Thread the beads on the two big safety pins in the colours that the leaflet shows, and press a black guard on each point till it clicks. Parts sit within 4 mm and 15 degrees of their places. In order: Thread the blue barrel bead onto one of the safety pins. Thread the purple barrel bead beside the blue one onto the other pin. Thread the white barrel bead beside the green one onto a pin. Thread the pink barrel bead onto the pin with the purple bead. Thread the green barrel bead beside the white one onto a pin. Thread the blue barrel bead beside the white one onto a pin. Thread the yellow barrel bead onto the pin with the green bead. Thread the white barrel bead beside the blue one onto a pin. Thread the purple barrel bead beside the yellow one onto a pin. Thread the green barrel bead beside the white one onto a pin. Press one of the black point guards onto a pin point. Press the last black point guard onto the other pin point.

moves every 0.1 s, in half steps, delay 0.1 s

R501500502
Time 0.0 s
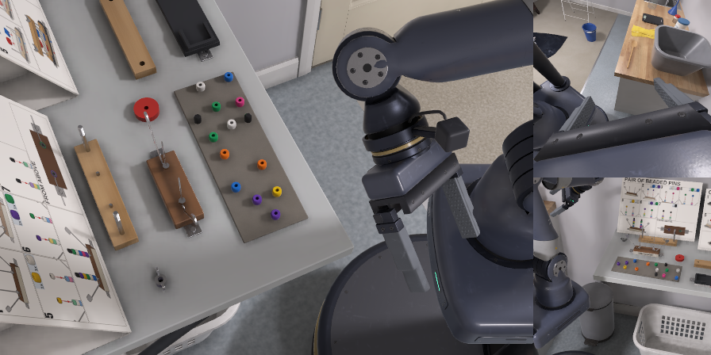C561 R559684325542559431437465431110e612619371

R501504502
R500516500e500516500
R500532500e500534500
R501544502e500544500
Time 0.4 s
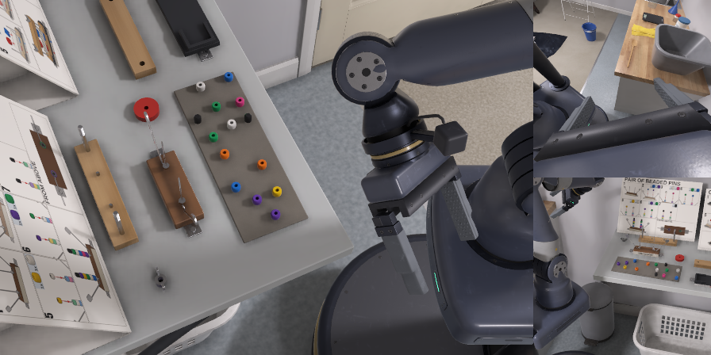C561 R559688325542559431437465431110e611623371

R501552502e496542500
R498546501e496540500
R498540501e500540500
R501540502e502540499
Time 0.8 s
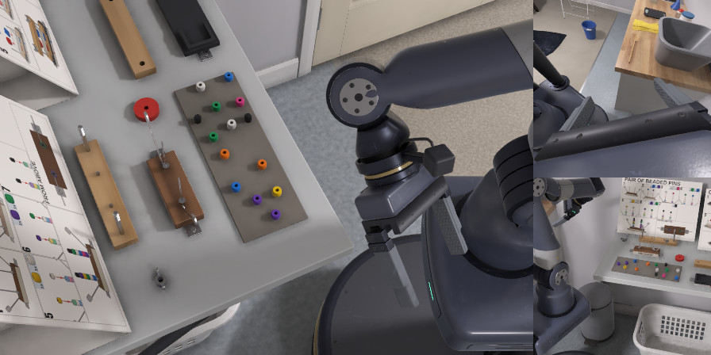C561 R559699325542559431437465431110e611632371

R501540502e502540499
R501538502e502542499
R500534500e503542501
R500528500e506542499
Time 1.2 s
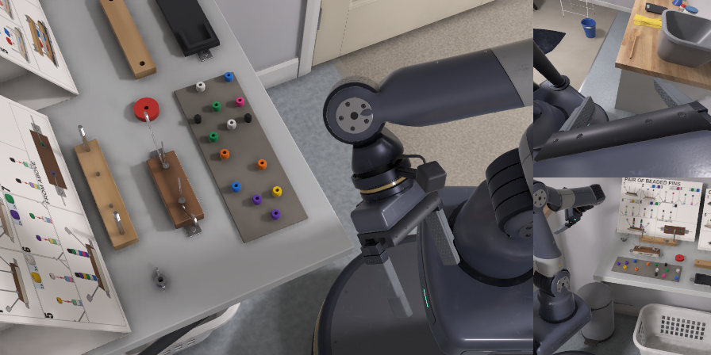C561 R559707325542559431437465431110e611641371

R501514502e504526500
hold
hold
hold
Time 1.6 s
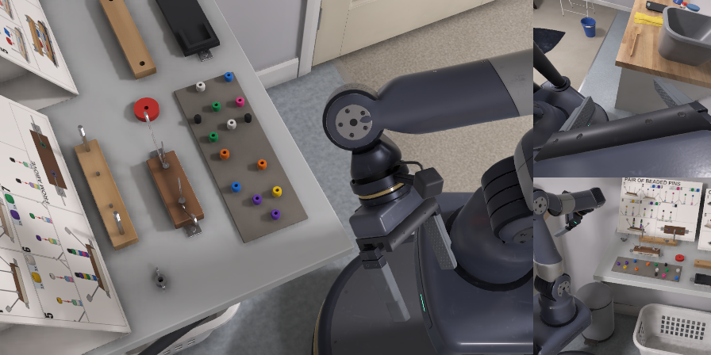C561 R559709325542559431437465431110e612644371

hold
R490502516505506498460
R479506531513514494460
R465510549524526489460
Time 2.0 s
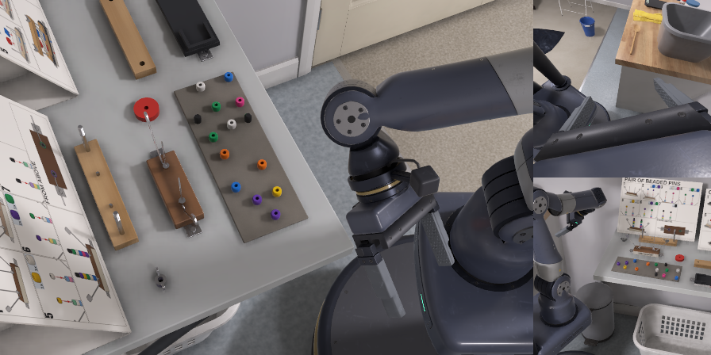C561 R557710328540561432432469433101e611644371

R455512560533536485460
R450514564536544483460
R454514563536550483460
R457514559535554484460
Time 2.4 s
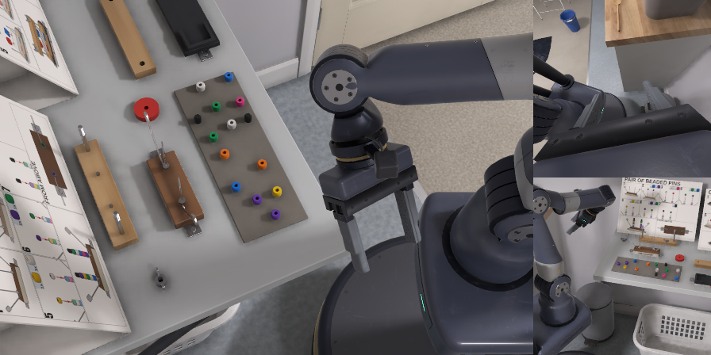C561 R547713341527574438412494454065e610644371

R456514557535556486460
R459514554532556488500
R460516553528558489500
R460516551526560490500
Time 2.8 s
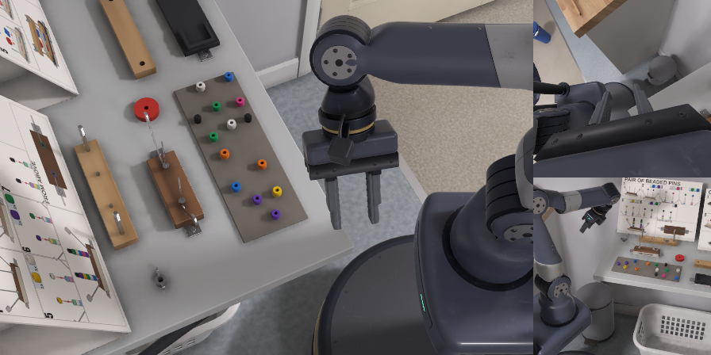C561 R537716353511585449401510496029e611644370

R459514550525560493500
R461514549522560495500
R461516551519562498500
R460518551515564500500
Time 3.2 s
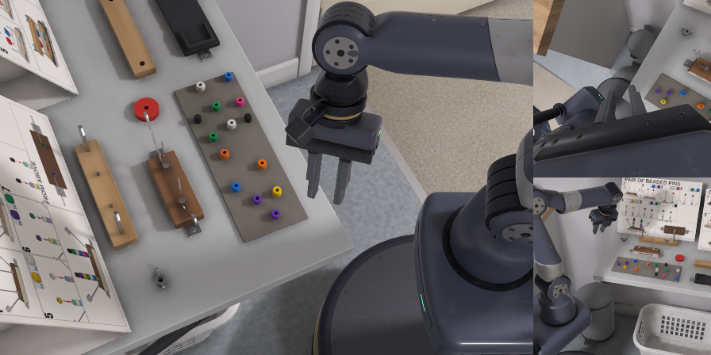C561 R528719364494593463410511543025e611644370

R457520550513564500500
R456524549512564503500
R453526552510566507500
R452532553506564508500
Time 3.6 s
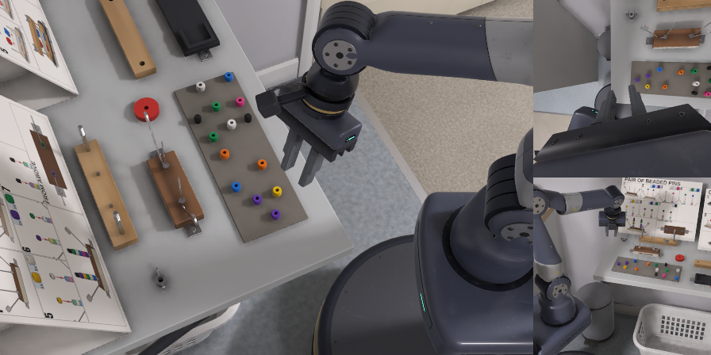C561 R518724375477595478442505581025e610644370

R449540552504564509500
R450548545502556510500
R454554534502546510500
R467546519501524508500
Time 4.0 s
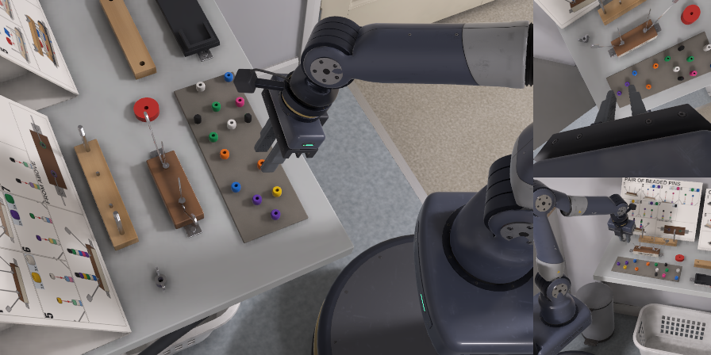C561 R507734385464593492481501598025e602644372

R481534506
R494518501
R499504498500500500500
hold
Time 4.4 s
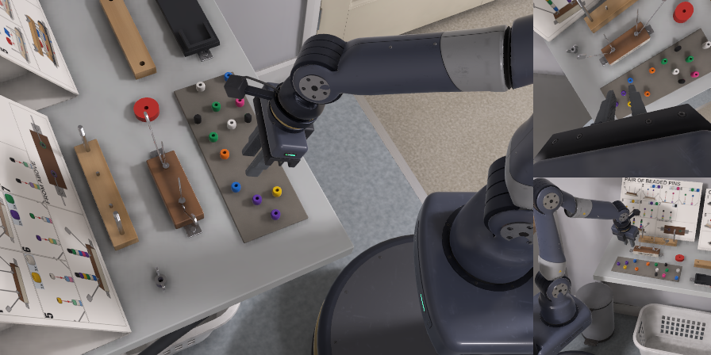C561 R505739386462592494484500599025e598644373

R501500502
R501502502
R498512505
R497524508500502500500
R494540511
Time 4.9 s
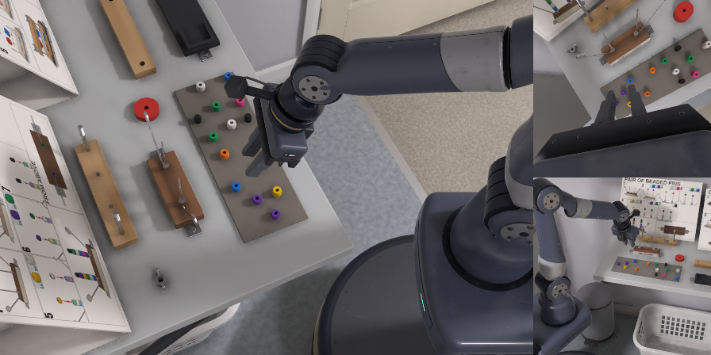C561 R504741386462592494484500599025e596645373

R491554515500502500500
R490558516
R488552512502502499500
R490540507
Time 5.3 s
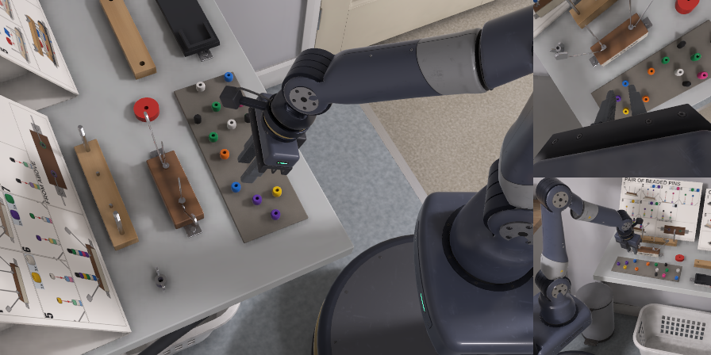C561 R502752389462592494485500599025e587646376

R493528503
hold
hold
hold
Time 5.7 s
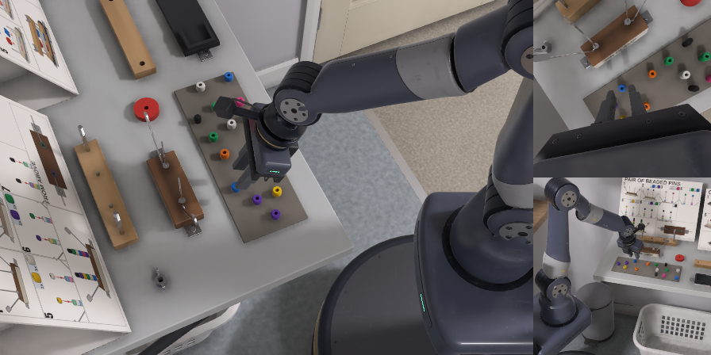C561 R501757390463593495486500599025e583647377

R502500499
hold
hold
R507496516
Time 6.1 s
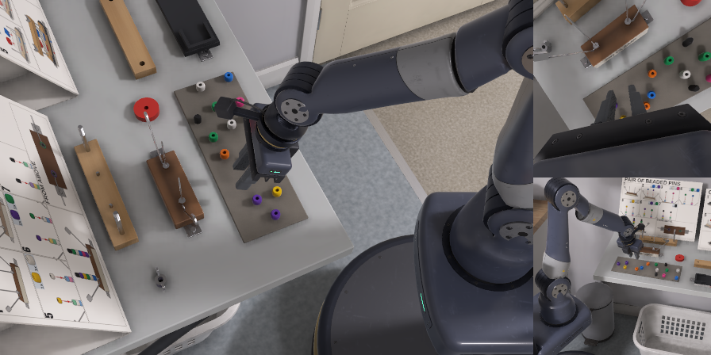C561 R501757390463593495486500599025e583647377

R515492533
R523490551498500501500
R526494561499498503500
R518502549
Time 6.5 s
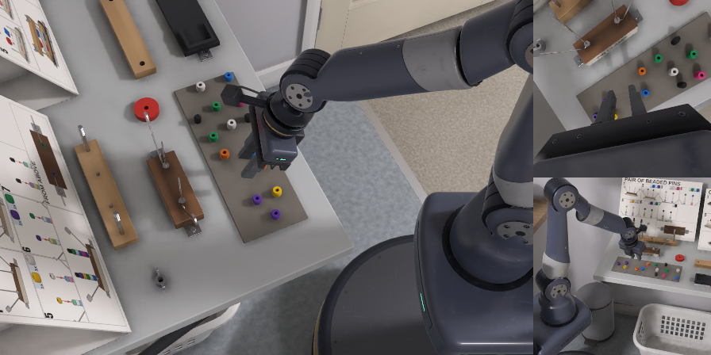C561 R504756398462592494486500599025e586647379

R507510530500502500500
R502508514
R500502504
hold
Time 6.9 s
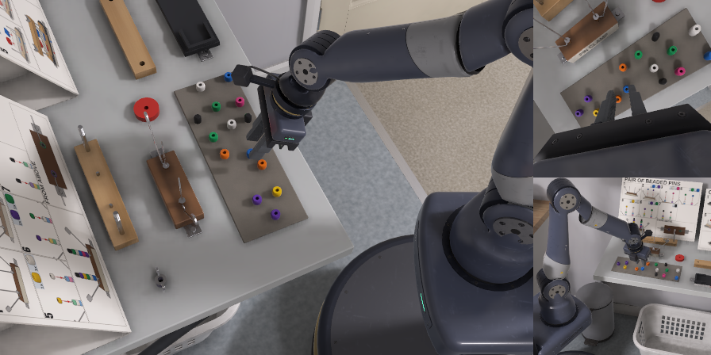C561 R506757404462592494486500599025e585647381

hold
R504500505500506500500
R507502510502510499500
R504500509502508499500
hold
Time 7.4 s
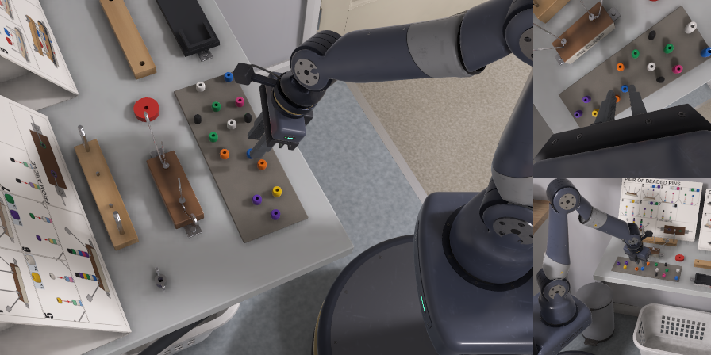C561 R507757405462592497490500600025e585647381

hold
hold
R497510499
R494520501
R491528500
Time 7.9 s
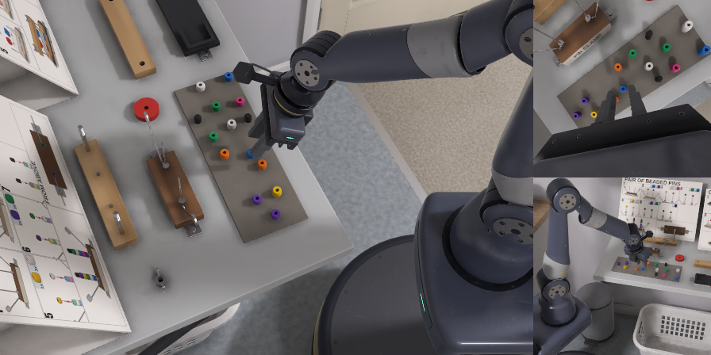C561 R506759405462592497491499600025e583648381

R488530499
R491526500
R494516501
R497508499
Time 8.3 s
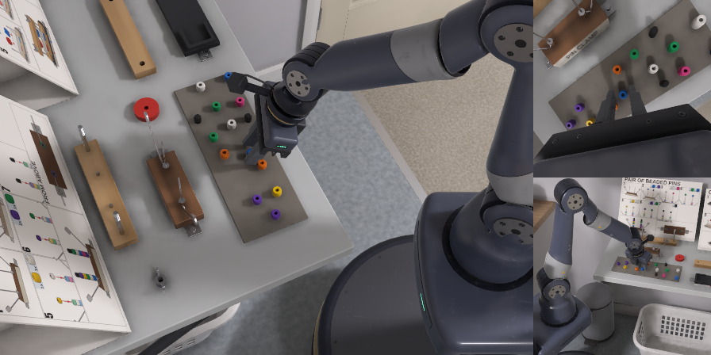C561 R504765405462592497491500600025e578649383

hold
hold
R501498502500500500483
hold
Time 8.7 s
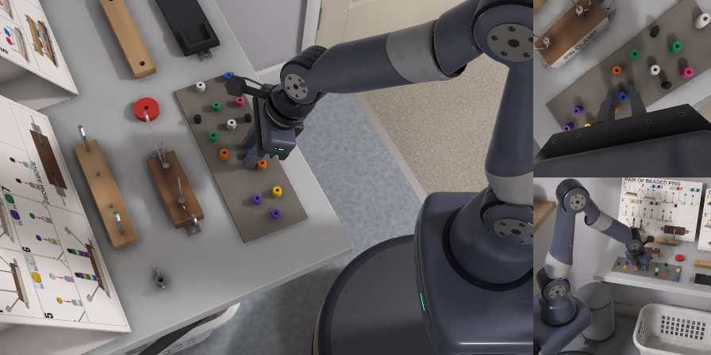C561 R503765405462592497491500600025e578649384

hold
R502500499
R502496499
R499482498
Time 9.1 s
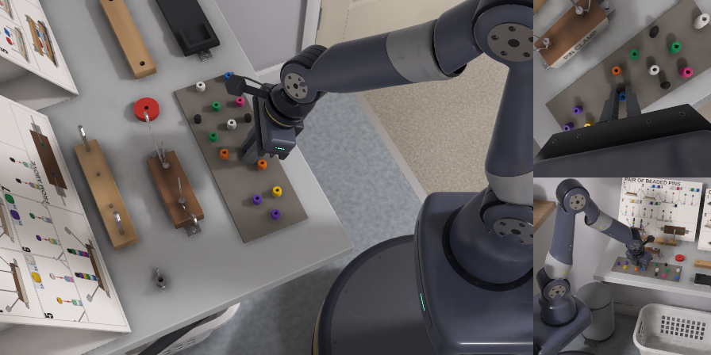C561 R503765405462592497491500600015e578649383

R494464496
R485442487
R473424475
R461420463
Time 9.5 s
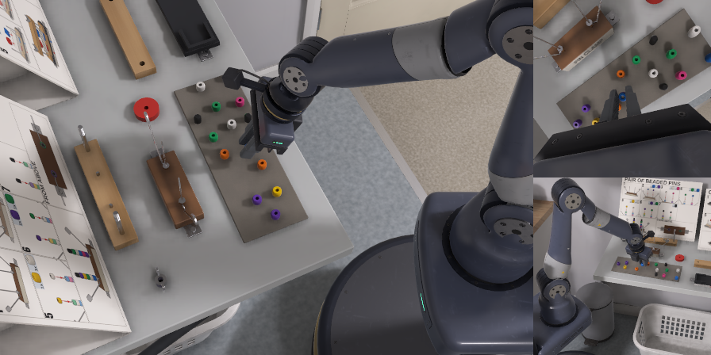C561 R501755403462592497491499600015e584647380

R447422452498500501500
R439434442
R432448438498498501500
R432466438498494501500
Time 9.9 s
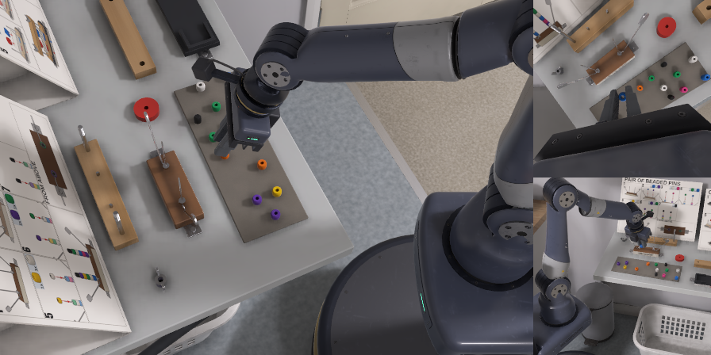C561 R489740392462592497491500600015e583647376

R439480442498492501500
R453494455498494501500
R470500472499494503500
R488500488
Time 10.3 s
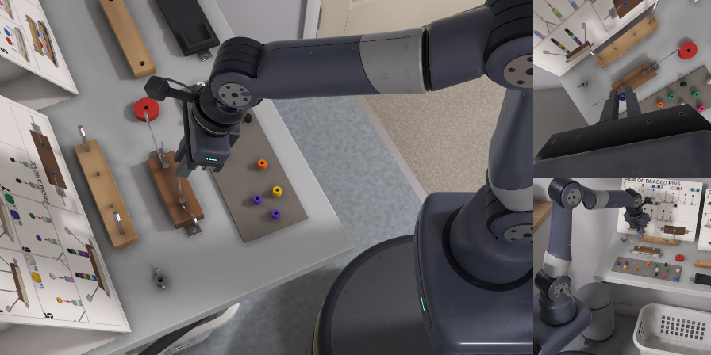C561 R477736381462592494487500599015e576649374

R498498496500500500500
hold
hold
hold
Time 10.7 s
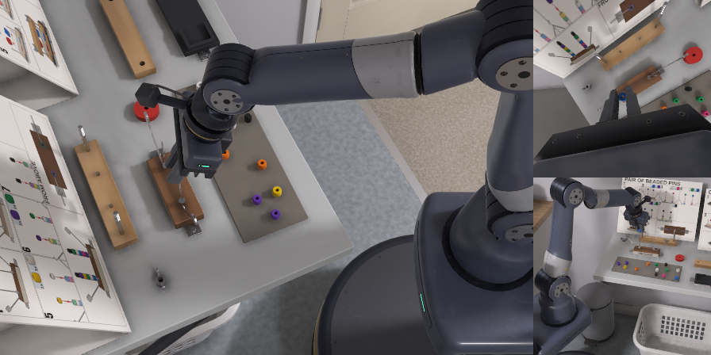C561 R476736380462592494486500599015e575649374

hold
hold
R503500503
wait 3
R501506502
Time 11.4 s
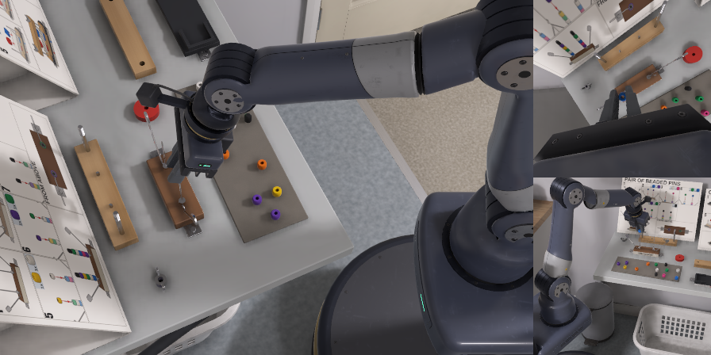C561 R476736380462592494486500599015e575649374

R501514502
R501518502
R500518500
R502530499
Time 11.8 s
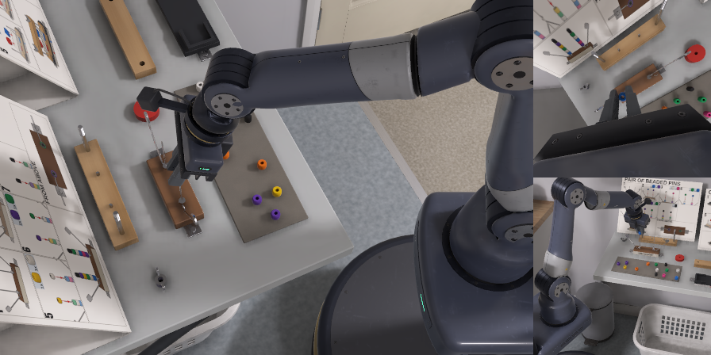C561 R476740380462592494486500599015e574650375

R503546501
R501562502
R501566502
R503556501
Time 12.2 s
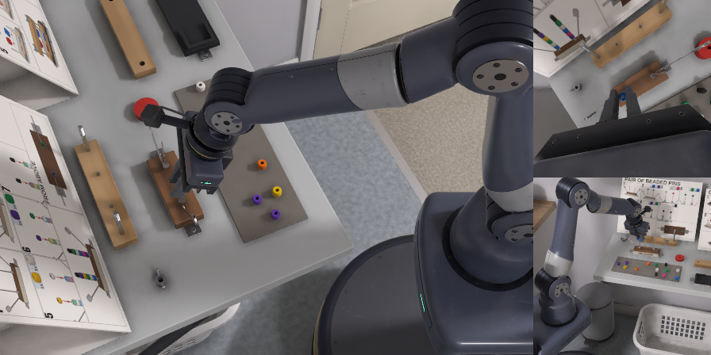C561 R476753380462592494486500599015e568653375

R503538501500500500510
R502516499500500500505
R502504499
hold
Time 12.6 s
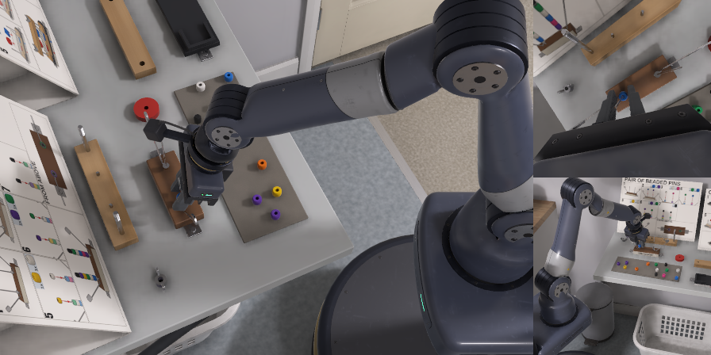C561 R476758380462592494486501599020e565654376

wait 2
R514488502501500502505
R531478506
R554472508500504500500
R573474511499508498500
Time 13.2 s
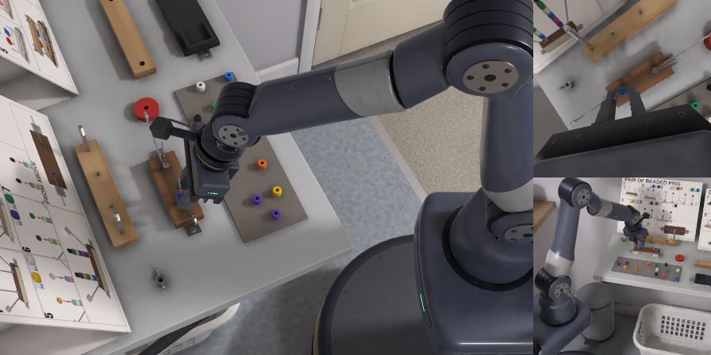C561 R481755381461592495486500599025e572651375

R591480511500510500500
R600490512500512500500
R592506509502512499500
R576518507502512499500
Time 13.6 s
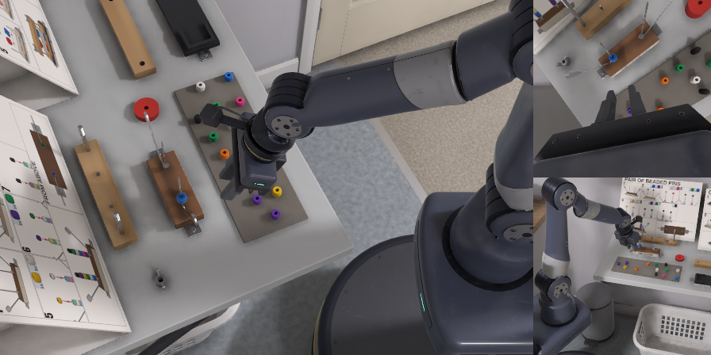C561 R500752383461592498494500600025e589646374

R551524505
R523524503
R507518501499502498500
hold
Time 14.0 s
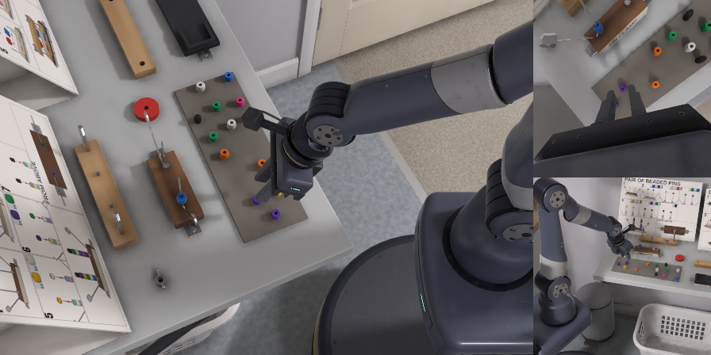C561 R510757384461592500499500600025e592645373

hold
hold
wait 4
R496508500
R491518500
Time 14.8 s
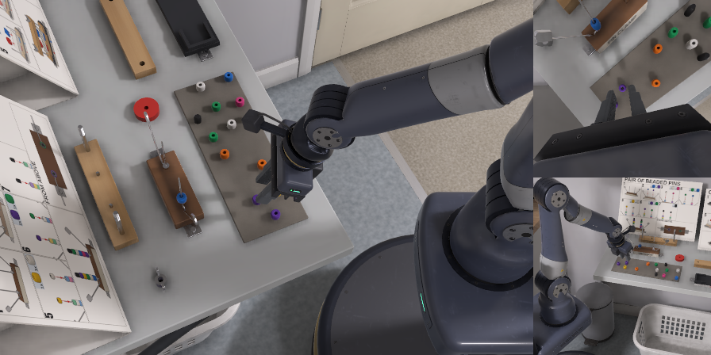C561 R509757384461592500499500600025e591645374

R489526501
R489530501
R491524500
R491518500
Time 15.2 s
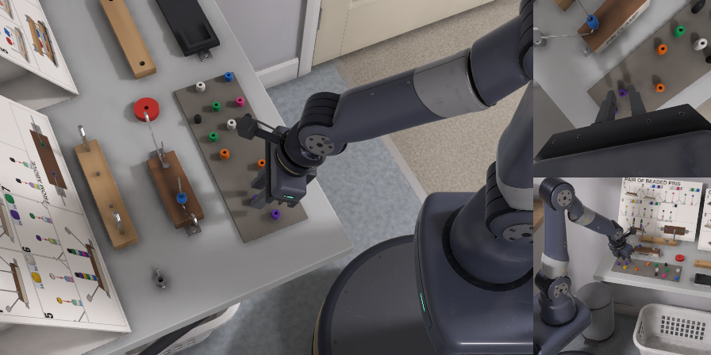C561 R507763384461592500499500600025e584647375

hold
hold
hold
R503500501500500500484
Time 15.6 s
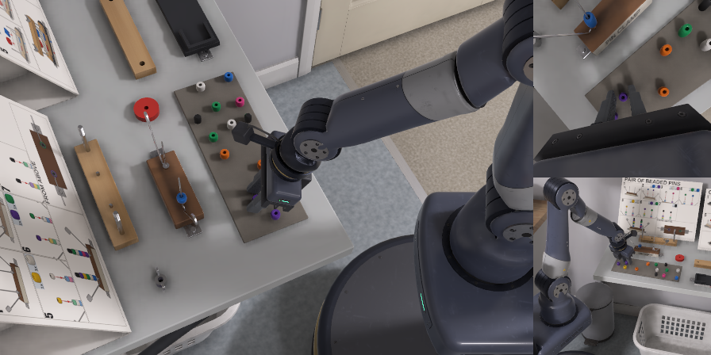C561 R506765384461592500499500600025e582647375

hold
hold
hold
hold
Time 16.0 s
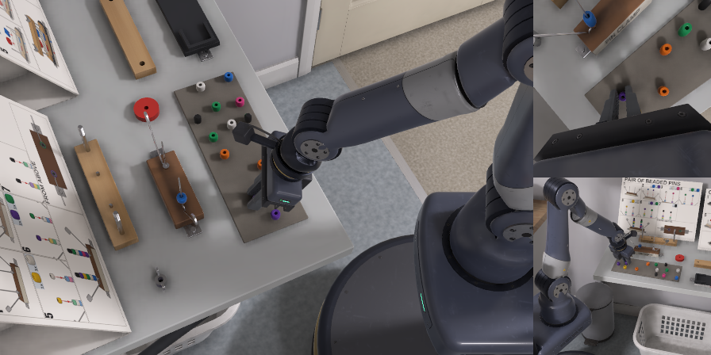C561 R506765384461592500499500600014e583647375

hold
R498490501
R496472502
R487450506
R472430511
R450418516
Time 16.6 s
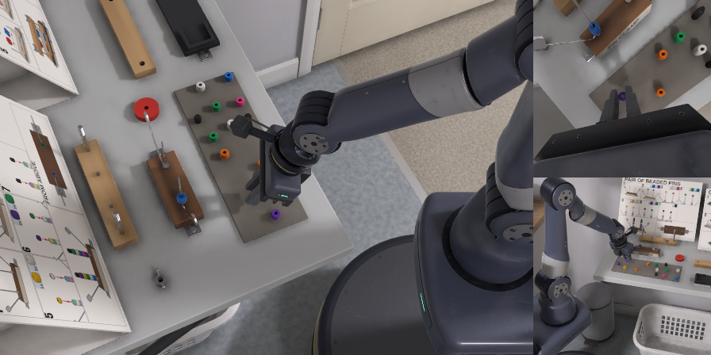C561 R504757384461592500499500600014e588646374

R435422521501498502500
R421430525499498503500
R412444529
R407458531
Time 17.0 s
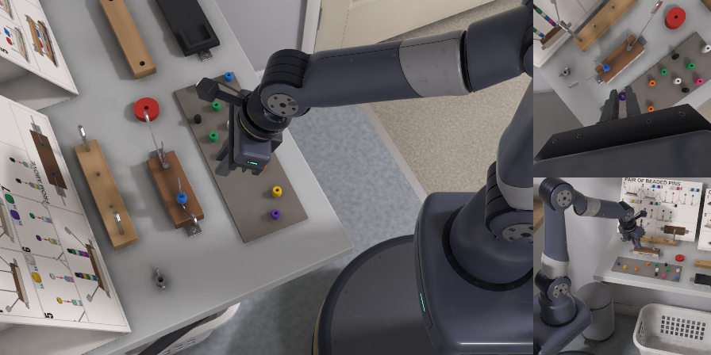C561 R489741389461592499499500600014e582647376

R410474530501500502500
R426488525
R451498518
R472500511
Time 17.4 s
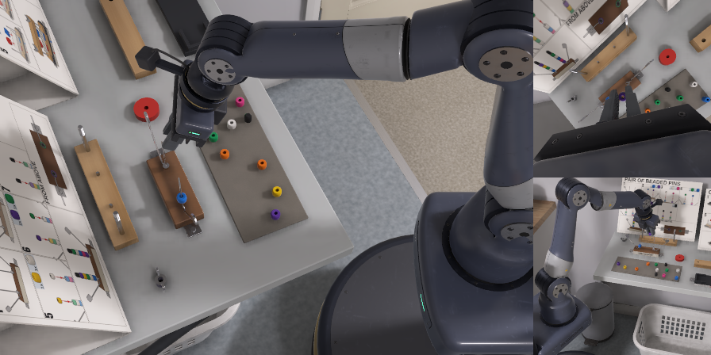C561 R471736395461592499498500600014e569652379

hold
hold
R503500501
hold
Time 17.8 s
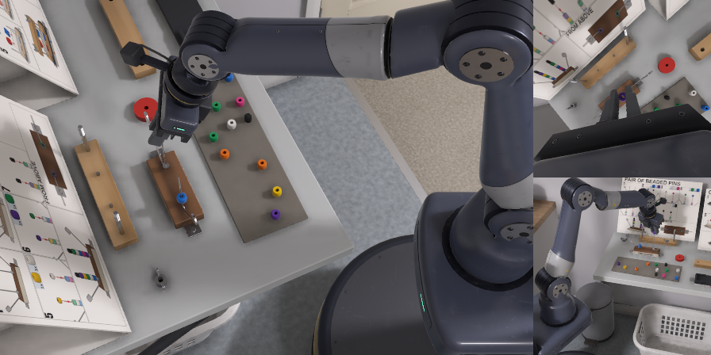C561 R468736396460592500499500600014e568653379

hold
hold
hold
R502498499
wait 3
R503506503
R505512502
R505514502
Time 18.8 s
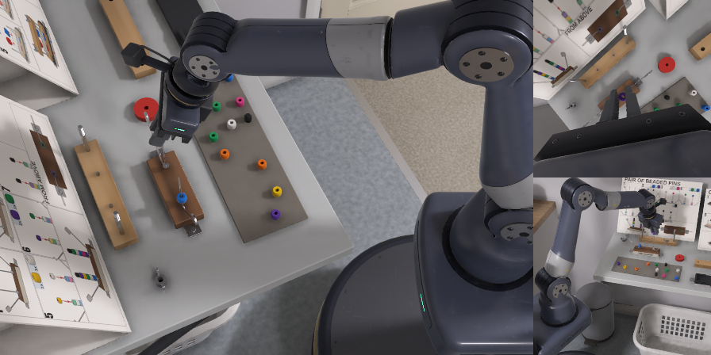C561 R469738396460592500498500600014e568653379

R503514501
R503518501
R501522502
R501536502
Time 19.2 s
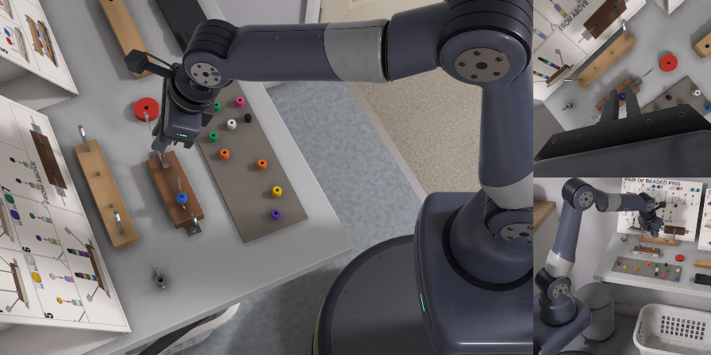C561 R469742396460592500499500600014e567653380

R502552499
R502560499
R502556499
R503546501
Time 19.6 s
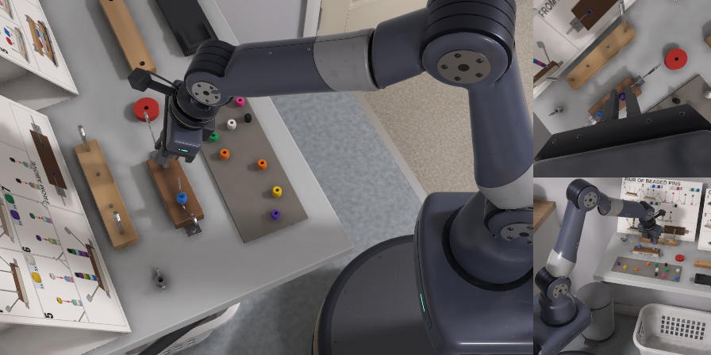C561 R469754396460592499498500600014e562656381

R503526501500500500510
R503512501500500500506
hold
hold
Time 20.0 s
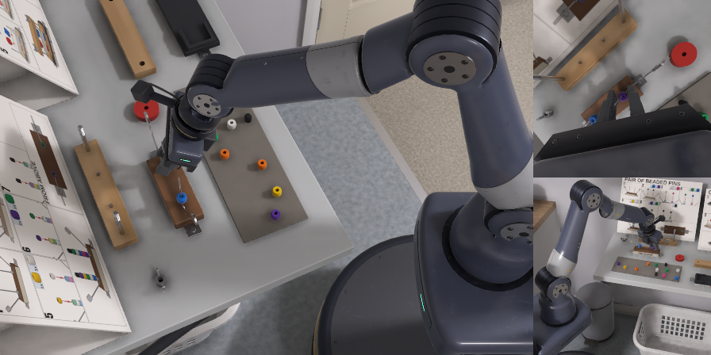C561 R469758396460592499498500600020e560657381

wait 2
R512490501500502500505
R526480504
R543476513
R559476524
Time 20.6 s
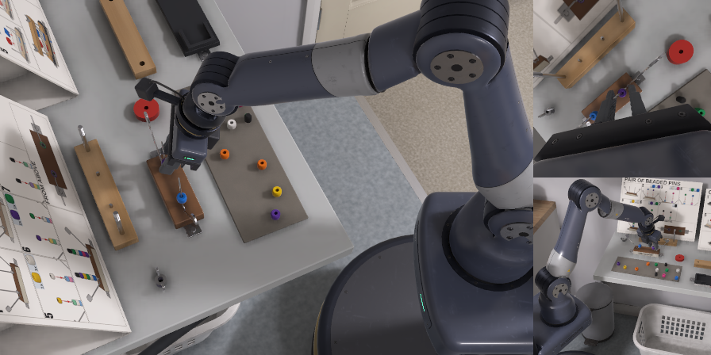C561 R473755397460592500499500600025e565654381

R568478539499496498500
R572486553499488498500
R570496563499484498500
R563504566501484497500
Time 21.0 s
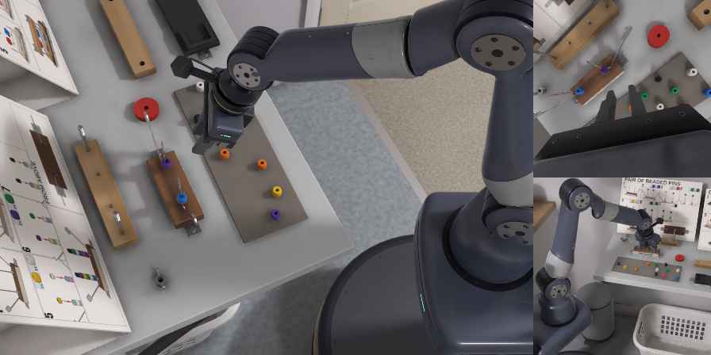C561 R487752406461592497494500600025e576650384

R552512562501488497500
R538518551
R525522535
R511522519
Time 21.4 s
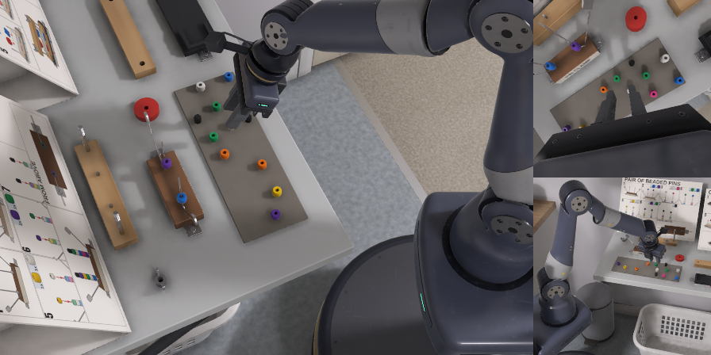C561 R497755419462592495487500599025e577650388

R503514507
hold
hold
hold
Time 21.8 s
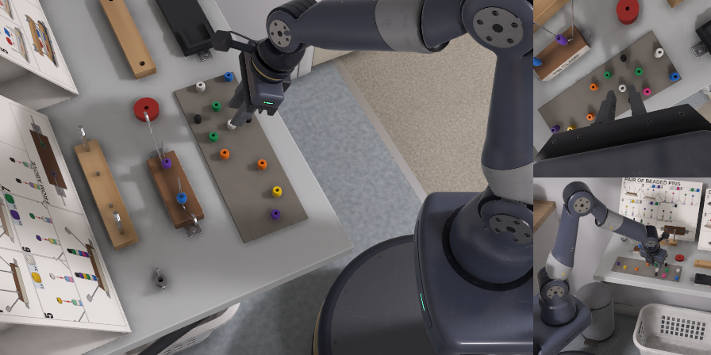C561 R498757420462592495487500599025e576651389

hold
R497506499
R492516497
R488526497
R487530500
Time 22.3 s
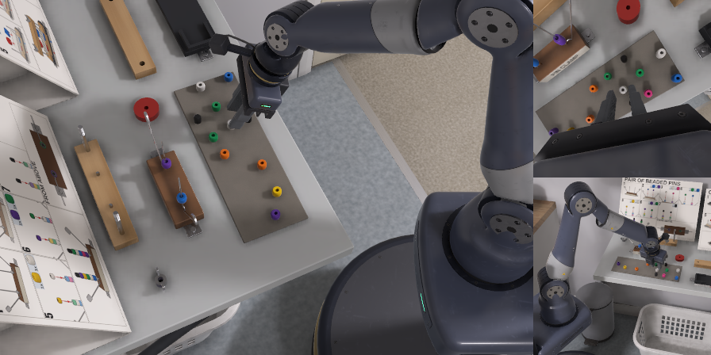C561 R496761420462592495487500599025e574652390

R489524501
R495516498
R498508496
R500502500
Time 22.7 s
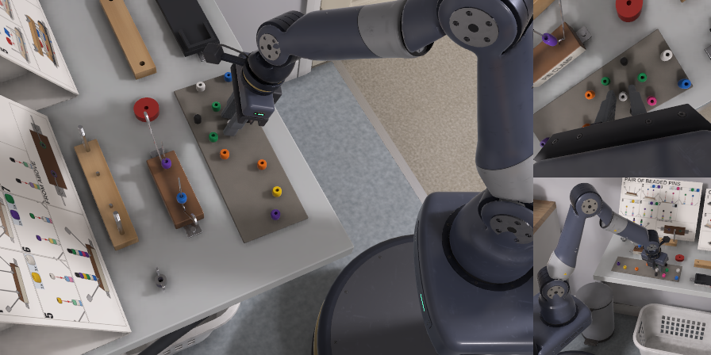C561 R495765419462592495487500599025e570654391

hold
R500500500500500500483
hold
hold
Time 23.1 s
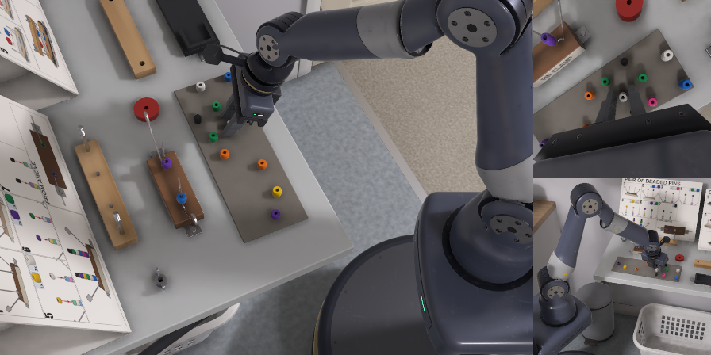C561 R494765420462592495487500599015e570654392

hold
R502496499
R501484497
R499468494500500500504
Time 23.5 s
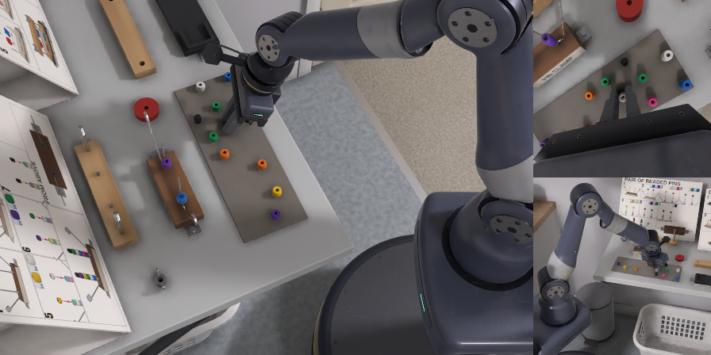C561 R494764419462592495487500599014e571654391

R493450484
R487436471
R479430454500502500500
R473432440500504500500
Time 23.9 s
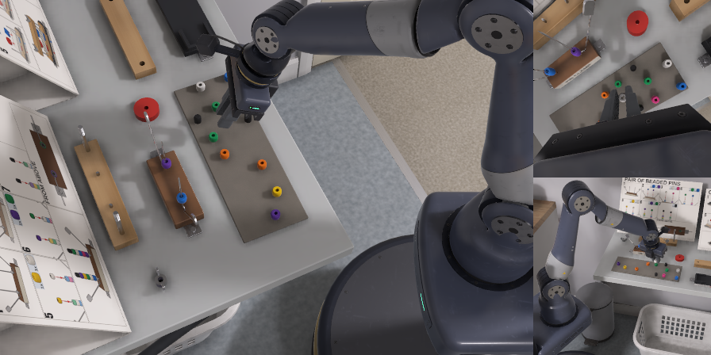C561 R492751413462592495487500599014e576650385

R466436430498506501500
R465446424498506501500
R464460420
R460468417
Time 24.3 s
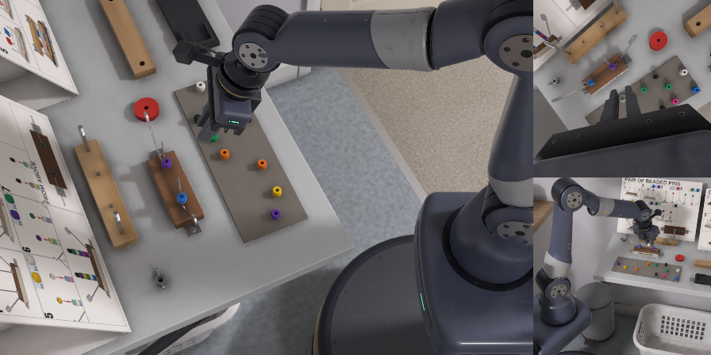C561 R484739397462592497491500600014e579648378

R463482424499496503500
R469490433499494503500
R478496451498492501500
R485500467500492500500
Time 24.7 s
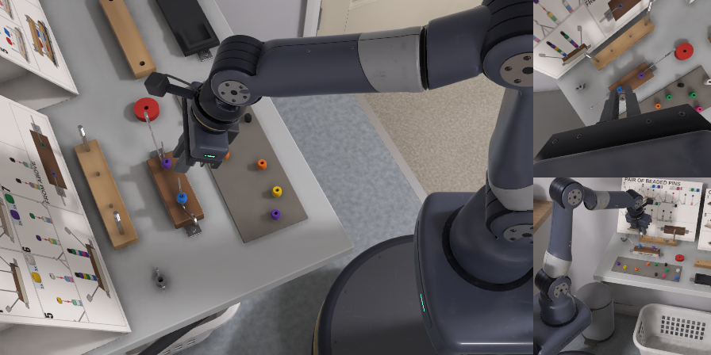C561 R477736382461592495487500599014e576649375

R496502486
R500500496
hold
hold
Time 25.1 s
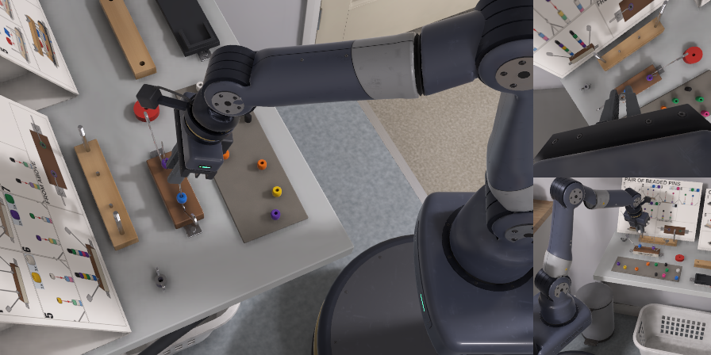C561 R476737380461592495486500599014e575650374

R501506502
R502512504
R501516502
R501518502
R503528501
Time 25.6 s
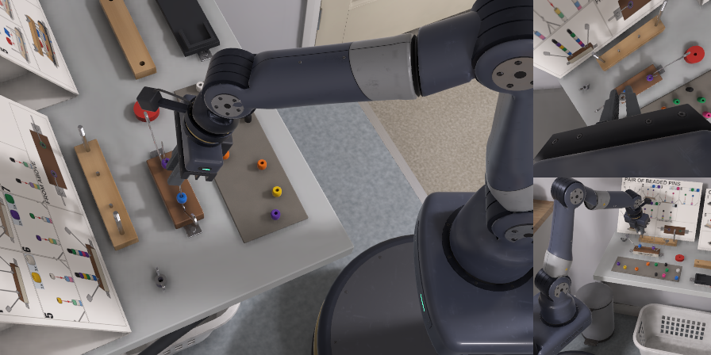C561 R476740380461592495486500599014e574650375

R503538501
R500550500
R500554500
R503544501
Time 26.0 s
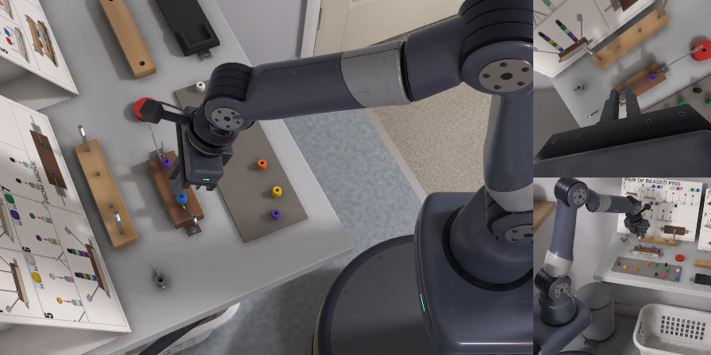C561 R476749380462592495486500599014e569652375

R503530501500500500511
R503514501
hold
hold
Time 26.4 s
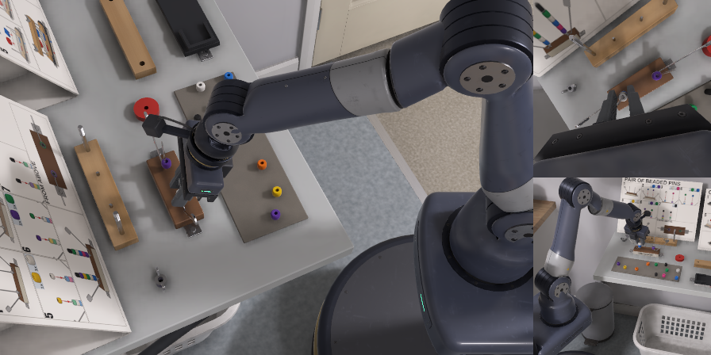C561 R476755380462592495486500599025e567653375

hold
hold
R513488505498502501500
R528480514498504501500
R544478535500508500500
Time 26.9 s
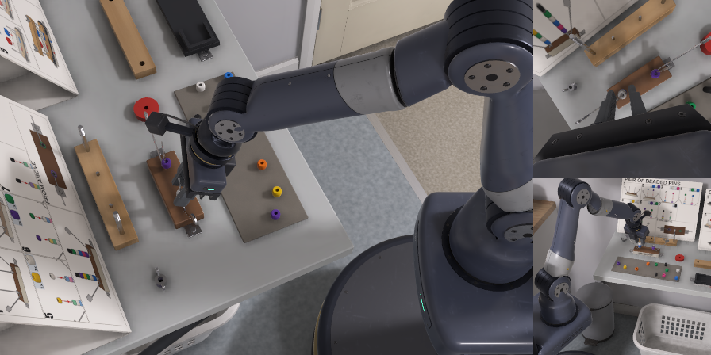C561 R479753381461592494487501599025e570651376

R554480557500512500500
R556484575500510500500
R555492592502508499500
R547500597501506497500
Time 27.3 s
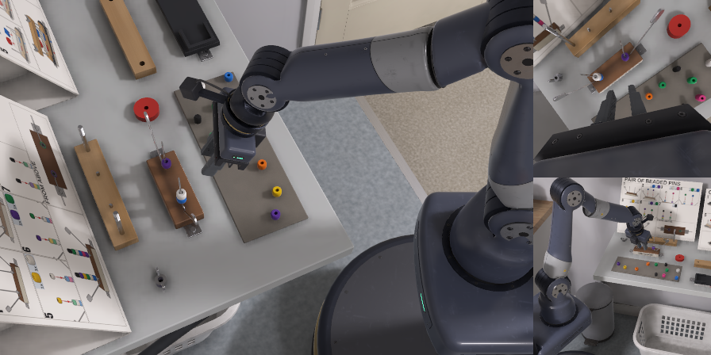C561 R491750397461592498494500600025e580648379

R540504598
R537508600
R533512601500502500500
R526518591500504500500
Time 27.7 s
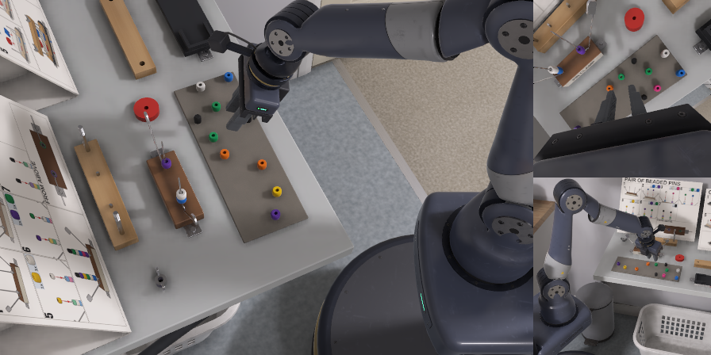C561 R499751419461592498496501600025e580649386

R520524577502506499500
R513526553502506499500
R506522528
R501512511
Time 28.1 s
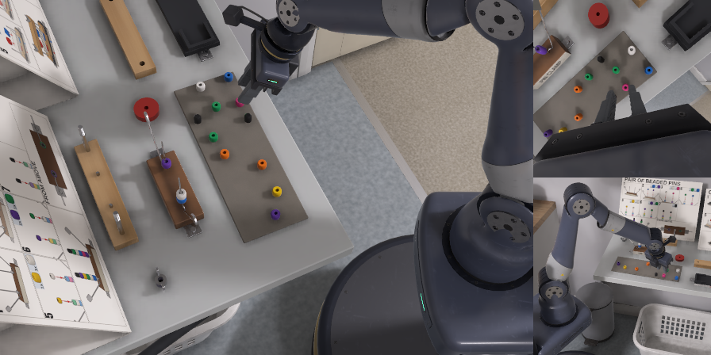C561 R501757431461592499499501600025e577651392

R502504504500502500500
hold
hold
hold
hold
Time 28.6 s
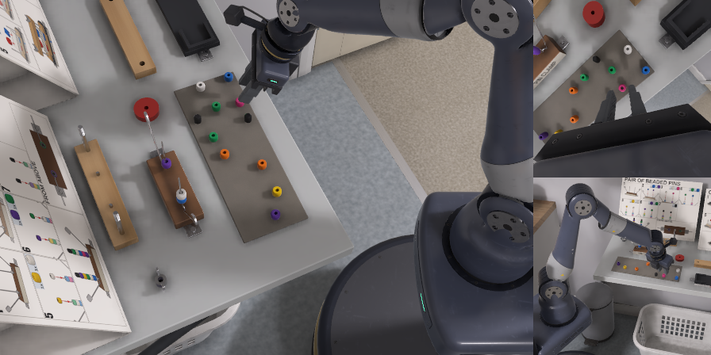C561 R501757432461592500500501600025e577652393

R499500498
hold
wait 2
R497508499
R493516499
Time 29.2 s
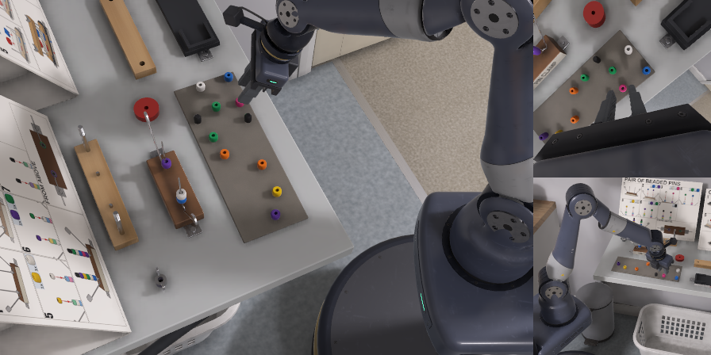C561 R501758432461592500500501600025e576652393

R489524501
R487528501
R491526500
R495518498
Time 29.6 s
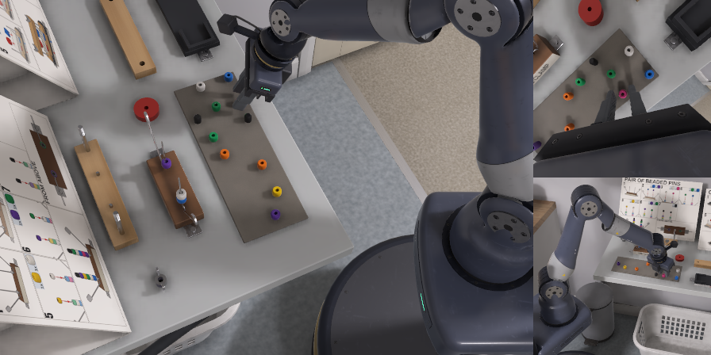C561 R498764432461592499500501600025e572654395

R497508499
hold
hold
R502498499500500500483
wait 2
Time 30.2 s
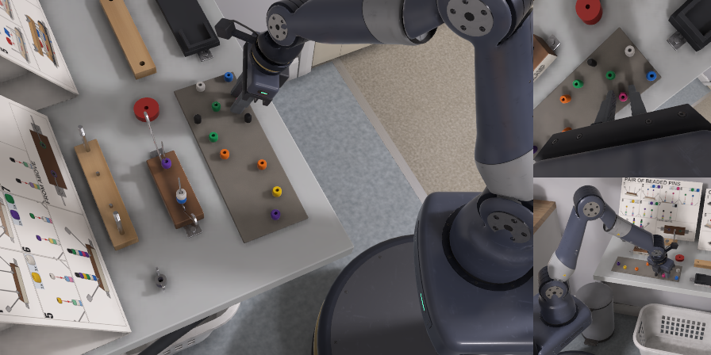C561 R498765432462592499500501600025e571655396

hold
hold
hold
hold
hold
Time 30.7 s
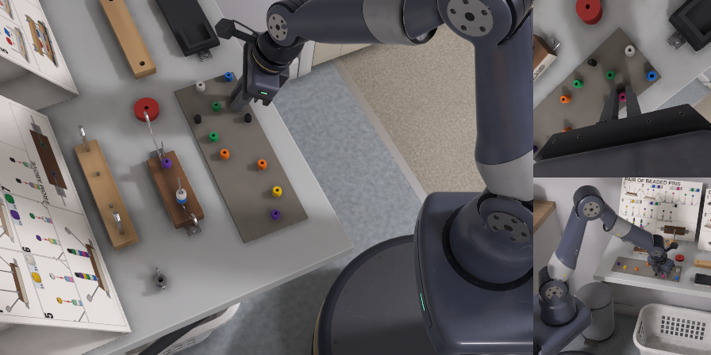C561 R498765432462592499500501600015e571655396

R500498500
R499484498500500500504
R498468495
R488448483
R475434470
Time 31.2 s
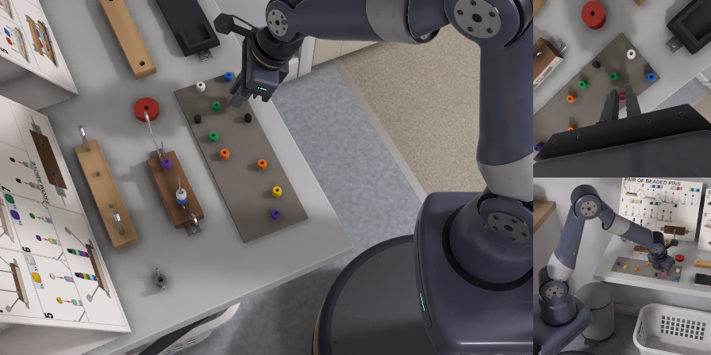C561 R497758430461592500500501600015e574653393

R464428455
R455432446501502502500
R449442437501504502500
R445448433501506502500
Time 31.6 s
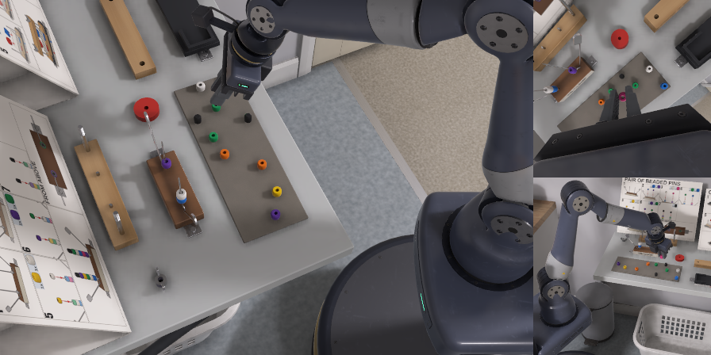C561 R487744419461592501502500600015e576650385

R441460428
R441470428
R444482431499498503500
R451490441499494503500
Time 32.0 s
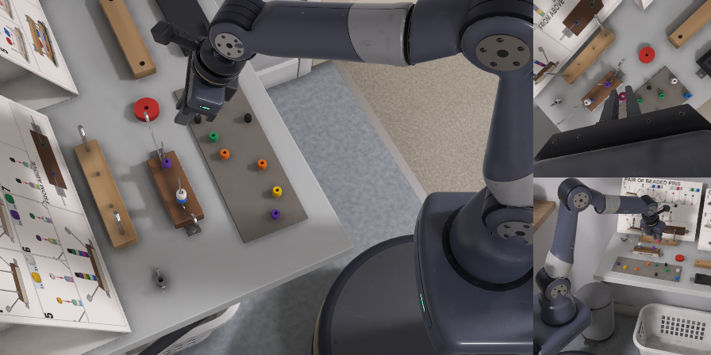C561 R475737403460592502503499600015e572651380

R465498457498492501500
R479502472500494500500
R490500487
hold
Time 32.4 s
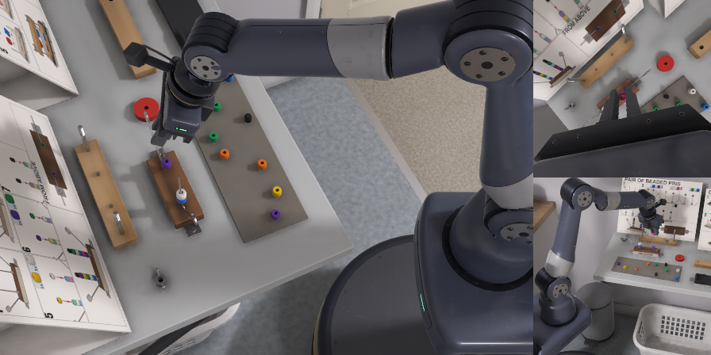C561 R469737396460592500499499600015e568653379

hold
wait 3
R503498503
hold
hold
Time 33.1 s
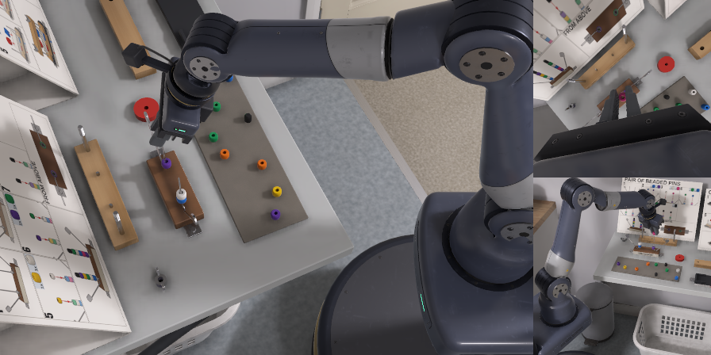C561 R469737396460592500499499600015e569653379

hold
R502506499
R502512499
R502516499
R502518499
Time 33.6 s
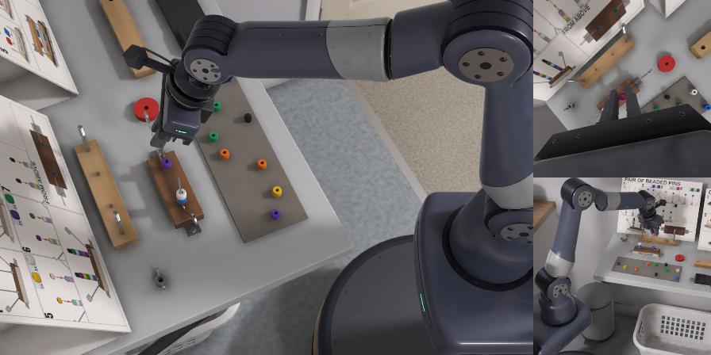C561 R469739396460592500499499600015e568653379

R502528499
R503538501
R501548502
R501554502
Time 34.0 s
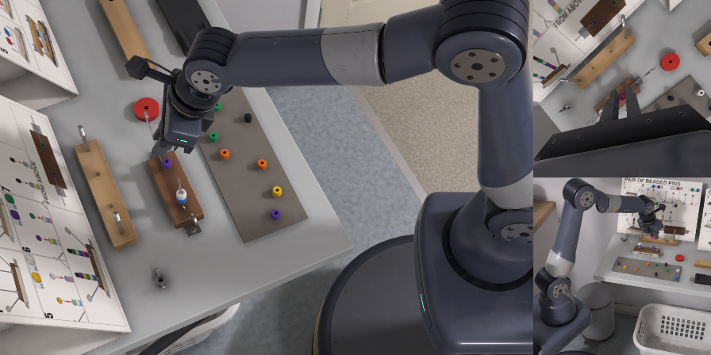C561 R469746396460592500499499600015e565655380

R502544499
R502530499500500500510
R502512499
hold
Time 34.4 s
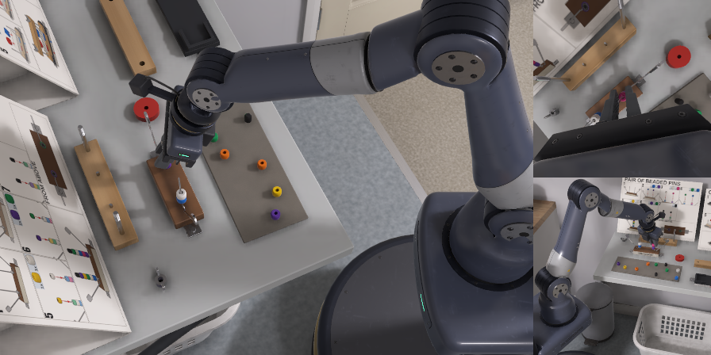C561 R469755396460592500499500600015e562656381

R503500501
hold
hold
hold
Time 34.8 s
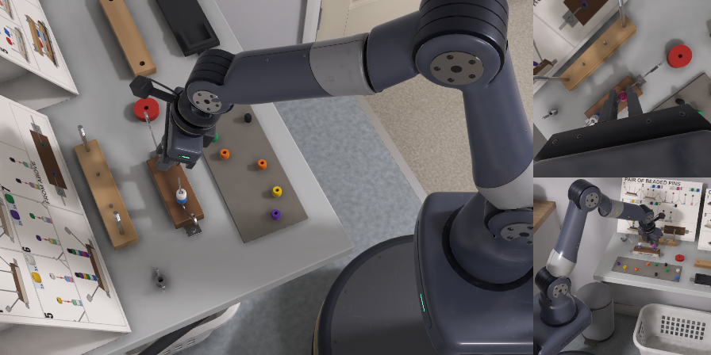C561 R469755396460592500499499600025e562656381

hold
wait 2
R512490501
R526480504
R547476512
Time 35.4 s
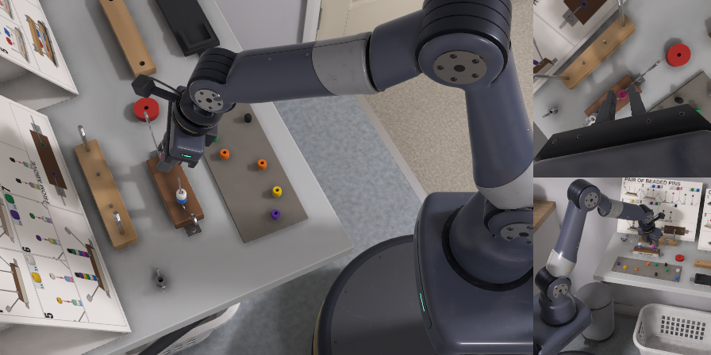C561 R471753396460592500499499600025e564655380

R562480525500496500500
R568490544499488498500
R566502558499482498500
R554516561499484498500
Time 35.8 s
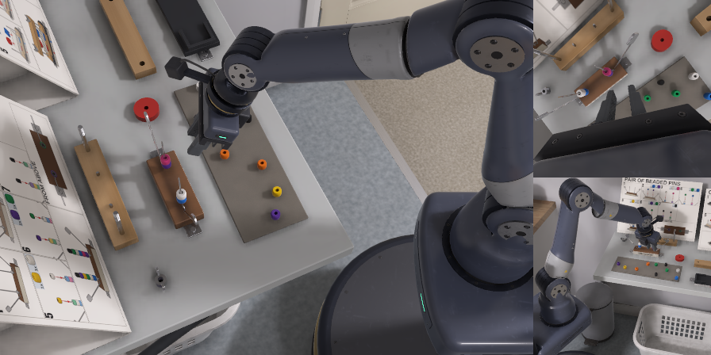C561 R485751405461592497491500600025e574651383

R536524554499490498500
R521528537499494498500
R507524516
R502514505
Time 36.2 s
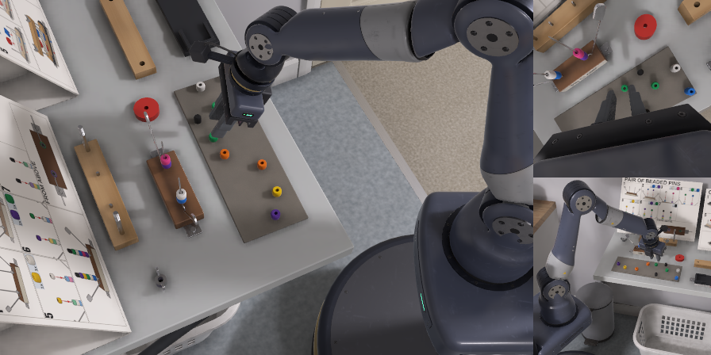C561 R490757413462592494486501599025e573652387

hold
hold
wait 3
R499500498
hold
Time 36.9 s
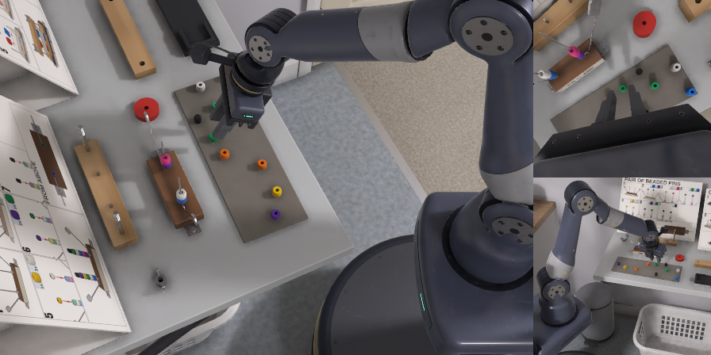C561 R490757413462592494486500599025e572652387

hold
hold
R498508501
R494516501
R491526500
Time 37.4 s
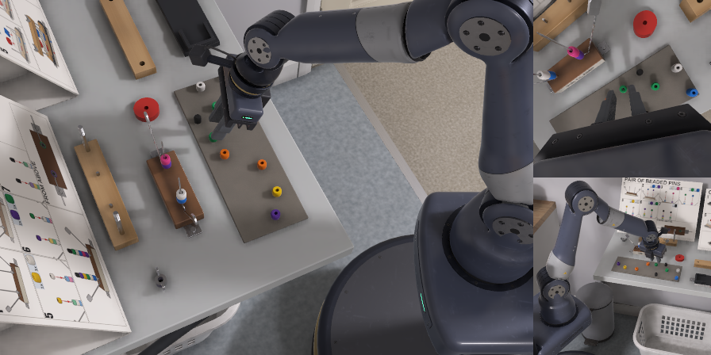C561 R489759413462592494486500599025e571653388

R489530501
R491524500
R495518498
R497508499
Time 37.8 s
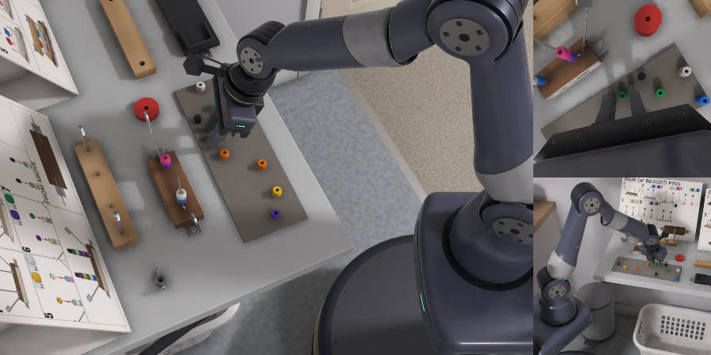C561 R487765413462592494486500599025e567655389

hold
hold
R503498501500500500484
hold
hold
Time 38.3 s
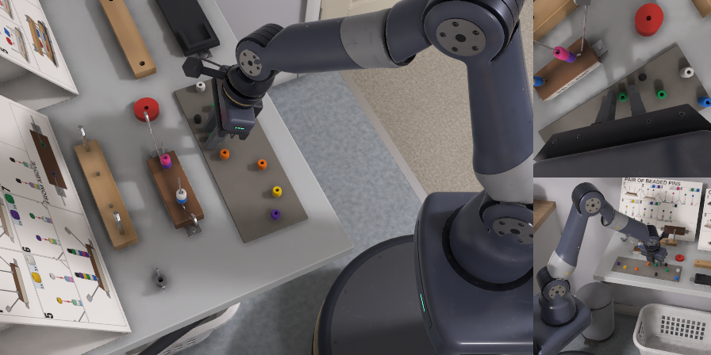C561 R487765413462592494486500599019e566655390

hold
R500496500
R499484498
R499466494
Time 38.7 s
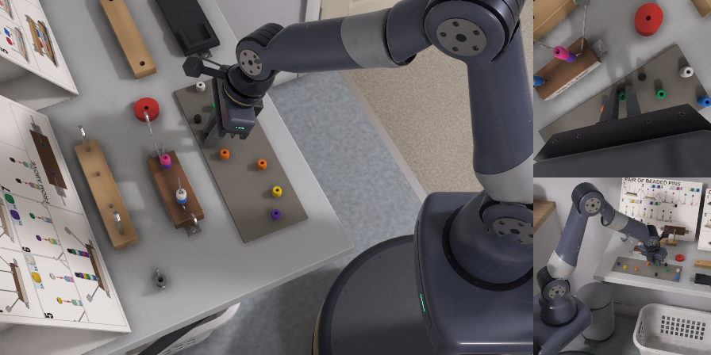C561 R487764413462592494486501599015e567655389

R496444482
R490426467500502500500
R484420450500506500500
R481426438500508500500
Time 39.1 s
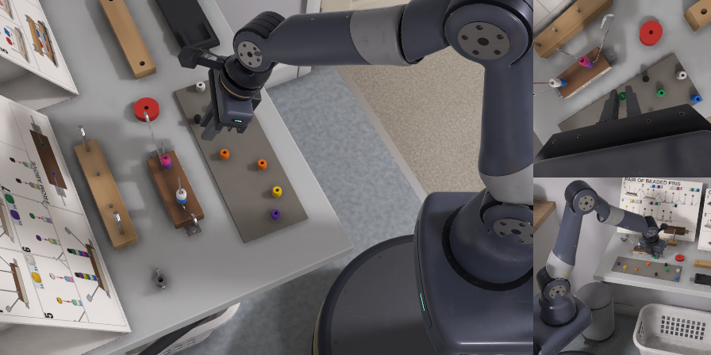C561 R485751408462592495487500599015e574651383

R475434426500506500500
R472448420
R473466418501498502500
R476482423501494502500
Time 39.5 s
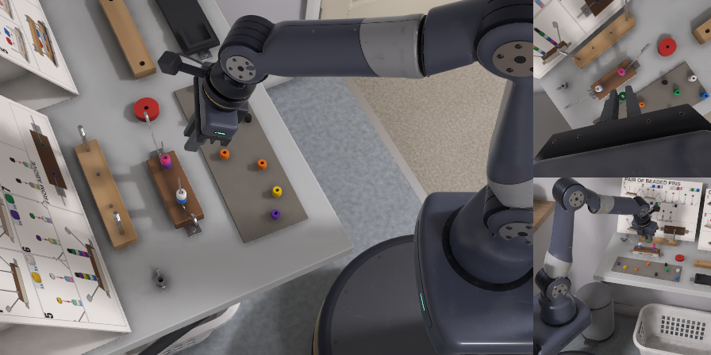C561 R480738392461592497491500600015e577649376

R481492443498492501500
R489500466498494501500
R497502484500496500500
R500500496500498500500
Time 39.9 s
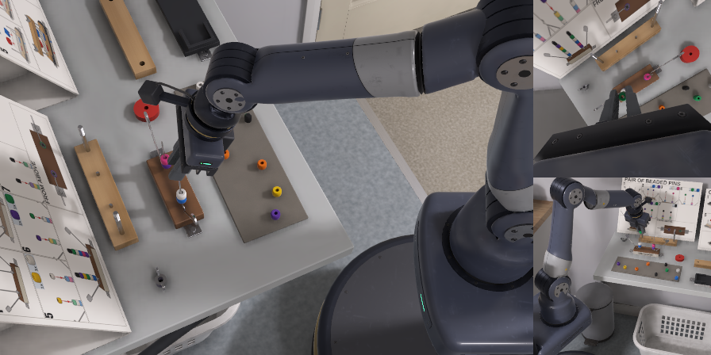C561 R476737380461592495486499599015e575649374

hold
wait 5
R503498501
hold
hold
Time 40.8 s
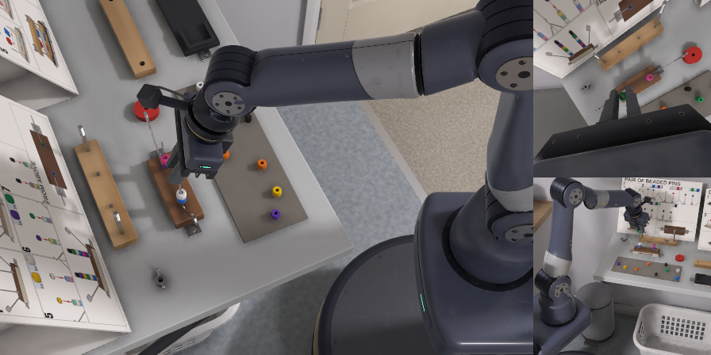C561 R476737380461592495486500599015e575649374

hold
R501508502
R500516500
R502520499
R503522501
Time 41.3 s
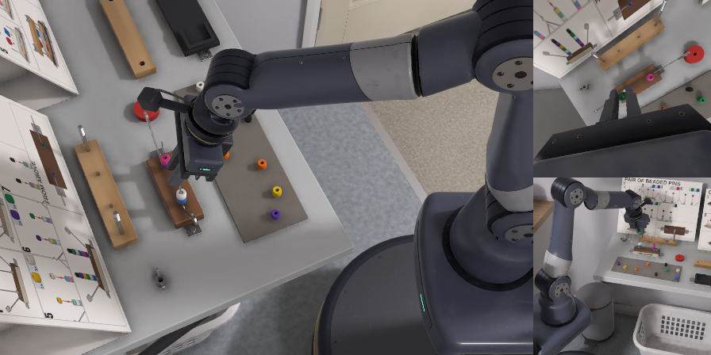C561 R476740380461592495486500599015e574650374

R503536501
R503550501
R502548499
R500534500500500500510
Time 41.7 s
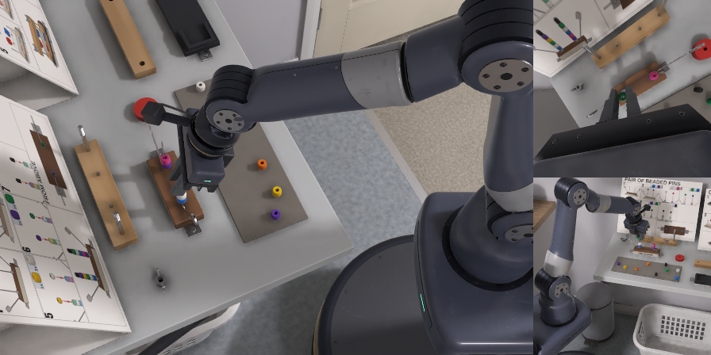C561 R476749380461592495486500599015e570652375

R503518501
hold
hold
R500498500
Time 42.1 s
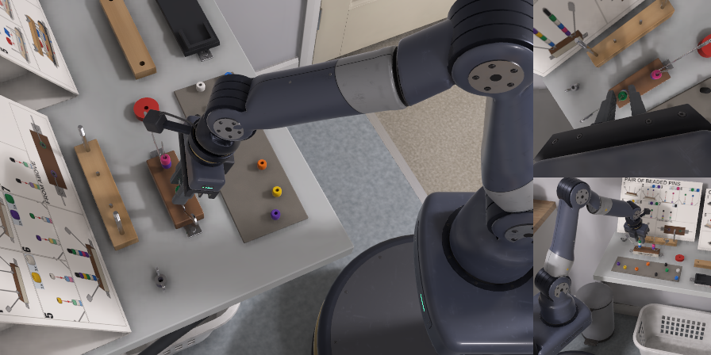C561 R476752380461592495486500599025e569652375

hold
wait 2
R514490507500502500500
R527482516500504500500
R540480539500510500500
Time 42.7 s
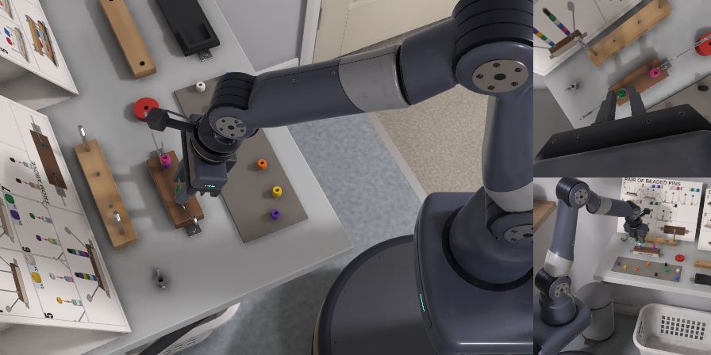C561 R479750382461592495487500599025e572651375

R547484564500514500500
R544490583500514500500
R539496596500512500500
R534502603
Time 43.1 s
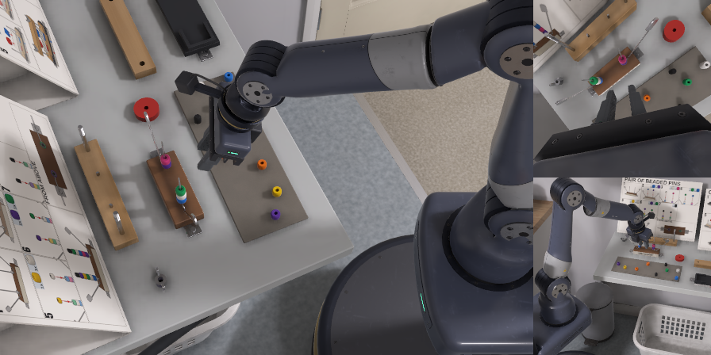C561 R488748399461592499497500600025e579649379

R527504602
R523506604
R520508603500500500500
R518514602
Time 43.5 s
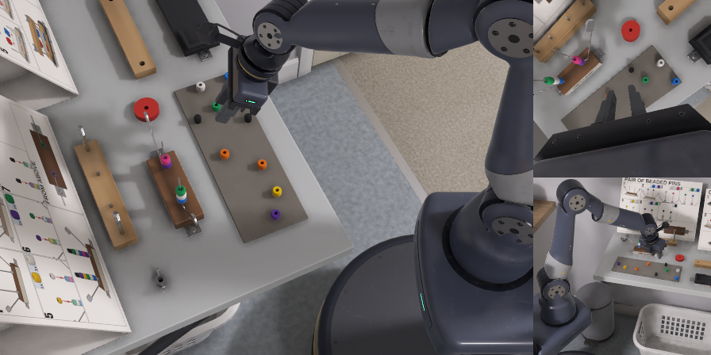C561 R494749422461592499497500600025e578650387

R515518601
R513522591
R509524577501502502500
R504526553501504502500
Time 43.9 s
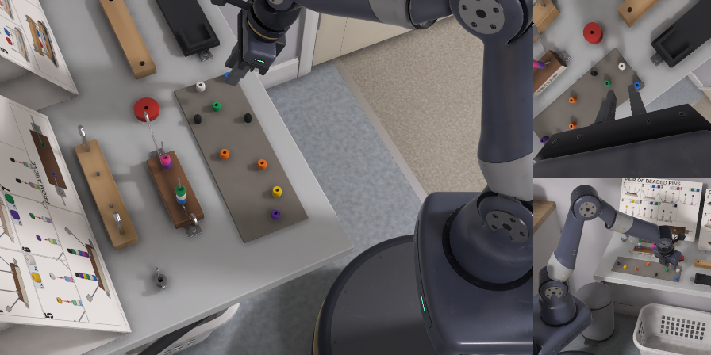C561 R496754442461592499498501600025e573654398

R502522528
R501512511
hold
hold
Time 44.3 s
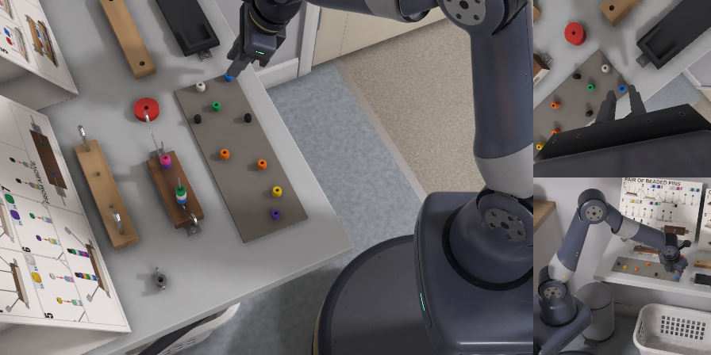C561 R496757446460592499499500600025e572656400

hold
R502500499500502500500
R499504498
R495512498
R492522497
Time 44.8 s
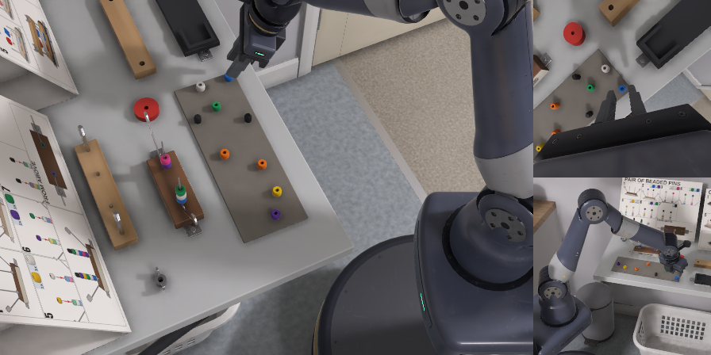C561 R496758445460592500500500600025e571657401

R488530499
R488528499
R491520500
R496512500
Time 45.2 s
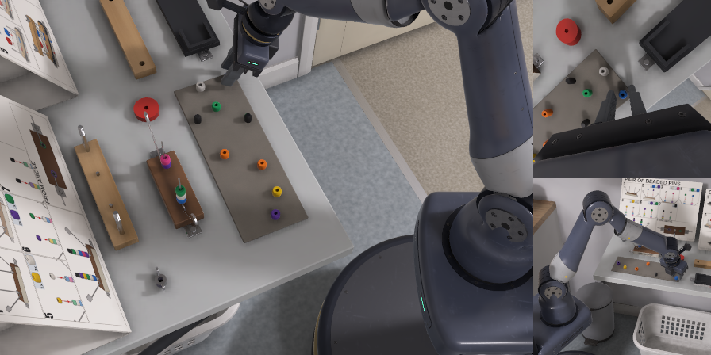C561 R493764445460592500500500600025e567659403

hold
hold
R502500499500500500484
hold
hold
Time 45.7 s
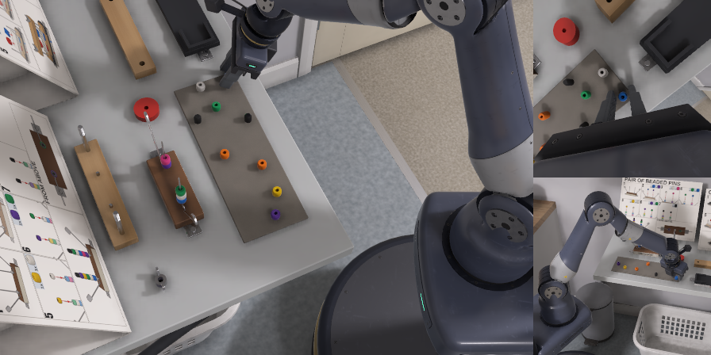C561 R493765445460592500500500600020e567660403

hold
R501496497
R500480496500498500500
R495462489
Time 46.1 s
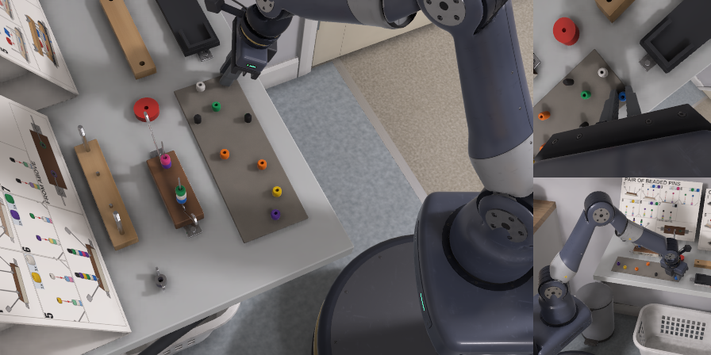C561 R493764445460592500500500600015e567659402

R486444474
R477432453
R468428433500502500500
R462434421500506500500
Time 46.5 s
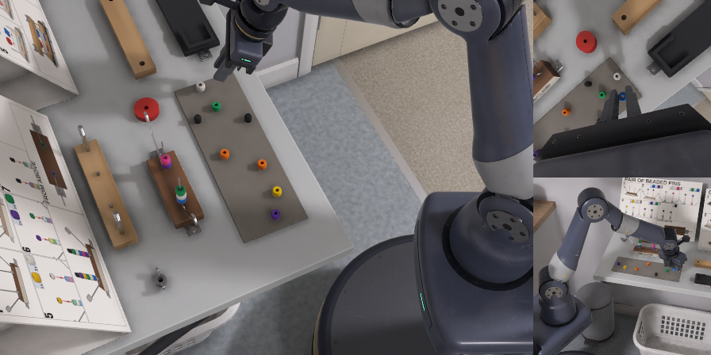C561 R489752437460592500499500600015e571654394

R458444413500508500500
R456454412500508500500
R453462407
R452470403500502500500
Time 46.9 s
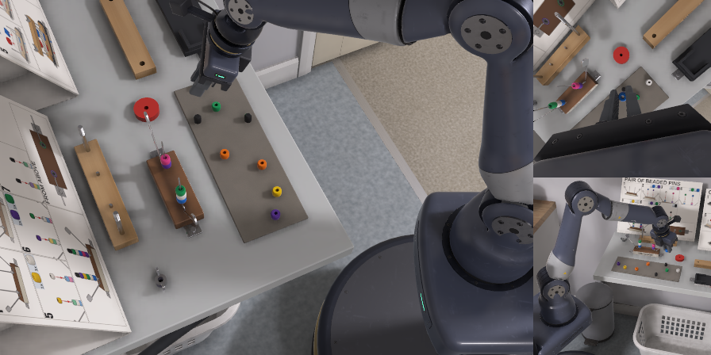C561 R479740419461592502505500600015e572652385

R457482410501498502500
R460492417499494503500
R471496441498492501500
R483500462498492501500
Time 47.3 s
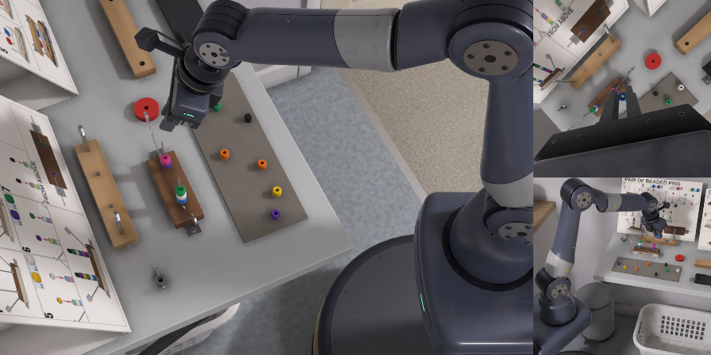C561 R470737400460592502503499600015e569653380

R494502481
R500500496500498500500
hold
R501498502
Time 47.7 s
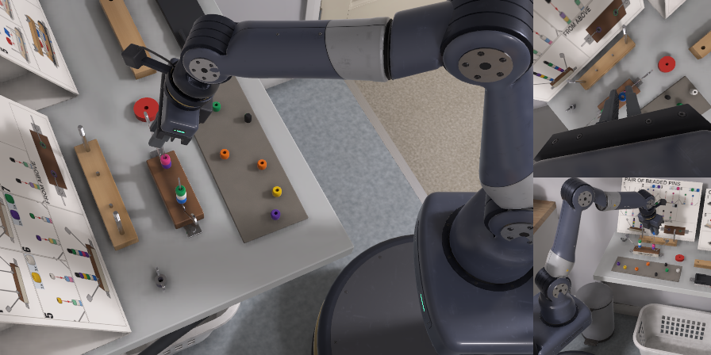C561 R469737396460592500500500600015e568653379

R501500502
R503506501
R505512502
R503518503
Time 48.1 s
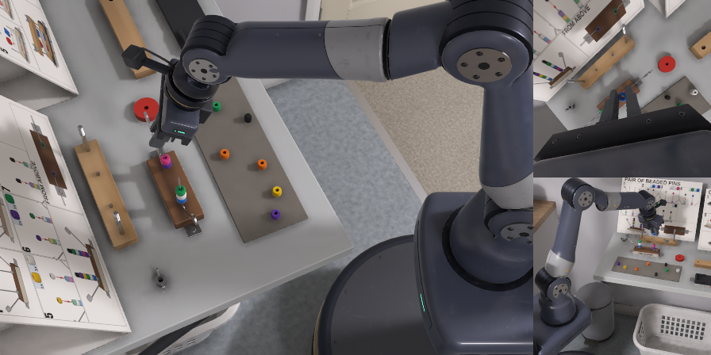C561 R469739396460592500500500600015e568653379

R503524501
R502538499
R502548499
R501544502
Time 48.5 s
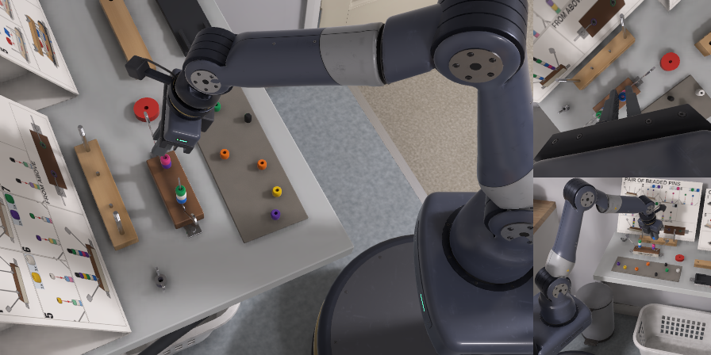C561 R469747396460592500500500600015e565654380

R501532502500500500510
R502516499
hold
hold
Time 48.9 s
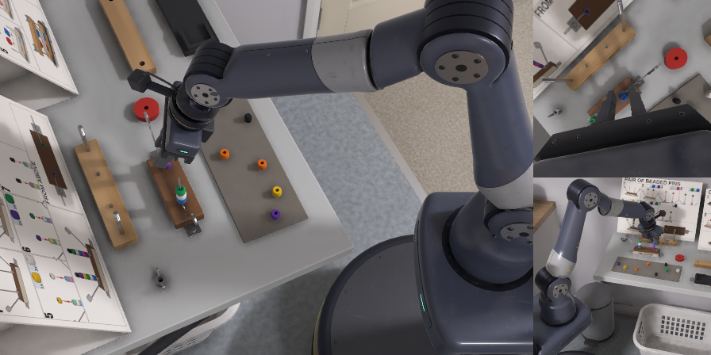C561 R469751396460592500500500600025e563656380

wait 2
R516490501
R535482499500502500500
R564480495
R585486490500500500500
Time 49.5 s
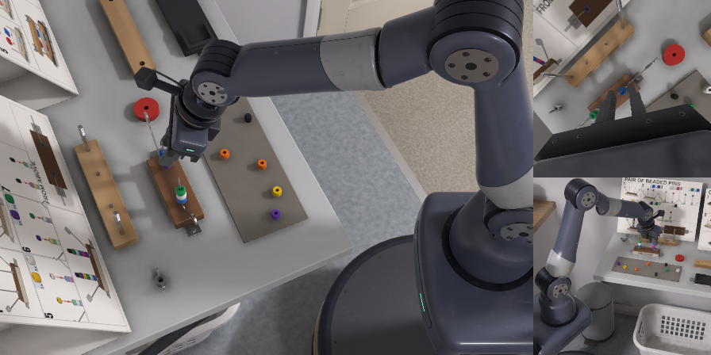C561 R474749396460592501500500600025e570652379

R599492486500494500500
R606500482499490498500
R612508480499488498500
R609516479499488498500
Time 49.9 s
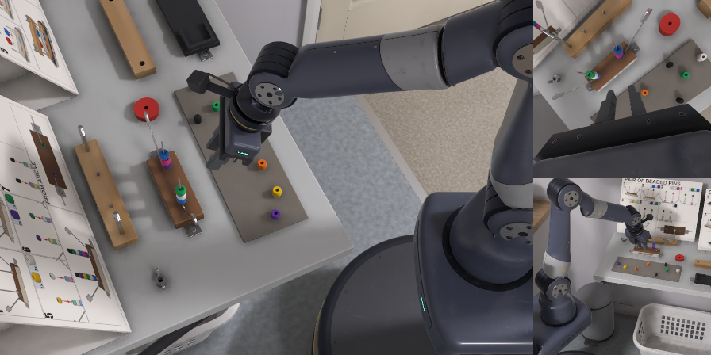C561 R496748393460592498495500600025e588646376

R596524478499490498500
R581530481501492497500
R553530487501494497500
R528528494
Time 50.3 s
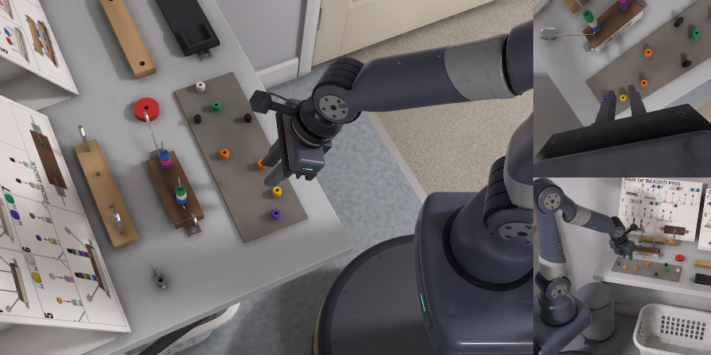C561 R516754388461592496488499599025e599644373

R510518498
hold
hold
hold
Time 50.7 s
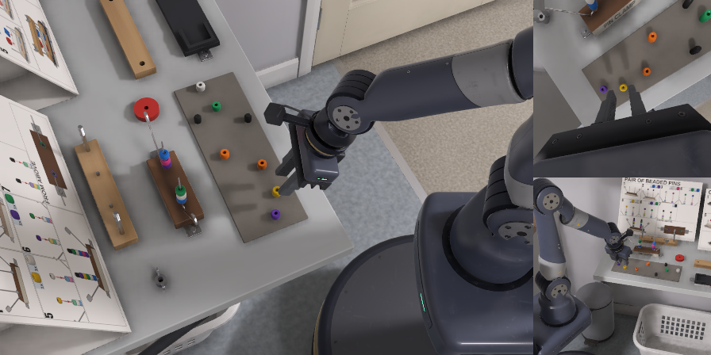C561 R518757387462592496488500599025e598644373

R496508502
R492518501
R487526501
R485530500
R488526499
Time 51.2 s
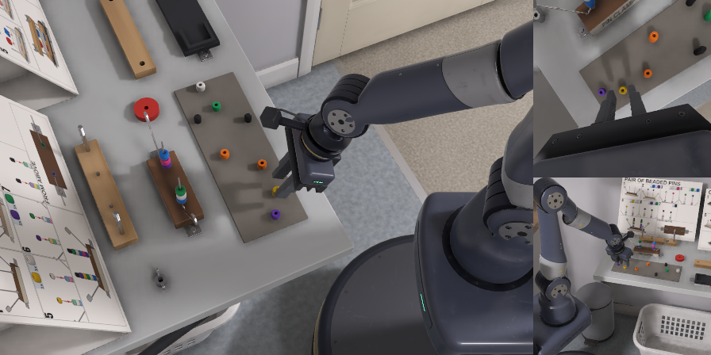C561 R516762388462592495488500599025e591645375

R493518499
R498508501
hold
hold
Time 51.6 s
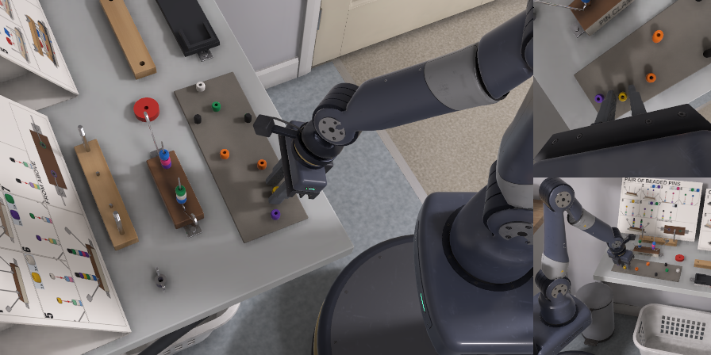C561 R514765388462592495488500599025e588646376

R500500500500500500484
hold
hold
hold
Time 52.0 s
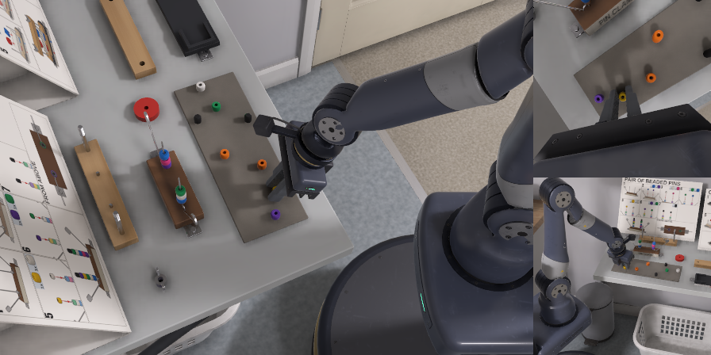C561 R514765388462592496488500599015e588646376

R500496500
R498482501500500500494
R493464499500500500504
R479440497
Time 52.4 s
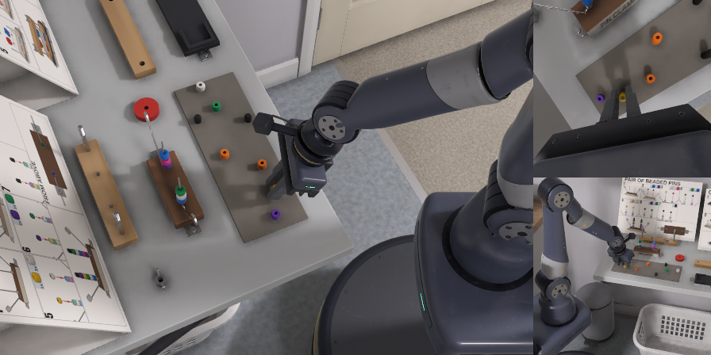C561 R513761387462592496488500599014e591645375

R462424493
R442422489498500501500
R425426486
R414440484
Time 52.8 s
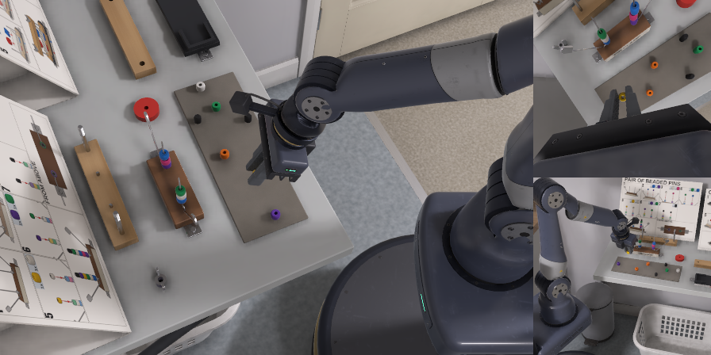C561 R501744385462592495488500599014e593645374

R407452485
R409470484498498501500
R416484485
R438494489500498500500
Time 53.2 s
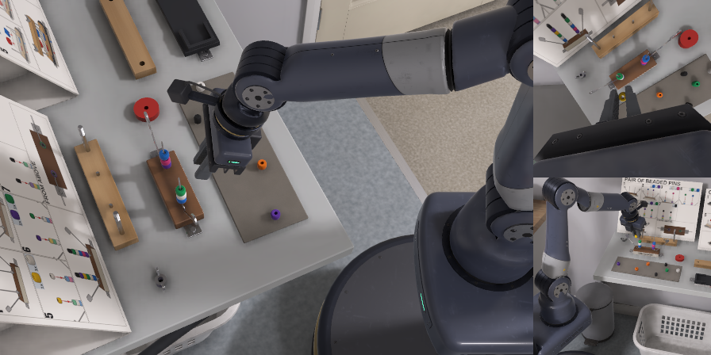C561 R482737382462592494487501599014e580648374

R459500492
R481500498499498503500
hold
hold
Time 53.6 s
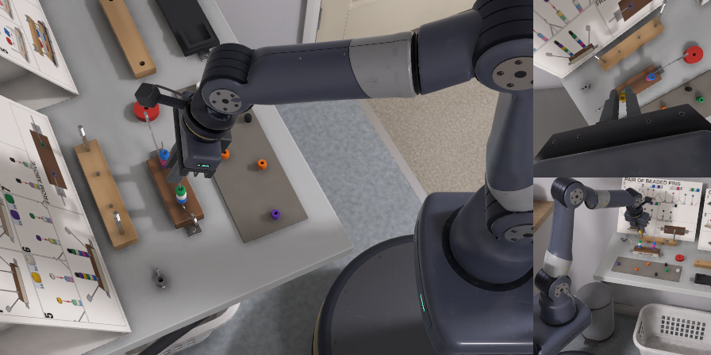C561 R476737380462592494486501599014e575650375

hold
R504506498
R504512498
R504514498
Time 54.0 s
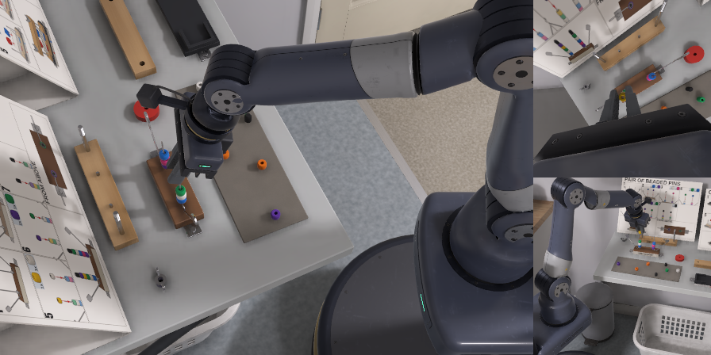C561 R476738380462592494486501599014e575650375

R502518499
R503528501
R501536502
R503534501
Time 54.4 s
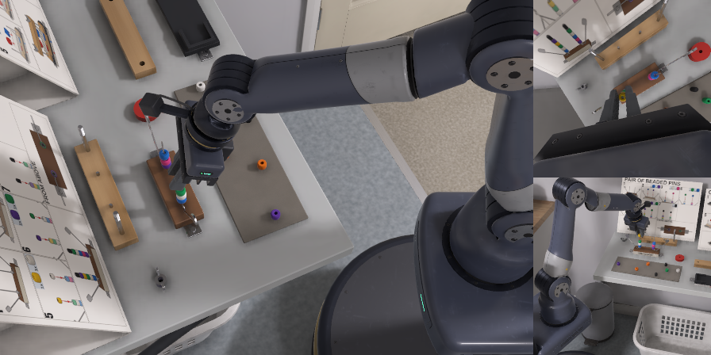C561 R476744380462592494485501599014e572651375

R502528499500500500511
R502514499
hold
hold
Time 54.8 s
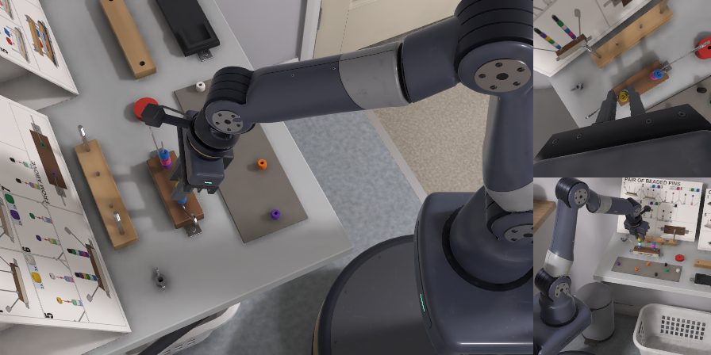C561 R476748380462592494485501599025e571651375

R501498502
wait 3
R515492509500502500500
R529484520500506500500
R538484549500512500500
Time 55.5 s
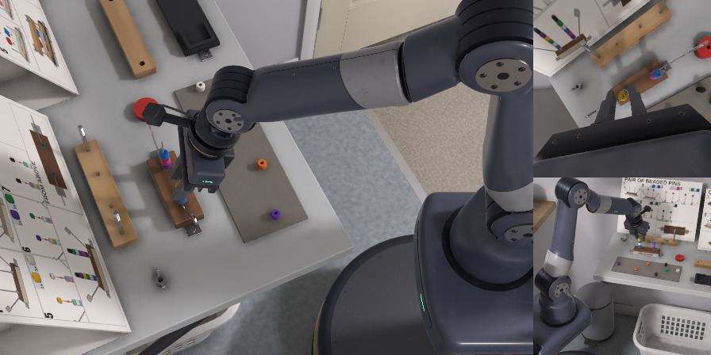C561 R478747381462592494487501599025e574650375

R537492577500516500500
R530500599500514500500
R518506608502508499500
R510510610502504499500
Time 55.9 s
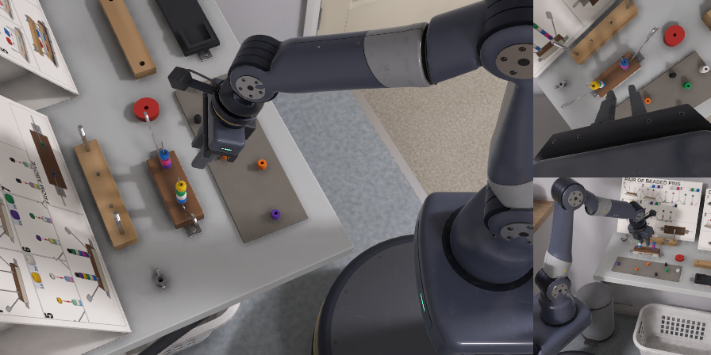C561 R485746399461592498496501600025e577650381

R504514610501502502500
R501518607501500502500
R498522606
R494526597501500502500
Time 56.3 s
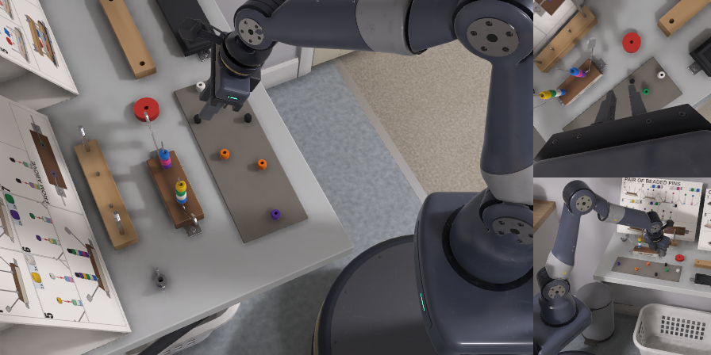C561 R486750423461592498497501600025e571654391

R492528585
R494528555503502501500
R497524528503504501500
R499512512
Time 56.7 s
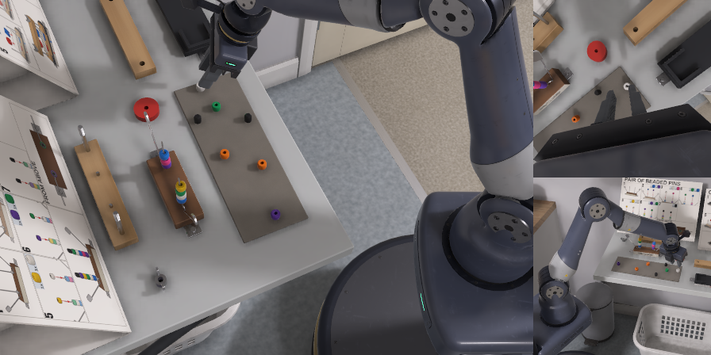C561 R484756439460592499498500600025e566658399

hold
hold
hold
hold
hold
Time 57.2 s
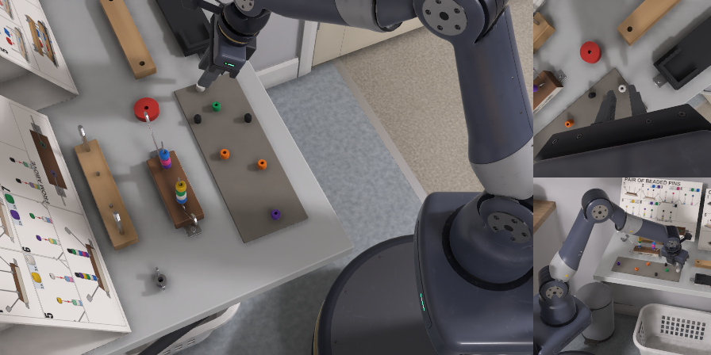C561 R484757440460592500499500600025e565659399

R501500497
hold
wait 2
R497506499
R493516499
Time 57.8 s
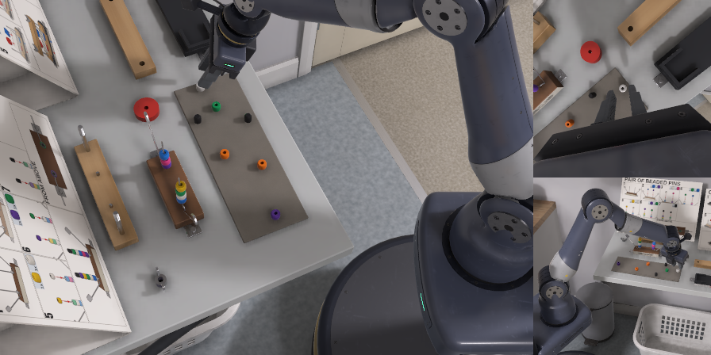C561 R484758439460592500499500600025e565659399

R489526501
R489530501
R491524500
R493516499
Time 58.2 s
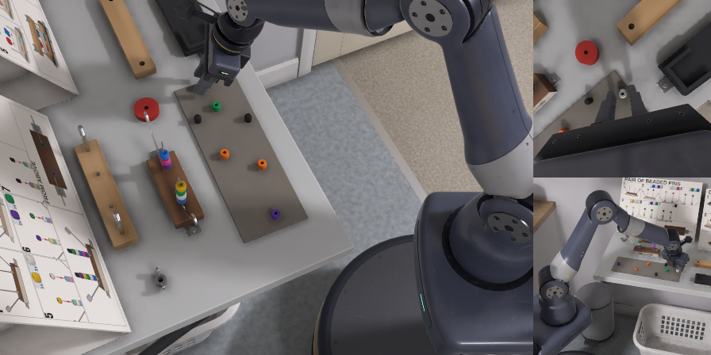C561 R481764440460592500499500600025e561662401

R497508499
hold
hold
R502498499500500500483
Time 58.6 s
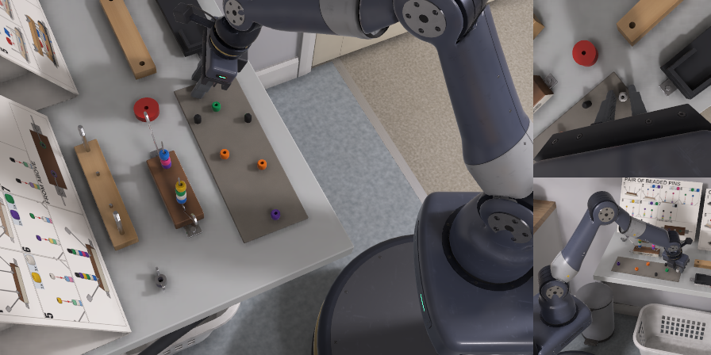C561 R480765439460592500499500600025e560662401

hold
hold
hold
R502496499
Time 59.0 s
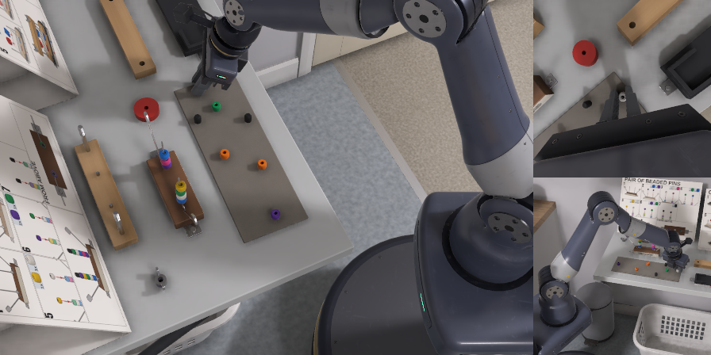C561 R480765439460592500499500600014e561662401

R501484497
R499468494500498500504
R495448480
R491434465500502500500
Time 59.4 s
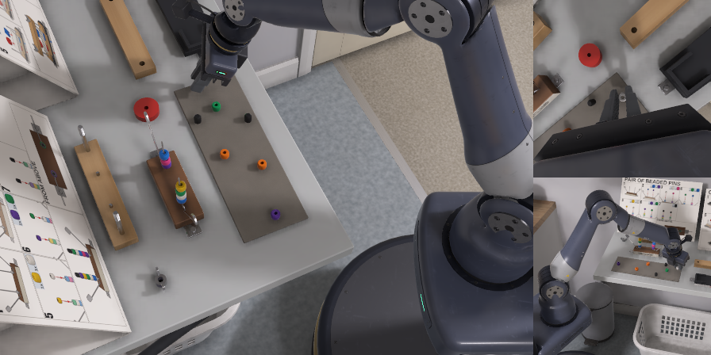C561 R480758437460592499498500600014e563660399

R488430449500504500500
R483430433499506498500
R481440425499508498500
R478448418500506500500
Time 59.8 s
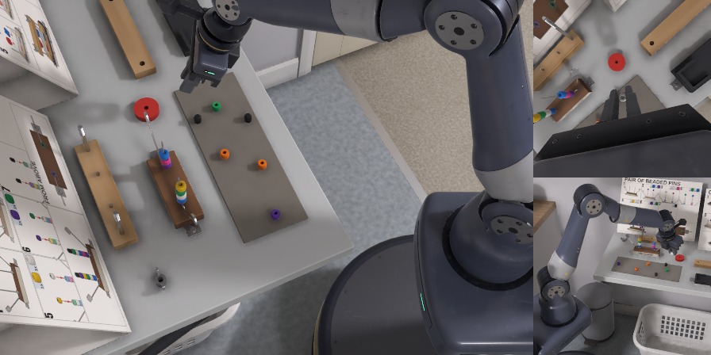C561 R476744424461592501503500600014e568655389

R476458410498504501500
R476468410
R478480418500496500500
R479490426501492502500
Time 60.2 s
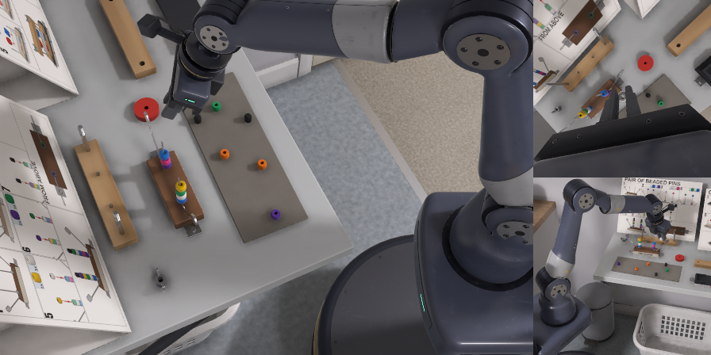C561 R471737405460592502504500600014e569652382

R486498445498492501500
R493502466498494501500
R497502484
hold
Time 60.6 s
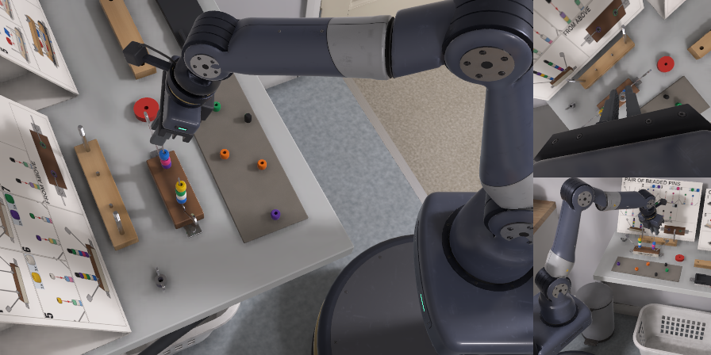C561 R469737396460592500499500600014e569653379

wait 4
R501498502
hold
hold
R503500501
hold
R503502501
R503508501
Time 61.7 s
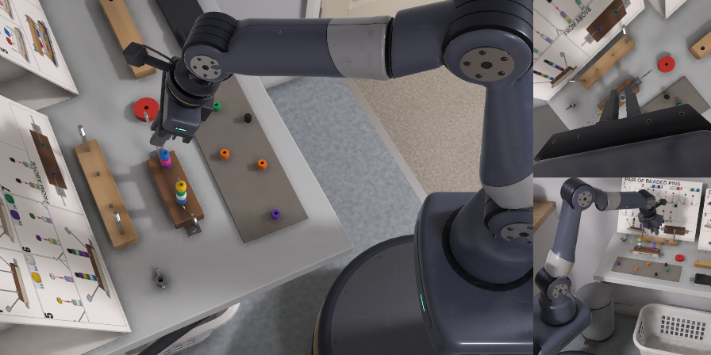C561 R469737396460592500499500600014e569653379

R503514501
R502516499
R500522500
R500532500
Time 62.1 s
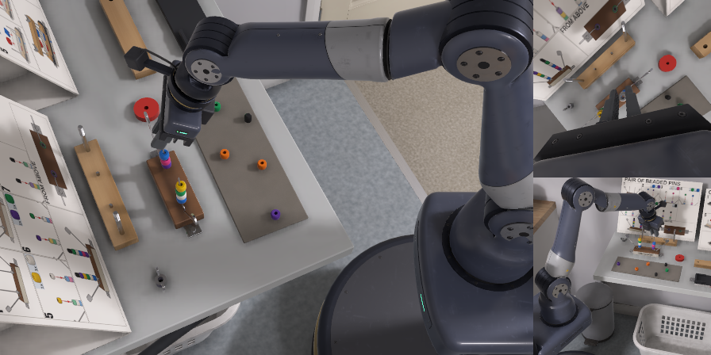C561 R469740396460592500499500600014e567653380

R503536501
R503532501
R503520501500500500511
R503506501
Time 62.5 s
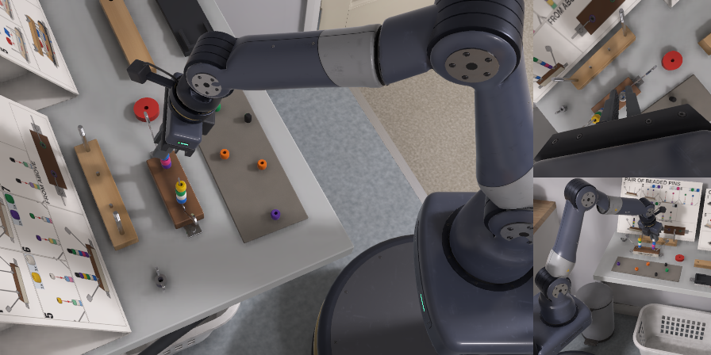C561 R469748396460592499499500600014e565655380

hold
hold
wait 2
R513492499
R530486498
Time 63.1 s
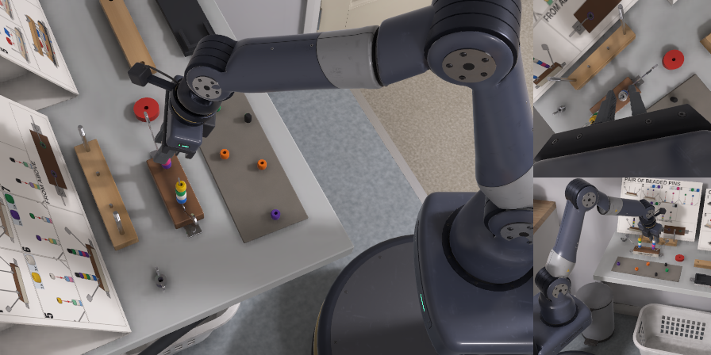C561 R469748396460592499499500600025e565654380

R551486492
R568490485
R583496475500498500500
R592502469500496500500
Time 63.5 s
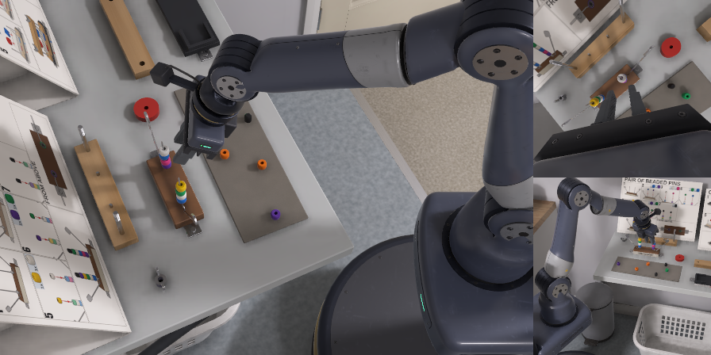C561 R481746394460591499499500600025e577649377

R594508464501494497500
R588512462501492497500
R587518460499490498500
R583522460498490496500
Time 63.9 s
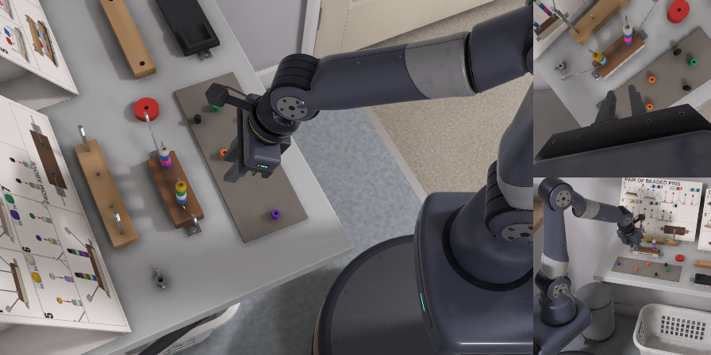C561 R501748386460592498494499600025e593645373

R573528462501490497500
R558532469499492498500
R539530480499494498500
R517524490
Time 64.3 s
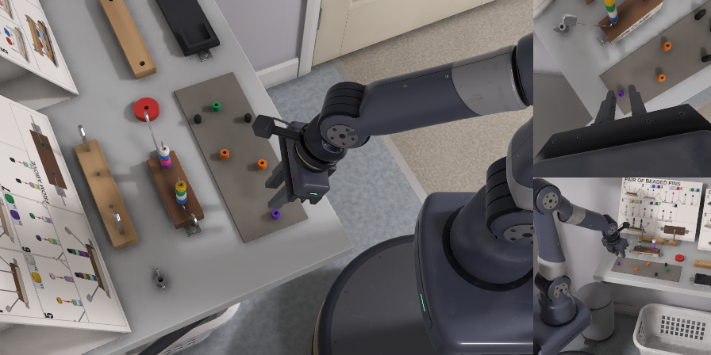C561 R516755378462592495487500599025e600644372

R505514496
hold
hold
hold
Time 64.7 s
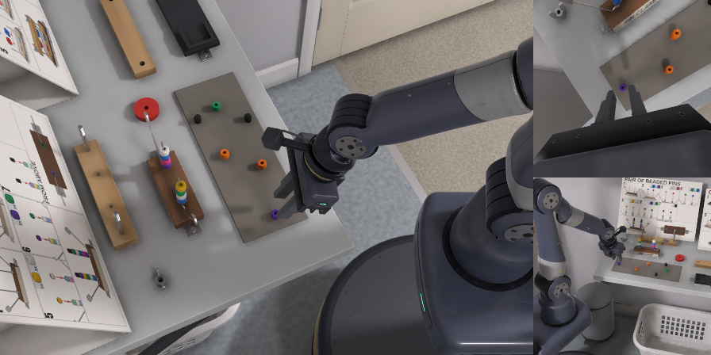C561 R517757377462592495486500599025e599644372

hold
hold
R498500501
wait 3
R497508499
R493518499
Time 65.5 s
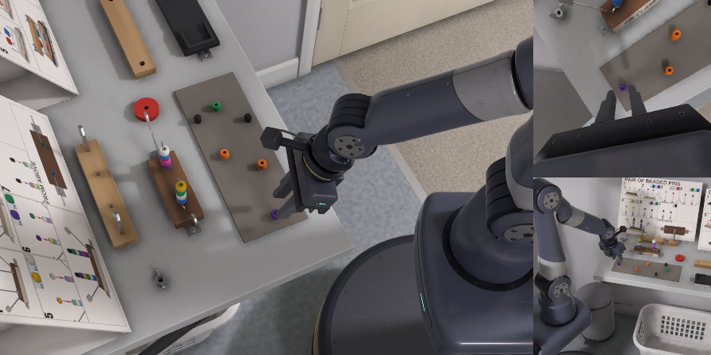C561 R517757377462592495487500599025e598644372

R489528501
R488530499
R490526498
R494518501
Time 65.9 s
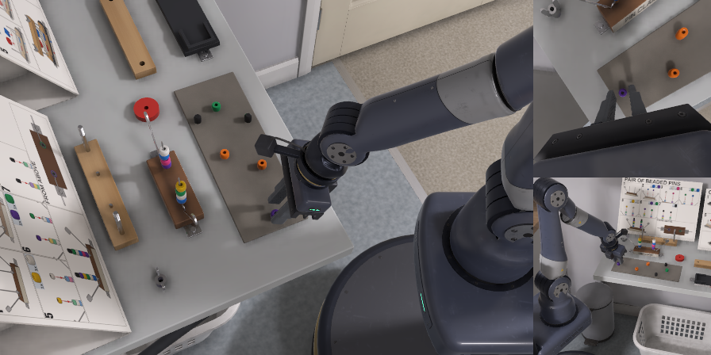C561 R514763377462592495487500599025e590646373

R496508502
hold
hold
R502500499500500500483
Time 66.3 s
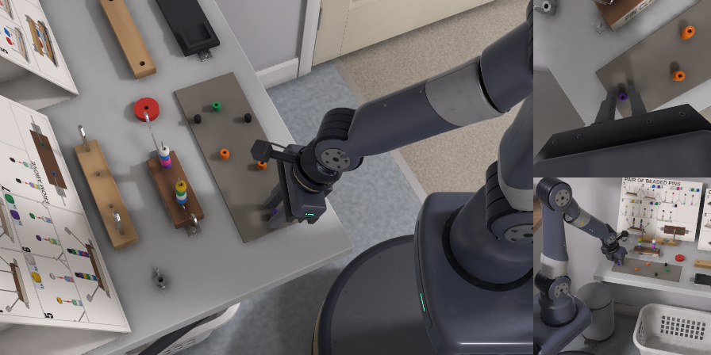C561 R514765377462592495486500599025e588646373

hold
hold
R501498502
R499496503
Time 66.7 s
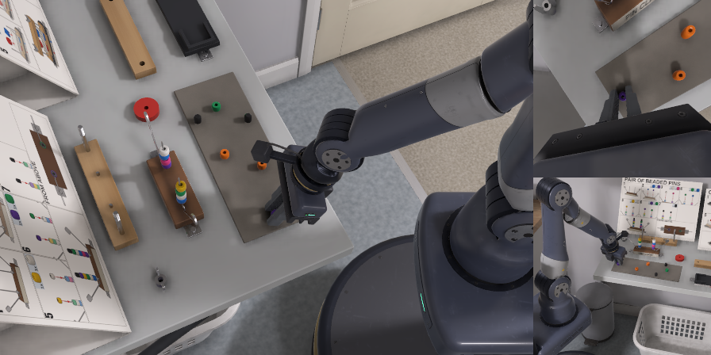C561 R514765377462592495486500599015e588646373

R496482502
R494464501
R481442502
R462426504
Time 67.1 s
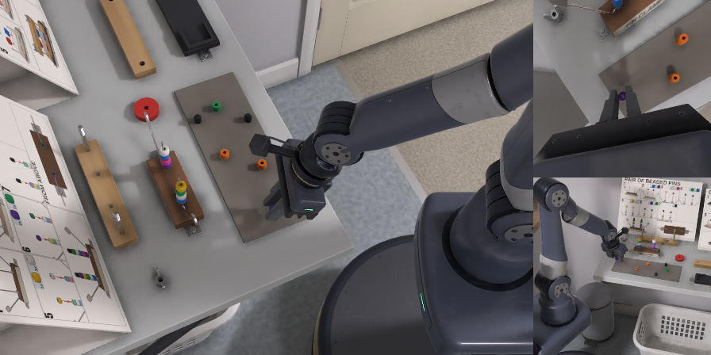C561 R512758377462592495486500599015e594645372

R443422504500498500500
R428428506
R416438508
R407450509
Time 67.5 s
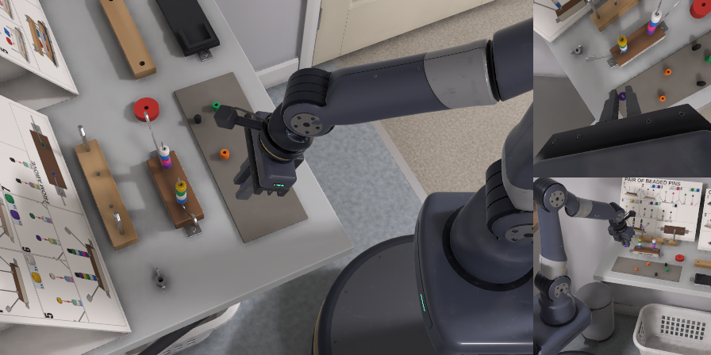C561 R496741378462592495486500599015e591645373

R409468508
R416482508499498503500
R437494507
R462500504
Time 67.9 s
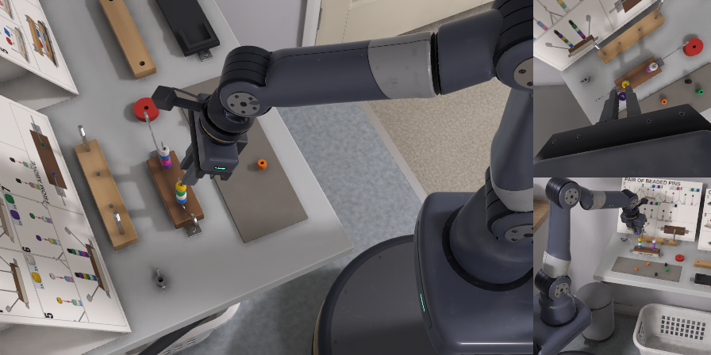C561 R479737380462592494485500599015e577649374

R481500502
hold
hold
hold
hold
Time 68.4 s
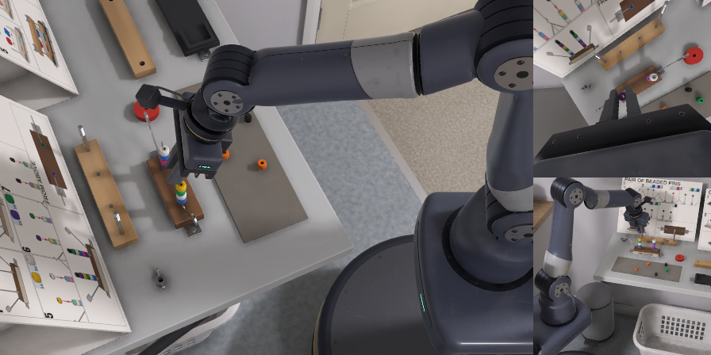C561 R476737380461592494485500599015e575650374

hold
R503498501
R504498500
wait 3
R501506502
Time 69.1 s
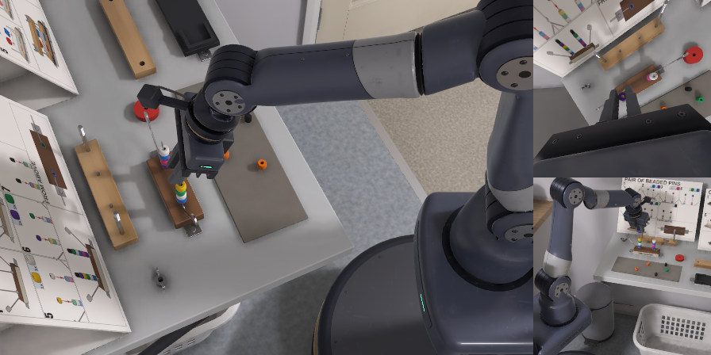C561 R477737380461592494485500599015e575649374

R499512503
R499514503
R501514502
R503518501
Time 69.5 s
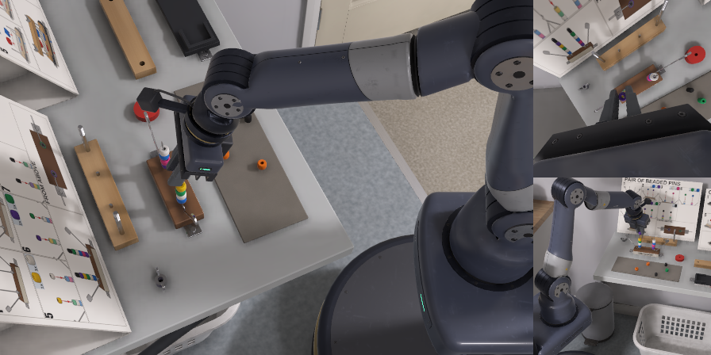C561 R476740380461592494485500599015e574650375

R502522499
R502522499
R503518501500502500510
R503510501
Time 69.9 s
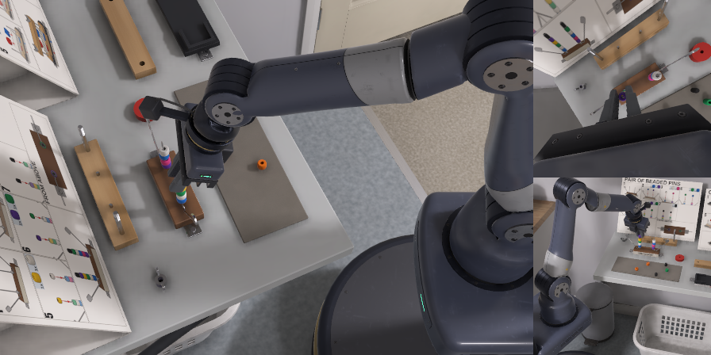C561 R476745380461592494485500599017e572651375

R502502499500500500500
hold
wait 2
R514492507
R526488514500504500500
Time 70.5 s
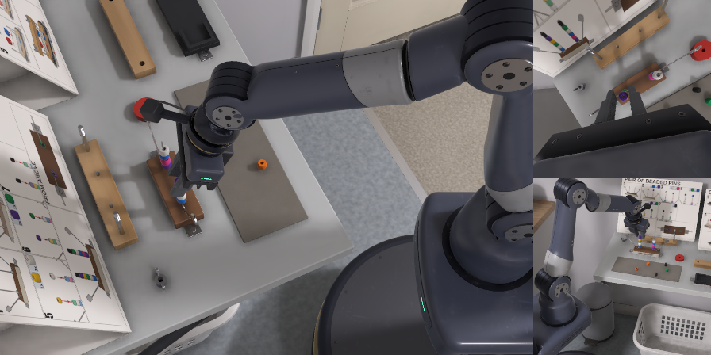C561 R477745380462592494485500599025e573650375

R538490535500508500500
R544498559500512500500
R540504578500512500500
R535510592500510500500
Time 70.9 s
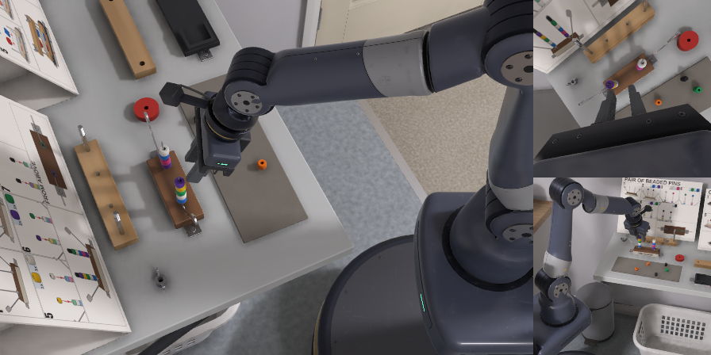C561 R485744390461592497492500600025e579648377

R526518596500508500500
R519522595
R516526598500504500500
R513528595
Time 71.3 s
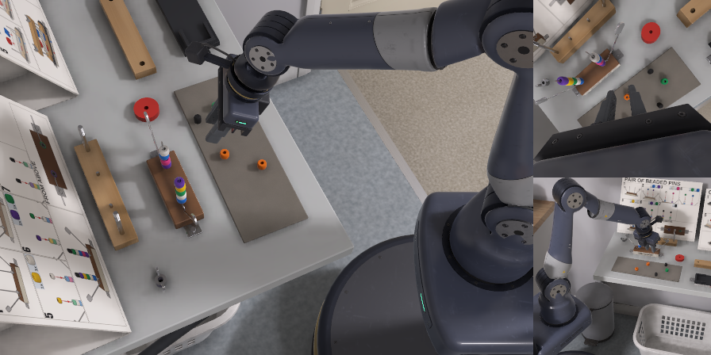C561 R490748410461592498497500600025e577650384

R508530584502504499500
R504532566502504499500
R501530546500504500500
R500524524500504500500
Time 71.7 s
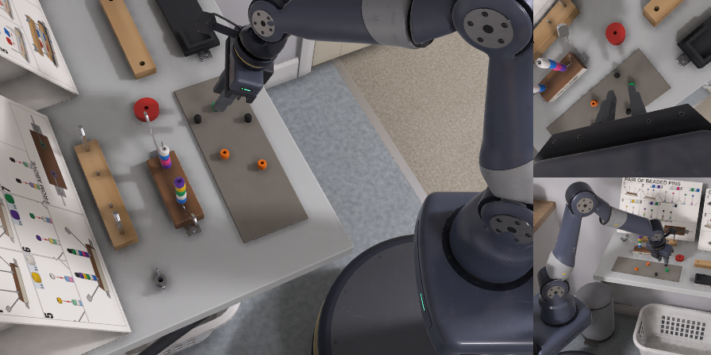C561 R491755427461592499499501600025e572653392

R499512507
R501504502
hold
hold
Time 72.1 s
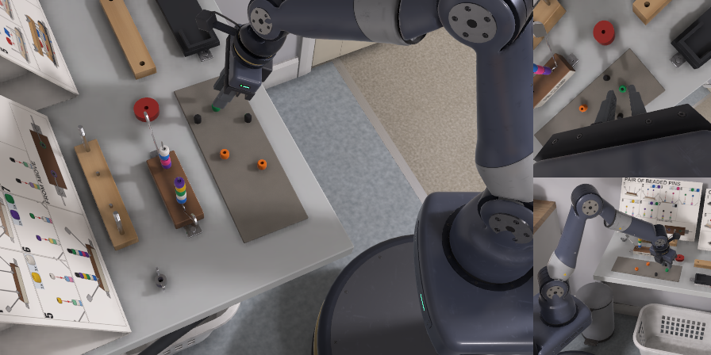C561 R491757429461592500501500600025e571654393

R497506499
R495516498
R491526500
R488530499
R490526498
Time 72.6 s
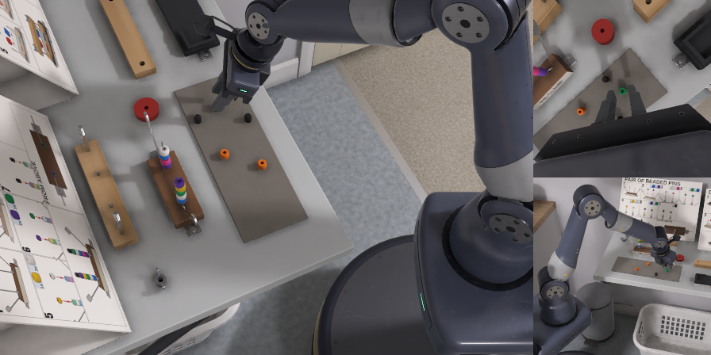C561 R489762429461592500501500600025e567656395

R495516498
R498506501
hold
hold
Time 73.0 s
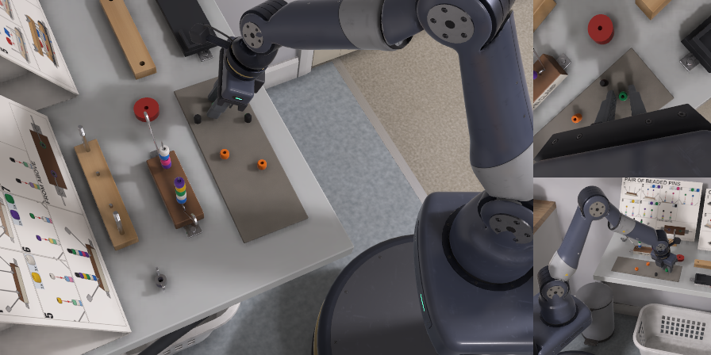C561 R488765429461592500501500600025e566657395

R502500499501500502484
hold
R502498499500500500500
hold
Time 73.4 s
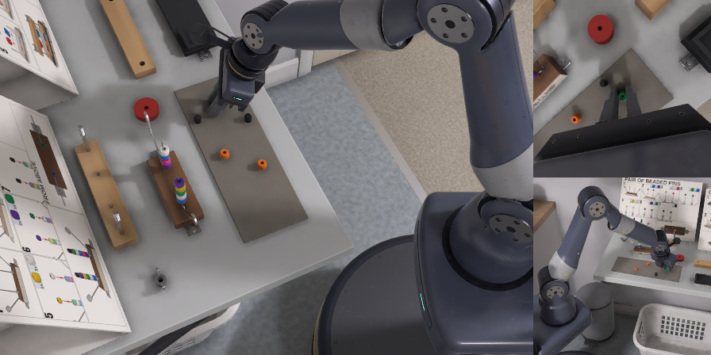C561 R488765429461592500501500600015e566657395

R500496500
R499482498500500500494
R497464493
R491442480
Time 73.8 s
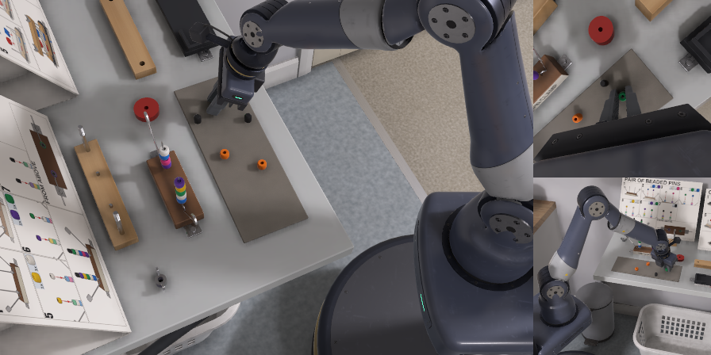C561 R488762429461592500501500600015e567656394

R482424466500502500500
R471420452500504500500
R463424438500506500500
R457436425501504502500
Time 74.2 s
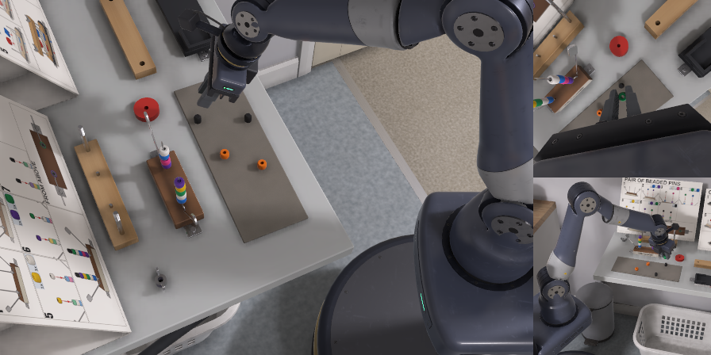C561 R483747420461592501503500600015e572652386

R454450418
R454466418499498503500
R458482427498494501500
R468494444500492500500
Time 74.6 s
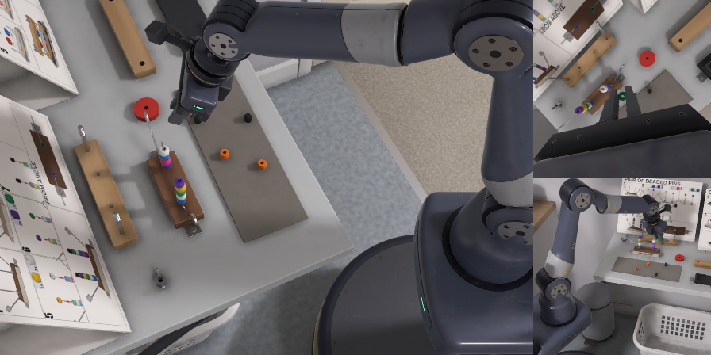C561 R473737403460592502503500600015e570652380

R481500463500494500500
R492500482
hold
hold
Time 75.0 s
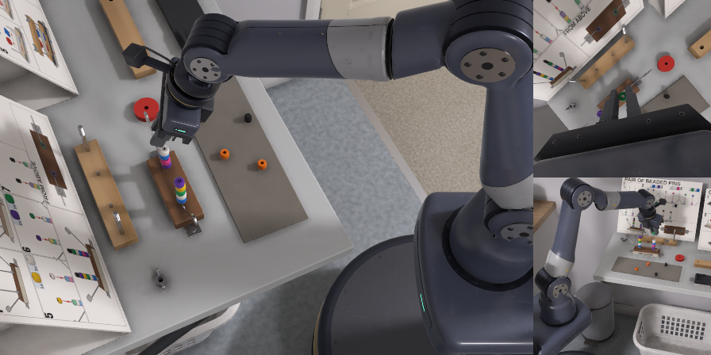C561 R469737396460592500500499600015e569653379

hold
R501506502
R502510504
R503512503
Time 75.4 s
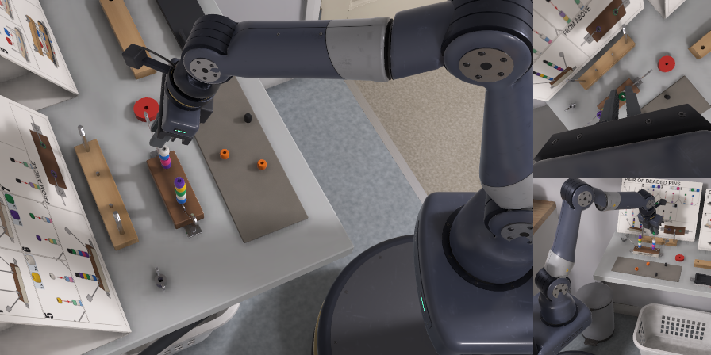C561 R469738396460592500500500600015e568653379

R503514501
R503518501
R503522501
R502522499
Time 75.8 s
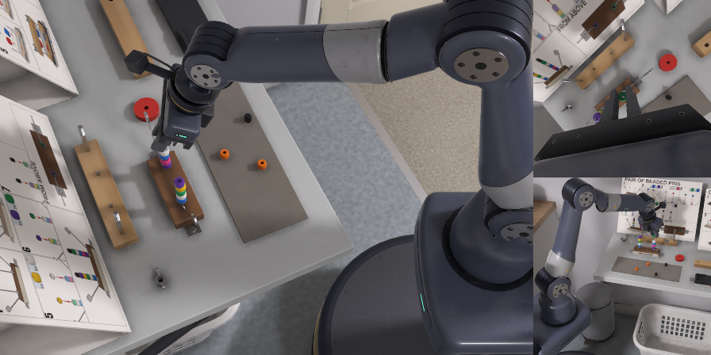C561 R469742396460592500500500600015e567653380

R500520500500498500510
hold
hold
hold
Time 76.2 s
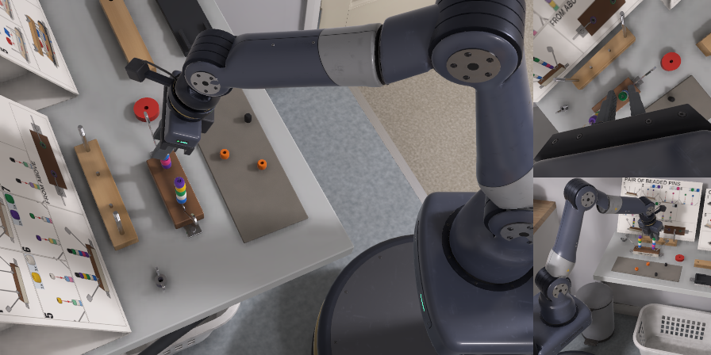C561 R469745396460592500499500600025e566654380

R503500501
hold
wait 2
R516492501500502500500
R534486507
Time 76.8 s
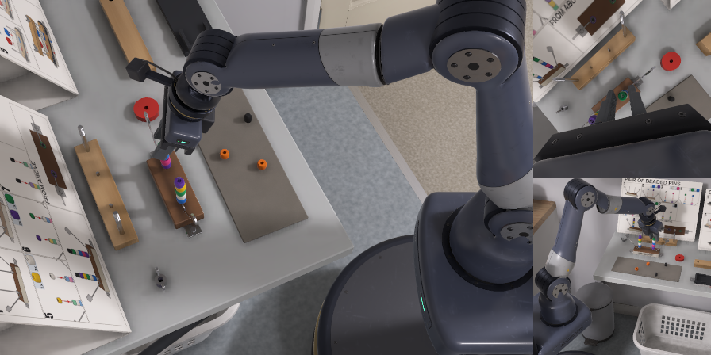C561 R469745396460592500499500600025e567653380

R556488521500504500500
R574498537
R582508550500494500500
R585518560499486498500
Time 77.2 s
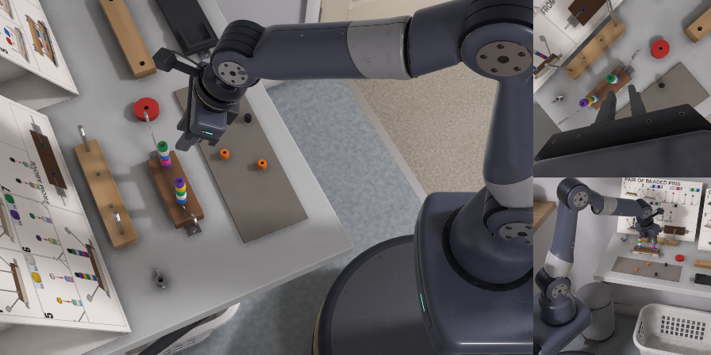C561 R483744402460592501500500600025e577649381

R578526566499482498500
R575530567499482498500
R564536563500486500500
R552540556500490500500
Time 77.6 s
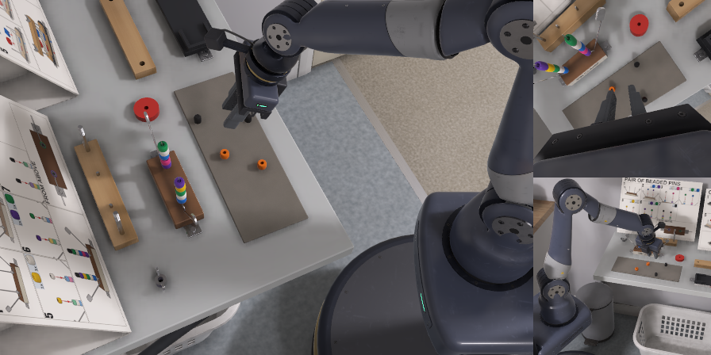C561 R499750416461592495488500599025e582649386

R530536537
R514528520502500499500
R506516508
hold
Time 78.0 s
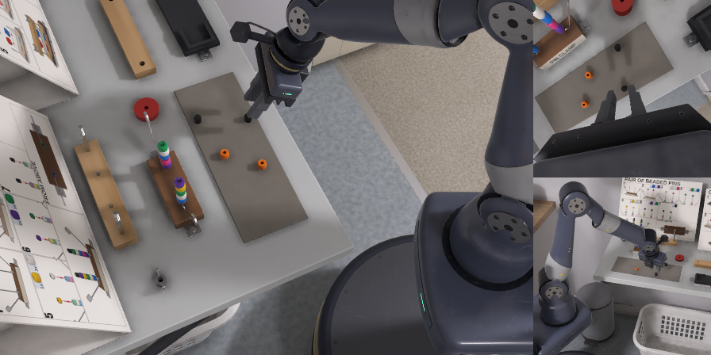C561 R505757424461592494485500599025e580650390

hold
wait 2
R497508499
R495518498
R489526496
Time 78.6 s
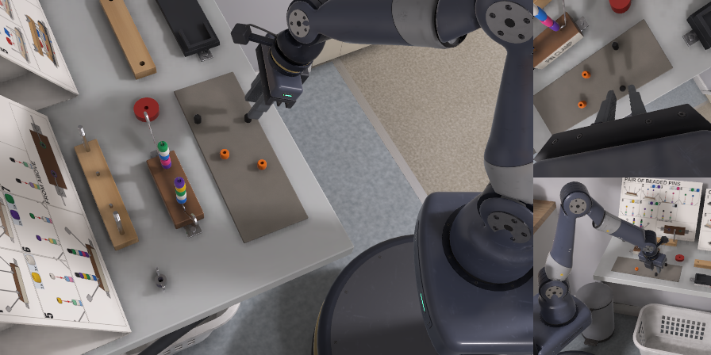C561 R505759424461592494485500599025e579650390

R488528497
R490524498
R493518499
R497508499
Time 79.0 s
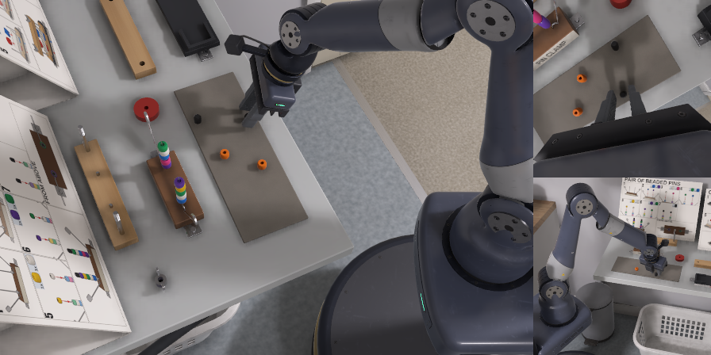C561 R502764423461592494485500599025e574652392

hold
hold
R503500501500500500475
hold
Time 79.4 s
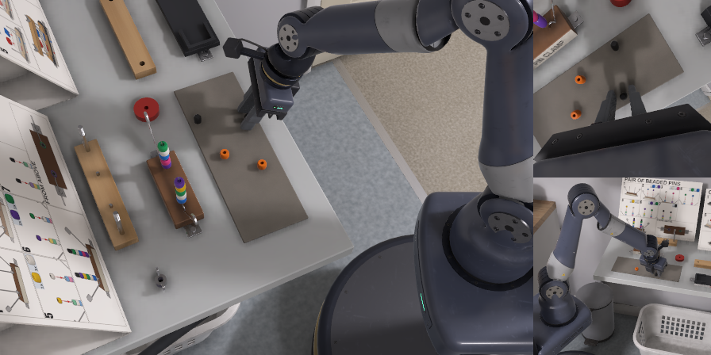C561 R502765423461592494485500599020e574653393

R500500500
hold
hold
hold
R499490498
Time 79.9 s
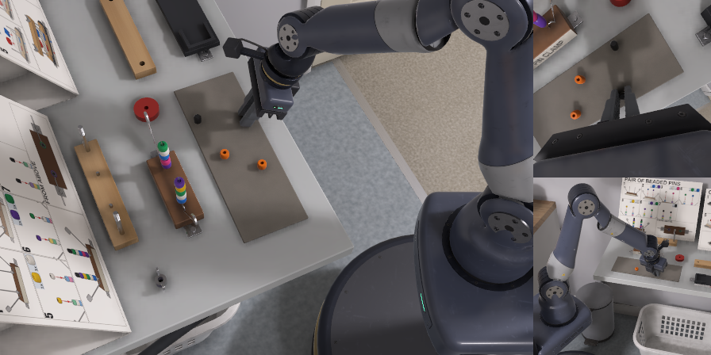C561 R502765423461592494485500599012e574653393

R498474496
R493454485
R484438470500498500500
R472432453500500500500
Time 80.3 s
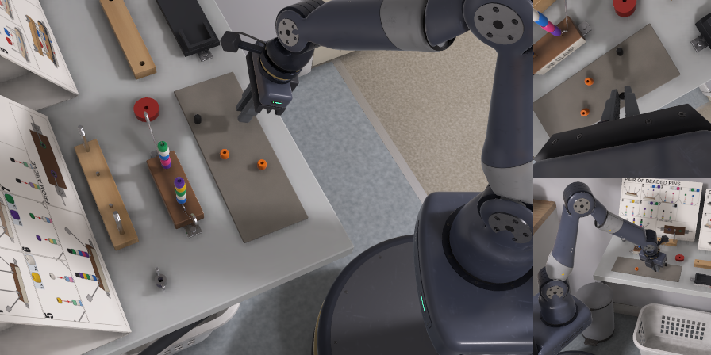C561 R500756420461592494484500599012e578650388

R464432440499504498500
R456438428499506498500
R454446422500508500500
R449456418498506501500
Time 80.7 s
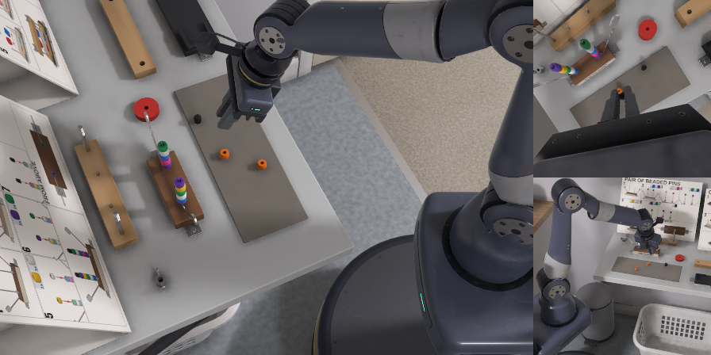C561 R491743405462592496489499599012e582648380

R448464414498504501500
R451476417
R456486423499496503500
R463494438499492503500
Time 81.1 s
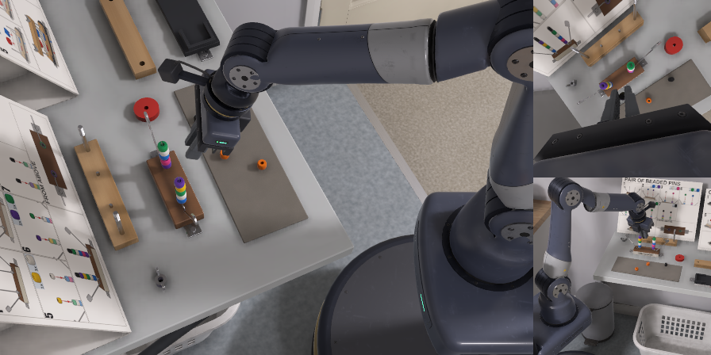C561 R480737386461592496490500599012e578649376

R474500457500492500500
R487500475
R496500491498498501500
hold
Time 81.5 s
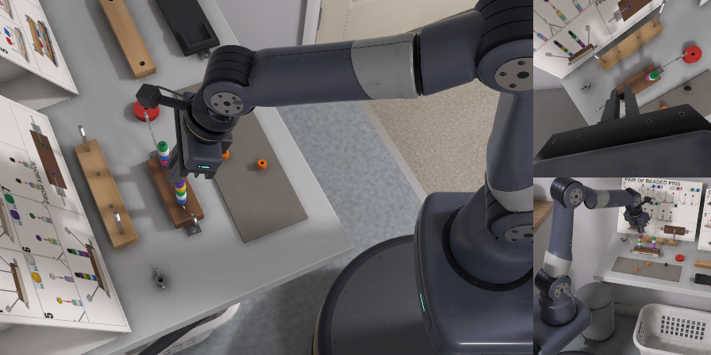C561 R476737380462592495486500599012e575650374

hold
R503508503
R504516505
R503518503
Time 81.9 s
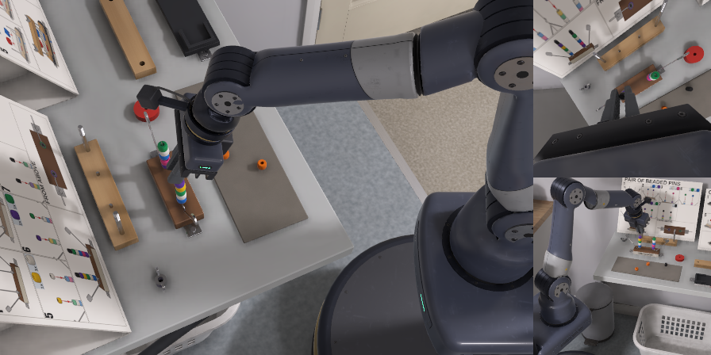C561 R476739380461592494486500599012e575650375

R503516501
R501512502
R501510502
R501508502
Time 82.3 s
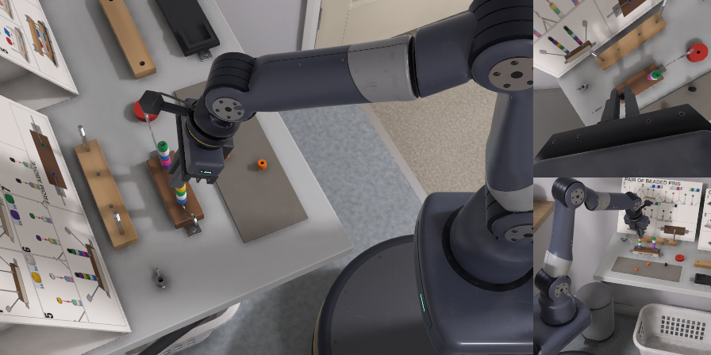C561 R476741380461592494486500599012e574650375

R501512502
R501516502
R501518502
hold
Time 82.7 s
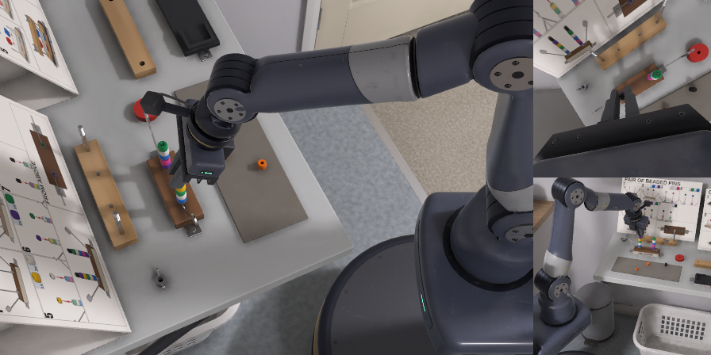C561 R476741380460592494486500599012e574650375

hold
R501512502
R501504502
R501500502
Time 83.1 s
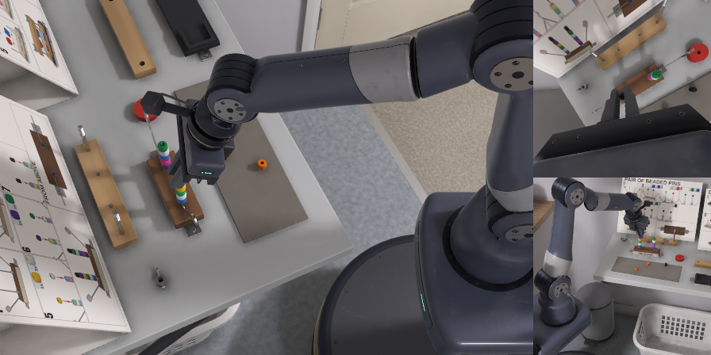C561 R476741380461592494486500599012e574650375

R501496502
R501494502
hold
hold
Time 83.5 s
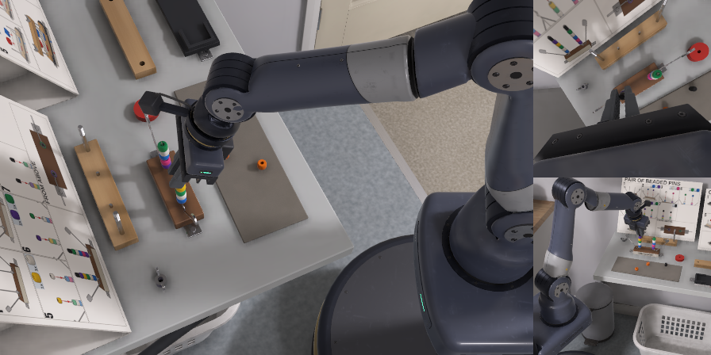C561 R476741380462592494486500599012e574650375

R503498501500500500500
hold
hold
hold
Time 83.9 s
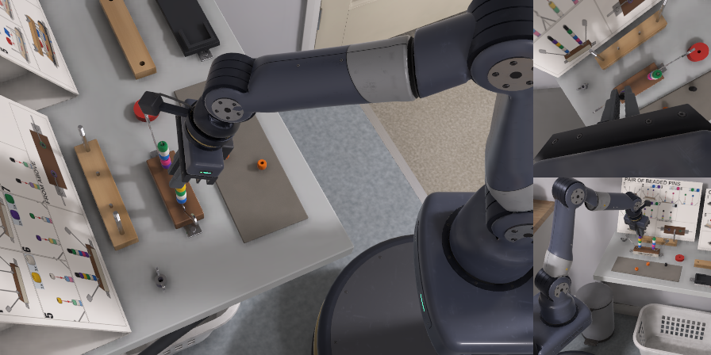C561 R476741380462592494486500599012e574650375

hold
hold
hold
hold
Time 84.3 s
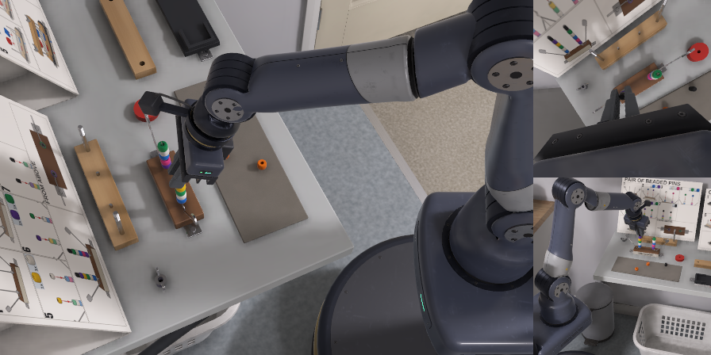C561 R476741380462592494486500599012e574650375

R503498501500500500513
hold
hold
R500500500
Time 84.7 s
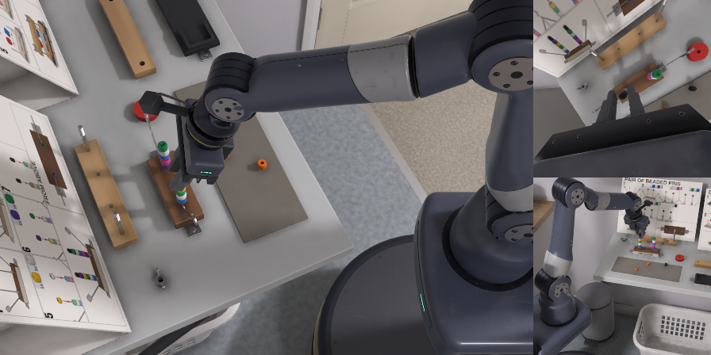C561 R477741380462592494486500599025e574650375

R503498501
R515490509501502502500
R530486522501504502500
R539494546500510500500
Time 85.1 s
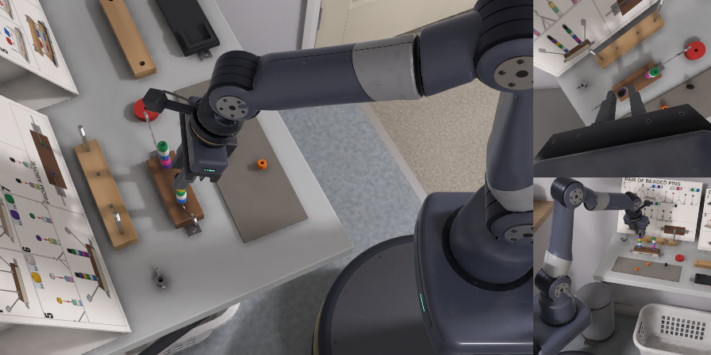C561 R480740382461592495487500599025e577649375

R538508573500514500500
R529520592500512500500
R514530599500510500500
R505538603501508502500
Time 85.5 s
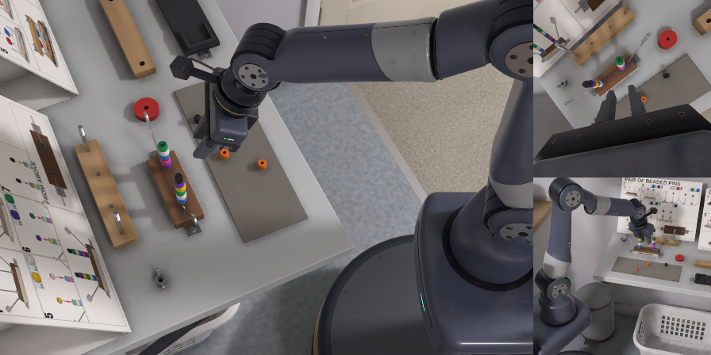C561 R485744401461592498496500600025e578649380

R497538596501506502500
R493540587501504502500
R491542572501504502500
R493536547
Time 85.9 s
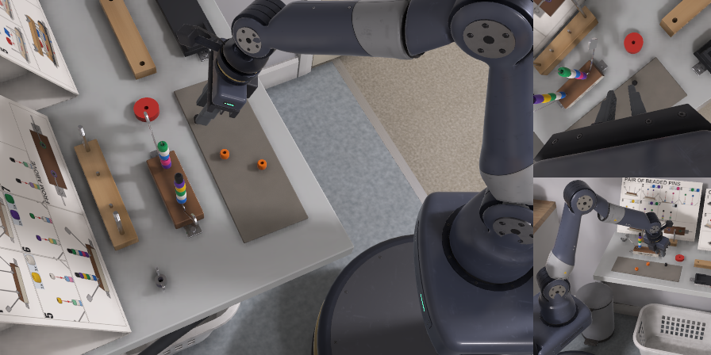C561 R484753419459591500500500600025e570653388

R496528524502502499500
R499514507502502499500
R501502502
hold
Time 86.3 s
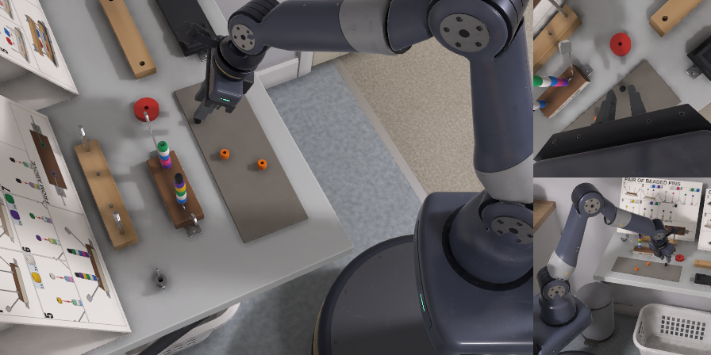C561 R483756423460592501501500600025e568655391

hold
R499508498
R495520498
R490530498
R488532499
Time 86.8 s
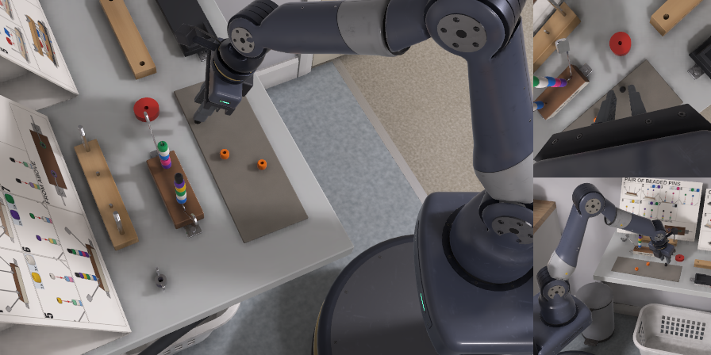C561 R482760422460592501501500600025e565656392

R491528500
R493518499
R497508499
hold
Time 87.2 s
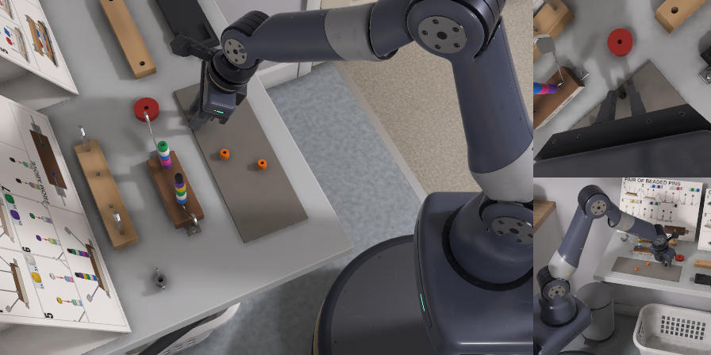C561 R480765422460592501501500600025e562659393

hold
R502498499500500500475
hold
hold
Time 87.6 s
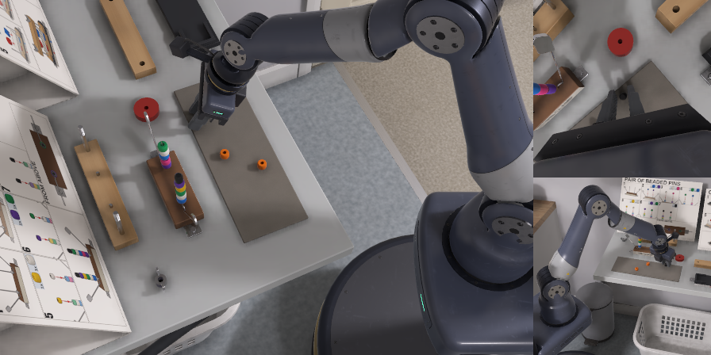C561 R480765422460592501501500600013e562658393

hold
hold
R500486500
R498468496
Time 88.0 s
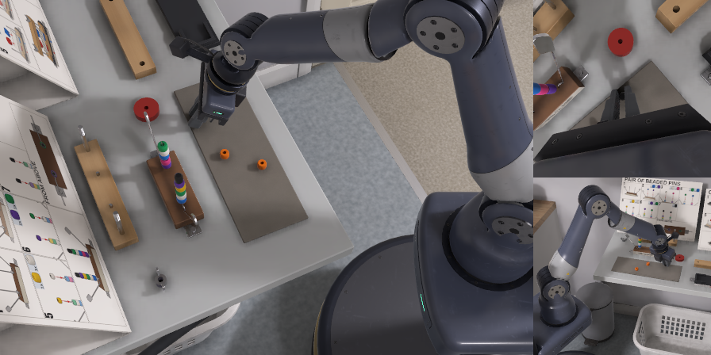C561 R480764422460592501501500600012e562658392

R497448488
R493434479500502500500
R486424465500504500500
R480422452500504500500
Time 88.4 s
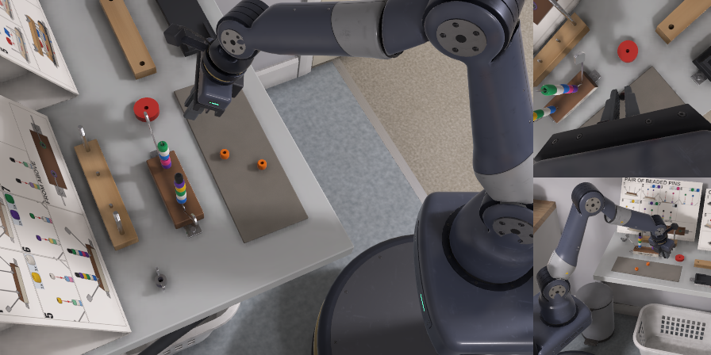C561 R478751418460592501502500600012e568654388

R473428440500504500500
R471440432
R471460432498496501500
R474478437498492501500
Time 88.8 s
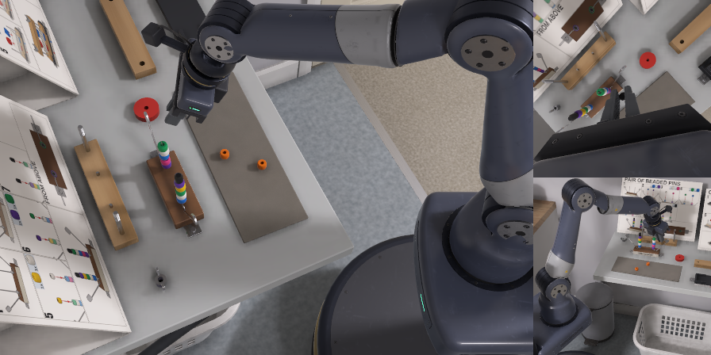C561 R472738403460592502503499600012e570652381

R481492454498494501500
R489498470500496500500
R495500485500496500500
hold
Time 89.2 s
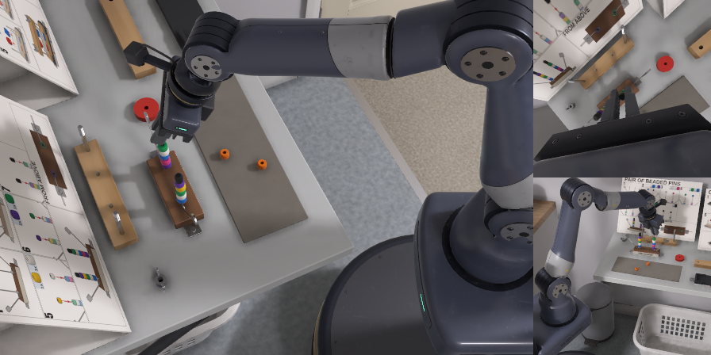C561 R469737396460592500499500600012e569653379

hold
hold
R502508504
R502516504
R501518502
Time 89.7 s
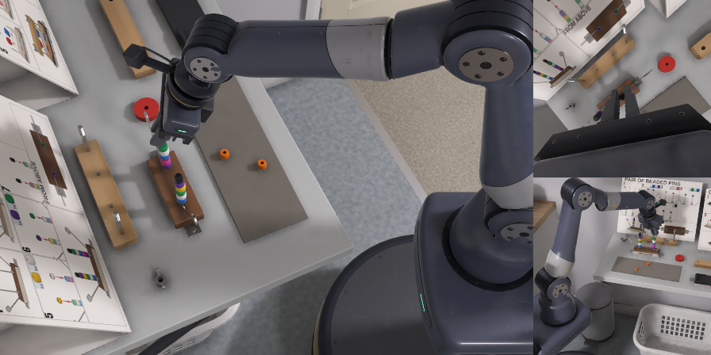C561 R469739396460592500499500600012e568653379

R501516502
R503512501
R503508501
R501510502
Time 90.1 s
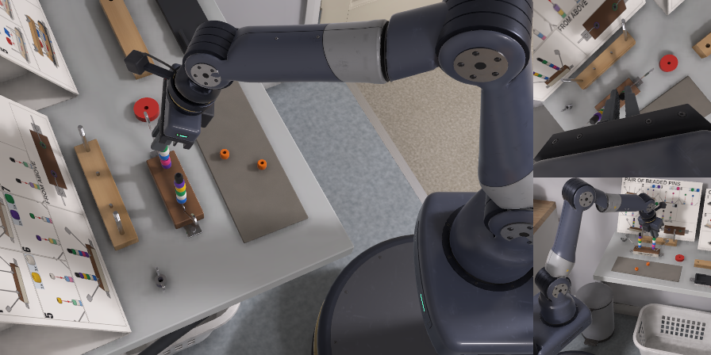C561 R469741396459591500499500600012e567653380

R501512502
R501516502
R501518502
hold
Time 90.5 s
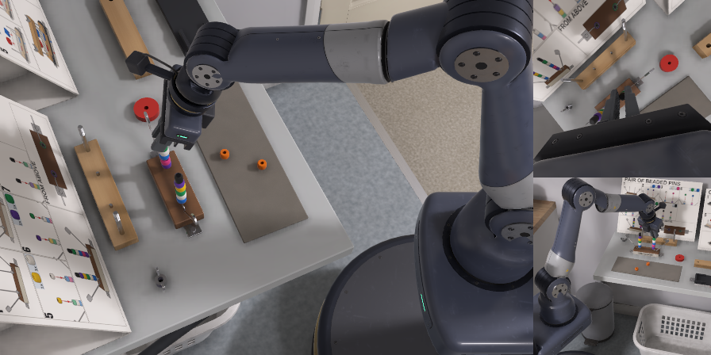C561 R469741396459591500499500600012e567653380

hold
R501512502
R501504502
R501500502
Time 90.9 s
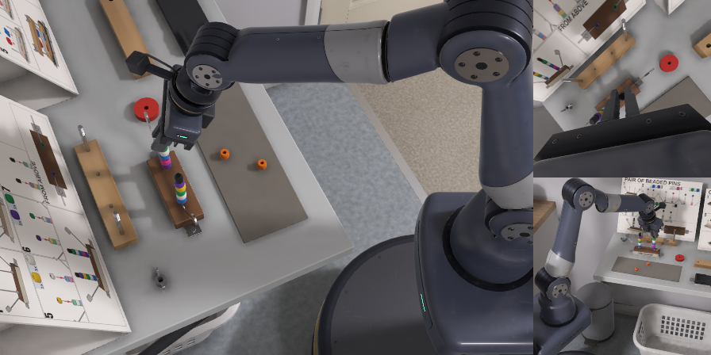C561 R469741396459591500499500600012e567653380

R501496502
R501494502
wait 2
R503498501
hold
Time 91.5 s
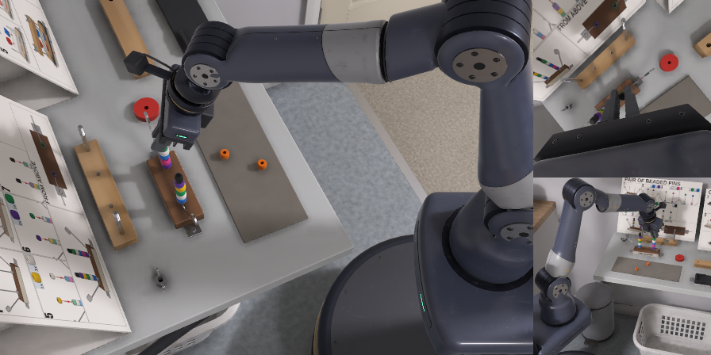C561 R469741396460592500499500600012e567653379

hold
hold
R503498501500500500513
hold
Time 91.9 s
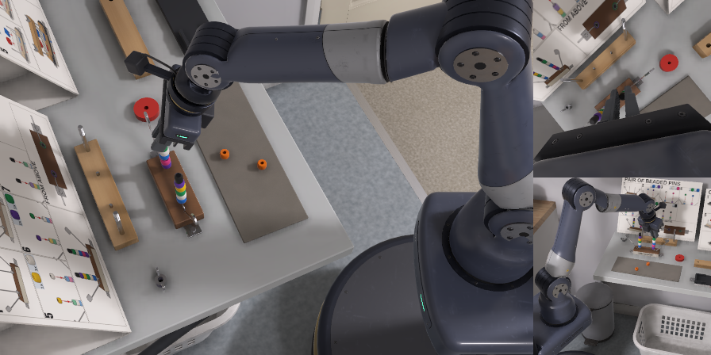C561 R469741396460592500499500600017e567653379

hold
hold
R503494501
R509482500
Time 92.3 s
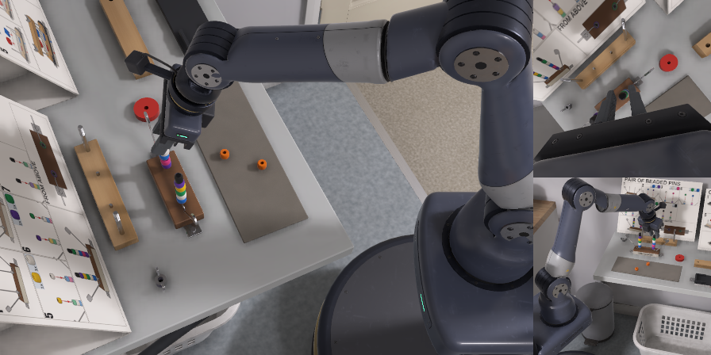C561 R469741396460592500499500600025e567653379

R522468501500500500540
R540456501500500500540
R555450501500500500540
R571448501500500500532
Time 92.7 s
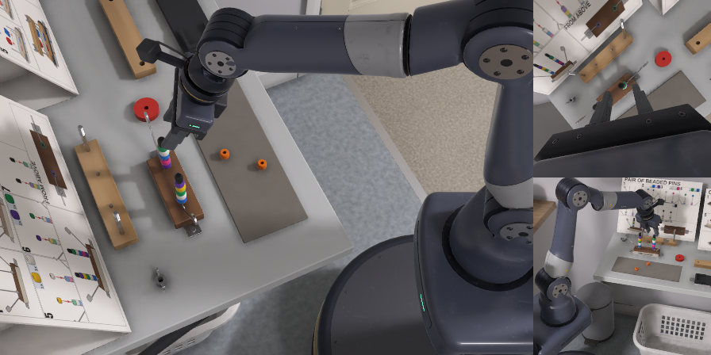C561 R477732396460591500499500600047e577649378

R577452500
R571462501
R558470502
R540480501
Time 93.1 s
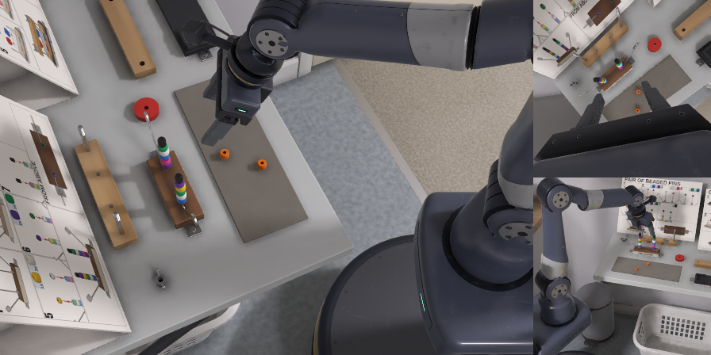C561 R492723397459591500499500600070e593645375

R527490501
R512496501
hold
R500500500
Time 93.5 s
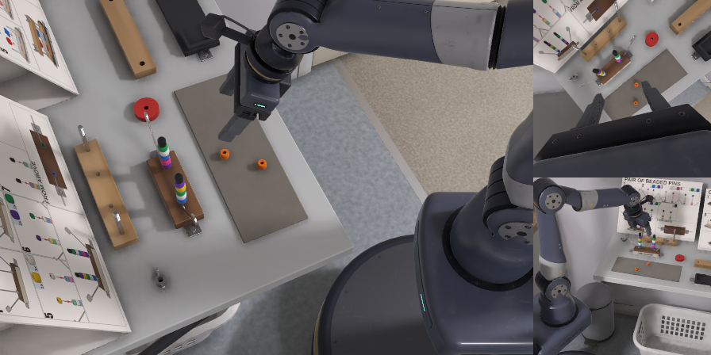C561 R495722397460591500499500600070e596645374

hold
hold
hold
hold
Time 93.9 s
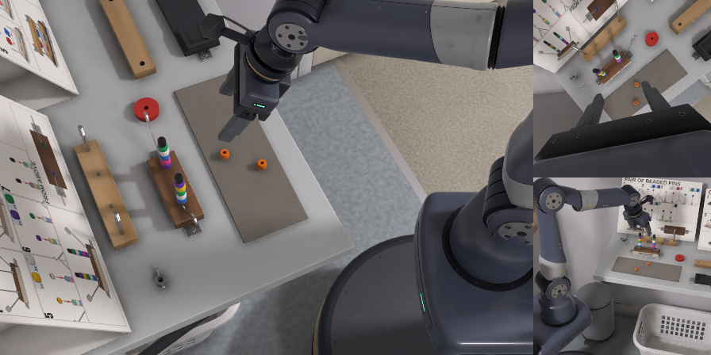C561 R495722396460592500499500600070e596645374

hold
hold
hold
hold
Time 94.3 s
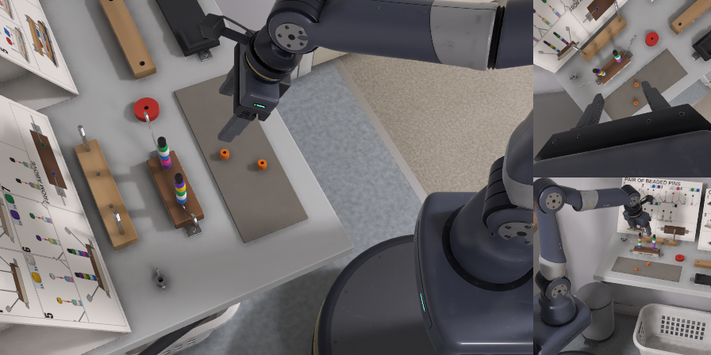C561 R495722396460592500499500600070e596645374

done
